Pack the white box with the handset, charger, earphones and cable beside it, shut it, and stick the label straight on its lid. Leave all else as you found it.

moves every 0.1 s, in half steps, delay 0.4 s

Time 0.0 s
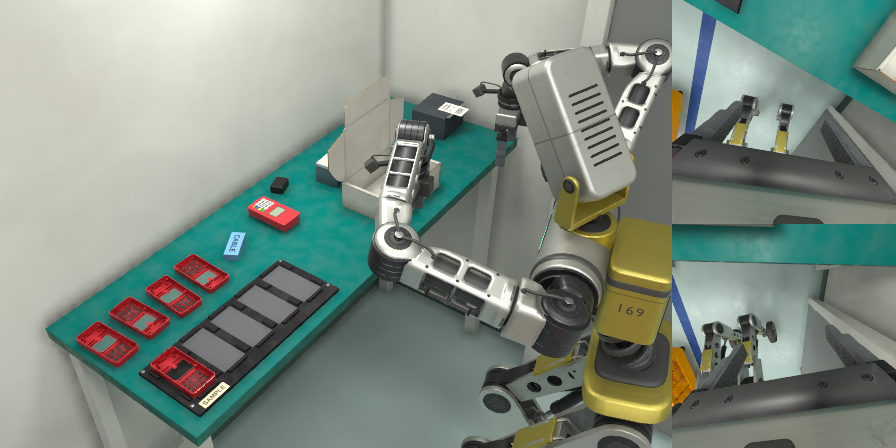C537 R594740630500600500541500591110e666678618 L531743568500600500541500591110e516705500

hold
B504500501
B514500504
B527500508
B540500512
B551501514
B558501516
B562501518
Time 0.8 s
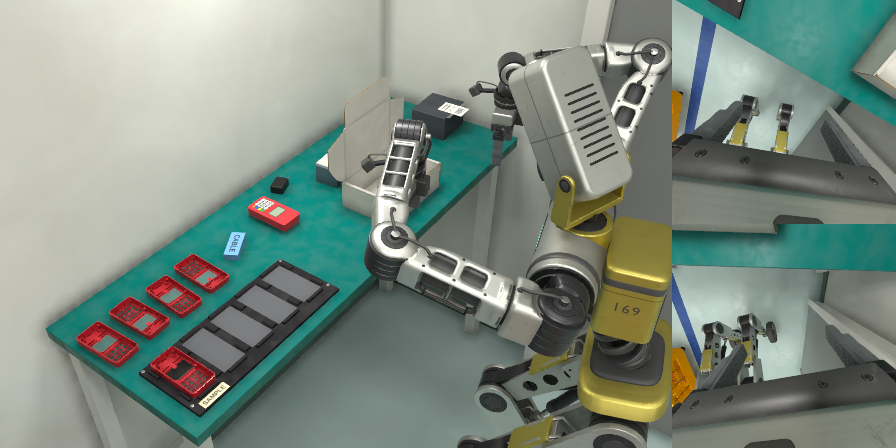C537 R592739630499600500541500591110e663678619 L529743569499600500541500591110e514705500

B562501518
B559501517
B552501515
B543501512
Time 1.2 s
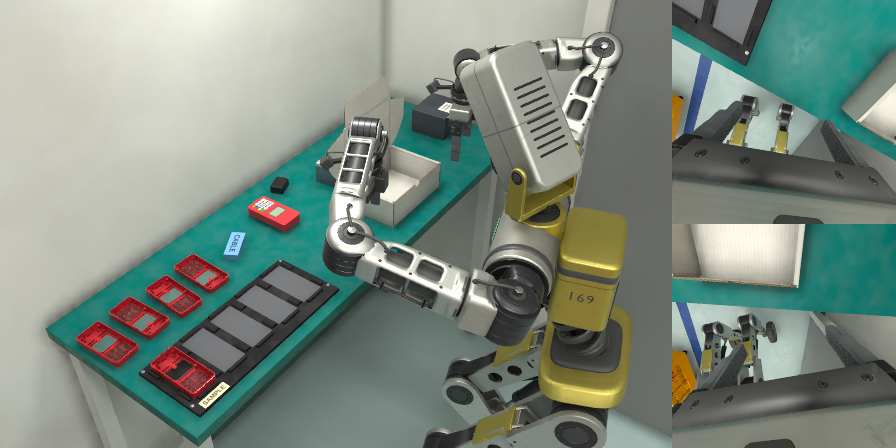C537 R568740637499600500537500593110e640678629 L507743573500600500537500593110e496705504

B531500509
B518500506
hold
hold
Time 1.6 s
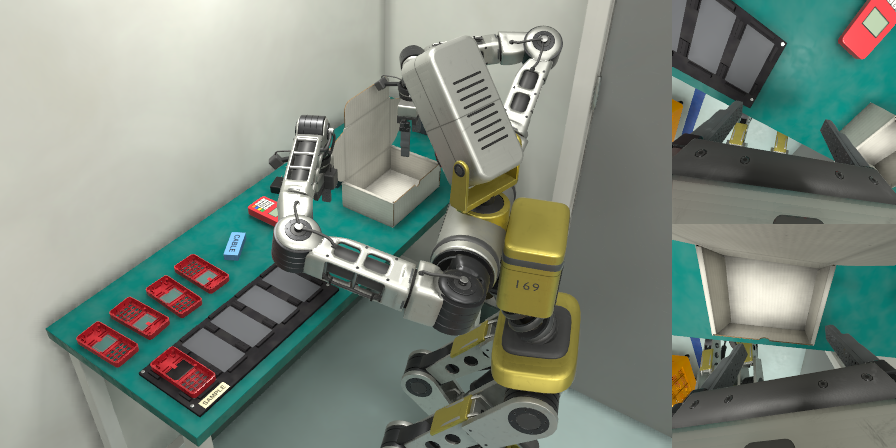C537 R536740645500600500532500595110e611678640 L478743578500600500532500595110e473705508

hold
hold
hold
hold
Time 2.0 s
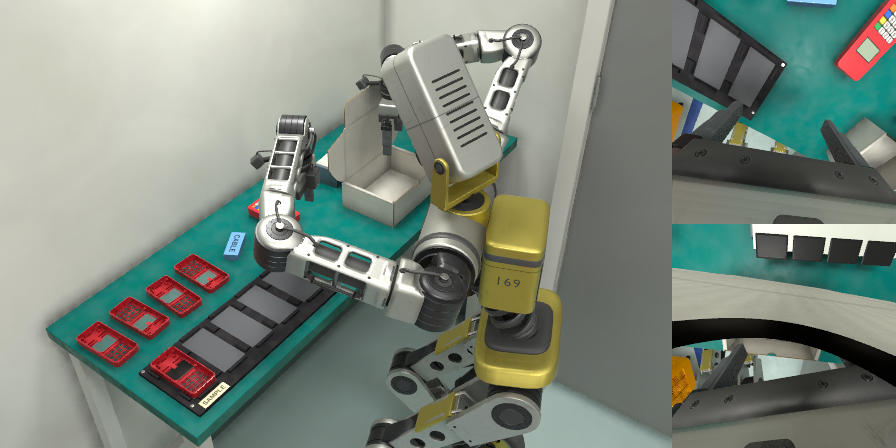C537 R527740647500600500530500595110e600678643 L471743579500600500530500595110e465705509

R520508530501512502468
R542516562505528504500
R560520588506538508500e549510469
R569522601506544508500e548510468
R575526607508548507500e547528482
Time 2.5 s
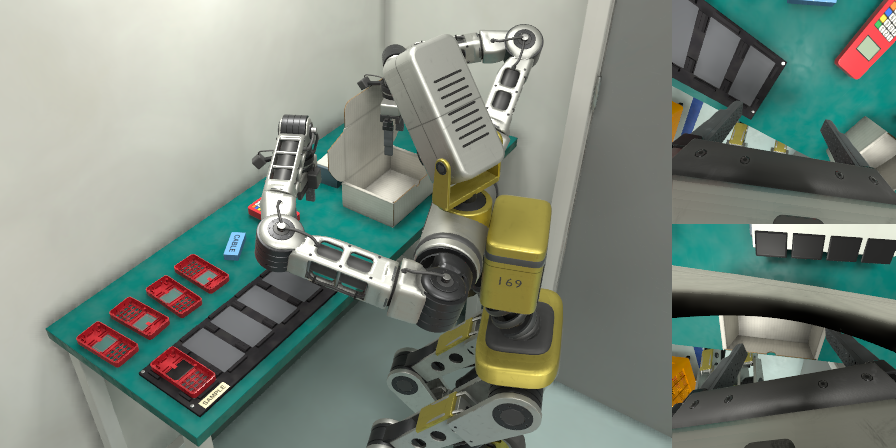C537 R528740647500600500530500595110e600678643 L472743578500600500530500595110e465705509

R577528611508548507500e537528489
R575526612508548507500
R569524613508550507500
R544520622510554506500
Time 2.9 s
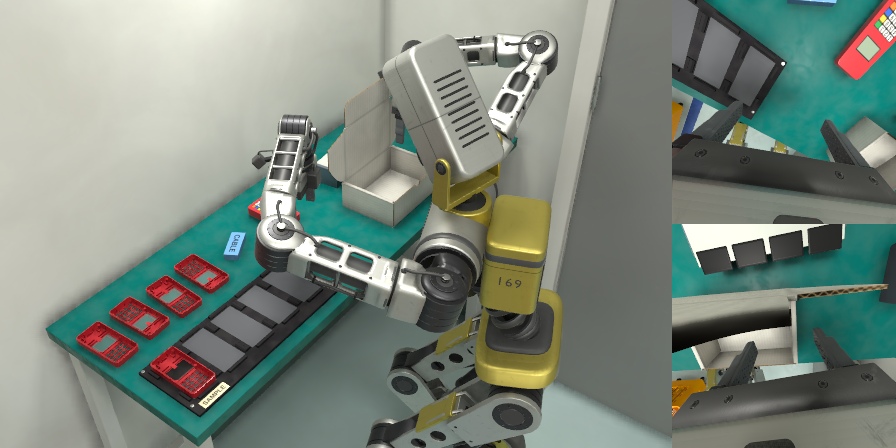C537 R539744664495600504554499584078e610681638 L472743578500600500530500595110e465705509

R513516631512556505500e455504547
R476510630514554504500e428506565
R449502622514550501500
R442502605512542501500
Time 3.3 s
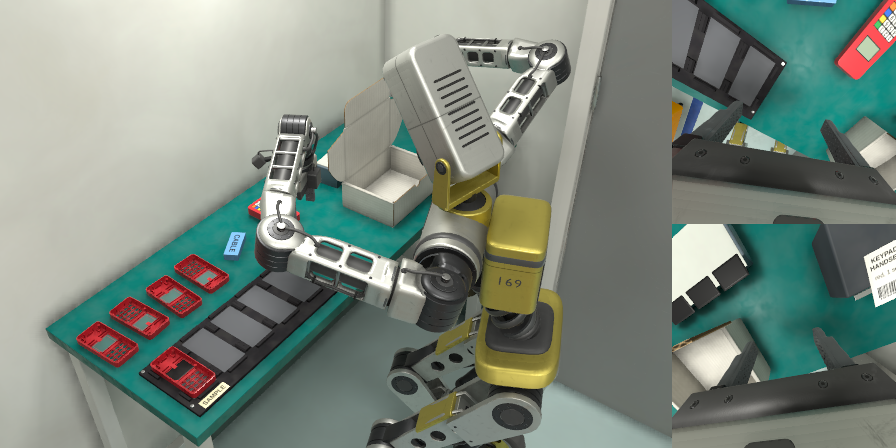C537 R555749688492599511580500560078e615685637 L472743578500600500530500595110e465705509

R445502588510536502500
R451502578510532502500
R458508565508528503500e430528535
R467516554505524502500
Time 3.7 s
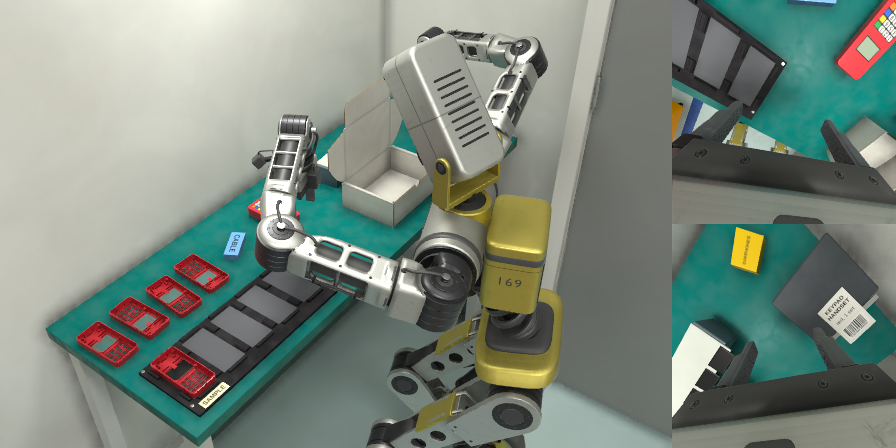C537 R554751712495598520596499528078e602688650 L472743578500600500530500595110e465705509

R469516548505520502500
R471518547505520502500
R471522544505518502500
R472532542504518500500
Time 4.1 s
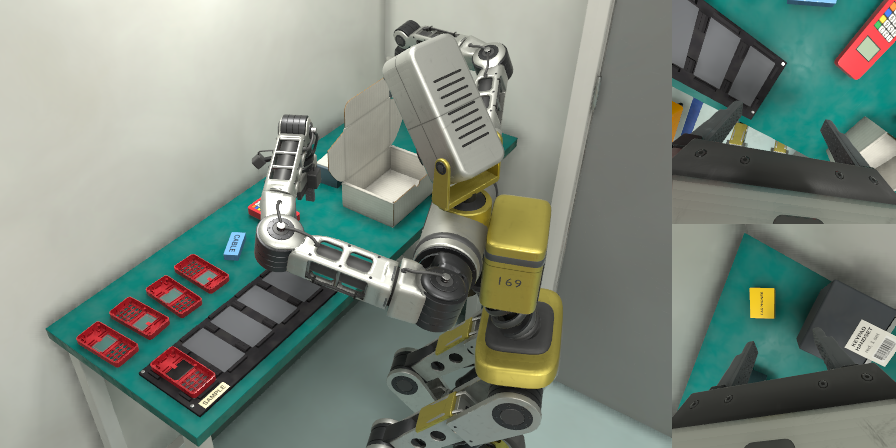C537 R542752732501596528600499500078e586696660 L472743578500600500530500595110e465705509

R478538535504514500500
R486526521
hold
R500500500500500500500
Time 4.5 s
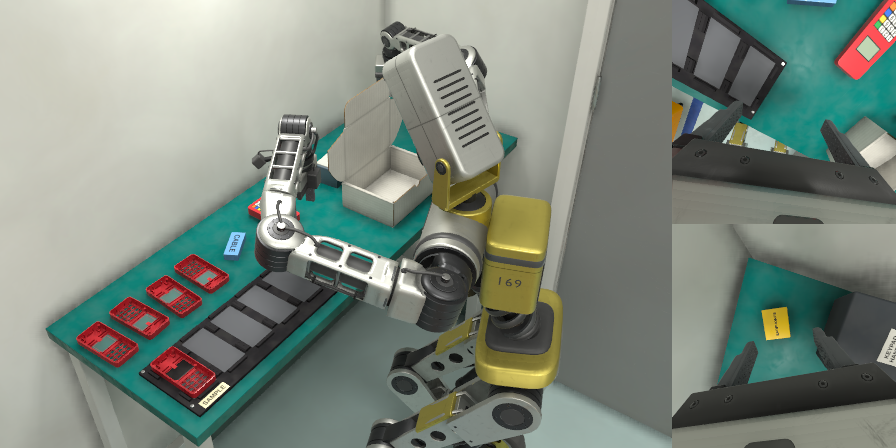C537 R536756742505595530599500485078e571699663 L472743578500600500530500595110e465705509

hold
hold
R500500500
hold
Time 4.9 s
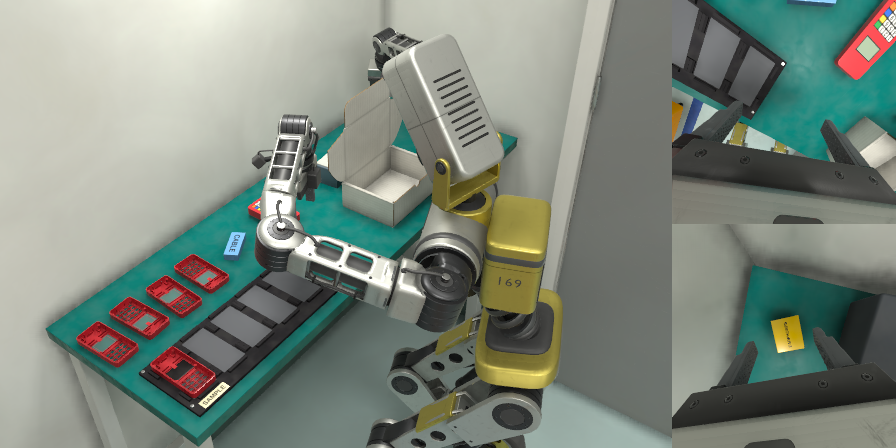C537 R533761747507595532598500479078e561704664 L472743578500600500530500595110e465705509

R501518502
R504542503
R506552503
R504548503
R501542502
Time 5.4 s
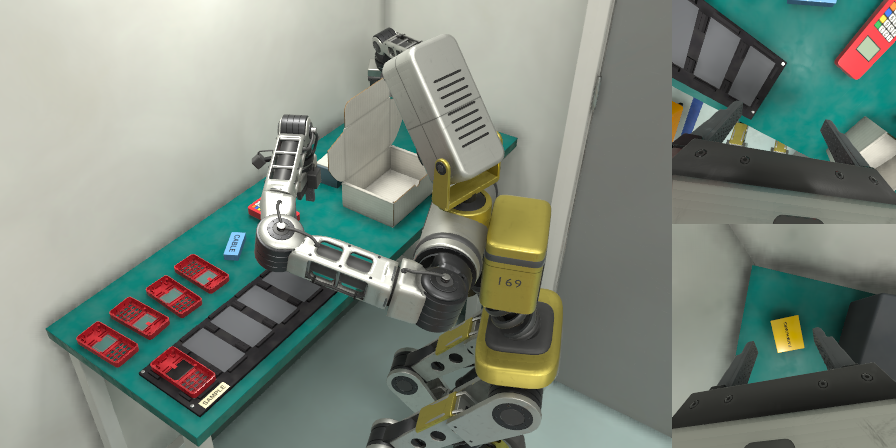C537 R533761747507595532598500478078e561704664 L472743578500600500530500595110e465705509

R500538500
R500526500
R500510500500500500468
hold
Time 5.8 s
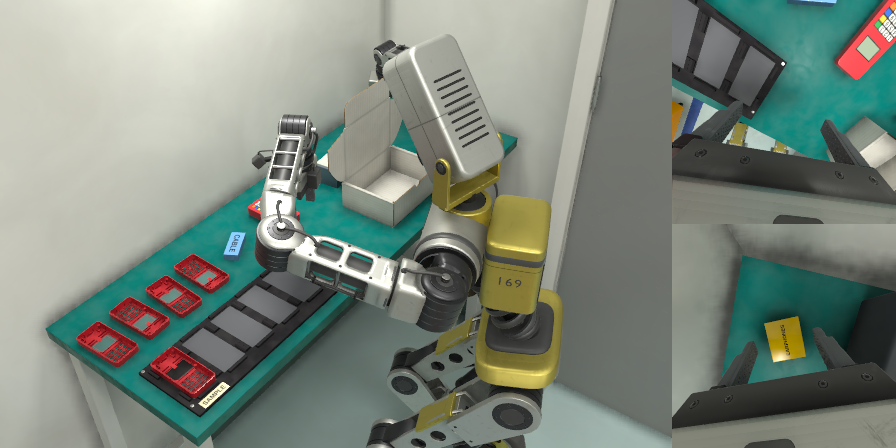C537 R534772747507595532598500478078e560708665 L472743578500600500530500595110e465705509

hold
hold
hold
R500474500500500500496
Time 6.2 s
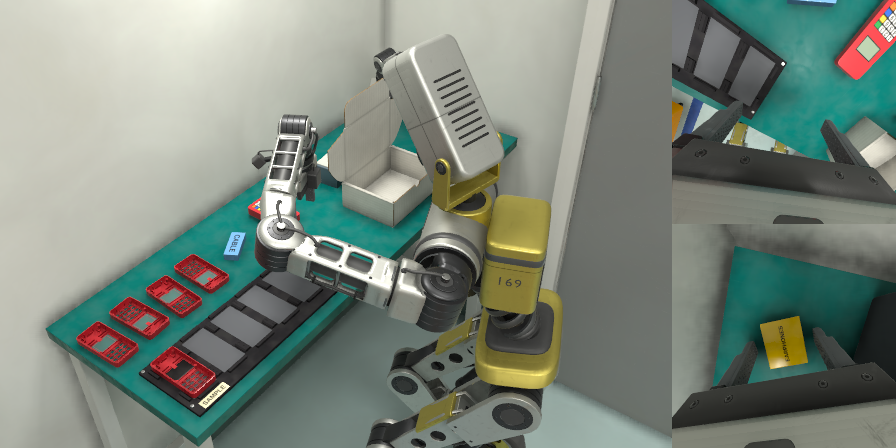C537 R534776747507595532598500478064e560710666 L472743578500600500530500595110e465705509

R500440500
R505416493500498500500
R515408481500494500500
R524418474500492500500
R528448467500488500500e572466487
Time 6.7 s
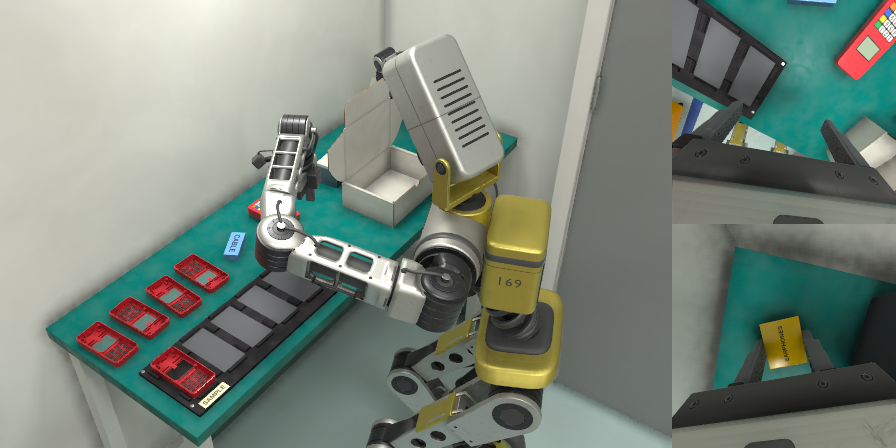C537 R534776747507595531598500478049e560710666 L472743578500600500530500595110e465705509

R529478464500486500500e572476487
R528492463500486500500e568478482
R527492461500486500500e559474478
R529490460500486500500e551466473
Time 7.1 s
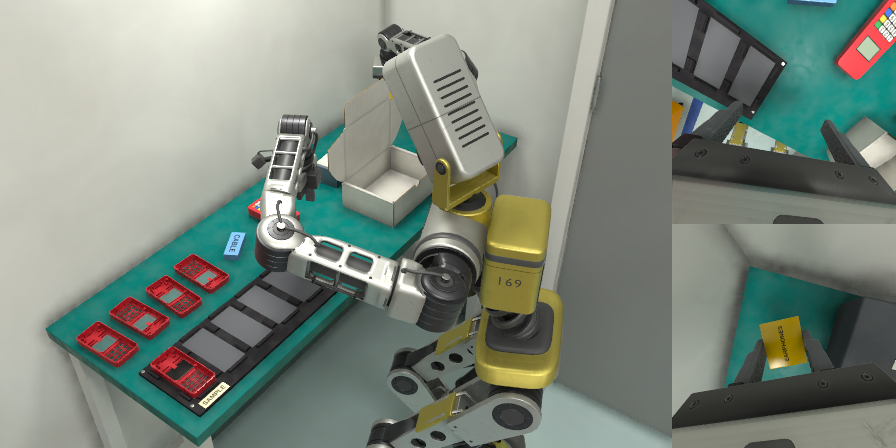C537 R537756744506595532598500482049e569701664 L472743578500600500530500595110e465705509

R534490448500482500500e560460464
R540494431500478500500e571458454
R545496418497476499500e574458443
R545498401497470499500e576458430
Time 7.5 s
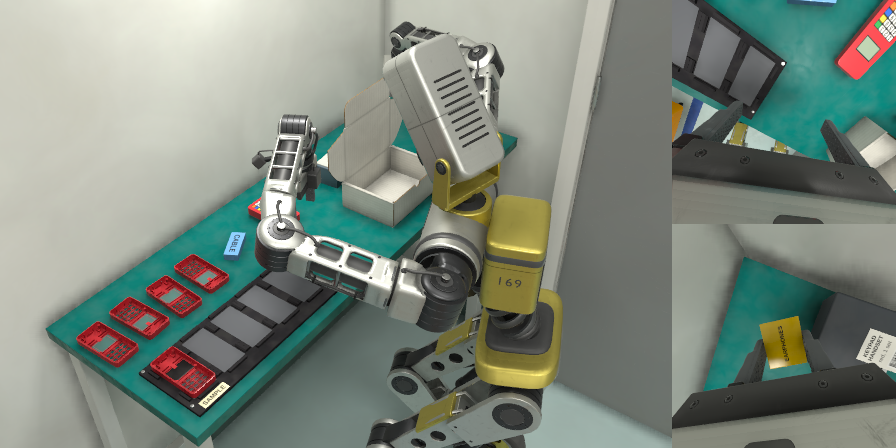C537 R542753736502594533600500493049e584695660 L472743578500600500530500595110e465705509

R544500386497466499500
R536502375497462499500
R518502371497460499500e583508422
R479504375497458499500e576548455
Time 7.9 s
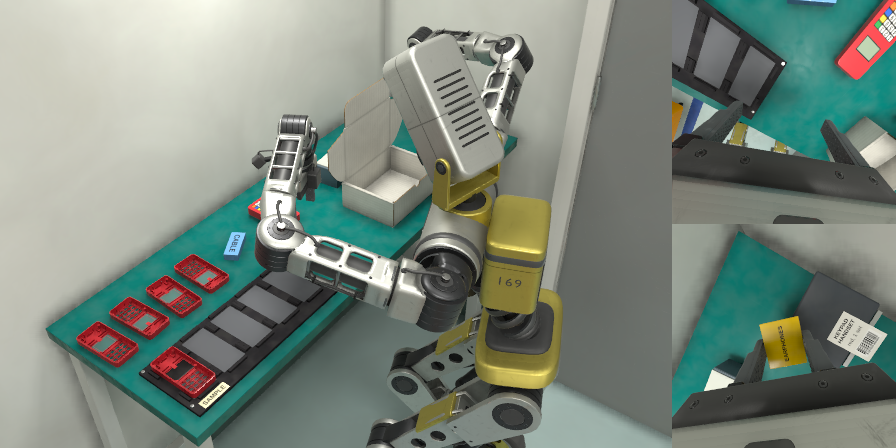C537 R549752724498594534600500506049e599686650 L472743578500600500530500595110e465705509

R444504385497458499500e554570494
R417504399499458498500e515552524
R404502408500460500500
R400502410500462500500
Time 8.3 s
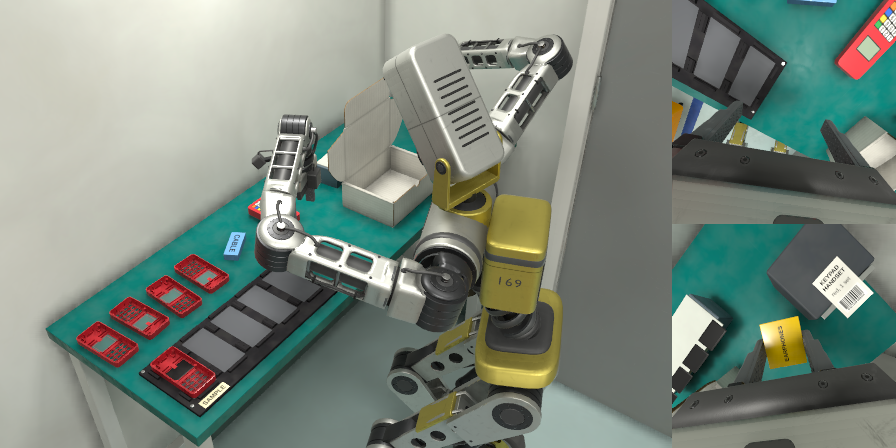C537 R558752696488594531594500535049e617682633 L472743578500600500530500595110e465705509

R404504413500464500500
R421504428500470500500
R442502449498478501500
R468500474
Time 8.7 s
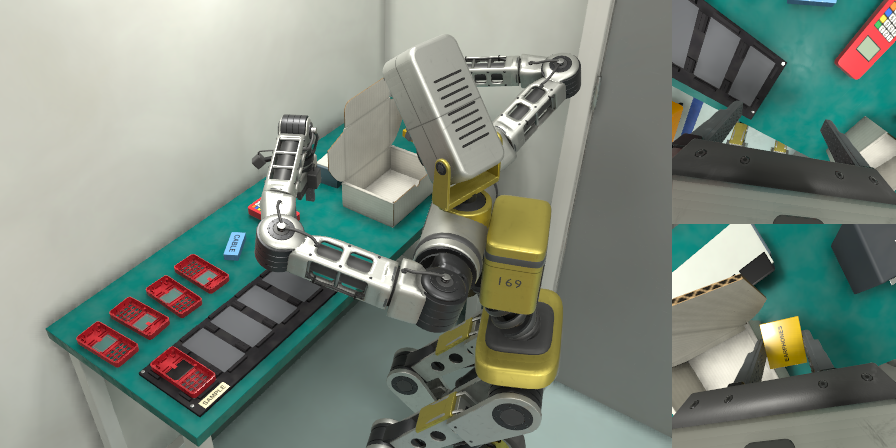C537 R543753673480595526578500562049e621692635 L472743578500600500530500595110e465705509

R488500490
hold
R500500500500498500500
R501500502
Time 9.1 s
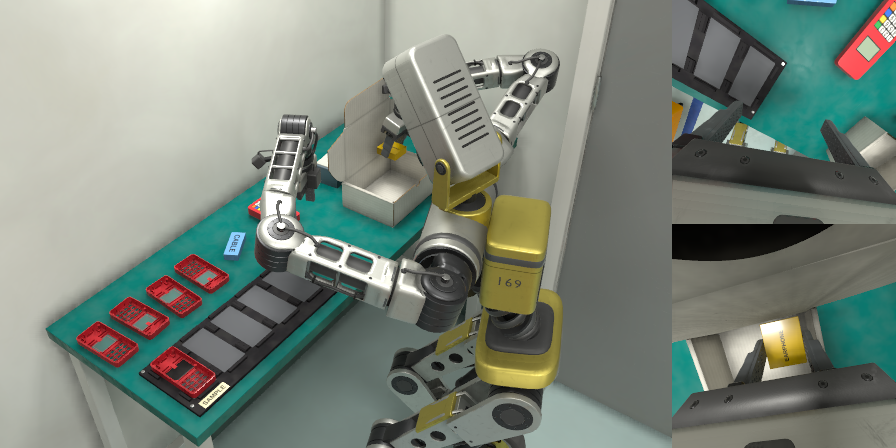C537 R526753658475595521563499578049e612695646 L472743578500600500530500595110e465705509

hold
R500504500
R500524500
R500548500
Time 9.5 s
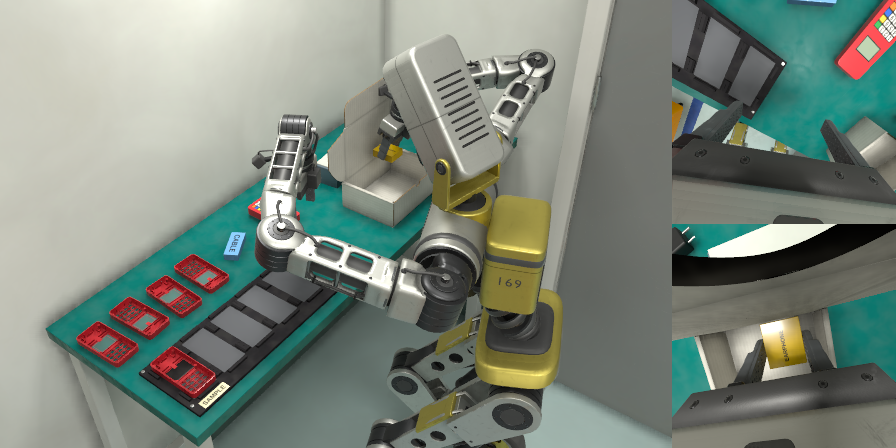C537 R525753656475595520562500579049e611695648 L472743578500600500530500595110e465705509

R500566500
R500572500
R500560500
R500544500
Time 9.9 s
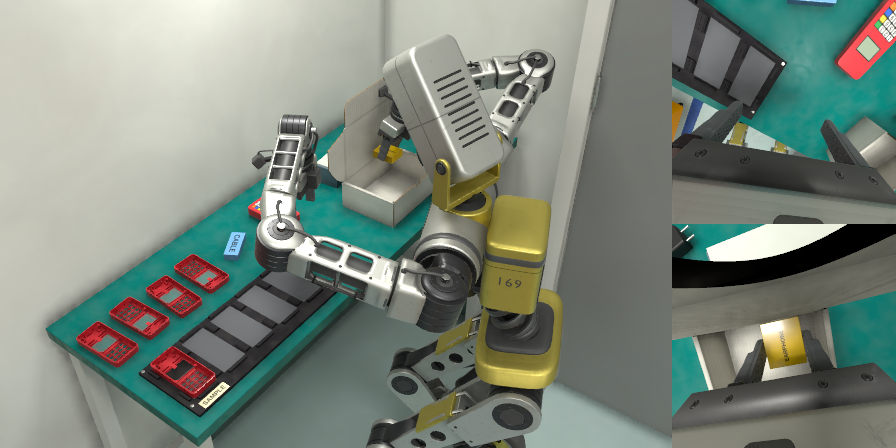C537 R525754656475595520561500579049e610695648 L472743578500600500530500595110e465705509

R502534499
R501528497
R502516499
R500506500
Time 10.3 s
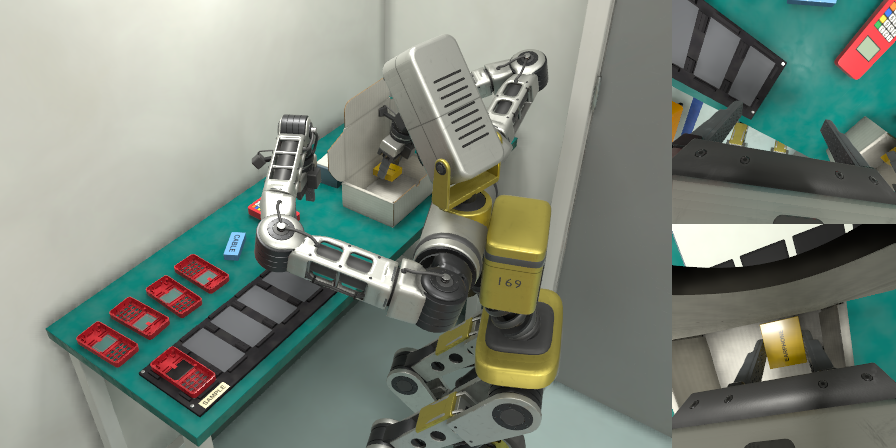C537 R525769657475595520561500579049e608697650 L472743578500600500530500595110e465705509

hold
hold
R500500500500500500510
hold
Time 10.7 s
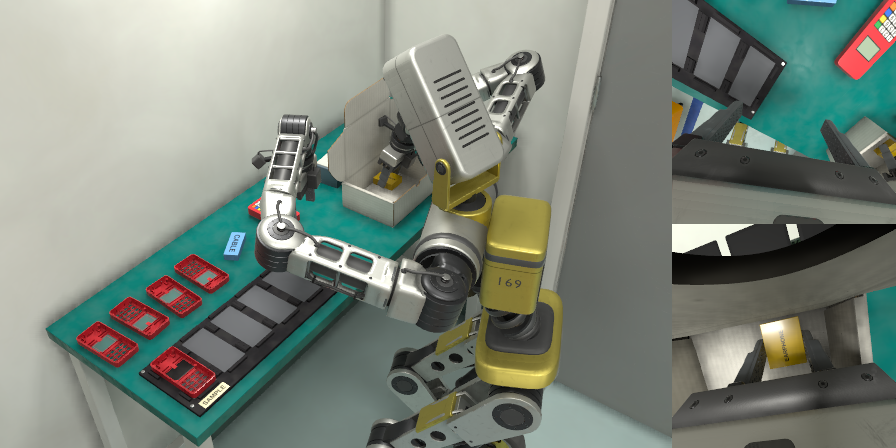C537 R525775656475595520561500579049e606698652 L472743578500600500530500595110e465705509

hold
hold
R500480500 L488502486500498500481e496494484
R500446500 L468506460500492500500e491484453
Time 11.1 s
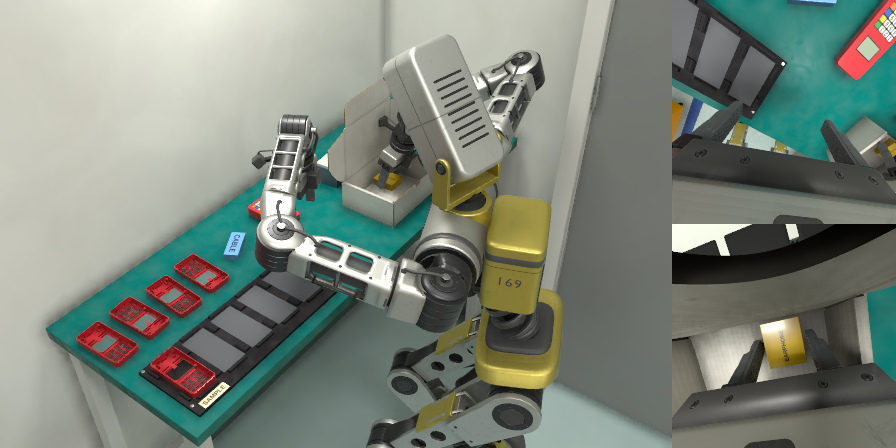C537 R525776656475595520562500579059e606698652 L472743578500600500530500595110e465705509

R500410500501498502500 L447508431500488500500e485492424
R504386500501496502500 L430510410500484500500e483506407
R522388499504480507500e559498449 L423512401500482500500
R549410499508458516500e594520416 L421514397500482500500
R563438499509446522500e602546403 L422512399500482500500
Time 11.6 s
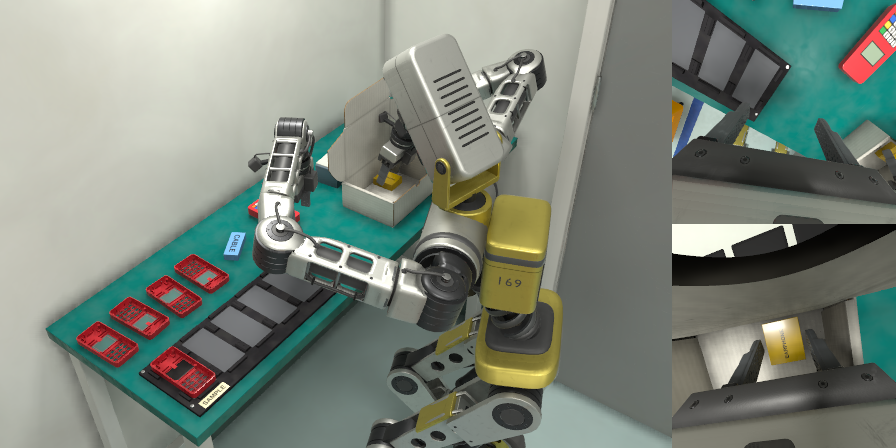C537 R525770657475595520562500579059e607696650 L469744575500600500528500596091e465704504

R559462496509448520500e583578422 L422512399500482500500
R541480496507462514500e549578456 L419514398498482501500
Re519542485 L419514398498482501500
R504500500 L420512400500482500500
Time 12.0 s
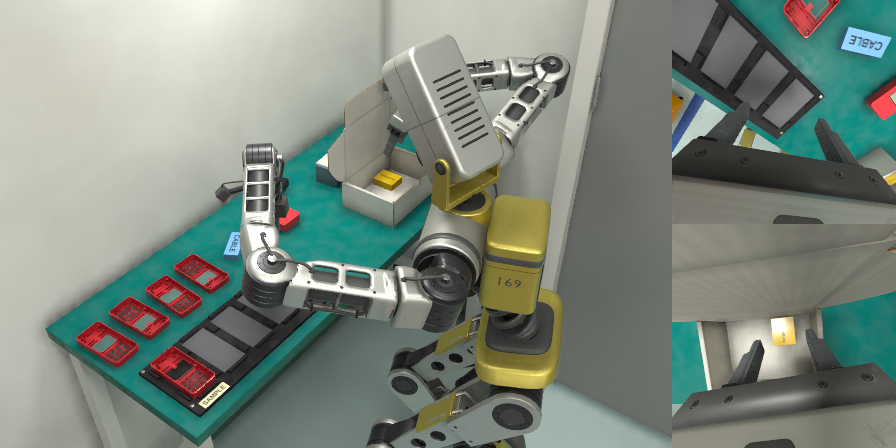C537 R530748656466592518548500588059e621696638 L453746554500600500516500599091e462706484

L420514400500480500500
R500500500500500500500 L421518402500482500500
L424528402498482501500
L435534415498484501500
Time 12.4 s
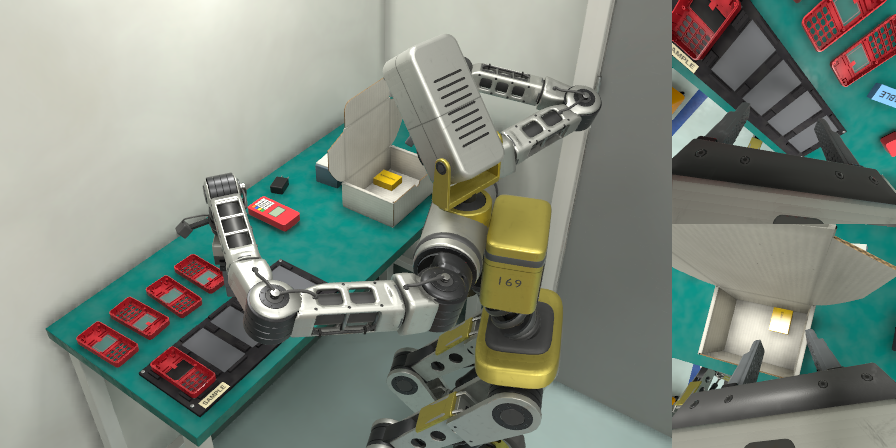C537 R539742656451586512523500597059e633710627 L436749532500600500502500600091e464709467

L451538438500488500500
L470530464
L488514486498498501500
hold
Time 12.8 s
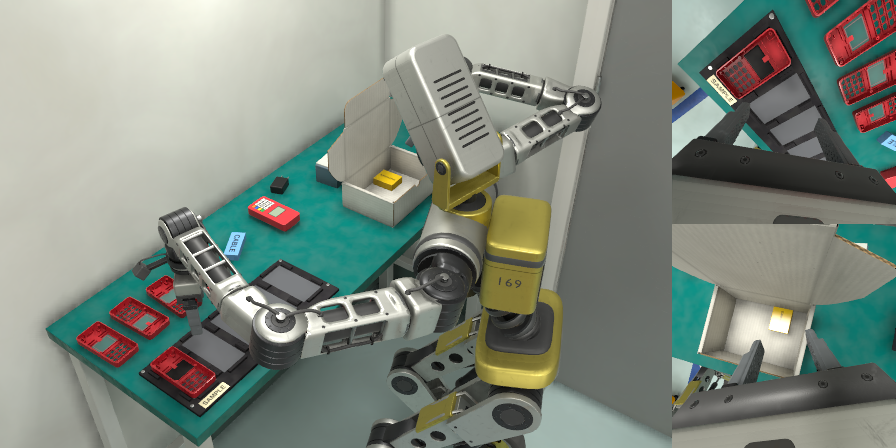C537 R539742656451587512523500597059e633710627 L421752513500600501490499600091e467713458

hold
hold
hold
hold
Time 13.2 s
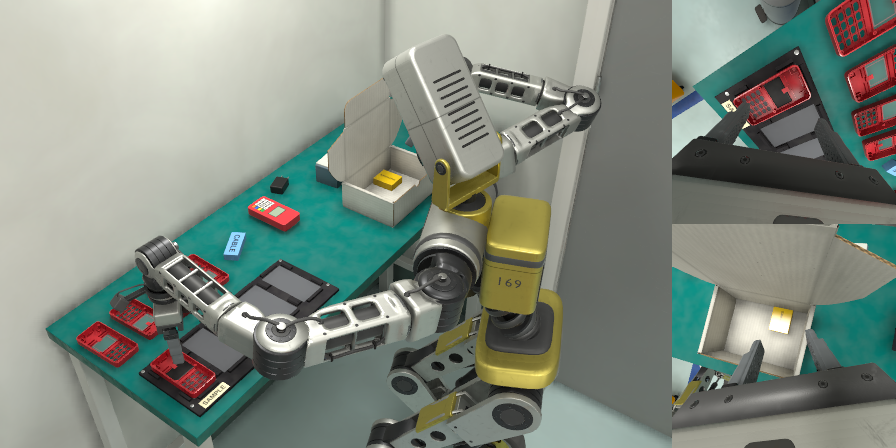C537 R539742656451587512523500597059e633710627 L412759501501600500483500599091e467716456

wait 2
B499500498
B498500490
B497500479
R501500502 L501500502 B497500468
B496500459
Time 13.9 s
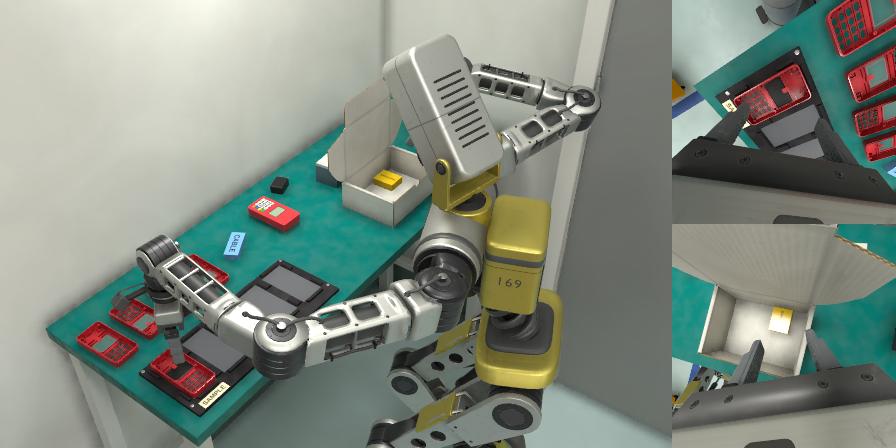C537 R539742656451587512523500597059e633710627 L412759501500600500483500599091e467715456

L499500503 B494500450
R503500501 B493500442
L501498502 B492501434
L501500502 B492501428
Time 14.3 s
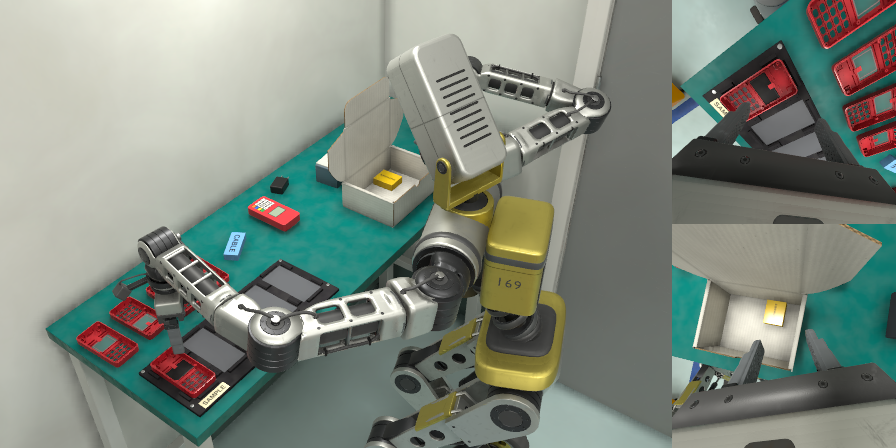C537 R547742657452587514528500596059e639710623 L412759509500600500488500599091e464715461

B492501424
B491500422
B491500421
R502500499 B491501421
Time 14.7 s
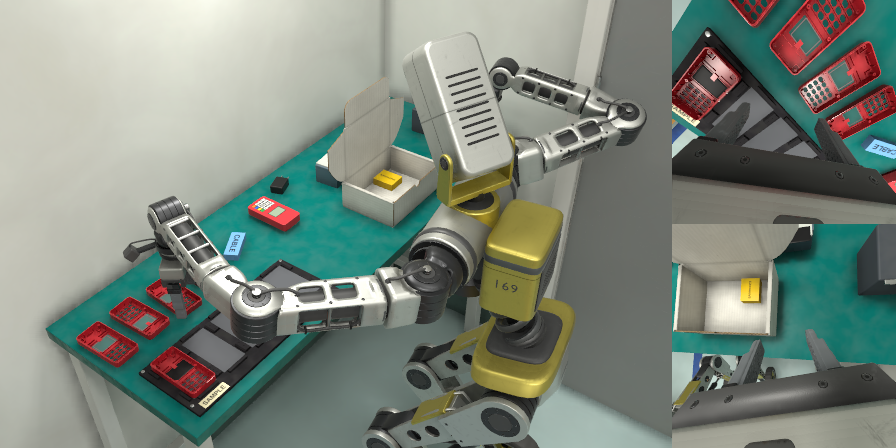C537 R567742657455587521542500591059e655710607 L412759531500600500503500600091e455715478

B491501422
B491501425
B492501430
B493500437
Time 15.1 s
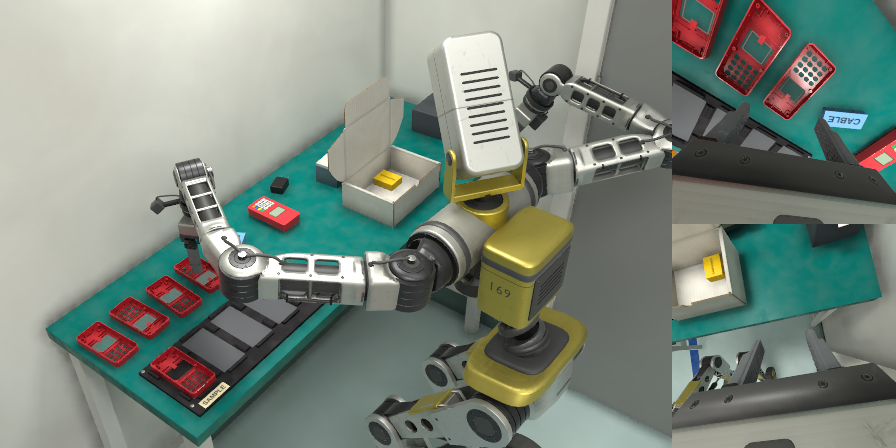C537 R602742650461587532564500577059e673710583 L420759569500600500528500596091e448715504

B494500444
R498500501 B495500452
L499500498 B496500461
B497500472
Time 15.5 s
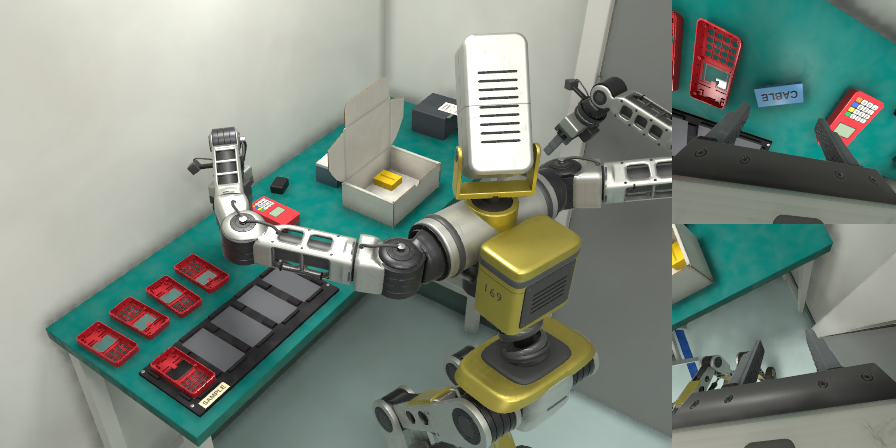C537 R630742637470587540580500561059e684710555 L434759599500600499549500587091e447715529

B498500483
R498500501 L496500497 B499500493
hold
R498500501
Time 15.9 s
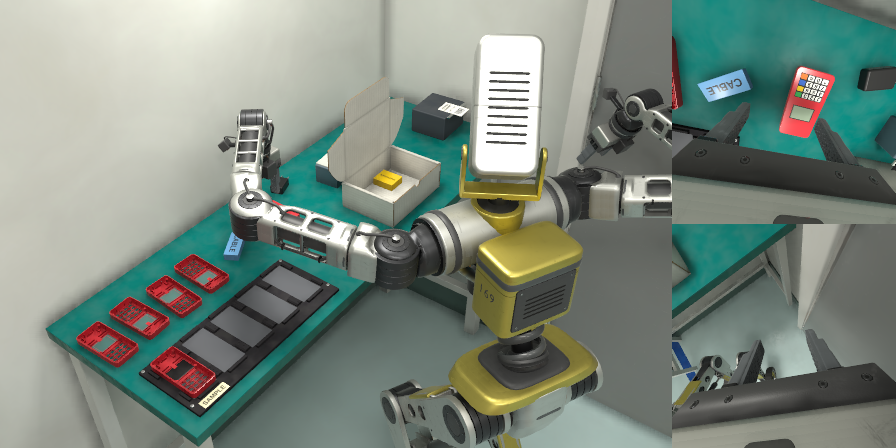C537 R647742625476587544588500548059e688710536 L447759616500600499562500579091e450715545

hold
hold
hold
L505528509
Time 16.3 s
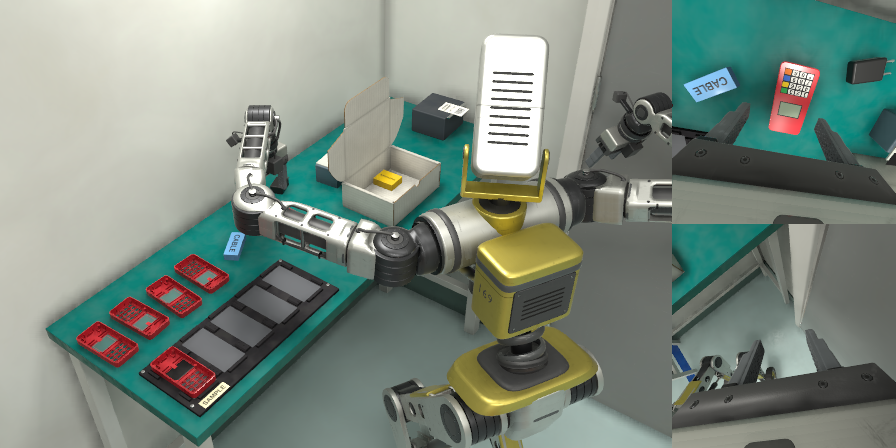C537 R650742622477587545589500545059e688710532 L449759619500600500564500577091e450715548

L508556516
L508566516
L506558511
L503550505
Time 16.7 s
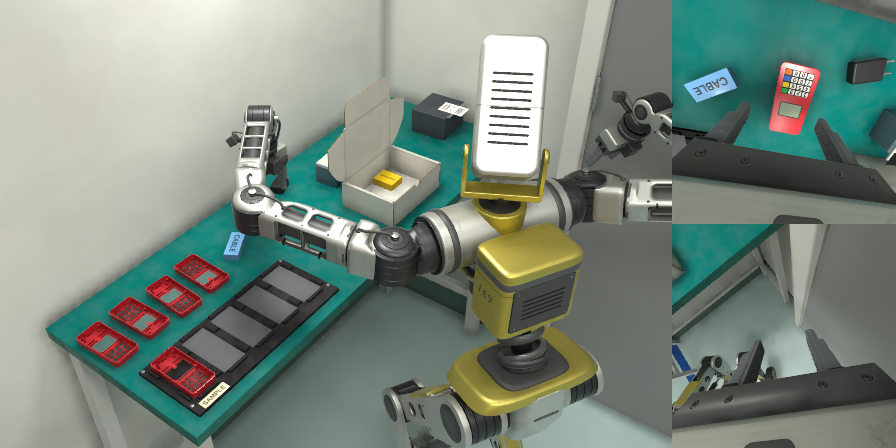C537 R650742623477587545589500545059e688710532 L449759619500600500564500577091e450715548

L501542502
L500524500
L499508498502498499468
hold
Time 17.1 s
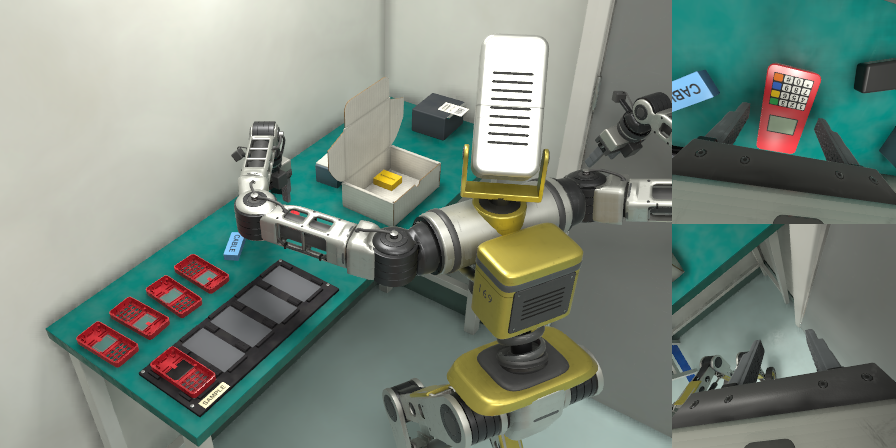C537 R650742623477587545589500545059e688710532 L451773622500600500564500577091e451720550

L500500500500500500500
hold
L501494502
L501464502500500500494
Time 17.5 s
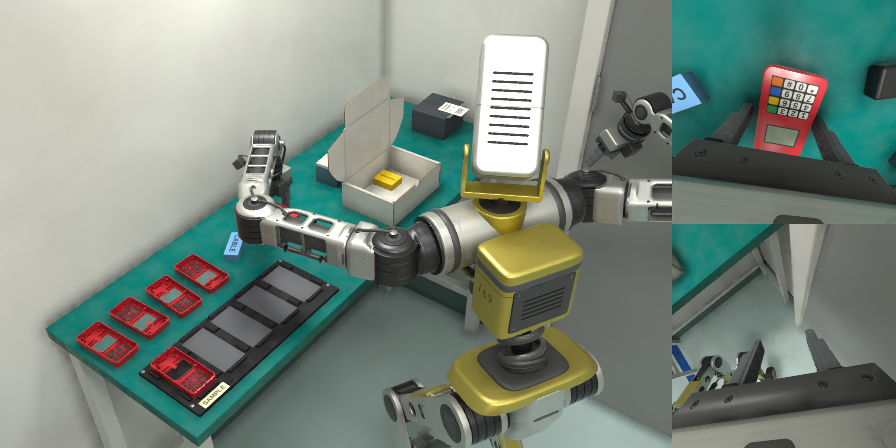C537 R650742623477587545589500545059e688710532 L451777622500600500564500577083e451723550

L502426499
L509398484
L524394465
L550424435
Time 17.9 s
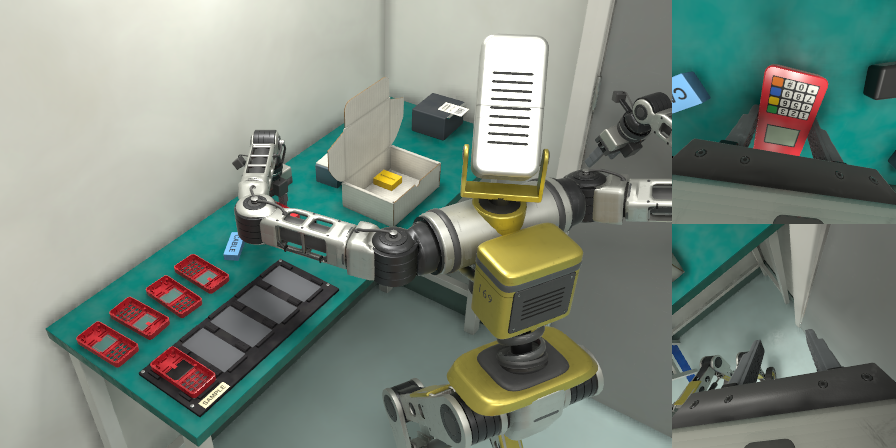C537 R649742623477587545589500545059e688710532 L451776622500600500564500577063e451723550

L573462412
L591484411e480494441
L608490427499498498500e491490466
L623496455
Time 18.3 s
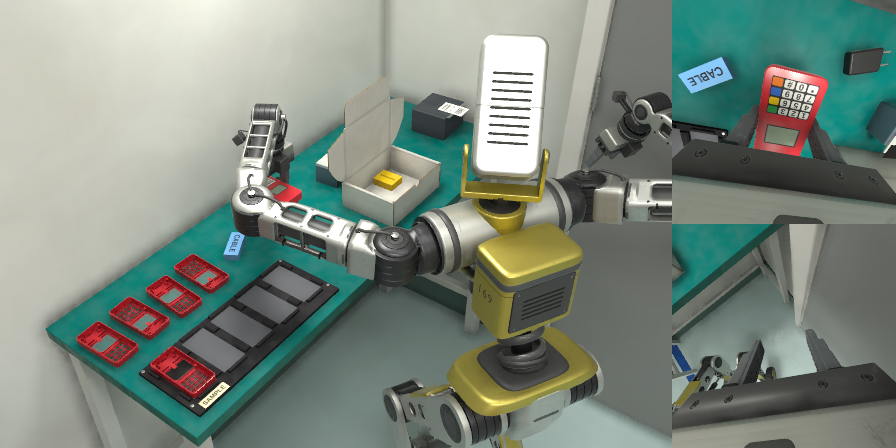C537 R650742623477587545589500545059e688710532 L455756617500600501563500577063e450716548

L631500478
L633502504
L629502527
L611504561499498498500
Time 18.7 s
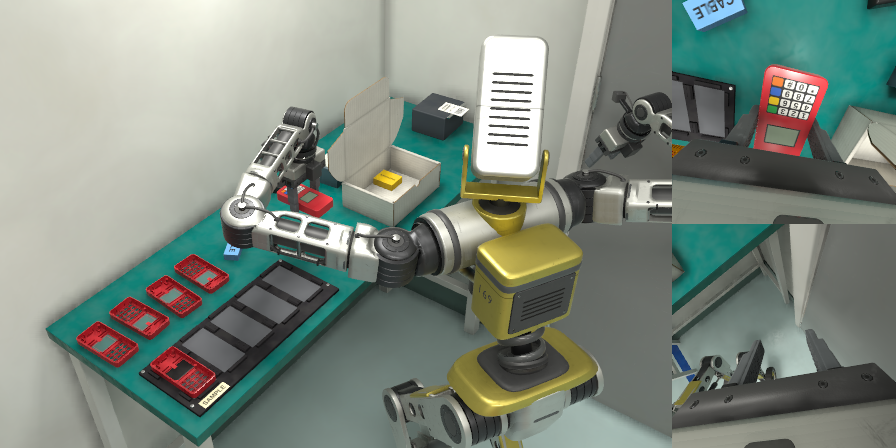C537 R650742623477587545589500545059e688710533 L476752601499600501563500578063e446713536

L587506592e570486603
L569506613
L555506618
L542506600
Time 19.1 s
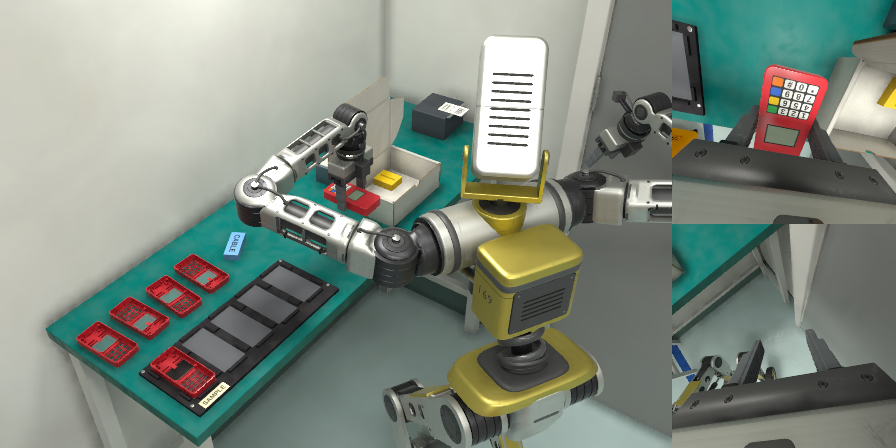C537 R650742623478587545589500545059e688710533 L500752602500600500563500578063e452711550

L528504574
L513502541503498501500
hold
hold
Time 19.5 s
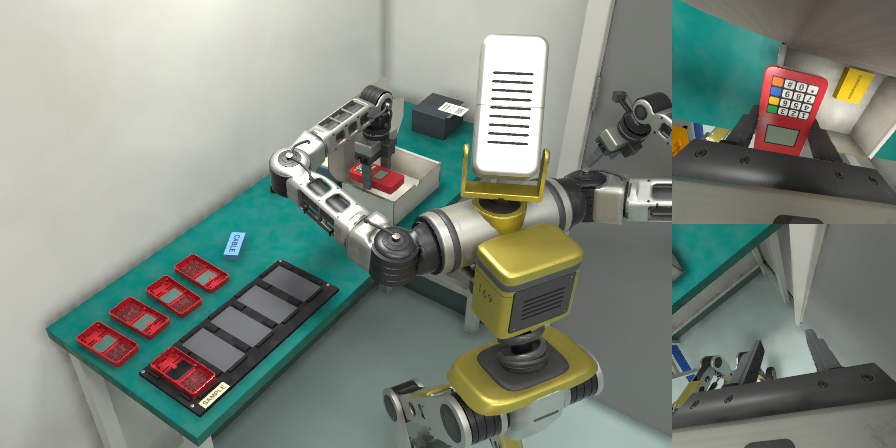C537 R650742623478587545589500545059e688709532 L517753627500600499562501578063e468709571

hold
hold
hold
L496500502
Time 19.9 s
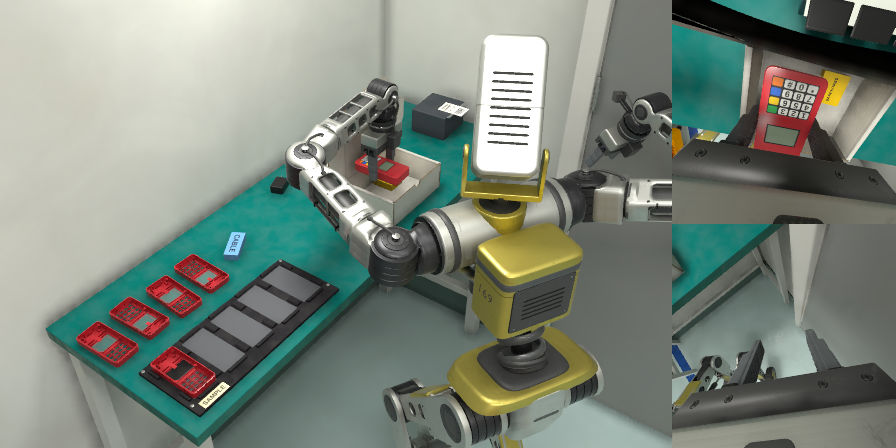C537 R650742623477587545589500545059e688710532 L520754634500600500561500579063e476709577

hold
hold
hold
L500524500
L500550500500502500500
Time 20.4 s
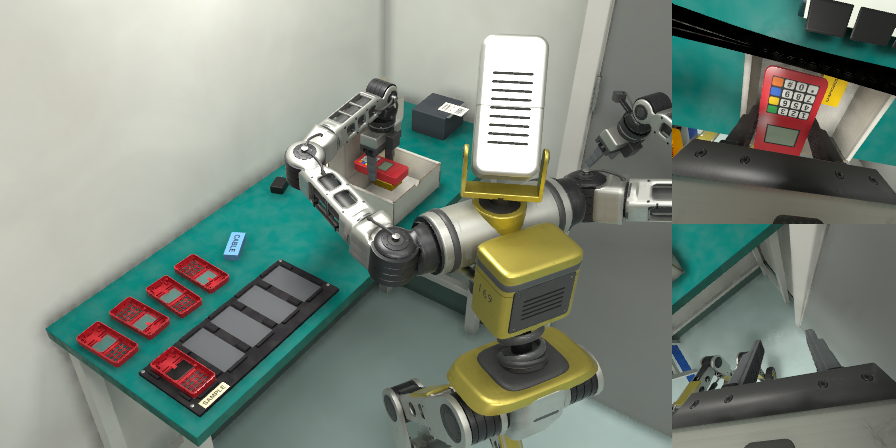C537 R650742623477587545589500545059e688710532 L519754634500600500561500579063e476709577

L500570500
L503572501
L503562501
L500546500
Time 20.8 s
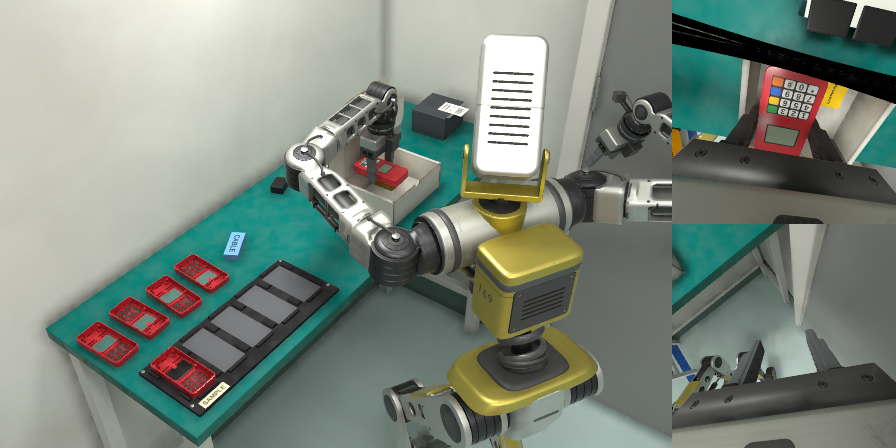C537 R650742623477587545589500545059e688710532 L519757634500600500561500579063e476710577

L499534498
L500526500
L500514500
hold
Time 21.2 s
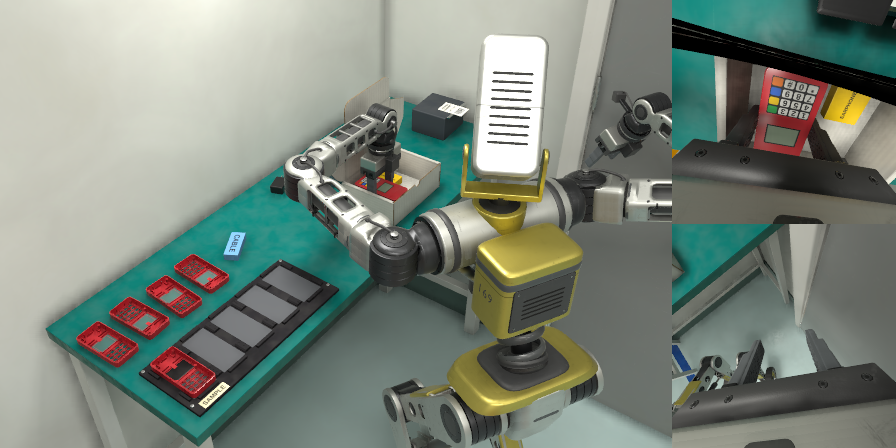C537 R650742623477587545589500545059e688710532 L519770634500600500562500578063e475718578

L500500500
hold
L500500500500502500510
hold
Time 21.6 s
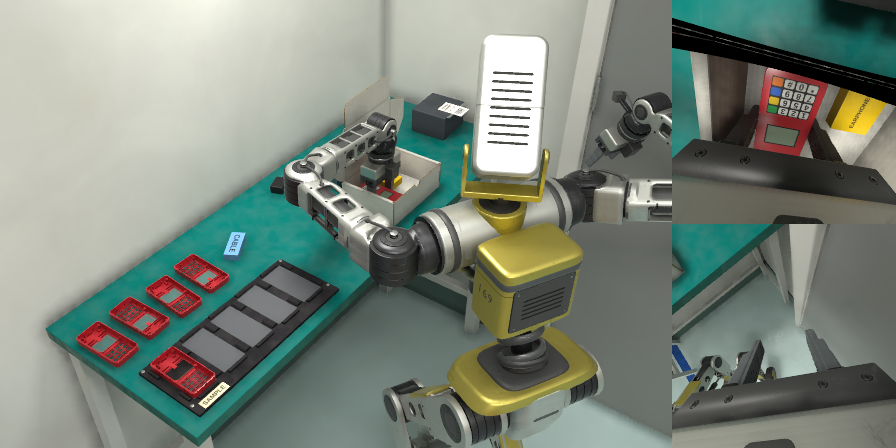C537 R650742623477587545589500545059e688710532 L519776634500600500562500578063e474721578

L500500500500500500500
hold
L500494500
L500464500
L500426500
L499394494500496500500
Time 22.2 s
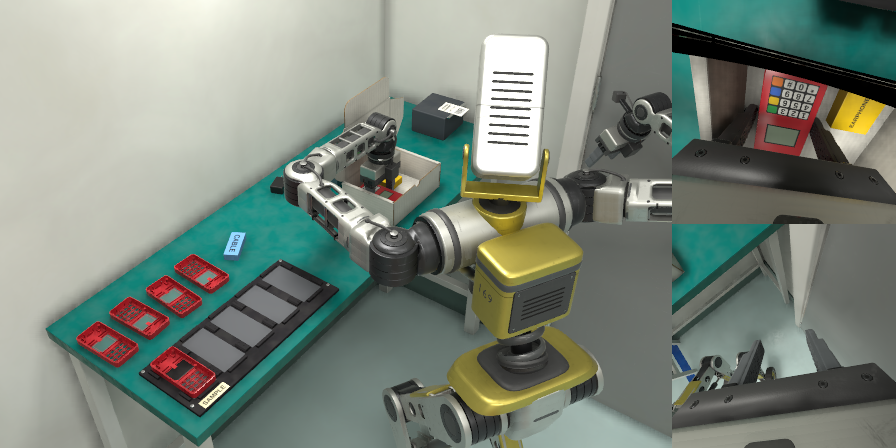C537 R650742623477587545589500545059e688710532 L519776634500600500563500578073e474721578

L494386480499490498491
L477418444497470495500
L461460405495448491500
L450490384495436487500e408498406
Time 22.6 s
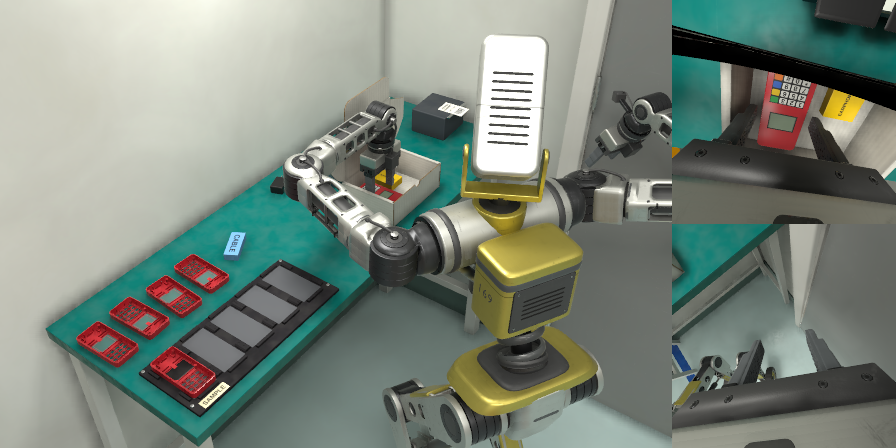C537 R650742623477587545589500545059e688710532 L519768634500600500563500578073e474717578

L444504385495432487500
L431510408495430487500
L415508438497430486500
L397506477499430485500
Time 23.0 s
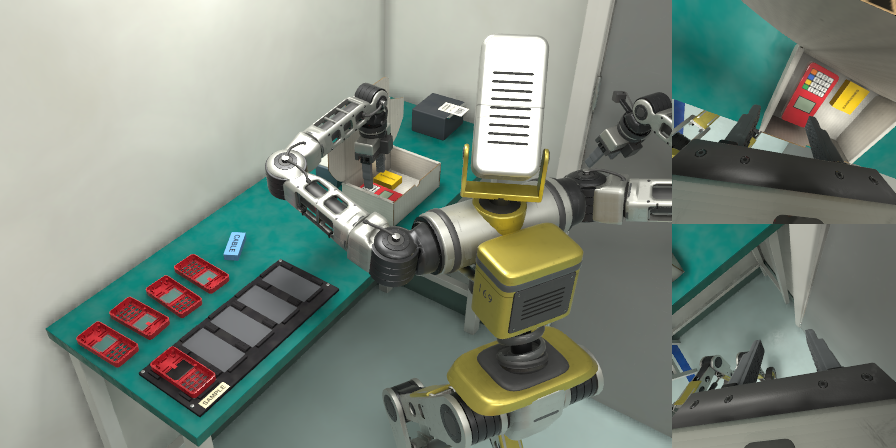C537 R650742623477587545589500545059e688710532 L515751623504600500544499590064e466709570

L384502512501432486500
L384502541502432487500
L393502563505430488500
L411502592508430489500e506500520
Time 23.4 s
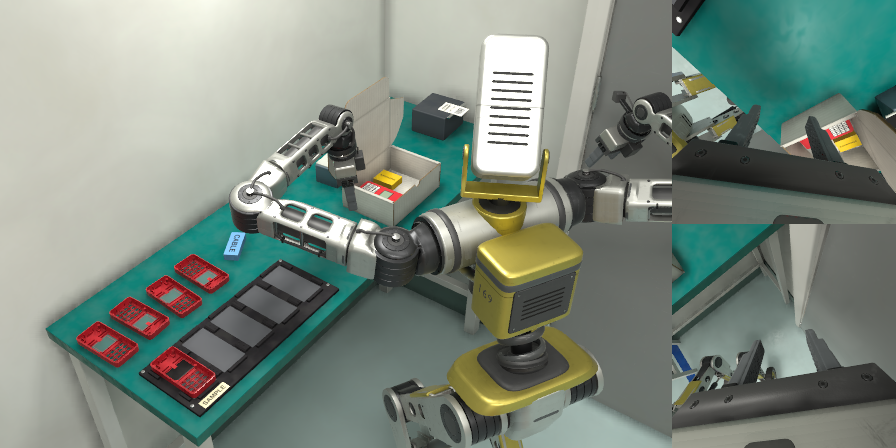C537 R650742623477587545589500545059e688710532 L497752603515599504488498599064e450712546

L427500613509432491500e516492548
L440498627511432494500
L447502630512432493500
L451518630512436493500
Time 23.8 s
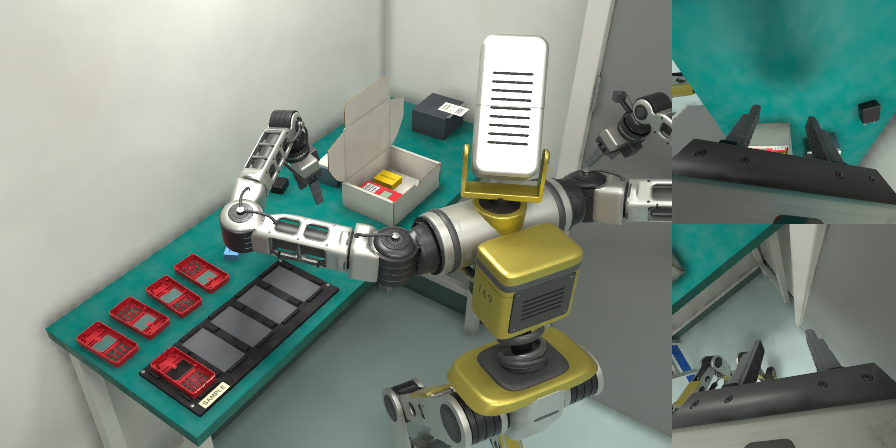C537 R650742623477587545589500545059e688710532 L473752613520597516440499580064e446715535

L454532622512440496500
L466544595509454500500
L479544563507468501500
L490530532504484500500
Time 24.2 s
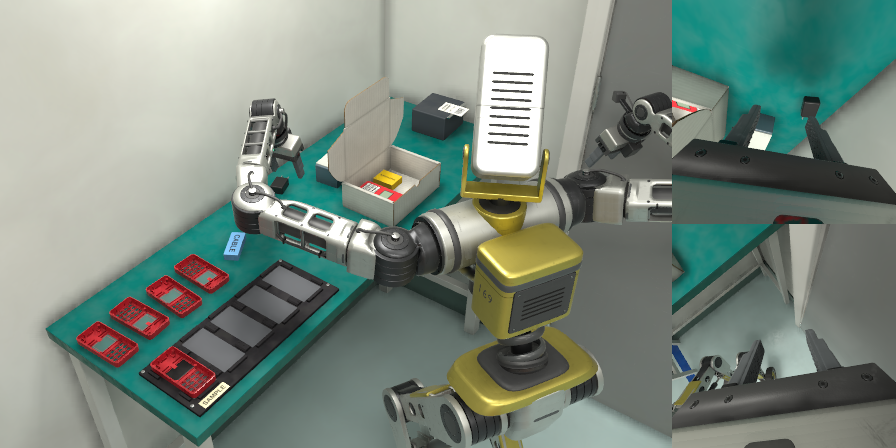C537 R650742623477587545589500545059e688710532 L462752635516594530411500547064e450714548

hold
hold
hold
hold
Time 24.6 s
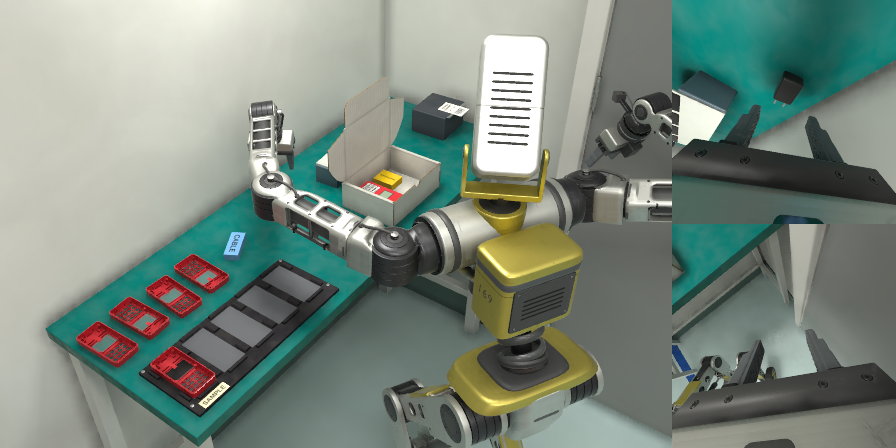C537 R650742623478587545589500545059e688710532 L453761656505592540401501511064e459717562

hold
L502500499
hold
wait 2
L502524499500518500500
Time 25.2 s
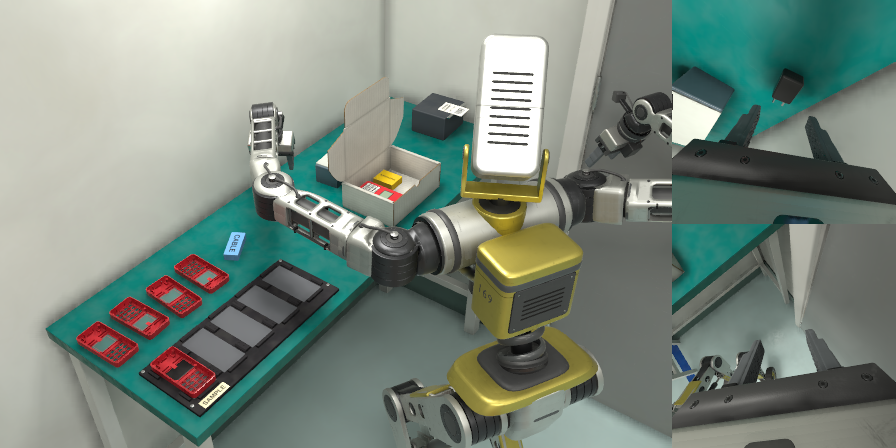C537 R650742623477587545589500545059e688710532 L453761657505591540401500511064e459718563

L501548497500534500500
L499554498500530500500
L502546499500518500500
L502540499
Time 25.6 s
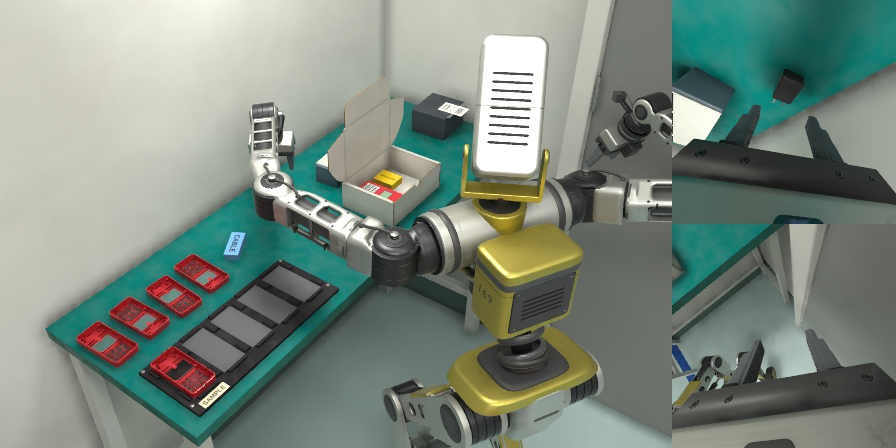C537 R650742623477587545589500545059e688710532 L453761657505591540401500511064e459718563

L500536500500502500500
L497522499
L500508500500500500468
L500500500
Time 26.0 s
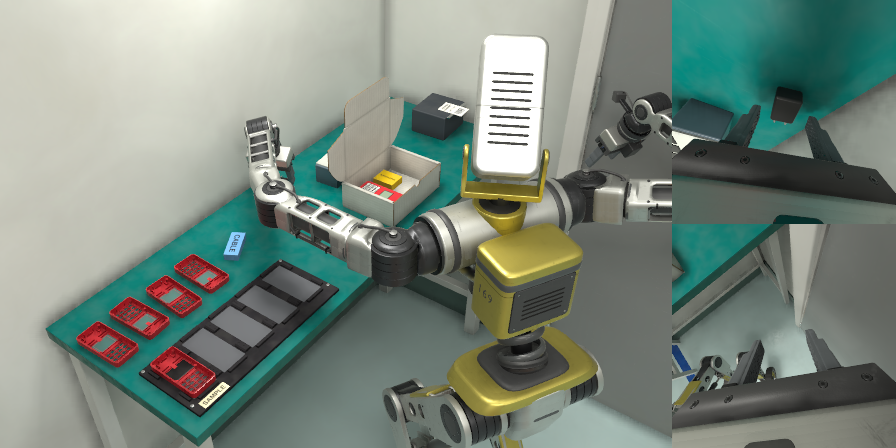C537 R650742623477587545589500545059e688710532 L453772656513591538405500531064e460724564

hold
hold
L500494500
L500466500503500501495
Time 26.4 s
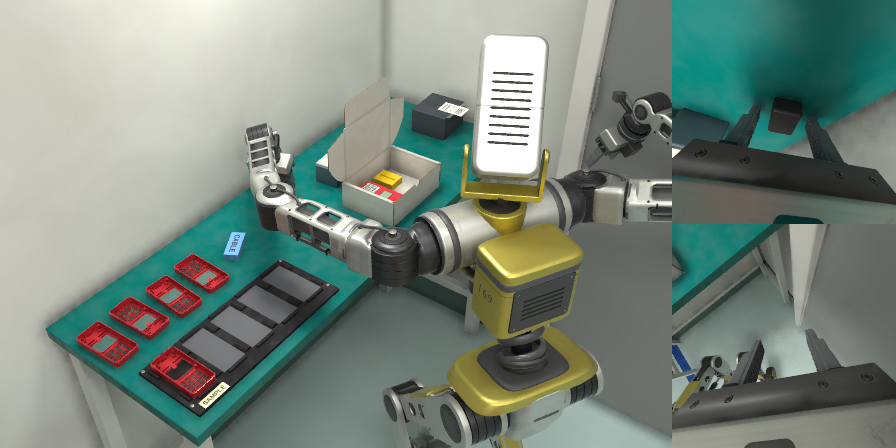C537 R650742623477587545589500545059e688710532 L453776656513591538405500532049e460726564

L502434499
L507406487500502500500
L516398471
L526428443500504500500
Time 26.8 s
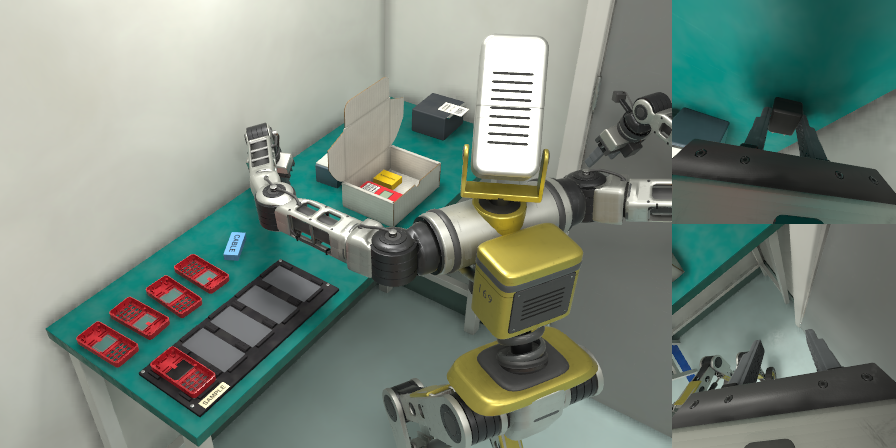C537 R650742623477587545589500545059e688710532 L453775656513592538405500532035e460726564

L538466419500506500500
L548488402499508498500e452494413
L555492394499510498500e459498409
L558498388497510499500e466500405
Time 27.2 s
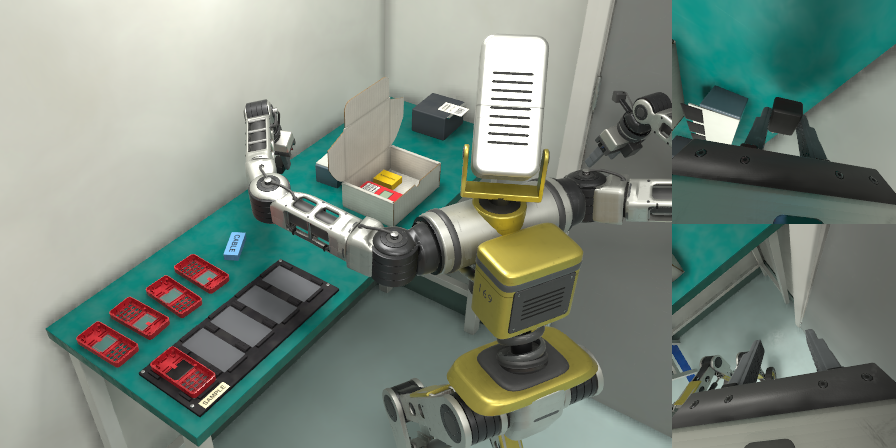C537 R650742623477587545589500545059e688710532 L456756652513591539405499533035e458718561

L557498386499510498500
L561496389499510498500
L565496391497510499500
L580498419497512499500
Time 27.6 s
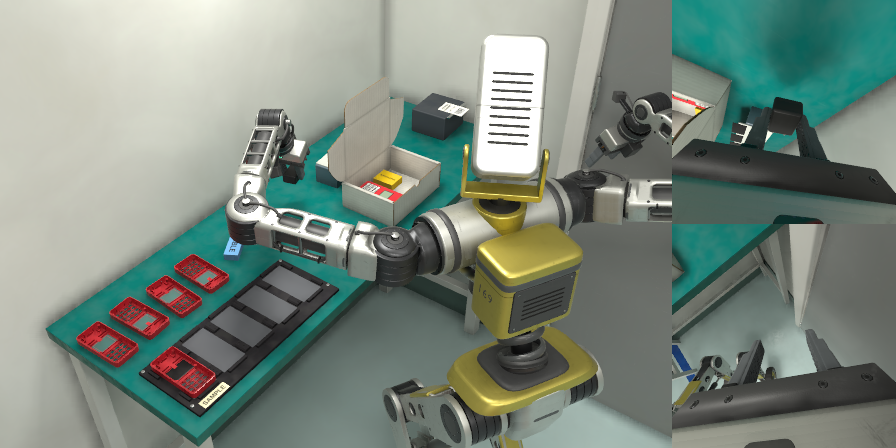C537 R650742623477587545589500545059e688710533 L466753631515591538408499538035e448716542

L599498466499514498500
L609500517499512498500e511482569
L602502557499510498500
L597504577500510500500
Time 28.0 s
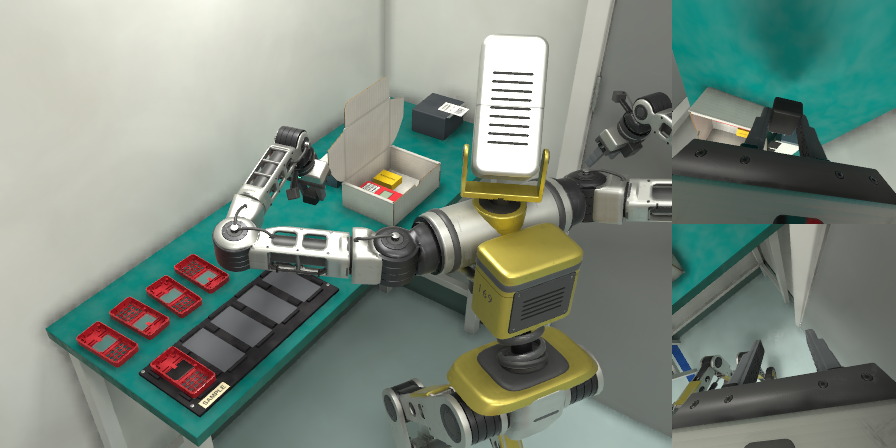C537 R650742623477587545589500545059e688710532 L480752608517591537410499544035e443717524

L596504583500510500500
L596504583500510500500
L596504583502510499500
L594502584502508499500
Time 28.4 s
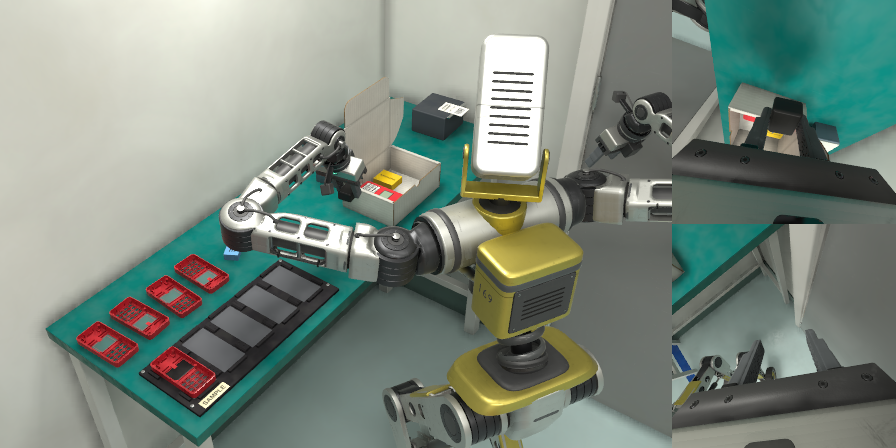C537 R650742623478587545589500545059e688709532 L502752613521591535415500552035e446714535

L593502582502508499500e580490587
L580502571502508499500
L561500556502506499500
L537502535
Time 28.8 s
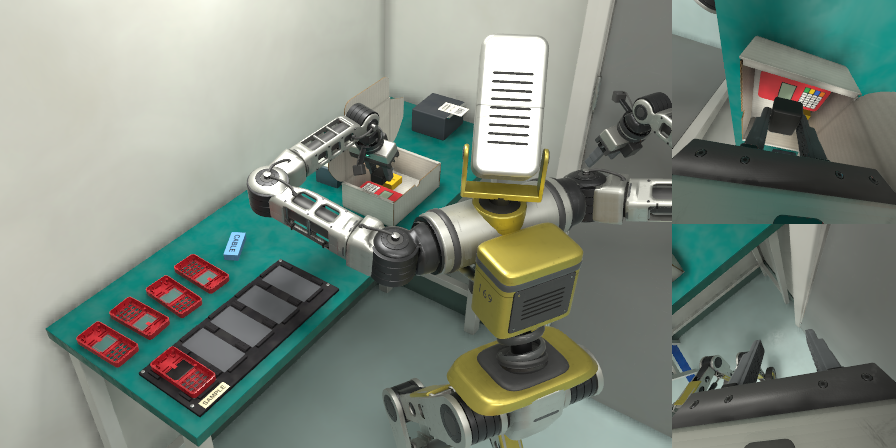C537 R650742623478587545589500545059e688709532 L522753631523592533419500558035e457713560

L515500515
hold
hold
L500500500500502500500
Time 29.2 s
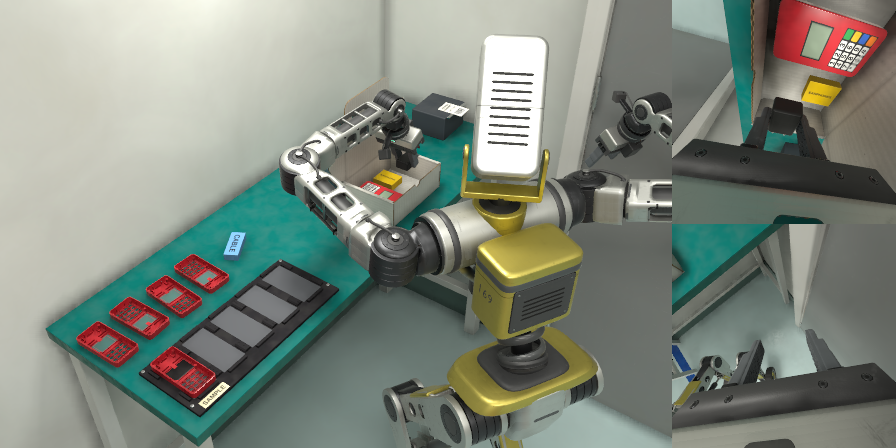C537 R650742623478587545589500545059e688710532 L537753644525592532421500562035e473711576

hold
L500506500
L500526500
L500550500
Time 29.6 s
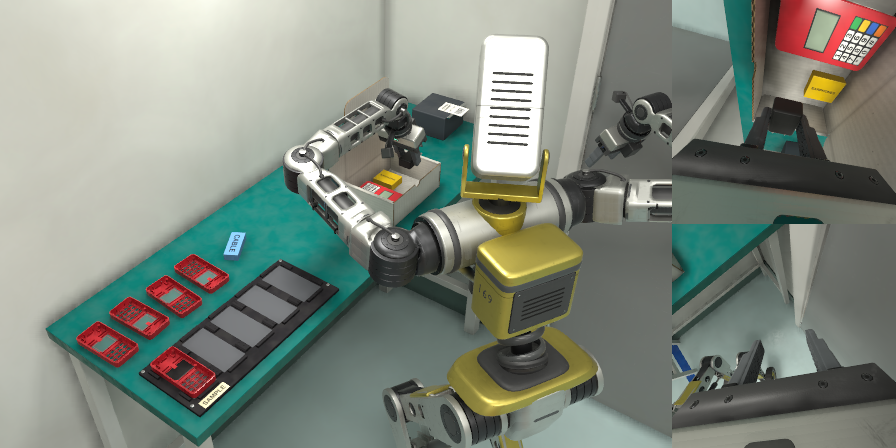C537 R650742623477587545589500545059e688710532 L539753646525591532422500562035e475712577

L500568500
L500572500
L500560500
L500544500
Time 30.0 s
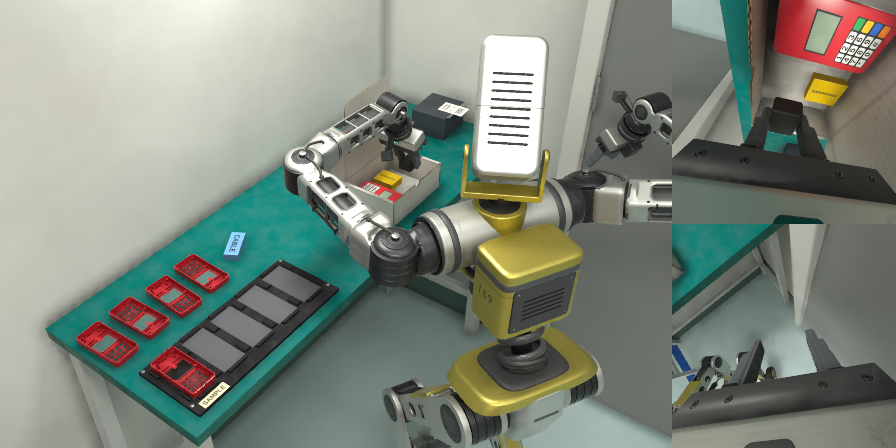C537 R650742623477587545589500545059e688710533 L539757646525591532422500563035e475713577

L500534500
L500526500
L500514500
hold
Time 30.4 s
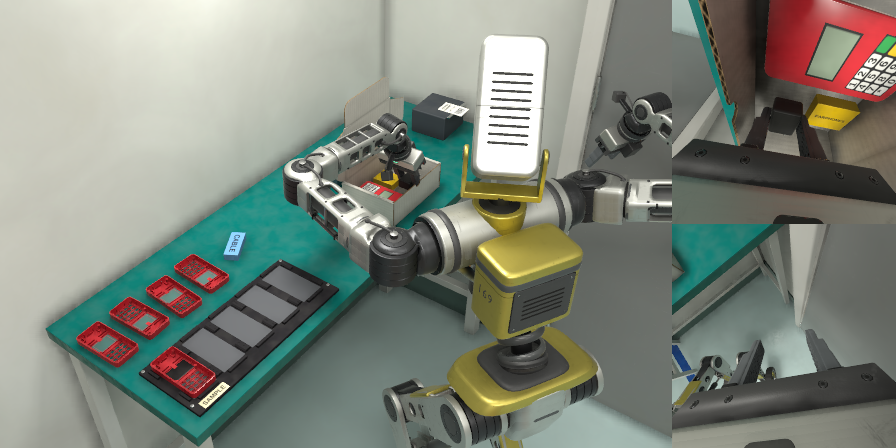C537 R650742623477587545589500545059e688710533 L539770646525591532422500563035e474720577

hold
L499500498500500500510
hold
hold
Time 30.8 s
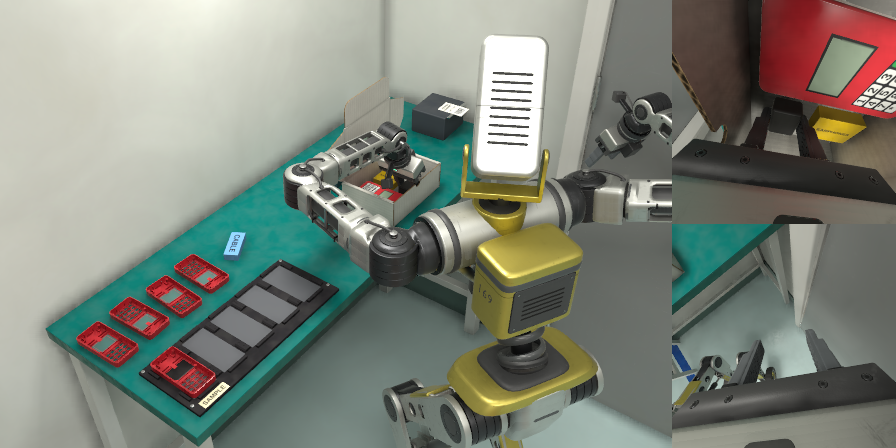C537 R650742623477587545589500545059e688710533 L539775646525591532422500563035e474723577

L501480502
L501448502
L497414499
L495390496500498500518
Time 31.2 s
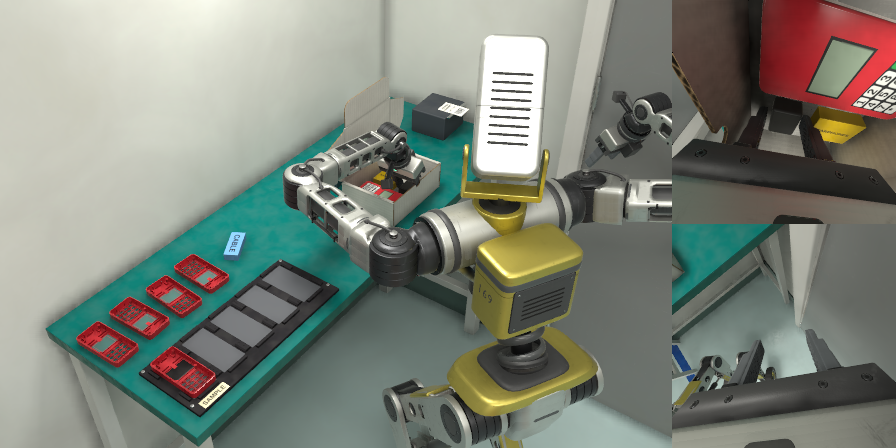C537 R650742623477587545589500545059e688710532 L539775646526591532422500563045e474723577

L475402475495496503500
L446436445489492506500
L422472421489488508500
L412494411487484509500e435482433
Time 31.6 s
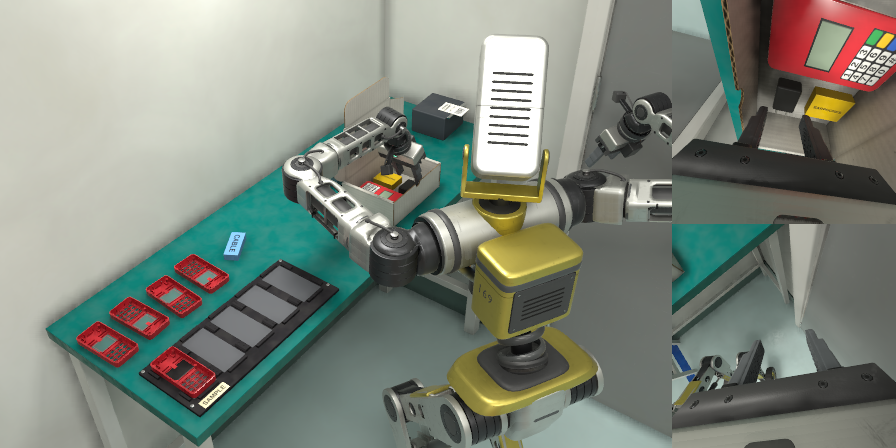C537 R650742623477587545589500545059e688710532 L539765646525591532422500563045e474718577

L410506407484484508500e436488425
L410510407484484508500
L406510412483486511500
L398508418482486509500
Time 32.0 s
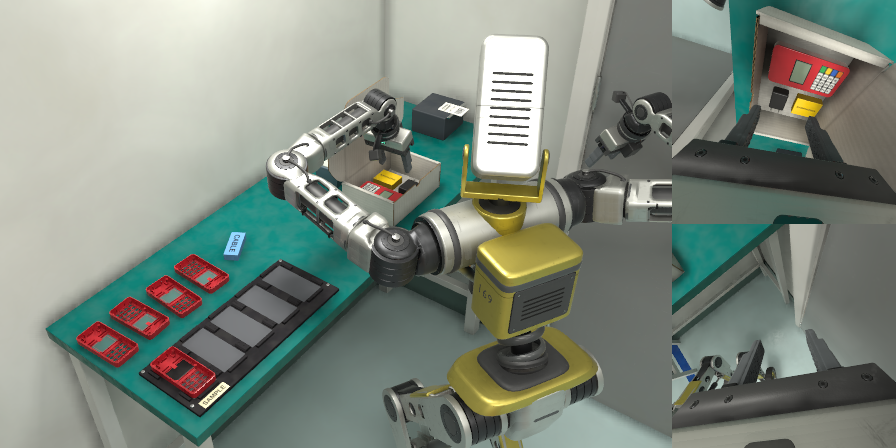C537 R650742623477587545589500545059e688710533 L526750633519594528418500557063e467710570

L389506432482484509500
L383506449483484507500
L378504465483484507500
L373504474481484508500e485506454
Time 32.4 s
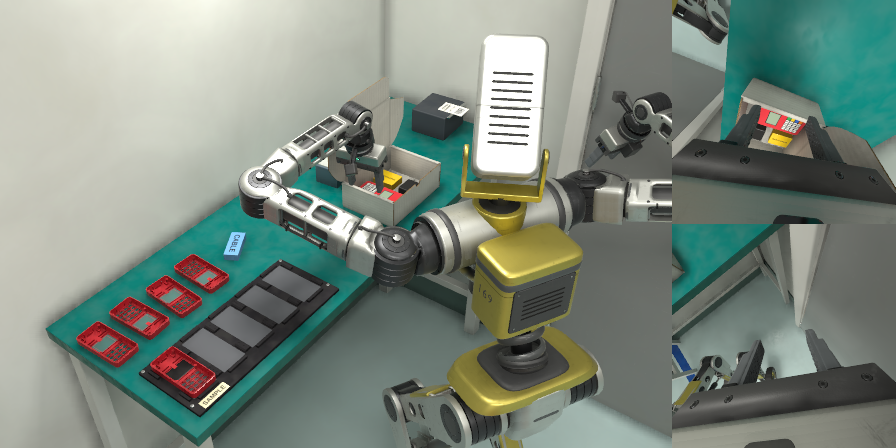C537 R650742623477587545589500545059e688710532 L507751614510598519412500547063e454708553

L373502479481486508500e490500464
L373502479483486507500e493502474
L373502479483484507500e496500484
L376504480483484507500
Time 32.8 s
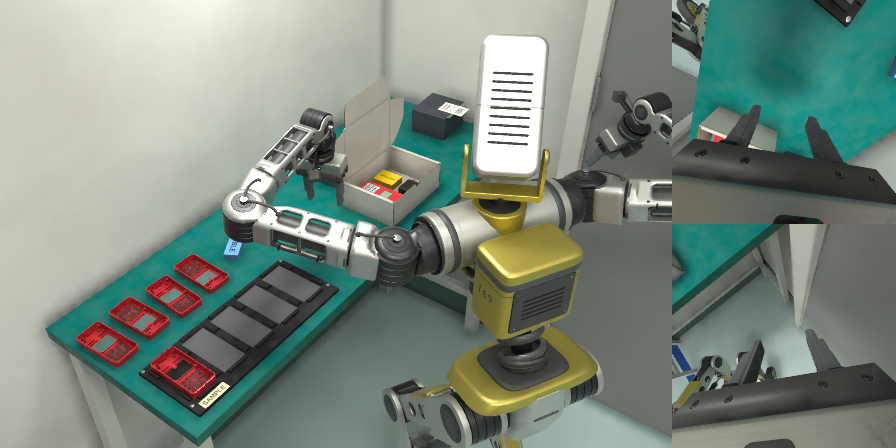C537 R650742623477587545589500545059e688710532 L485752604505599509407501537063e447711538

L377514481485486506500
L381530481485486506500
L404542485487488505500
L434546490491492505500
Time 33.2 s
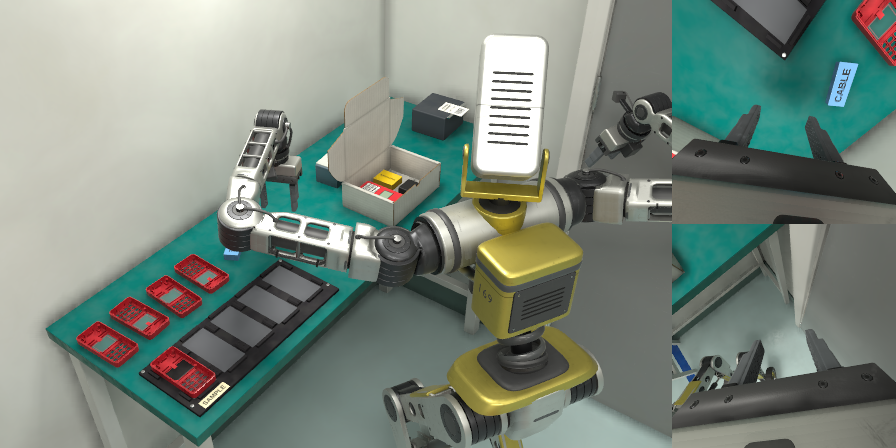C537 R650742623477587545589500545059e688709532 L454752598500600495403501525063e445711531

L463534495496496505500
L486516499
hold
hold
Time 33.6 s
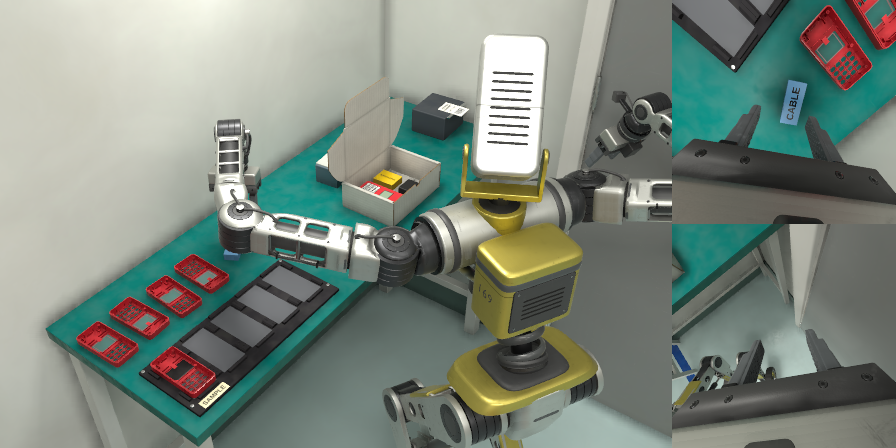C537 R650742623477587545589500545059e688710532 L432759594499599484401501516063e445713532

L501504502
L500524500
L499546498
L499552498
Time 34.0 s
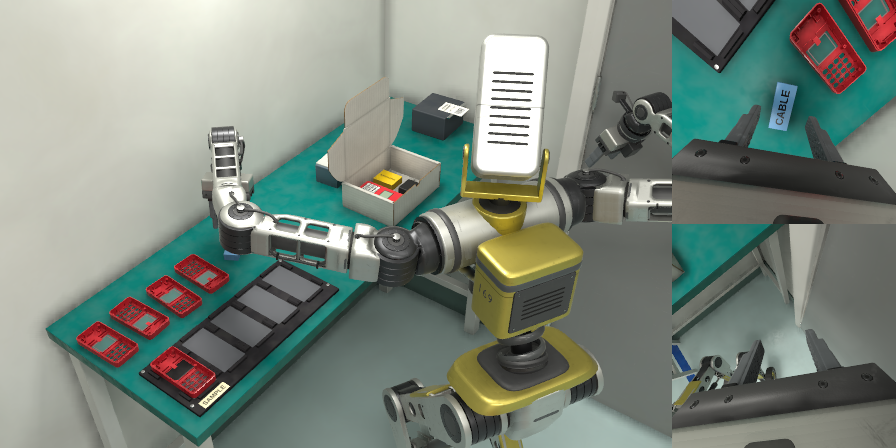C537 R650742623477587545589500545059e688709532 L429762594497599483401500514063e445715533

L500546500
L500540500
L500536500
L500522500
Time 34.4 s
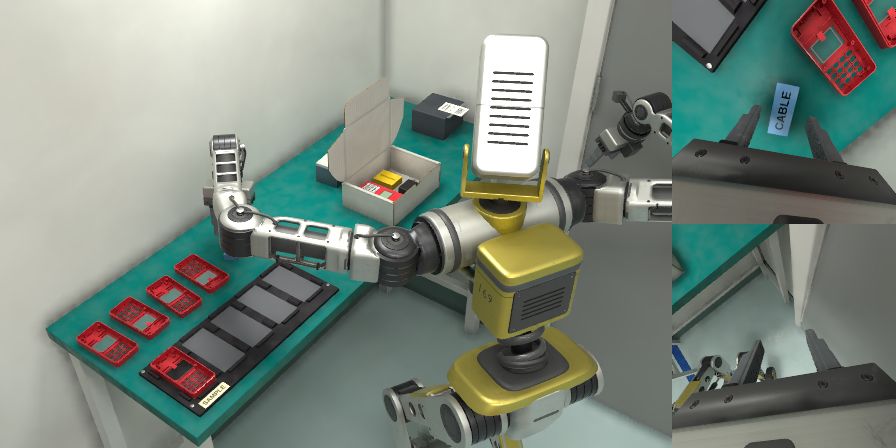C537 R650742623477587545589500545059e688709532 L429768594497598483401500515063e445716533

L500506500500500500468
hold
hold
L500500500
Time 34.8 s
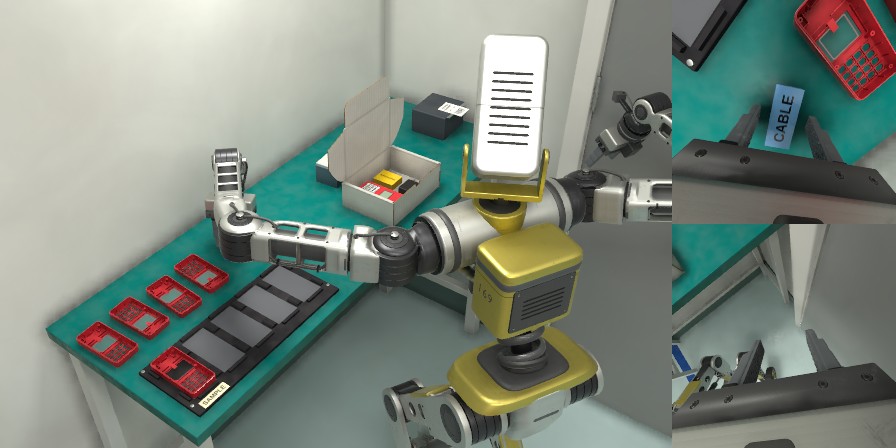C537 R650742623477587545589500545059e688709532 L429776594497599483401500514063e445719532

L500494500
L502464499500500500496
L504428500
L520402499500510500500
L541398496500524500500e503462496
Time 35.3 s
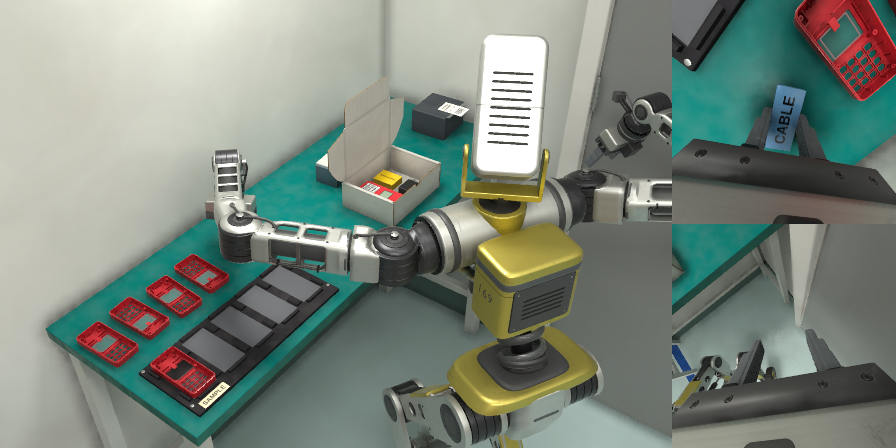C537 R650742623477587545589500545059e688709532 L429777594497599483401500514034e445720532

L578426493500544500500e502466490
L610464489497560499500
L624486491497570499500
L626492494499572498500
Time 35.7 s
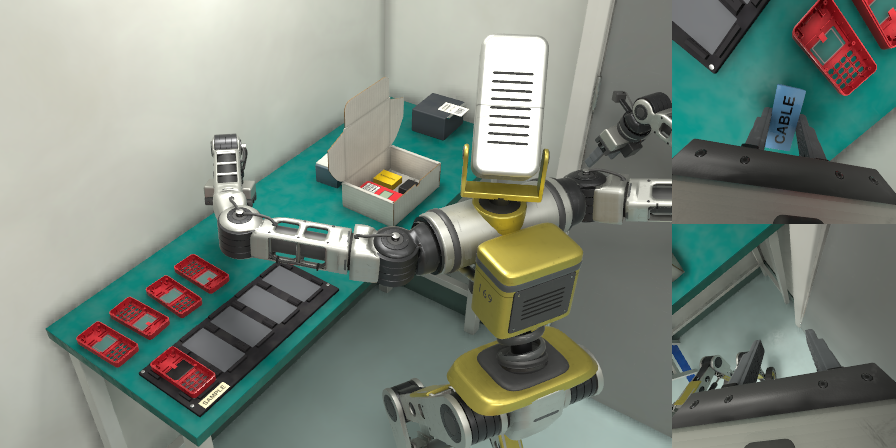C537 R650742623477587545589500545059e688709532 L430766594497599483401500515034e445716532

L627494501499572498500
L627498510499570498500
L623502523499570498500e522472559
L617504538499572498500e533462571
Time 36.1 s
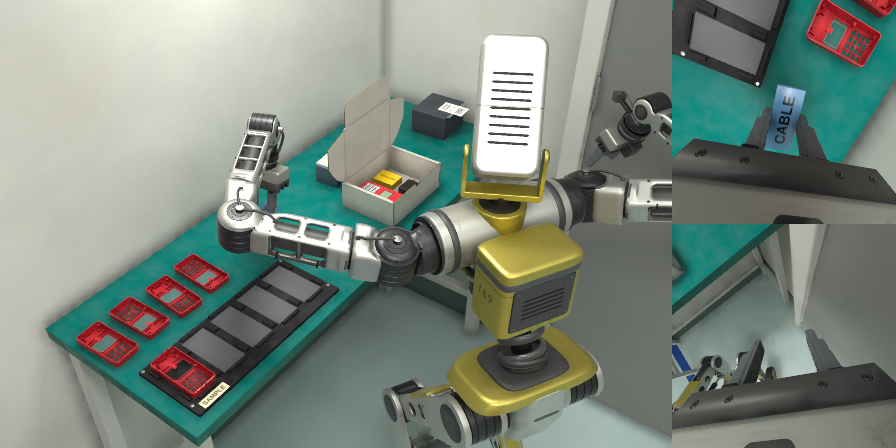C537 R650742623477587545589500545059e688710532 L451753592490598485417499555034e445711530

L607502557501572497500e541472582
L598504575501570497500e548490590
L589506591501570497500e558496594
L585506600500572500500
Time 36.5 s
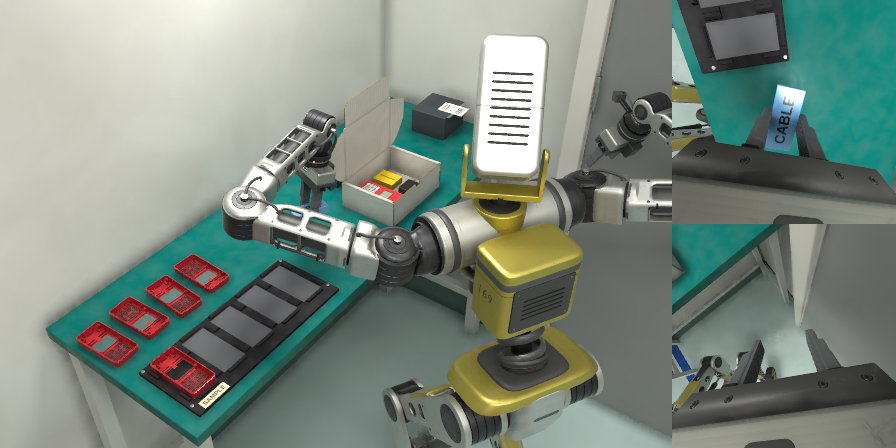C537 R650742623478587545589500545059e688710533 L478752594484598492456500590034e448708539

L583504605502572499500
L579504603502568499500
L564504586502556499500
L547504563502542499500
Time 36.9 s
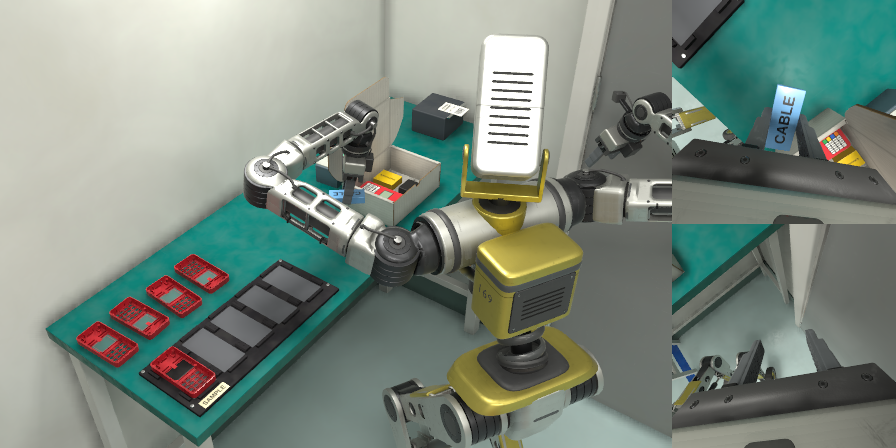C537 R650742623478587545589500545059e688710532 L497752607483598500501500600034e458704558

L525502534502524499500
hold
hold
L498500501
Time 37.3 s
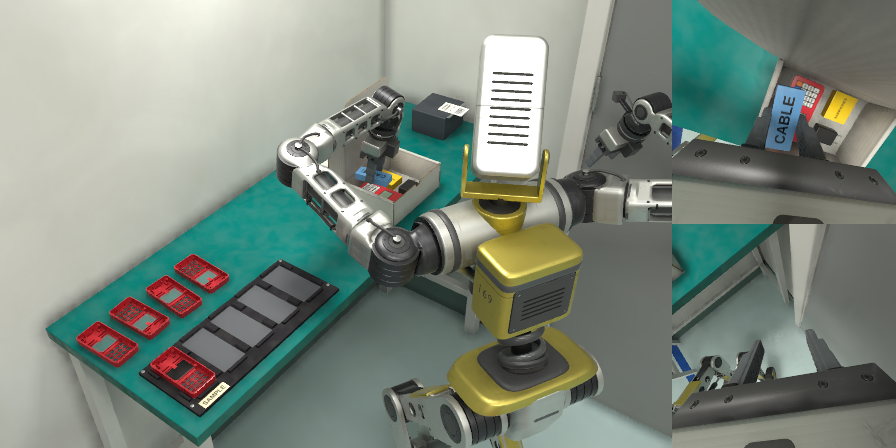C537 R650742623478587545589500545059e688710532 L515753630485599508554501584034e473705574

L498504501
L500526500
L500548500
L498552501
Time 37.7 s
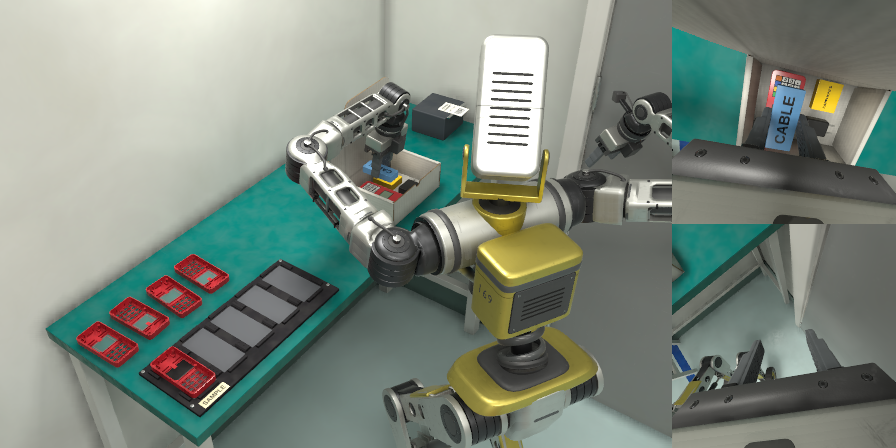C537 R650742623477587545589500545059e688710533 L519754635486598511563500578034e476705577

L498546501
L500538500
L502532499
L500518500
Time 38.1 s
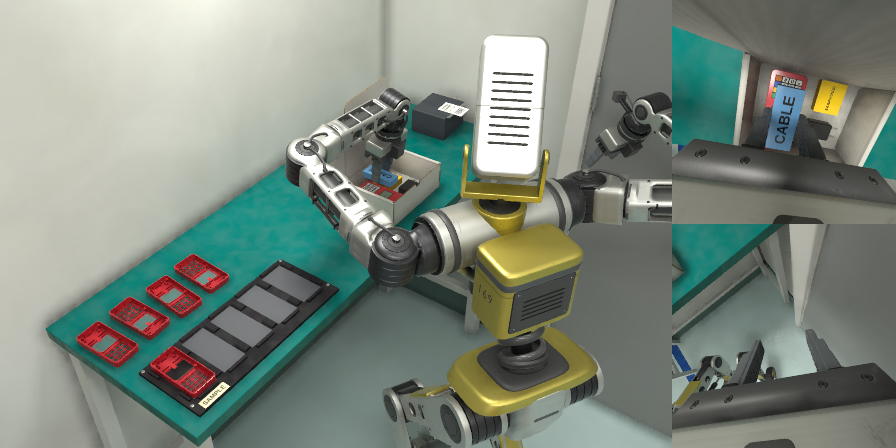C537 R650742623477587545589500545059e688710533 L519759635486598511562500578034e476708577

hold
hold
hold
L500500500500500500510
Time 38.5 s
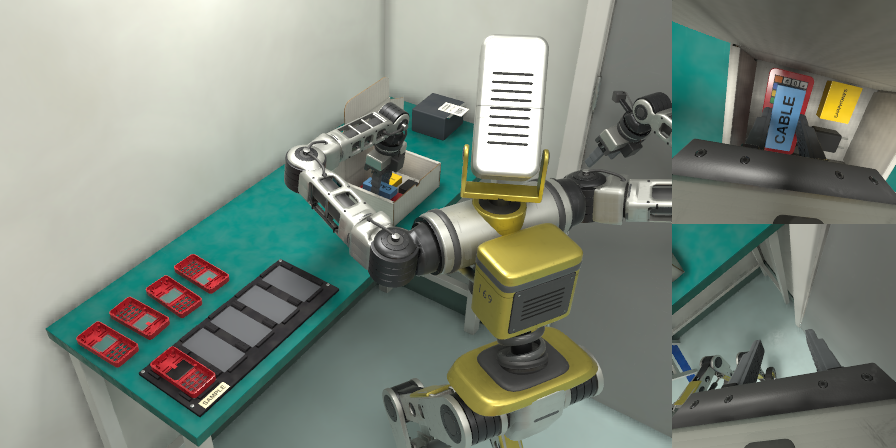C537 R650742623477587545589500545059e688710533 L518768635486599511562500578034e475712578

hold
hold
hold
R483500511501494502497 L500484500
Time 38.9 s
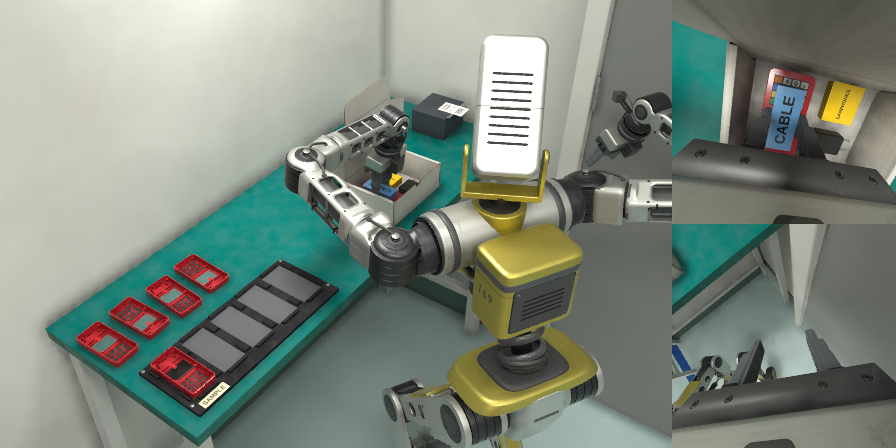C537 R650742623477587545589500545059e688710533 L518768635487599511562500578035e475713578

R454502529504486503500 L500454500
R426502548507476505500 L498424496501504502512
R404502562510470506500 L492402489504508503500
R390500570510466506500 L482394474507516505500
R384498568507466505500 L469402453511530508500
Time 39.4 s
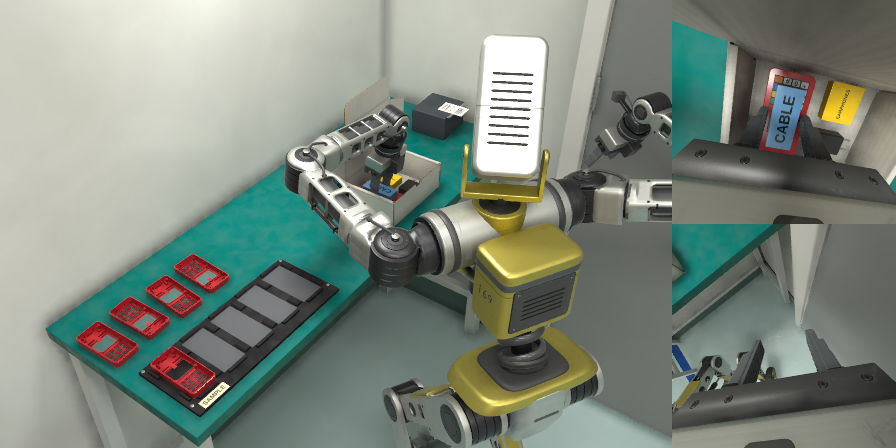C537 R648742623476586544588500547058e689710534 L518767635487599511562500578044e475712577

R383494566506466506500 L455412445515540512500e444456432
R385490565506466506500 L445418443518544513500e440464421
R387488564505466504500 L437426458521548514500
R386486563504466503500e427564656 L425438483523554513500
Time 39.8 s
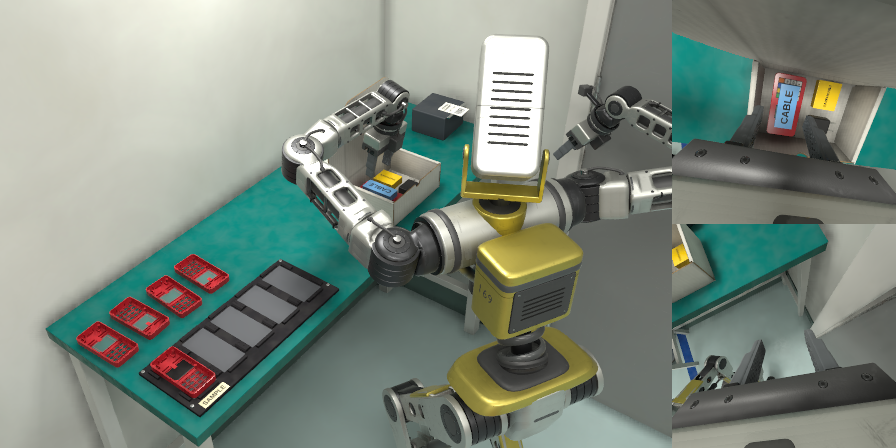C537 R632743634466583544579500562056e693710557 L517751633486598514566499575056e474703574

R382482560501466502500 L426456505520550512500
R383478557500466500500 L438474519518538509500
R385476556499468498500 L460488519512524505500
R387474555501470497500 L482496509
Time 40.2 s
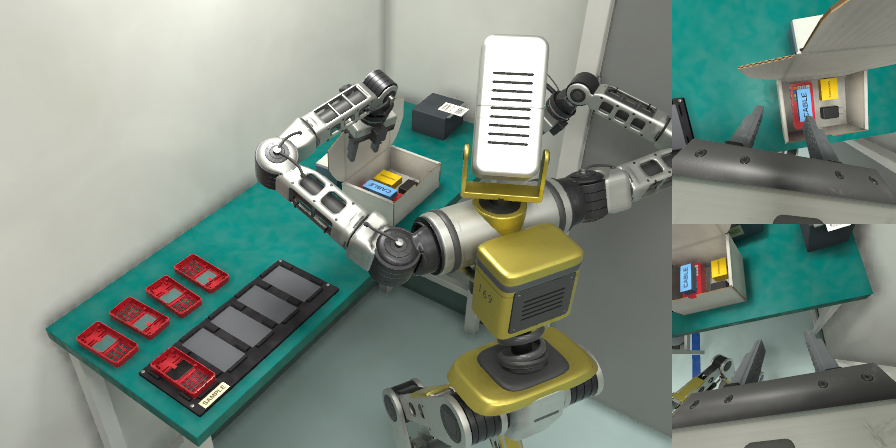C537 R604741649451580535558500582056e687721592 L506730621484593533587498548056e461696557

R388470553500470496500 L495498503501502502500
R388468553499468494500 L500500500
R392468548501470493500
R403468544501474493500
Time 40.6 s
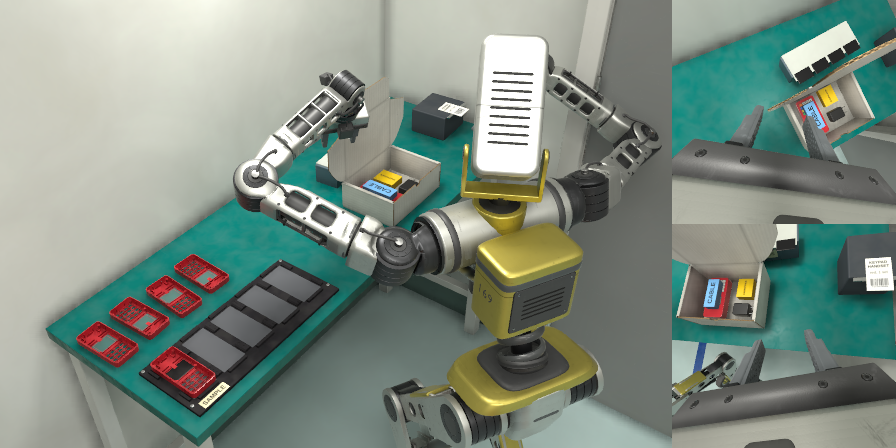C537 R579736662444580521536501593056e664729619 L493723623490587549598500521056e453700546

R415468540501478493500
R427474534502482495500
R442480526502486495500
R468486517501492497500
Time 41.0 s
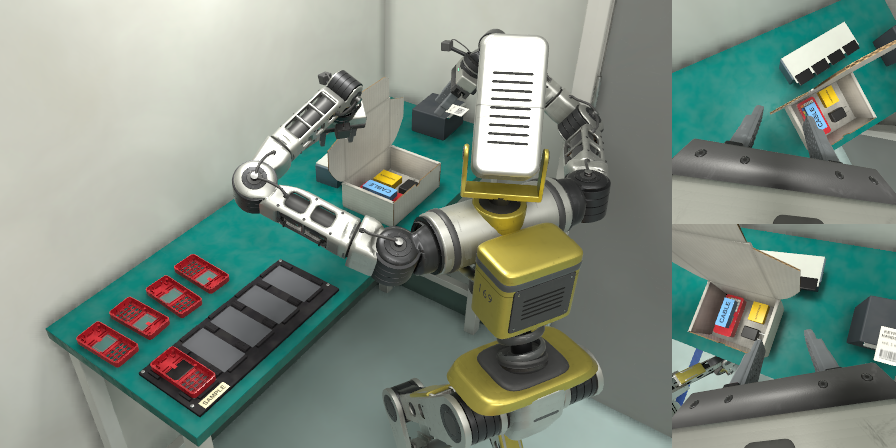C537 R555730673444583507513501599056e635723633 L492723623490587549598500520056e452700545

hold
hold
hold
R494512501 L498512510500502500500
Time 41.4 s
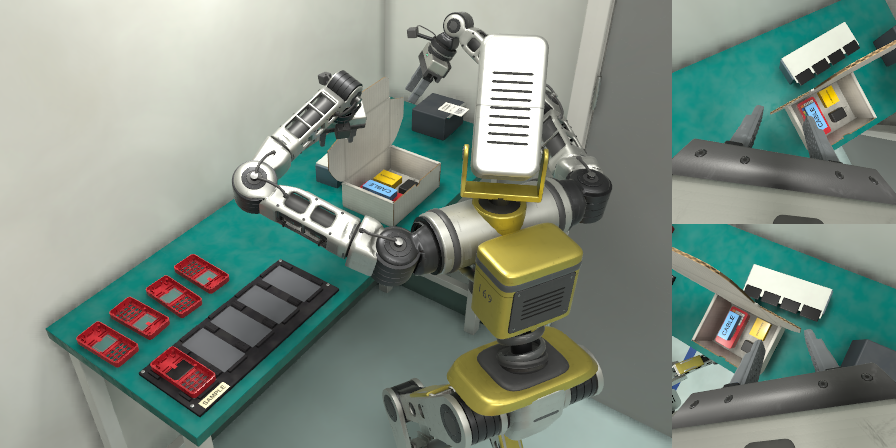C537 R539724680448586499499501600056e610711632 L492723623490587549598500520056e453700546

R489524501500502500500 L497524520
R483534502 L497534524500502500500
R480536501 L496538522
R479534500 L496534518
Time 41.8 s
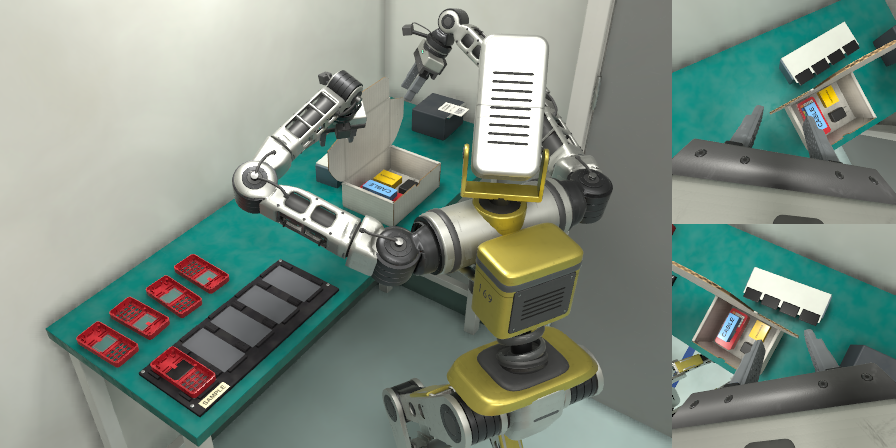C537 R538724680449586498497500600056e607709632 L492723623490587549598500520056e453700546

R484530499501504502488 L499530514500498500488
R498520496503514505500e536528508 L506518503498488501500
R515512490505524509488e569534511 L515510490494476501488
R526510482506534515500 L526502482494466501500
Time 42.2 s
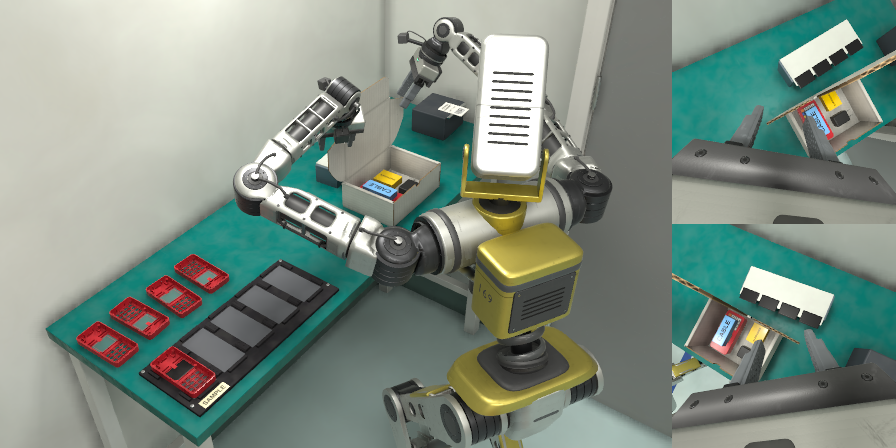C537 R535729681449586499498500600056e606713632 L491728627490586549598500519056e452703548

R528512472505540518490 L531504481491458500490
R526516464506544520486 L537506485493454499490
R522516457507548521486 L542508489494450497490
R513520452507548521500 L546508496494450494486
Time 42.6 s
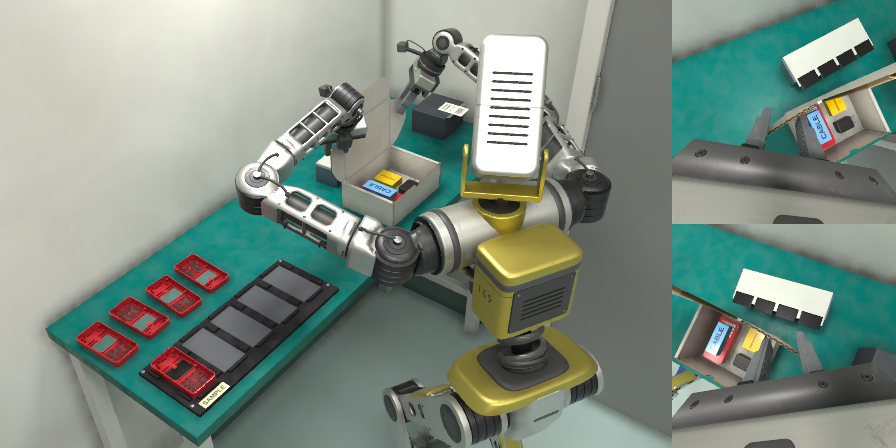C537 R534735680446584506508498600033e613719634 L492734629486587547596501527033e454703551

R508522455507548521493 L542510503496452493492e546476539
R499520460506542520494 L536508508498458492494e544474531
R495518469506536515500 L528506510501464493500e535486527
R497516481505524509500 L515504508503478496500
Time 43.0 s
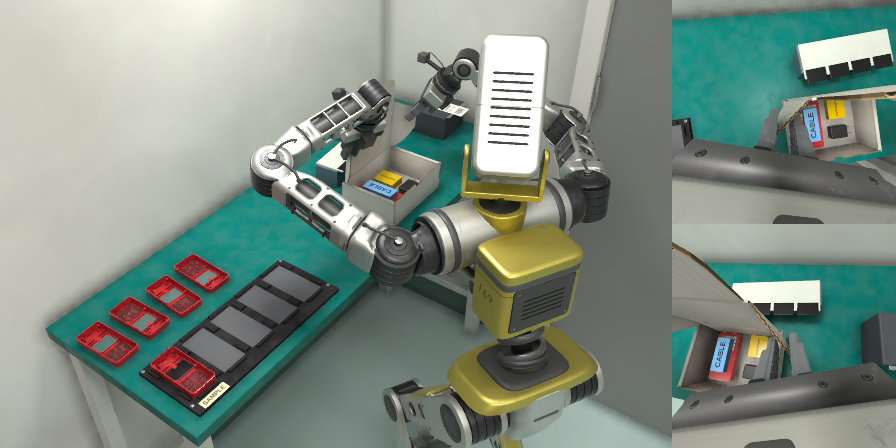C537 R540737672440575528539497592014e633729633 L500735625473590535582502557016e461699560

R502512490504510507500 L510504502505492502500
R506512494507502510495 L512508496509500509500e509486500
R511514494513500516500 L516512492513502516500e516472496
R512518493517502518500 L519516488517502520500e521474500
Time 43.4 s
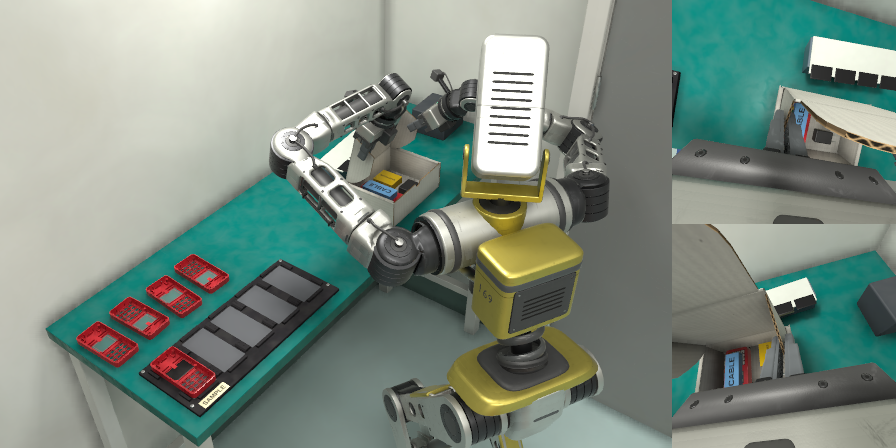C537 R540740663441563550565501576005e639734631 L508736626469592525561500579003e470695567

R513520491518502522500 L520520487518502522500
R513520491517500520500 L519520488517502520500
R511518492516500517500 L515518490515502519500e526484511
R506512494509500509500 L510512493511500512500e521482505
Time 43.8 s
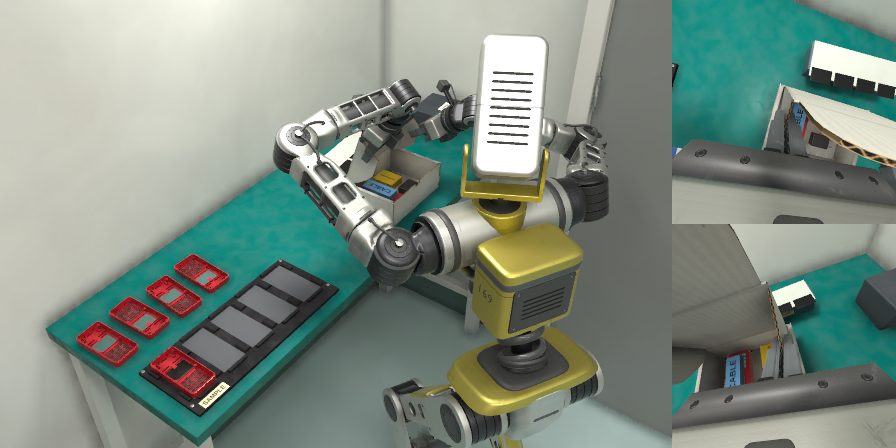C537 R541742661438555556568502573003e643738629 L510738625462588529558498582003e473692568

hold
hold
hold
L500500500500500500500
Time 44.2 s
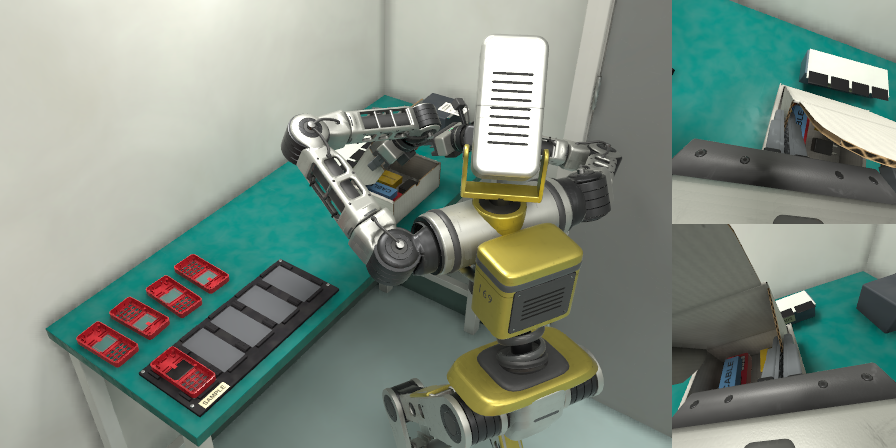C537 R544746659431538562568504573002e652747623 L513741623450577539558497581003e478688570

hold
hold
hold
L500500500
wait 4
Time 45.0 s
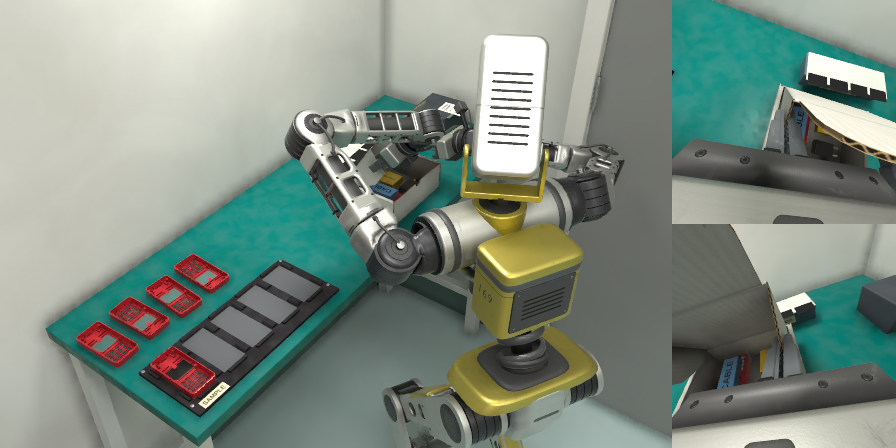C537 R544747659430534563568504574002e652747622 L514742623447574541558496581003e479687570

L500500500500500500517
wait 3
R500502500502500499510 L505490493
R500502500502500499507 L518470479499502498500e513468486
L518452470503492492500e510452472
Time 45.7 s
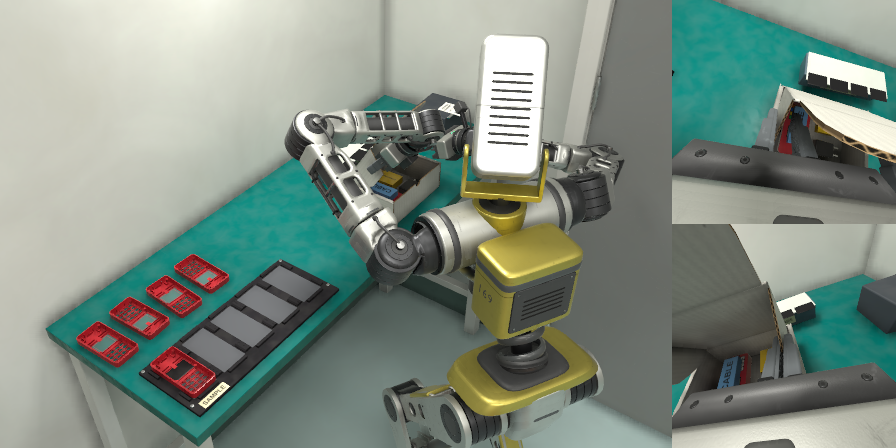C537 R544747659430534563568504573002e652747622 L514742623447574541558496581020e479687570

R501502497501500502500 L500448470508474477500e488466464
R501504497502498504500 L481452476513460461500
R500504500504498503500 L466458482518450452500
R503502501504498503500 L461462487519444449500
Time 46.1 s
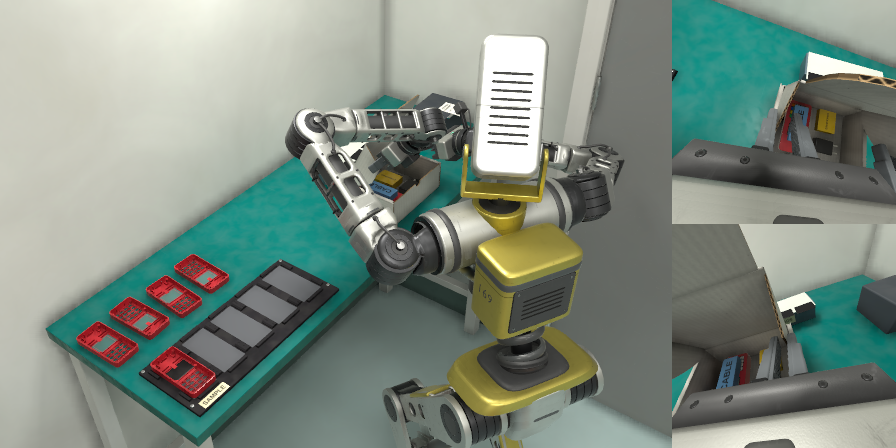C537 R544747659430534563568503574009e652747622 L515739621447574541558496581020e480684569

L462462488518444448500
R500500500500500500491 L469462496519444447540
L478462509520444449540
L487462523519444449540e480506475
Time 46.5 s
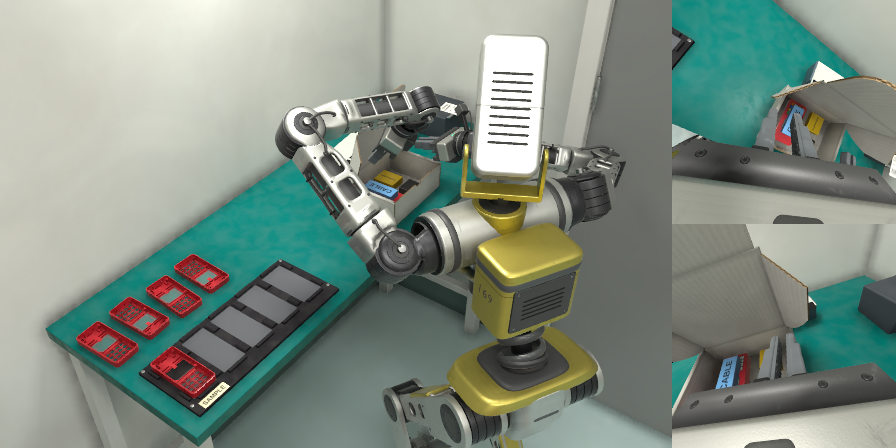C537 R544748658429532563567504574009e653748621 L514730616455581537537480590020e474680560

L495460534519444449515
L505460545519446451500
L516464557519450454500
L536472567515462465500
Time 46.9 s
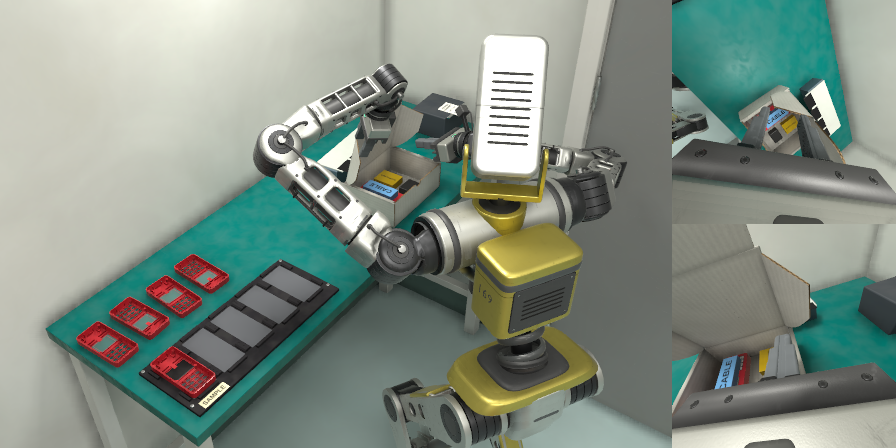C537 R544748658428531562567503575000e654749621 L506722614474590535486461591040e464684551

L557488578507482483500
L570504576499496494500
L569520558494500494500
L563532534491500487500
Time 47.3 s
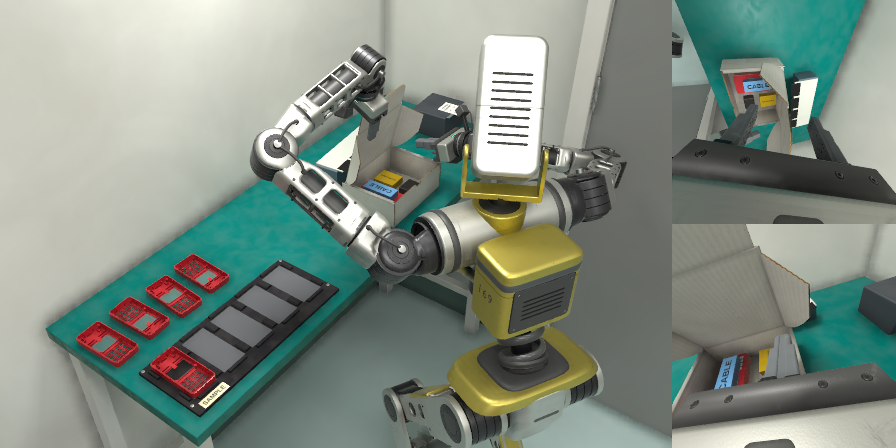C537 R544748658428531563567503575000e654749621 L507712624495590542433466566070e463684550

L558544515487500480500
L545556503483502477500
L528564497481502476500e493532517
L512564496484500479500e482536509
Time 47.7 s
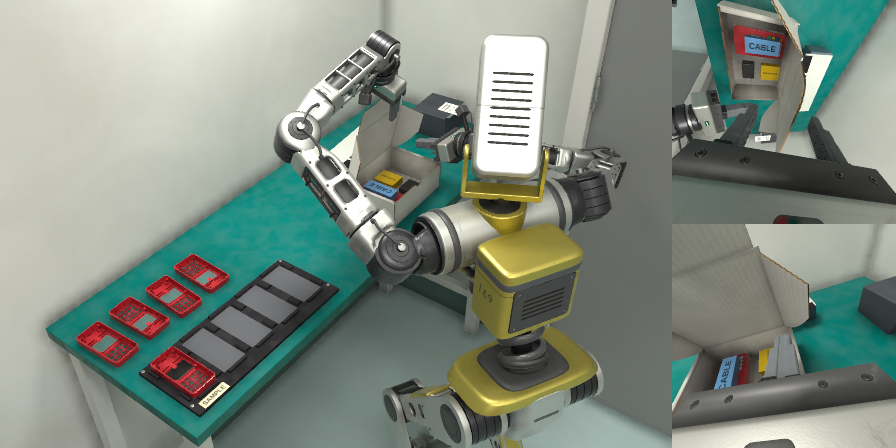C537 R544748658429531563567503574000e654749621 L520712639500591542424472559070e475683563

L498560501491500487500
L490566507
L481566515495502498500
L476570519495502496500
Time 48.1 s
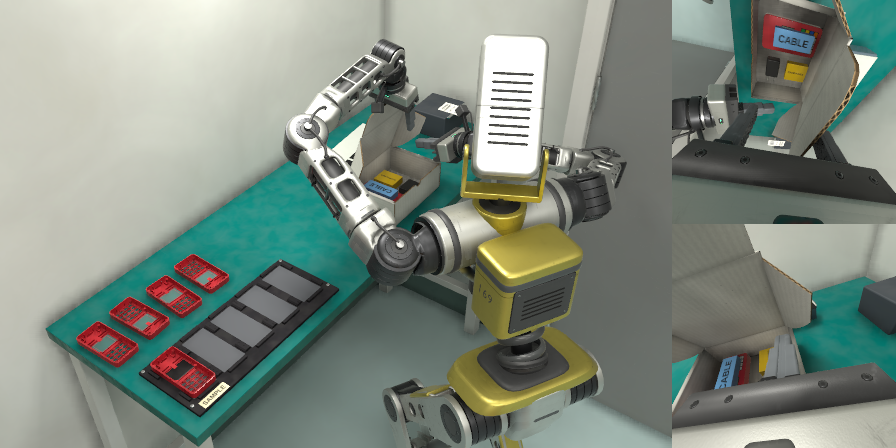C537 R544748658428531563567503575000e654749621 L529722641513593533422489562070e477689570

L481568519
hold
L495506507499500498500
hold
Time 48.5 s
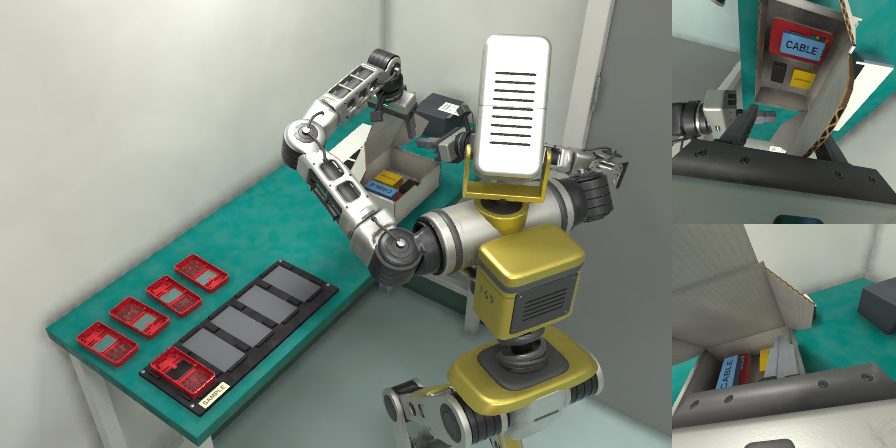C537 R545747658428531563567503575000e654748621 L530728641518594528421496561071e476692571

hold
hold
hold
L498510505
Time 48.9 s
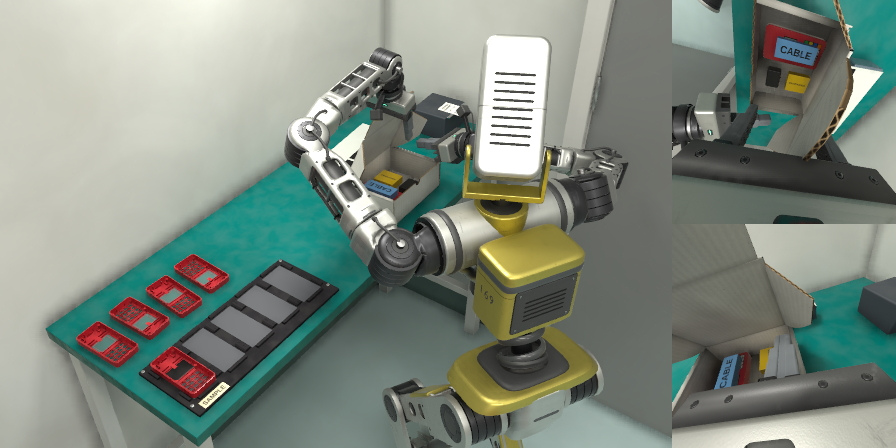C537 R545748658428531563567503575000e654749621 L528729641513595527420494560071e478691572

L499508503
L499506503
L499506503
L499504503
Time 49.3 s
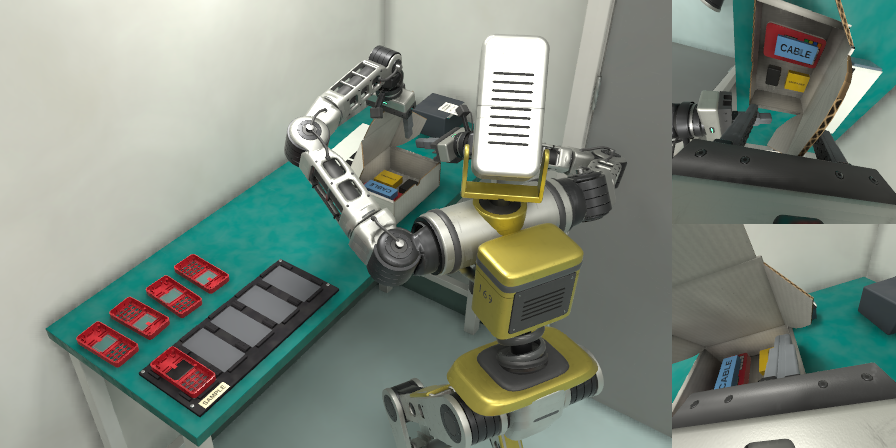C537 R544748658428531563567503575000e654749621 L528728641513595526420495559070e477691571

L499504503
L499502503
L500500500
L496498497
L485486485
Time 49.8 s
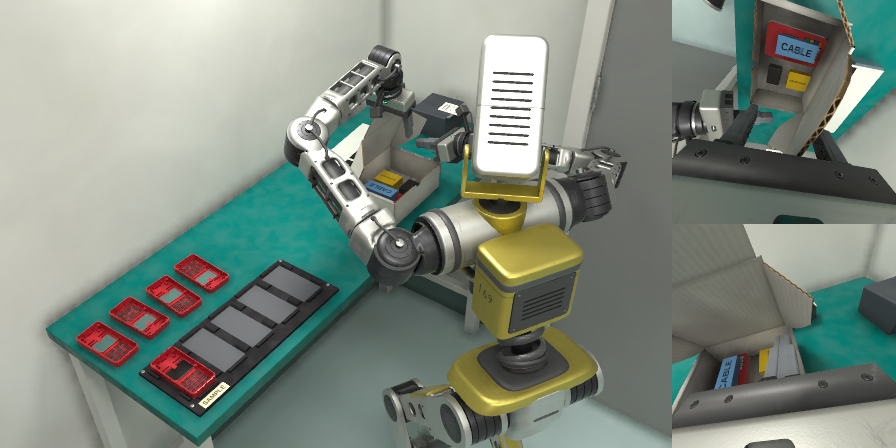C537 R544748658428531563567503575000e654749621 L528728641514595527420496560070e477691571

L468474469
L454468452
L445468439
L432470423500502500500
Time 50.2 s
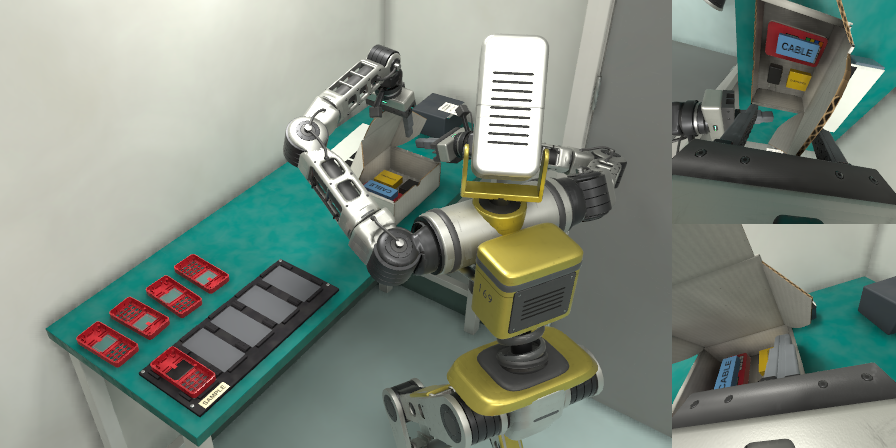C537 R544748658428531563567503575000e654749621 L528727641515595527420496560070e477691571

L423474414499508503476
L438484429499532516500
R500502500 L461496453499560528500e484496474
L481504472498574535500
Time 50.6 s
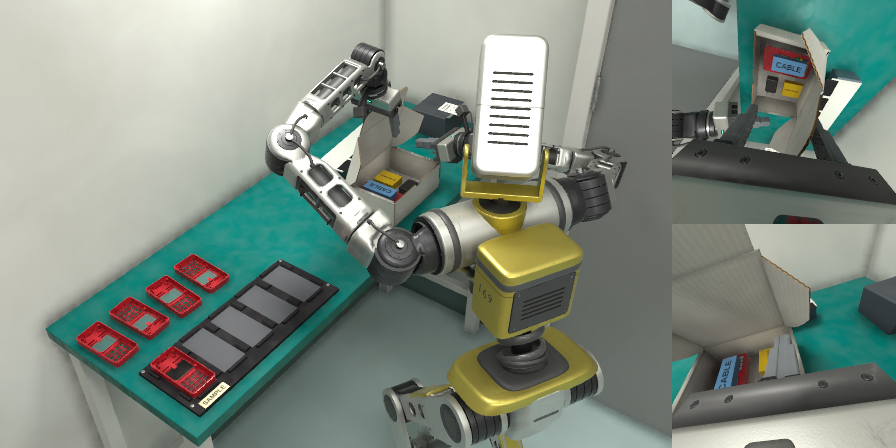C537 R544748658428531562567503575000e654749621 L519721632516595527420496560070e468690562

R503500501501496497540 L486506478496576536500
R514490504502482490540 L488508481496576536500
R526480511504466482540 L490508485498576535500
R530474514505458479513 L493508488501568531500
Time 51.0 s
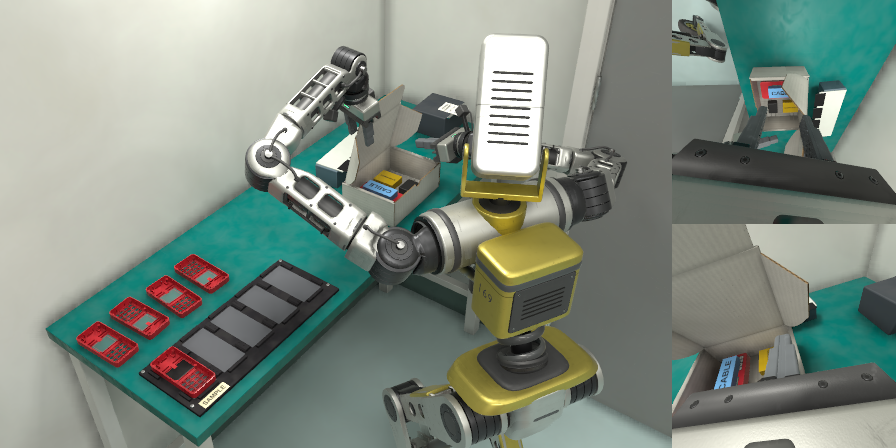C537 R544748658428531563567503575000e654748621 L506718616510597523443486581046e459691550

R529472516506458481500 L495508491499560528500
R526472520506460481500 L496508497498558526500
R520474525505458479500 L501512502499560528500e505496504
R515474528505456479500 L506514506499560528500e507488501
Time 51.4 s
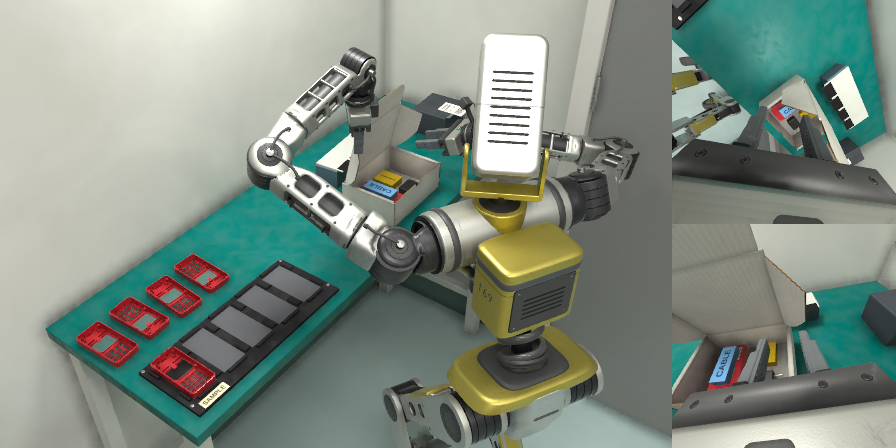C537 R547746659423536553556497583042e659741620 L504719613498598520493480598046e460690552

R510474527506456481500 L506514508500566530500e510482497
R507476526506462481500 L507516510499572532500e507490501
R504484516505474488500 L510516511500576534500e505500504
R501494506 L511516512500576534500e501504506
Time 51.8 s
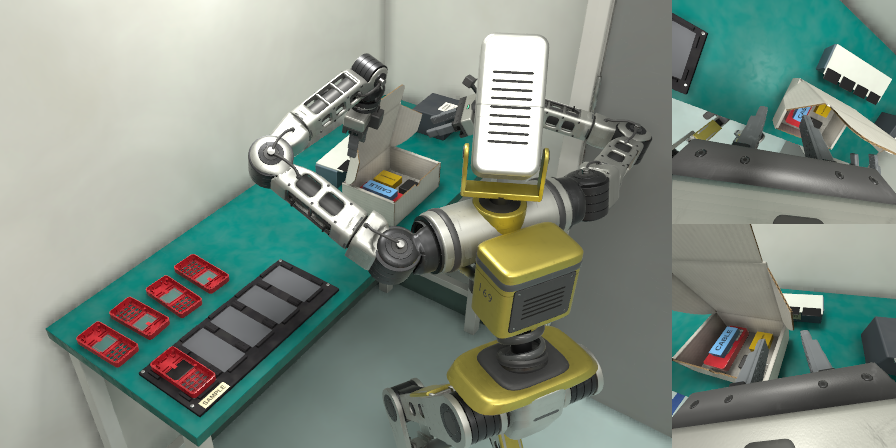C537 R553739665416547528524486596047e664730620 L504721612486596523546486588046e460691553

R500500500 L510514511498566530500
L509512509500554525500
L506508506499532514500
L501502502500512504500
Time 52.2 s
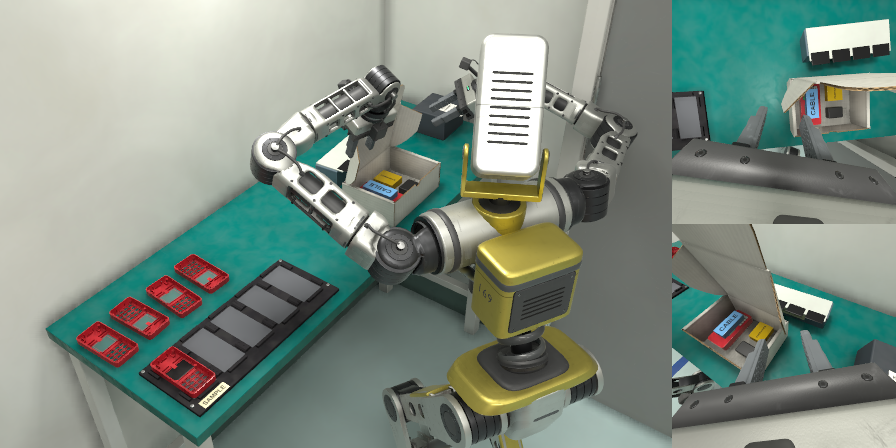C537 R554735670417555510499482598047e656728625 L505725614478592533586503552046e462689553

L500500500
hold
R500500500500500500494 L500500500500500500494
R484506504498496496500 L493512508497504499500
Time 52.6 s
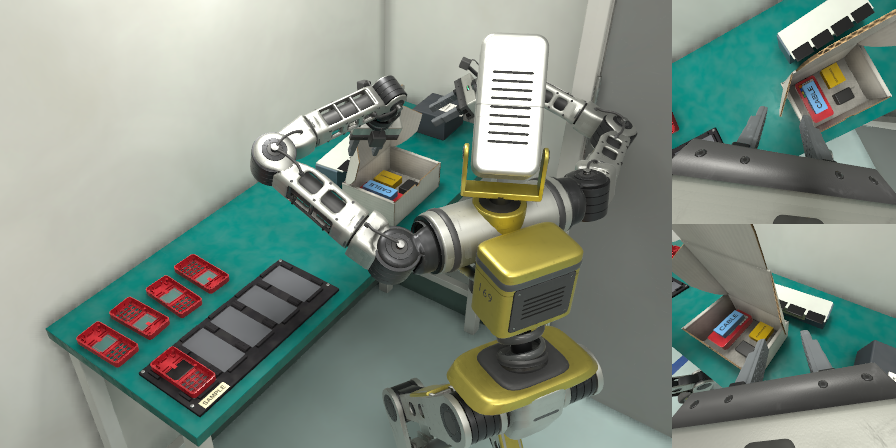C537 R554735670417555510500481598047e656728625 L507727616476589539596517522046e462690554

R465514507496492493488 L486526516494510497488
R456522507 L483536520494508497500
R462524504499498498488 L486538516497504499488
R471522502 L491534514
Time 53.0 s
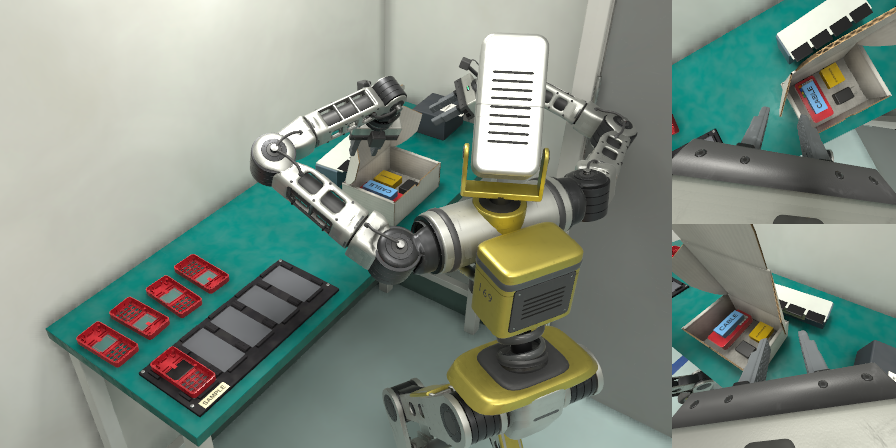C537 R554735670417555510499482598041e656728625 L507727616476588540596517520040e461690554

R476518501500500500484 L494528510500500500484
R485510501 L497516506
R492506497
R494506494497510499500 L503510505500488496500
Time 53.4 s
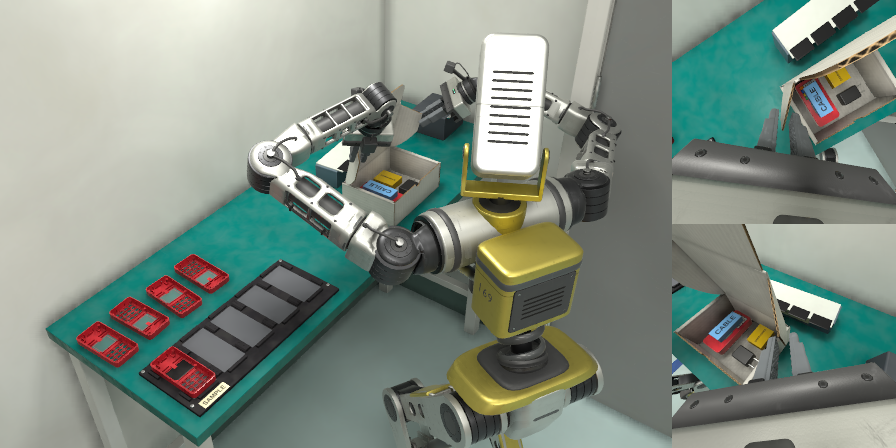C537 R546740671419558506495483598016e648728628 L504734620479590538598516515016e459694554

R495504487493524499500 L508510507503472492500
R492504481490540498500 L515508510502458487500
R490504476487550500500 L516508514503448485500
R489506474488556502500e504492498 L519508515506442486500e532488531
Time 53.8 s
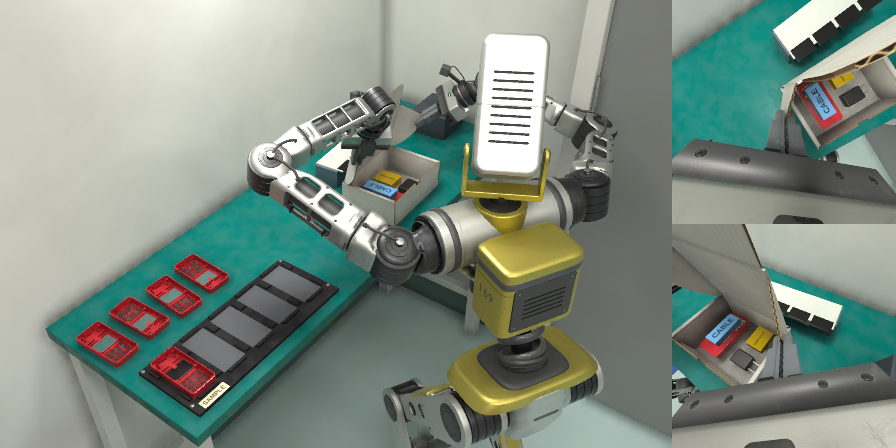C537 R544741671418557507497484599002e646730629 L503736621478590538597516517002e459696555

R489506474488558504500e487504505 L520508517506438486500e535488531
R485506476489556506500 L518508517507440487500e535492531
R485506481489552506500 L517508518508444489500e531496529
R493508486496536509500 L515510510511462494500e525496521
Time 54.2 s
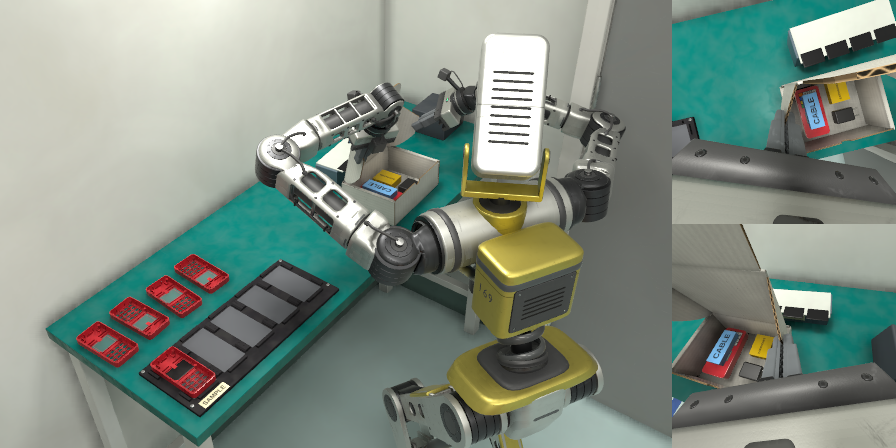C537 R542741667423557529529492595002e650727628 L506736622473590534587508549002e463695560

R502512490505516513500 L513514500512484505500
R510518493514504518500 L516520492514496513500
R514522493517502520500 L519524488518500517500
R512522493517502520500 L517526489519500519500
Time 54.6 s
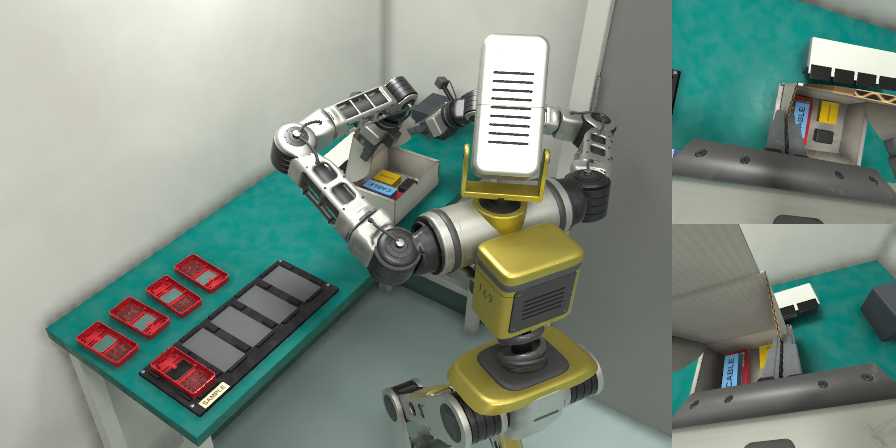C537 R540741662436556553564501577002e646728629 L510737626465590527560499580002e471692566

R510520493517500518500 L513524491518500517500e526488511
R506514494511500512500 L509518495513500511500e521486505
hold
hold
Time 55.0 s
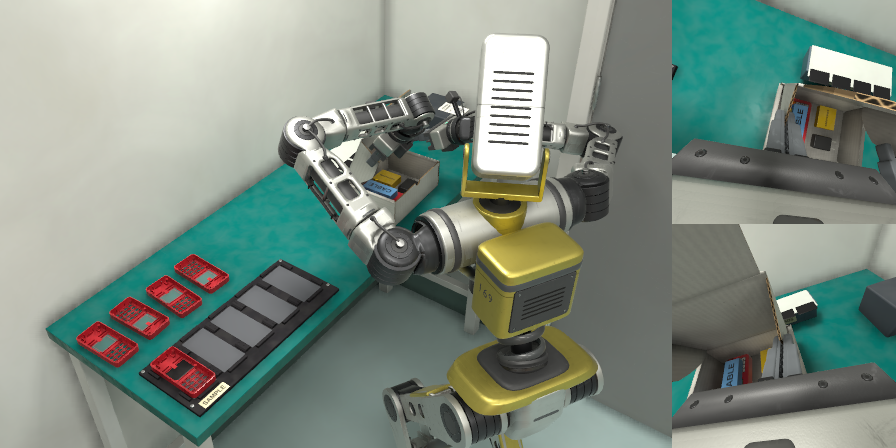C537 R542745660431540560567503574002e650734627 L513740623453581536557497582002e475690569

L498506501
hold
hold
hold
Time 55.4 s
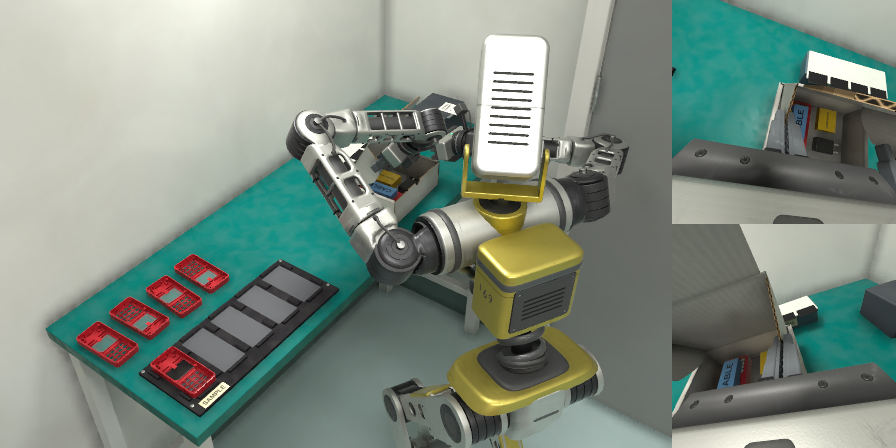C537 R543747659428530562566504575002e654740623 L515742622447574541557496582002e479687571

hold
R499504503
hold
hold
hold
R499502503499502498510
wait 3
L499506503
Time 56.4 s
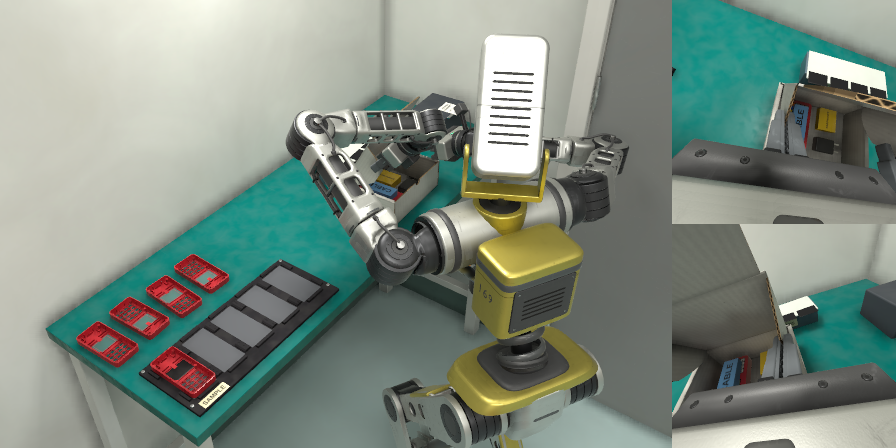C537 R543747659428530562566504575002e654740623 L515742622447574541557496582002e479687571

L501508502503500501500
L503510501505500504500
L504512498507502505500e511492503
L502510499e509490500
L500506500503500501500e504494498
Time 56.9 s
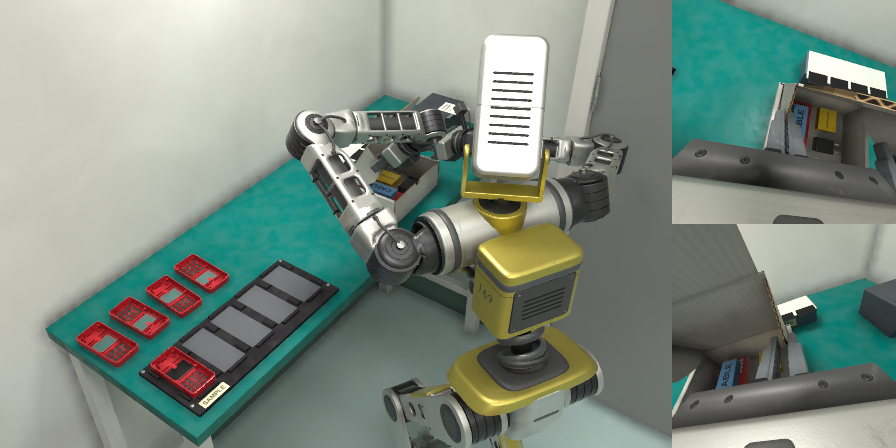C537 R543747660429531563567504574012e654740624 L515742622447574541557496582002e480687571

L499506503e502498499
hold
hold
R500502500500500500488
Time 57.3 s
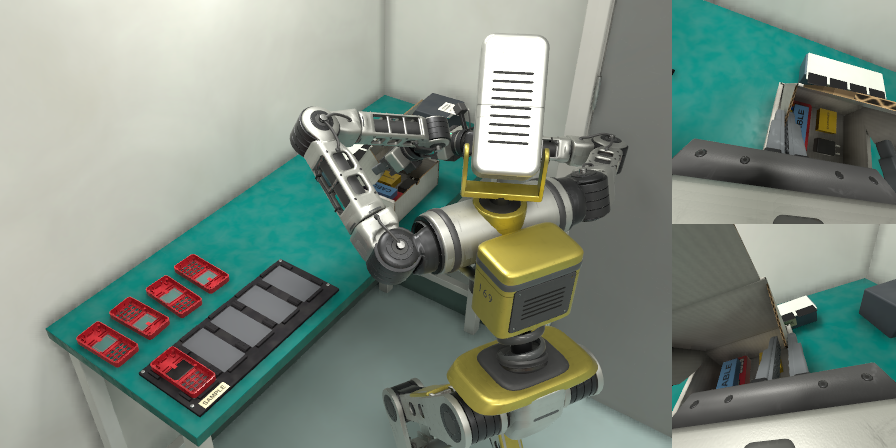C537 R543747660428531563567504574012e654740624 L515743622444570543558496582002e482686571

hold
hold
hold
R499502503501500497500
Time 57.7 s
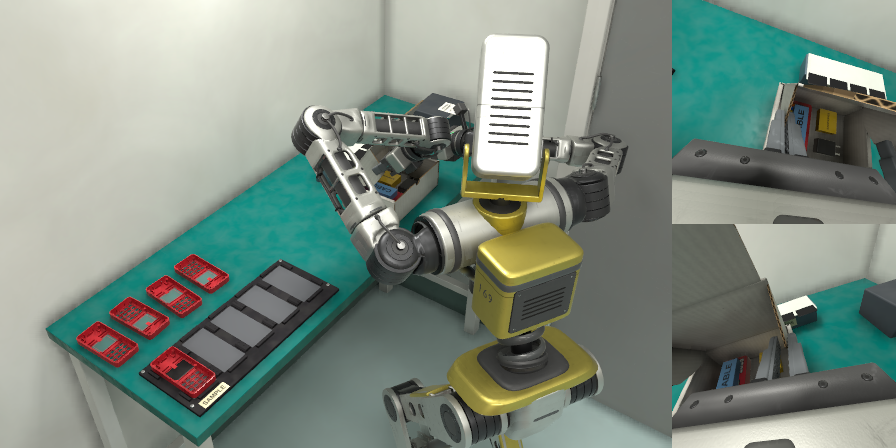C537 R543747660428531563567504574012e654740624 L516743622443570543557496582002e483685571

hold
hold
L498500501500500500500
hold
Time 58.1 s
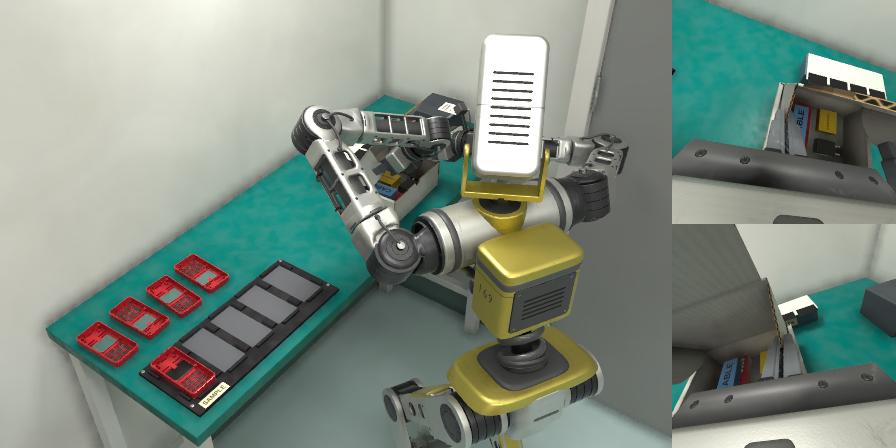C537 R543747659428531562566504575002e654740623 L516743622443570543557496582002e483685571

hold
hold
L500502500502500499518
hold
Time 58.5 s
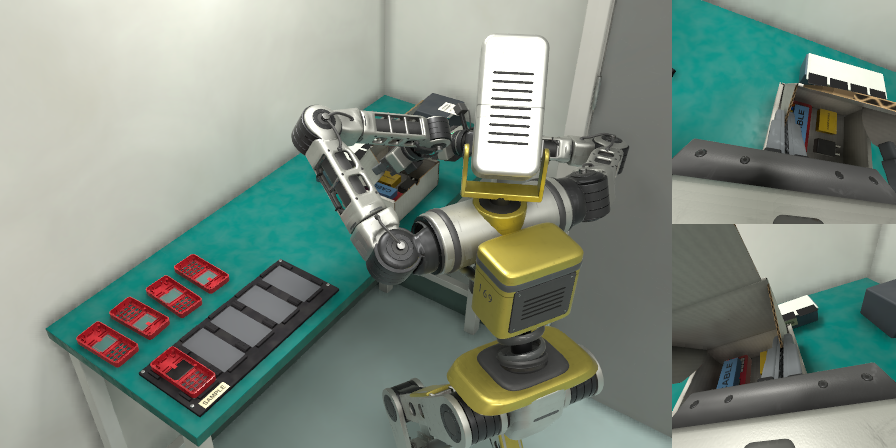C537 R543747659428531562566504575002e654740623 L516743622443570543557497582002e483685571

hold
hold
L502496499
L511478487502502499500e510470485
L519458476503498496500e516454475
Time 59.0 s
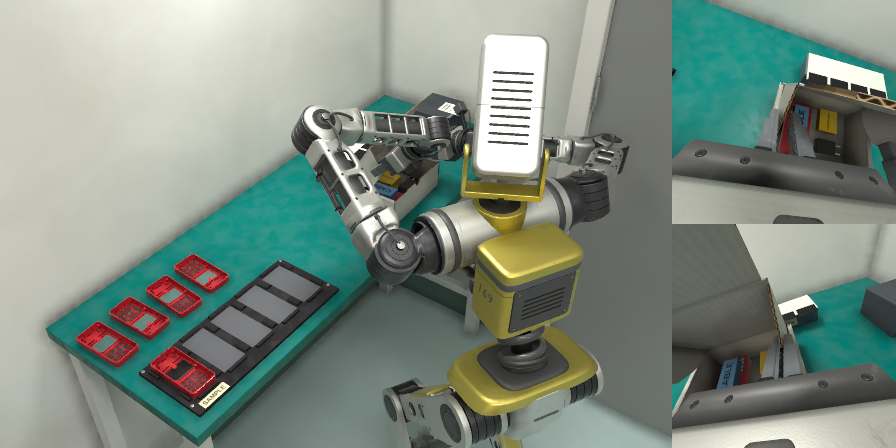C537 R543747659428531562566504575002e654740623 L515744622443570543557496582020e483685571

L504448473506482481500e491466466
L483450477511466465500
L466454482516454453500
L459458486519448447500
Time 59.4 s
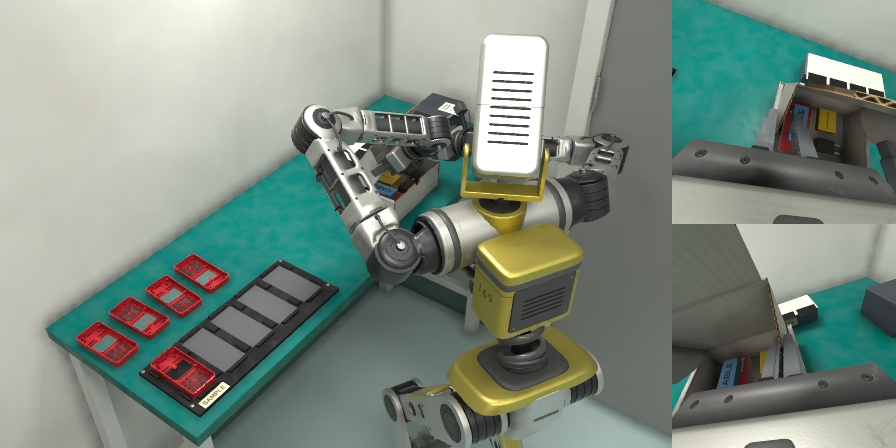C537 R543747659428531562566504575002e654740623 L516742621444570544558495582020e483683570

L457462491519446447500
L461462495519446447540
L470460507518446445540
L477460517518446445540
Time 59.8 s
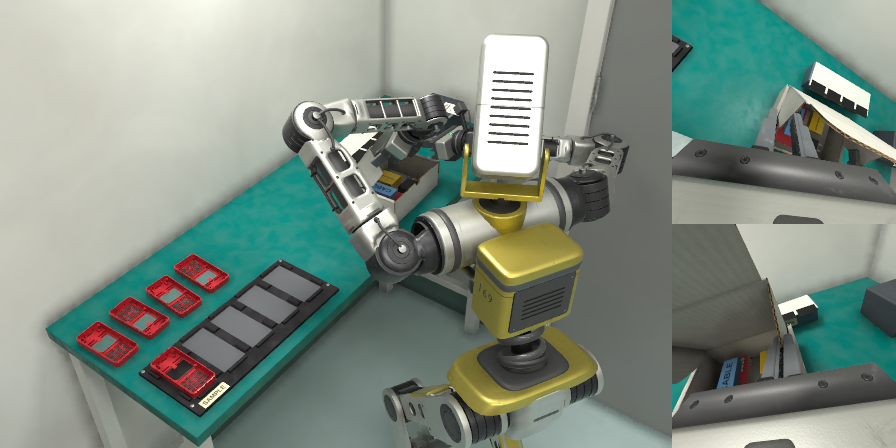C537 R543747659428531562566504575002e654740623 L514731615452579538536478591020e477679562

L487460532519446447514e479508477
L496458543520446449500e491502487
L507458553519450449500
L519462562517456455500
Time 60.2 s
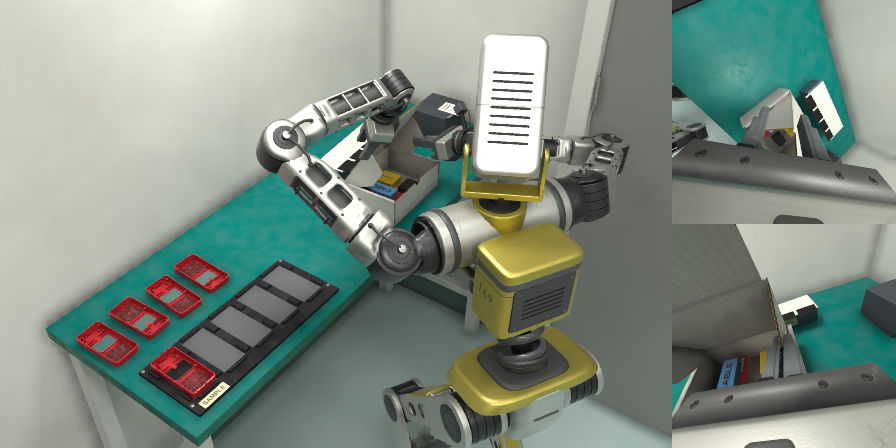C537 R543747659428531562566504575002e654740623 L506722615472589535484459590055e465682551

L544478574510472472500
L567496580503490489500
L575514569497500495500
L567524550494500492500
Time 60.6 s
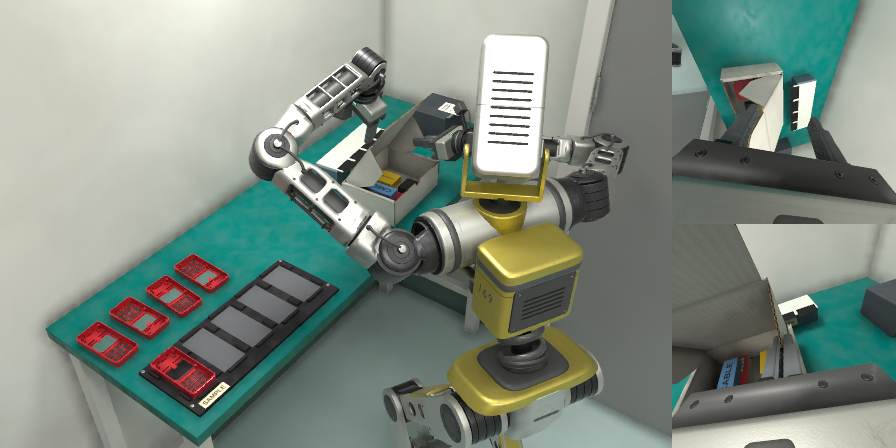C537 R543747659428531562566504575002e654740623 L505713623493591541436464568069e463684549

L560538527489500483500
L551550511483502477500
R498500501 L537562501482502475500
L524570499482500475500
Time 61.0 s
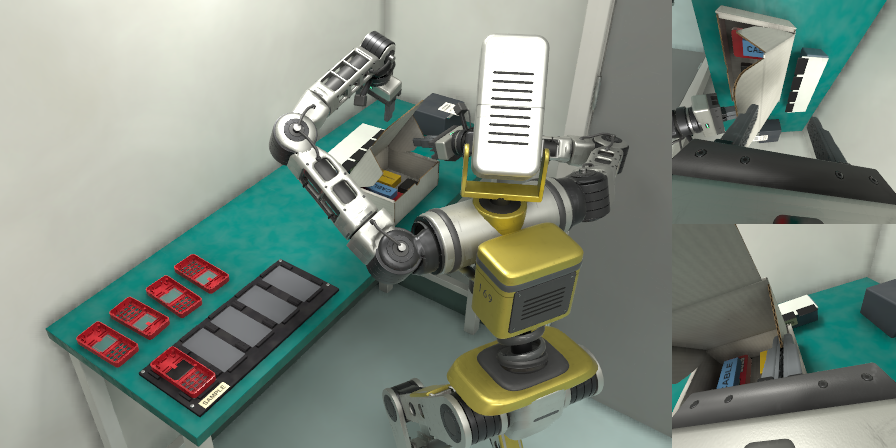C537 R543747659428531562566504575002e654740623 L515711637499590544424471558069e473683561

L507570501489500483500
L497564506494500492500
L486554512
L482544514e491514500
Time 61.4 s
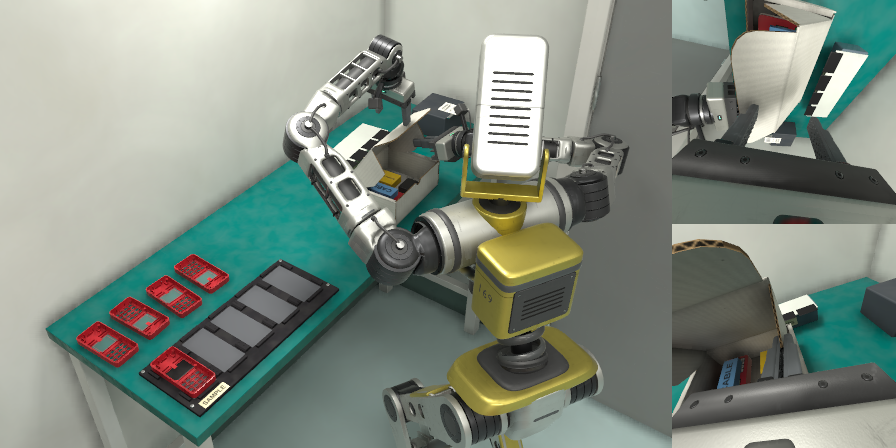C537 R543748659428530562566505575003e655740623 L528721642514593533421490561069e477688569

L485528510
hold
hold
hold
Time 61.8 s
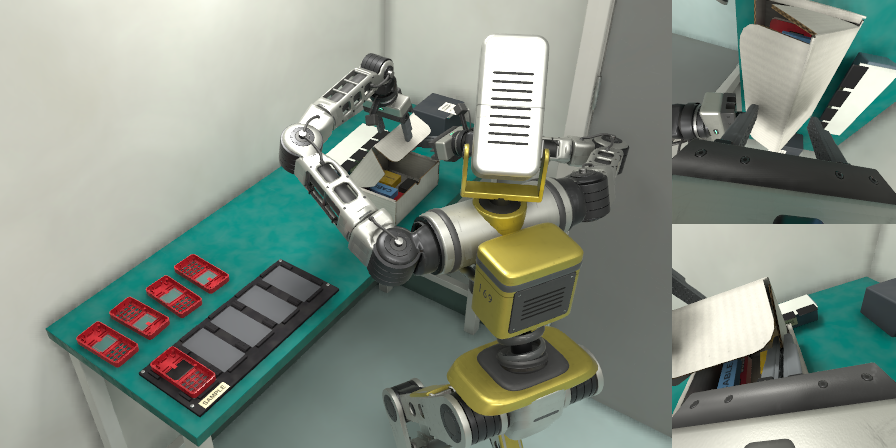C537 R543747659428531562566505575003e654740623 L528733643522594527421501561070e474696571

R500500500502502499511
hold
hold
R498500501502500499500
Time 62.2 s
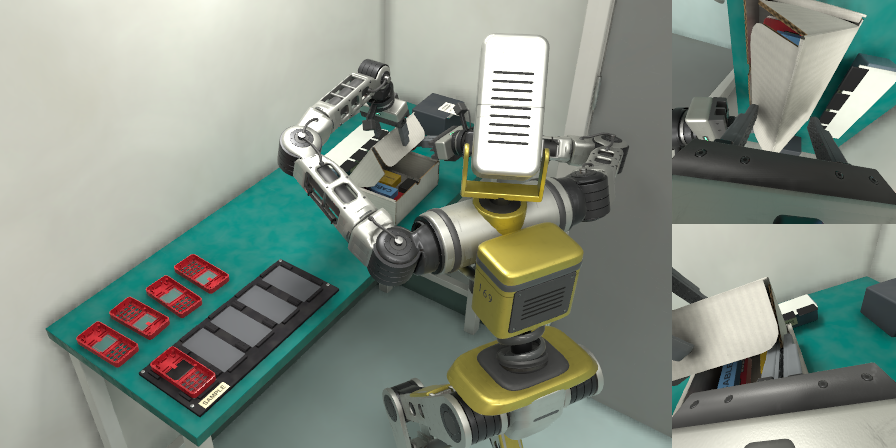C537 R543747659428531562566505575003e654740623 L527736644522594527421501561070e473696571

R512496493
R539486479
R560480489504496491532 L499512498501498502500
R568478521514490475500 L507524496501496502500
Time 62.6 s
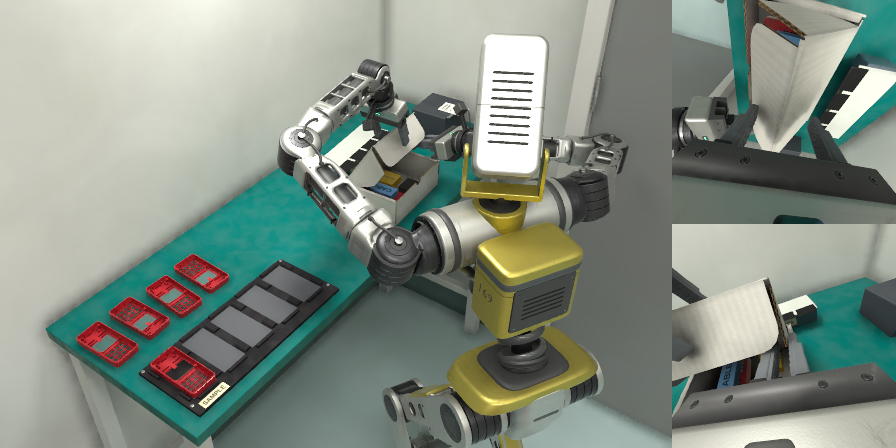C537 R543747660428531562567504574014e654740623 L527736644522594527421501561070e473696571

R565482558522484457500 L511536494501496502500
R560490584529480444500 L511540492
R555498591533476438500 L509540491
R550510587533474435500 L509544491
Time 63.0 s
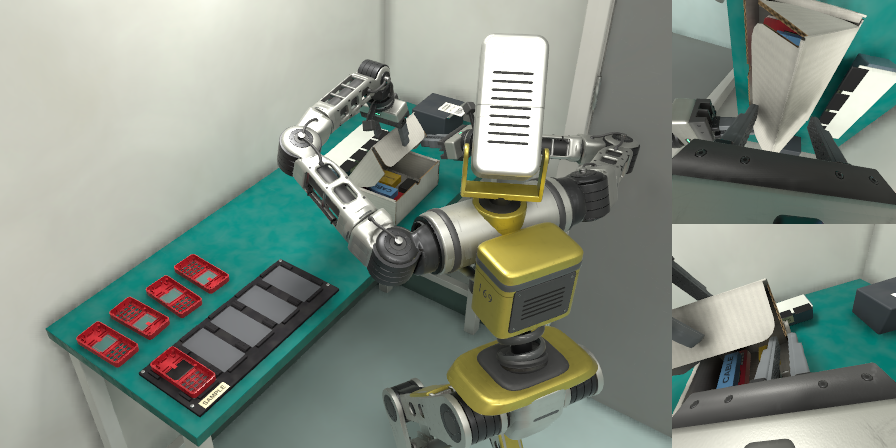C537 R548745657428531562566503575014e661737620 L527736644522594527421501561070e473697571

R547516579533474435500 L507544492
R544522574533474435500 L505540493
R543524572536474436500 L507538492
R545524571536476436500e481484515 L509538491e496512500
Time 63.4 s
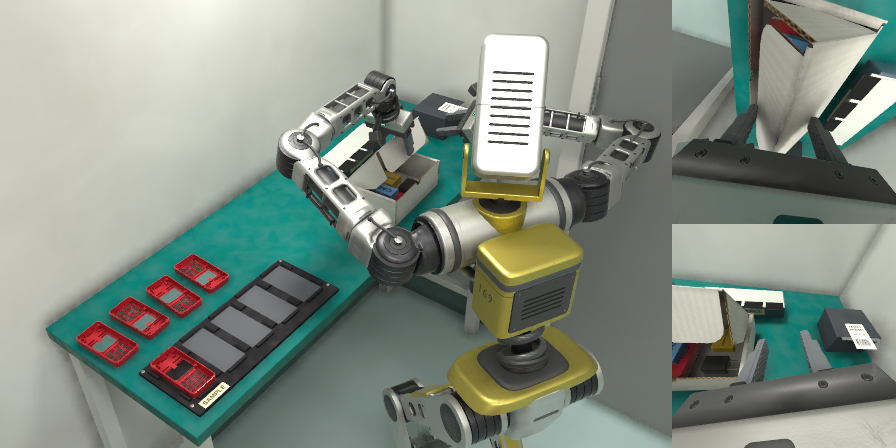C537 R563742673435545560548463580046e667726617 L530743643522593529419500559070e472699571

R543522572535476434500e477484517 L515536485
R544520574535476434500e476488515 L523536479e501504502
R540522567532476440500 L528538476e503512505
R534514556526480450500 L528534476
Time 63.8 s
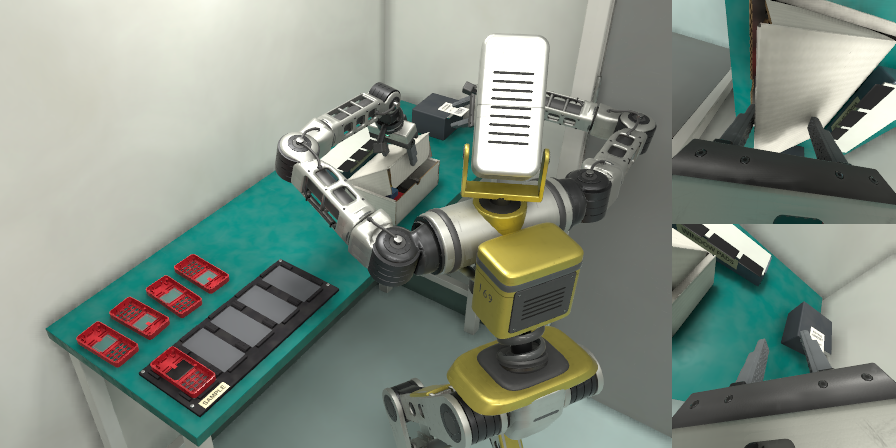C537 R573746689448558563507430571046e664723620 L532749641521593530419499559070e472701572

R522506538518488466500 L518524486
R508504516509494484500 L505520493
L501514497
hold
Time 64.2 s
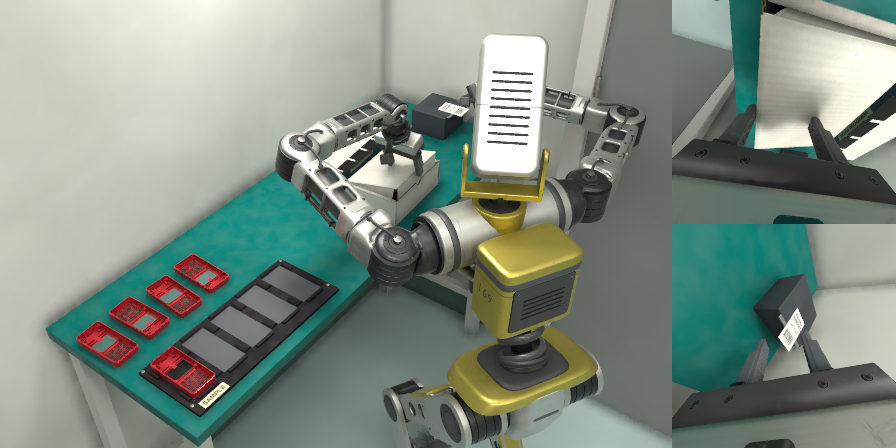C537 R582751705464562570460422548046e659720623 L536755638520593530419498559070e473701573

hold
hold
R497510515500504500500 L496486497
R494518531 L490468498
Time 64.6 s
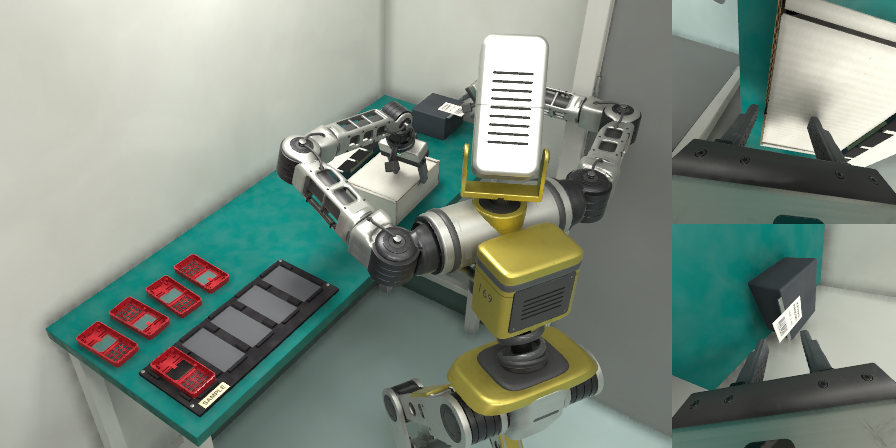C537 R585752710469561573445426538046e658720624 L538759637521593529419500559070e473703573

R490522532500504500500 L475466504
R492520527 L463476506
R491520525 L456486507
R493518522 L454490506500500500460
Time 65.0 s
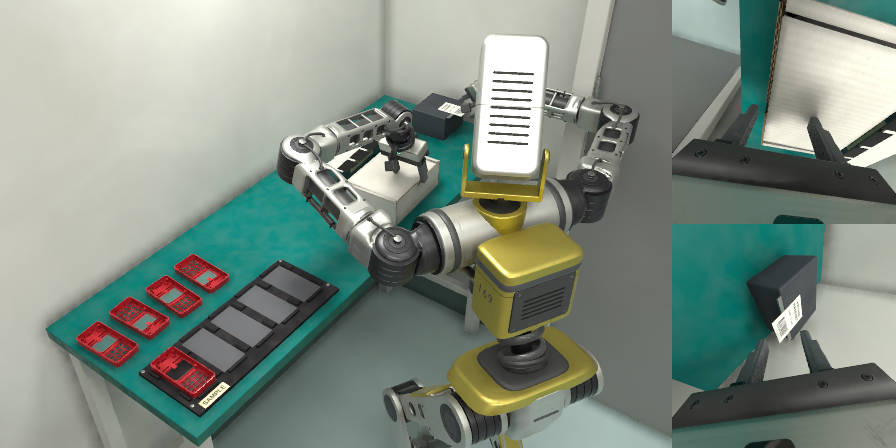C537 R584753712471561574446426539046e657720624 L538757636521594529419500559069e473703573

R495510512 L452494507500500500460
R497502504500500500460 L452494507500500500466
R500500500500500500460 L454496506
R500496500500500500472 L454496506
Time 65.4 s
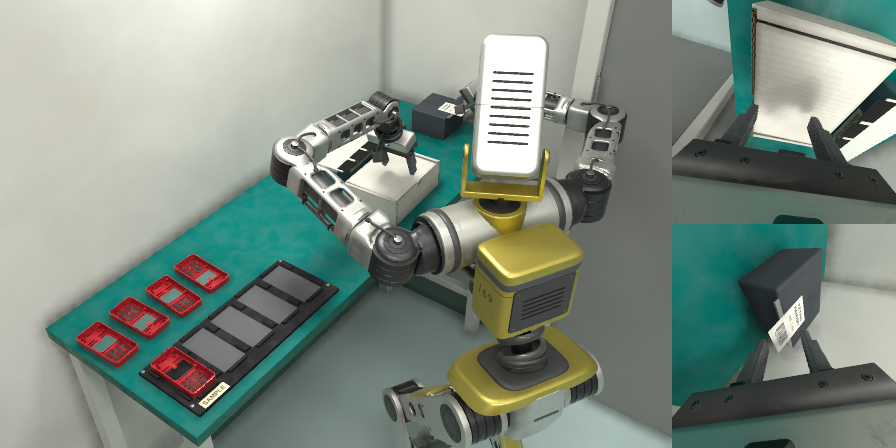C537 R582758718471561574446426540046e651722627 L530752638521594528419500559065e469702570

R499486503 L453496509500502500500
R496470505 L455494508
R494456506 L457494505
R494454501 L460496505
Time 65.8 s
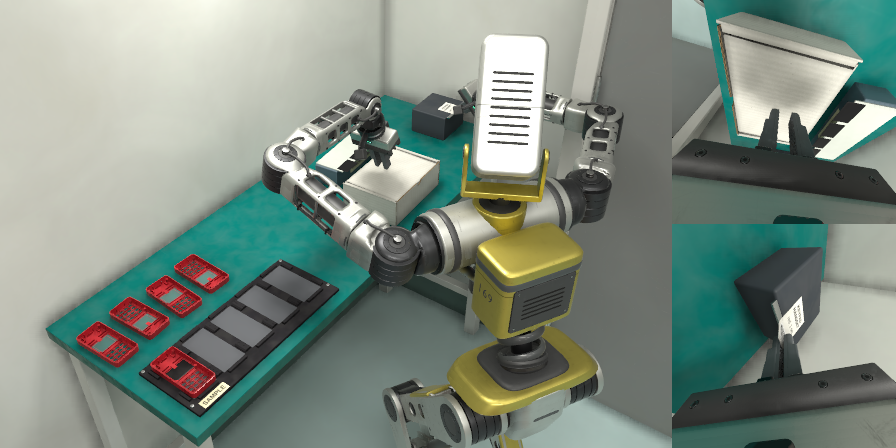C537 R582758719471560574447425540003e650722628 L521751639521593528419501559015e465703566

R488450481 L477498503
R476448458
R456462430e508474494 L500500500
R438482408 Le503494501
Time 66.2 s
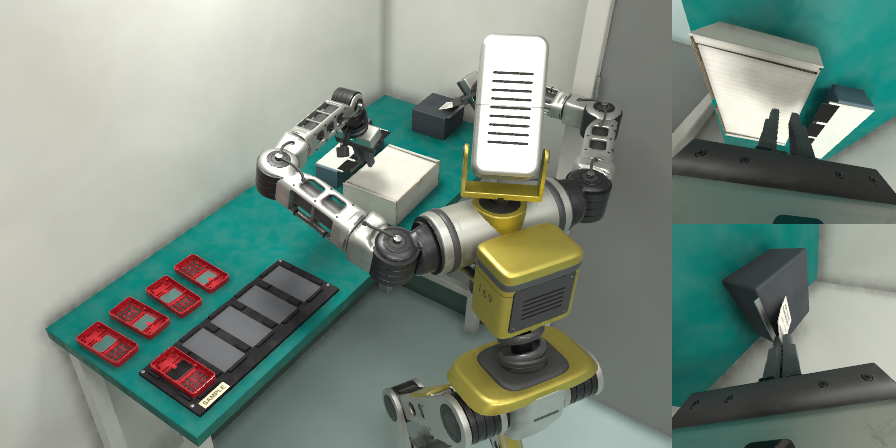C537 R581751720471561574446426540000e648720628 L510750640522593528420501560015e462704563

R429492400
R429494400
R429498400
R428500398 L500500500
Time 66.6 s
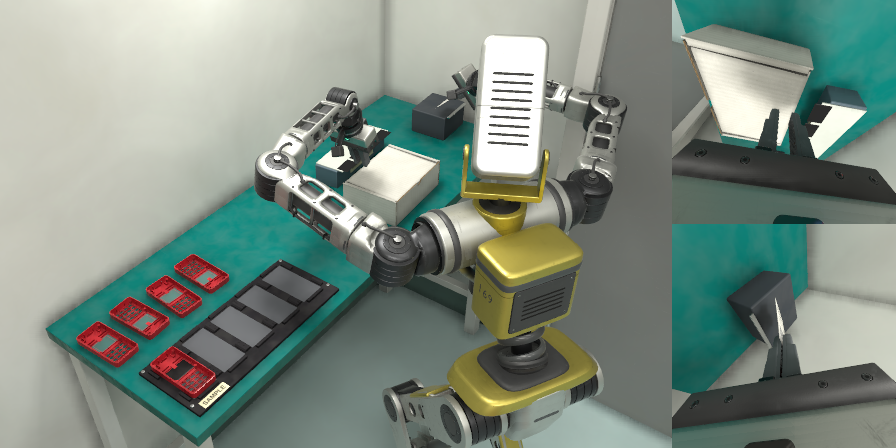C537 R574742709471560574446426540000e649716628 L508750641522593528420501560015e461705562

R428504398
R429508400
R429510400
R431508399500498500500
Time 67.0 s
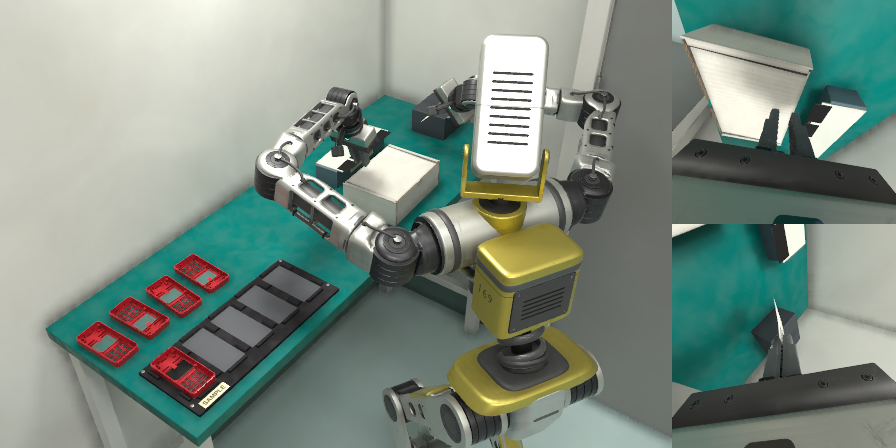C537 R559741686472560574446426540000e646713629 L508750641522593528420501560015e461704562

R431508399e416486508
R433508404e411482502
R445506421e419488497
R461506444
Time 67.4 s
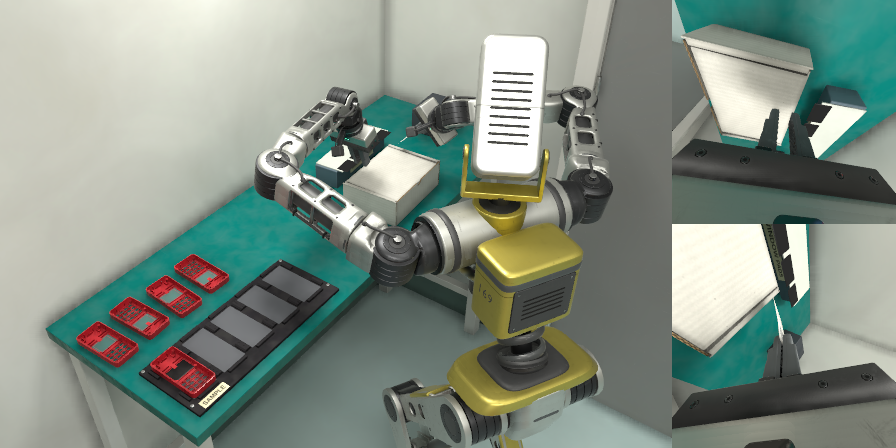C537 R544743664471560574446426540000e633712632 L508750641522593528420501560015e461704562

R481502472
R494502492
hold
hold
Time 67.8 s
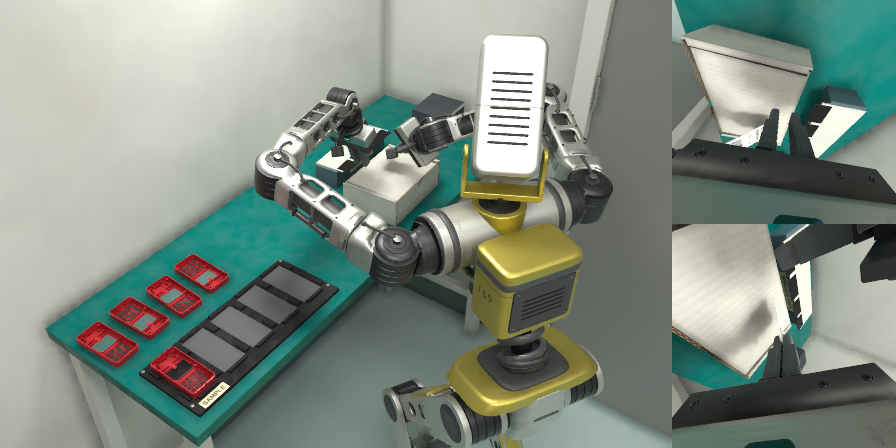C537 R531744645471560574446425539000e615709633 L508750641522593528420501560015e461704562

R500518500 L520506517503500505500
R501536502500498500500 L541514535506500508500
R506540499 L553518544507500510500
R511532494 L547520543507498510500
R513530491 L536524529506498508500
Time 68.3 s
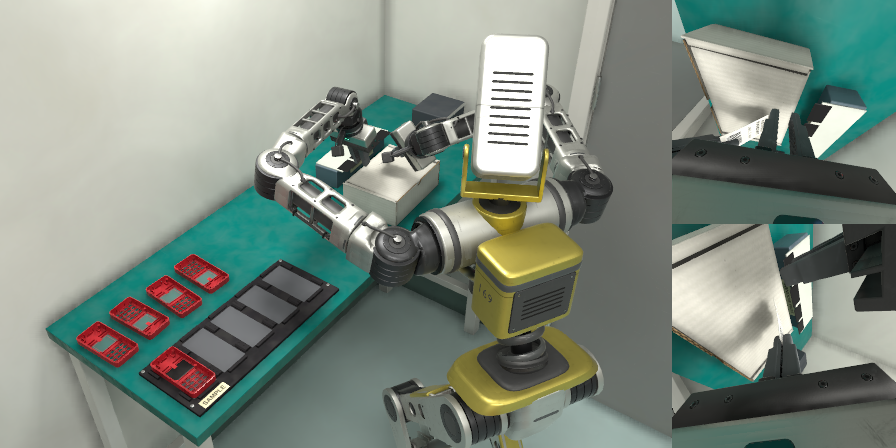C537 R529745643471560574446426540000e611709632 L508750641522593528420501560015e461704562

R511526492 L520530517
R506516494 L508526507
L501520502
L500510500
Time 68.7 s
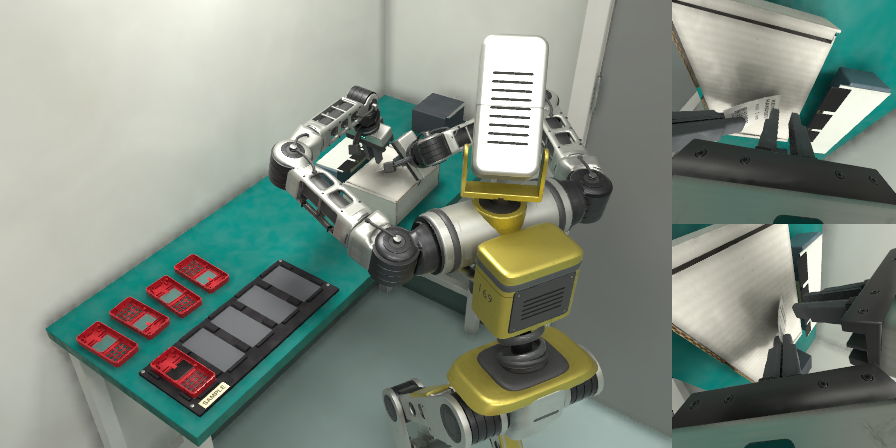C537 R531752642470560574446426539000e612713633 L518753649515593533420492559015e470704571

R500500500500500500513 L500508500
hold
hold
hold
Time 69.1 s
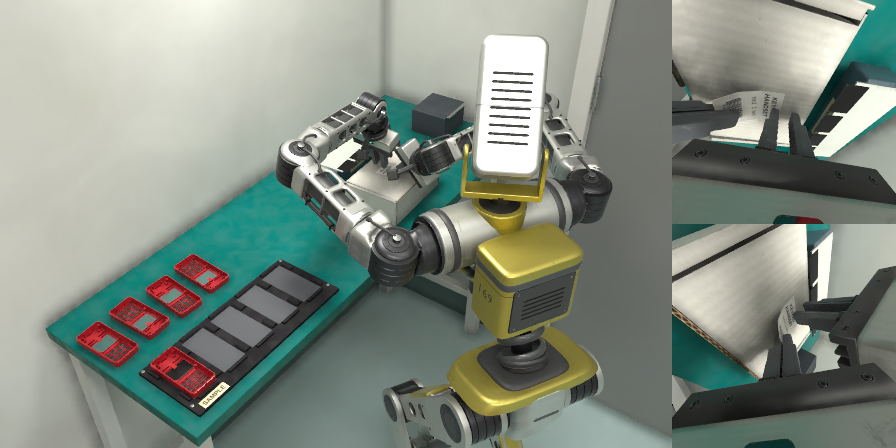C537 R532756641470560574446425539000e613715633 L520758651514593534420490559015e472706573

R502496499
R507486487
R514472475 L500504500
R525458471 L503490496497500499500
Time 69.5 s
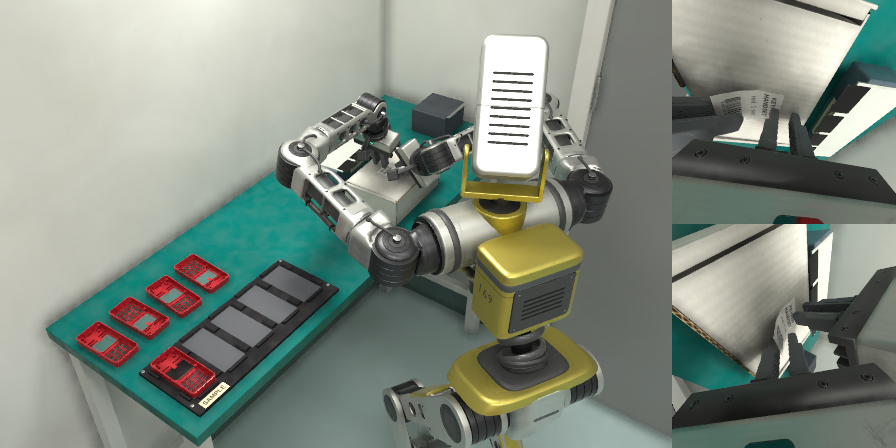C537 R532756641470560574446425539013e613715633 L521758651514593534420490559015e472706573

R538448478498500501537 L512476489495500496500
R551440498 L531474477493500490500
R559436521 L545488465491500487500
R558440546 L542508469491500487500
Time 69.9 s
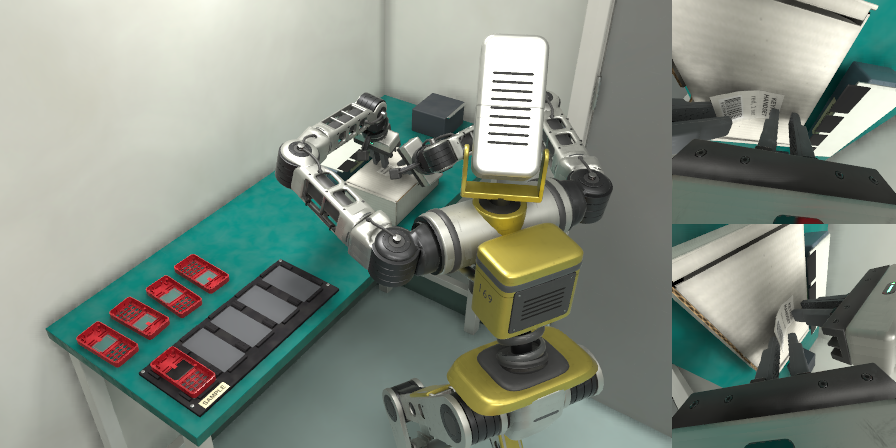C537 R534752638470560574446425539013e613713633 L521758651514593534420490559015e472706573

R555448561 L531522477492500489500
R542460557 L517524489494500492500
R529472541e543488487 L505520497
R515486519e520490491 L500512500501500502500
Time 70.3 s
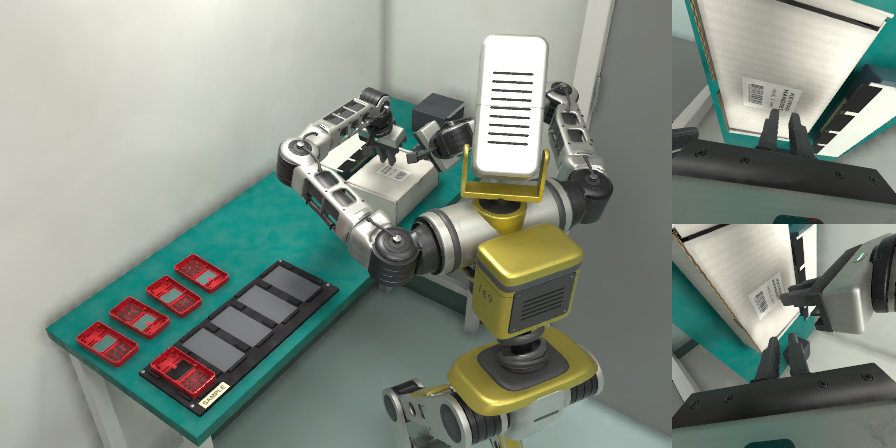C537 R544740638470561574446425539013e624708632 L526755647520594529419498559015e472705573

R506494506e505498497 L500506500503500505500
L500506500510500515500
L500506500517500523500
L500506500511502517500
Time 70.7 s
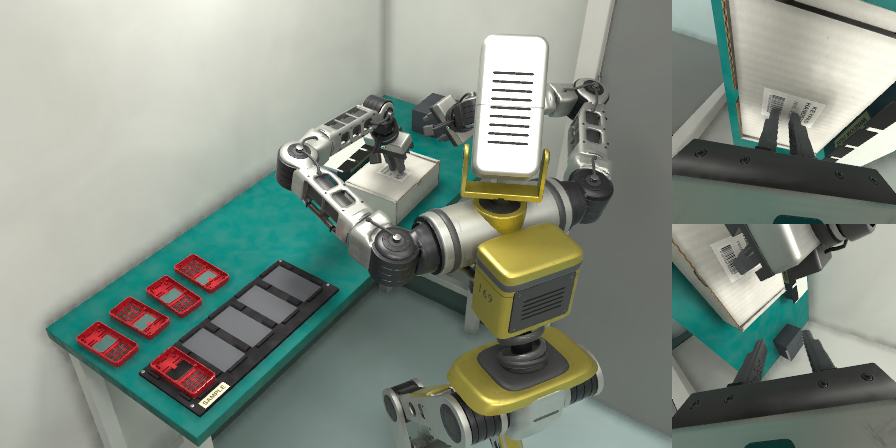C537 R553731648470561573446426539050e638706630 L531758644525593526419506559015e472707574

L498502501
L497482499
L494456492499500498535
R500500500 L482434474497498495500e481468472
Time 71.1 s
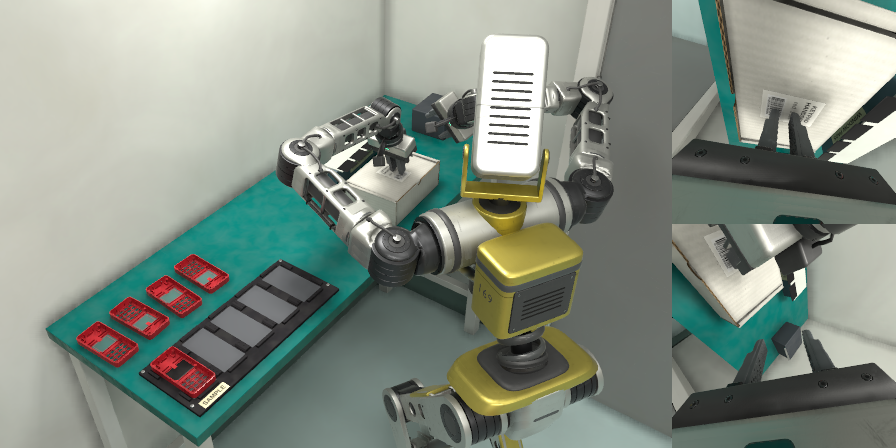C537 R554730650470561574446425539050e639705629 L531759644516593533419493559015e473704574

L469426453494500494500
L459418436494500494500
L455416429494500494500
L462428436494500494500
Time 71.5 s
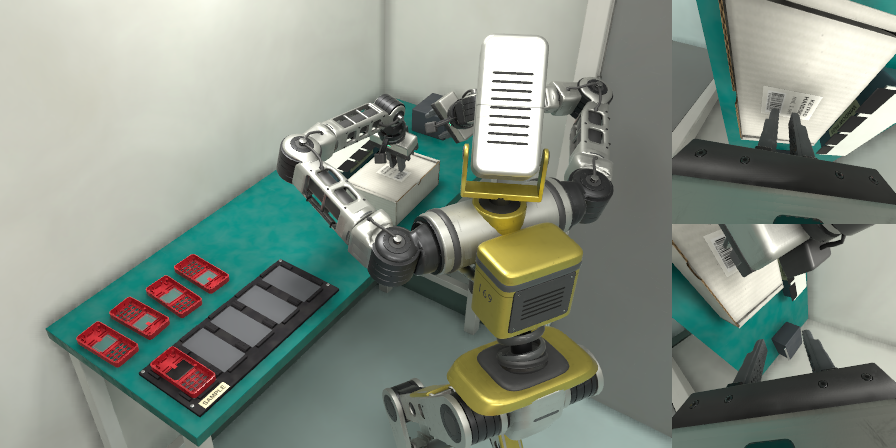C537 R554730650470561574446426539050e639705630 L531756643514593533420491559015e472702573

L473448453495500496500
L485474476496500497500
hold
L500500500
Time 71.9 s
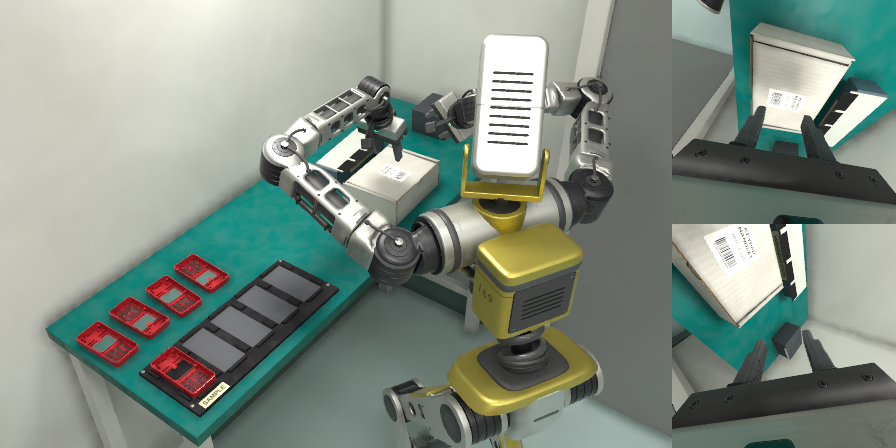C537 R554730650470561574446425539050e639706630 L522737630519593530419497559050e464695561

hold
hold
hold
hold
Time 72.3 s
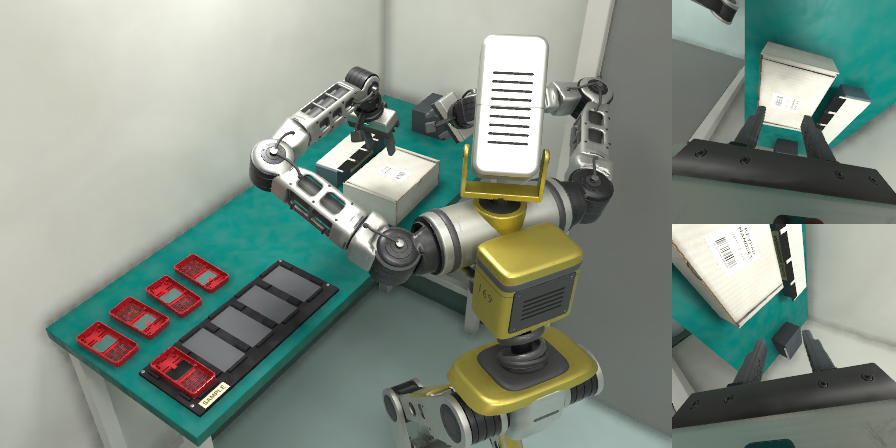C537 R554730650470561574446425539050e639706629 L519730624521594528419500559050e461694556

hold
hold
hold
hold
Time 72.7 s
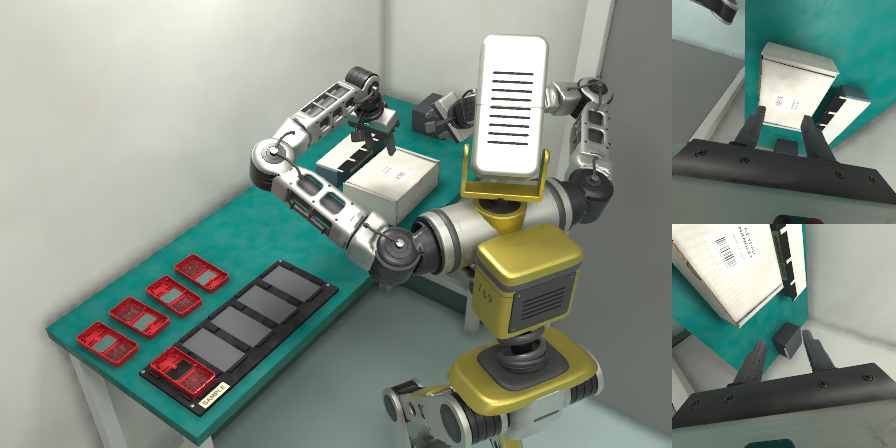C537 R554730650470561574446425539050e639706630 L519730624521594528419500559050e461694556

hold
hold
hold
hold
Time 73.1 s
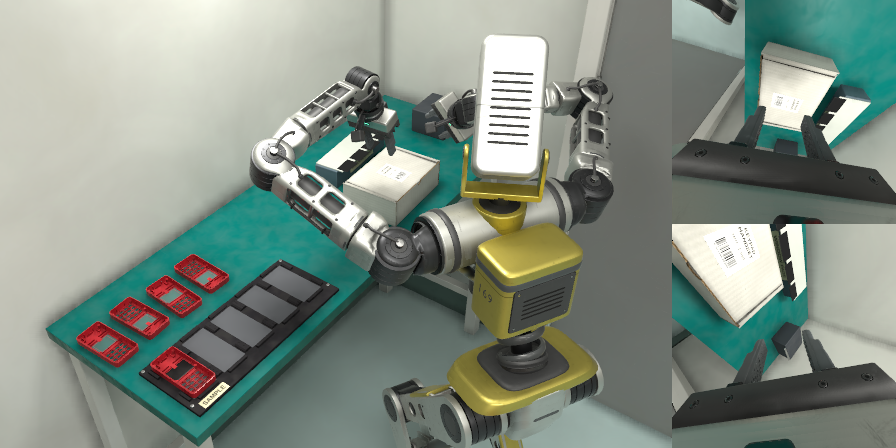C537 R554730650470561574446425539050e639706630 L519730624521594528419500559050e461694556

done
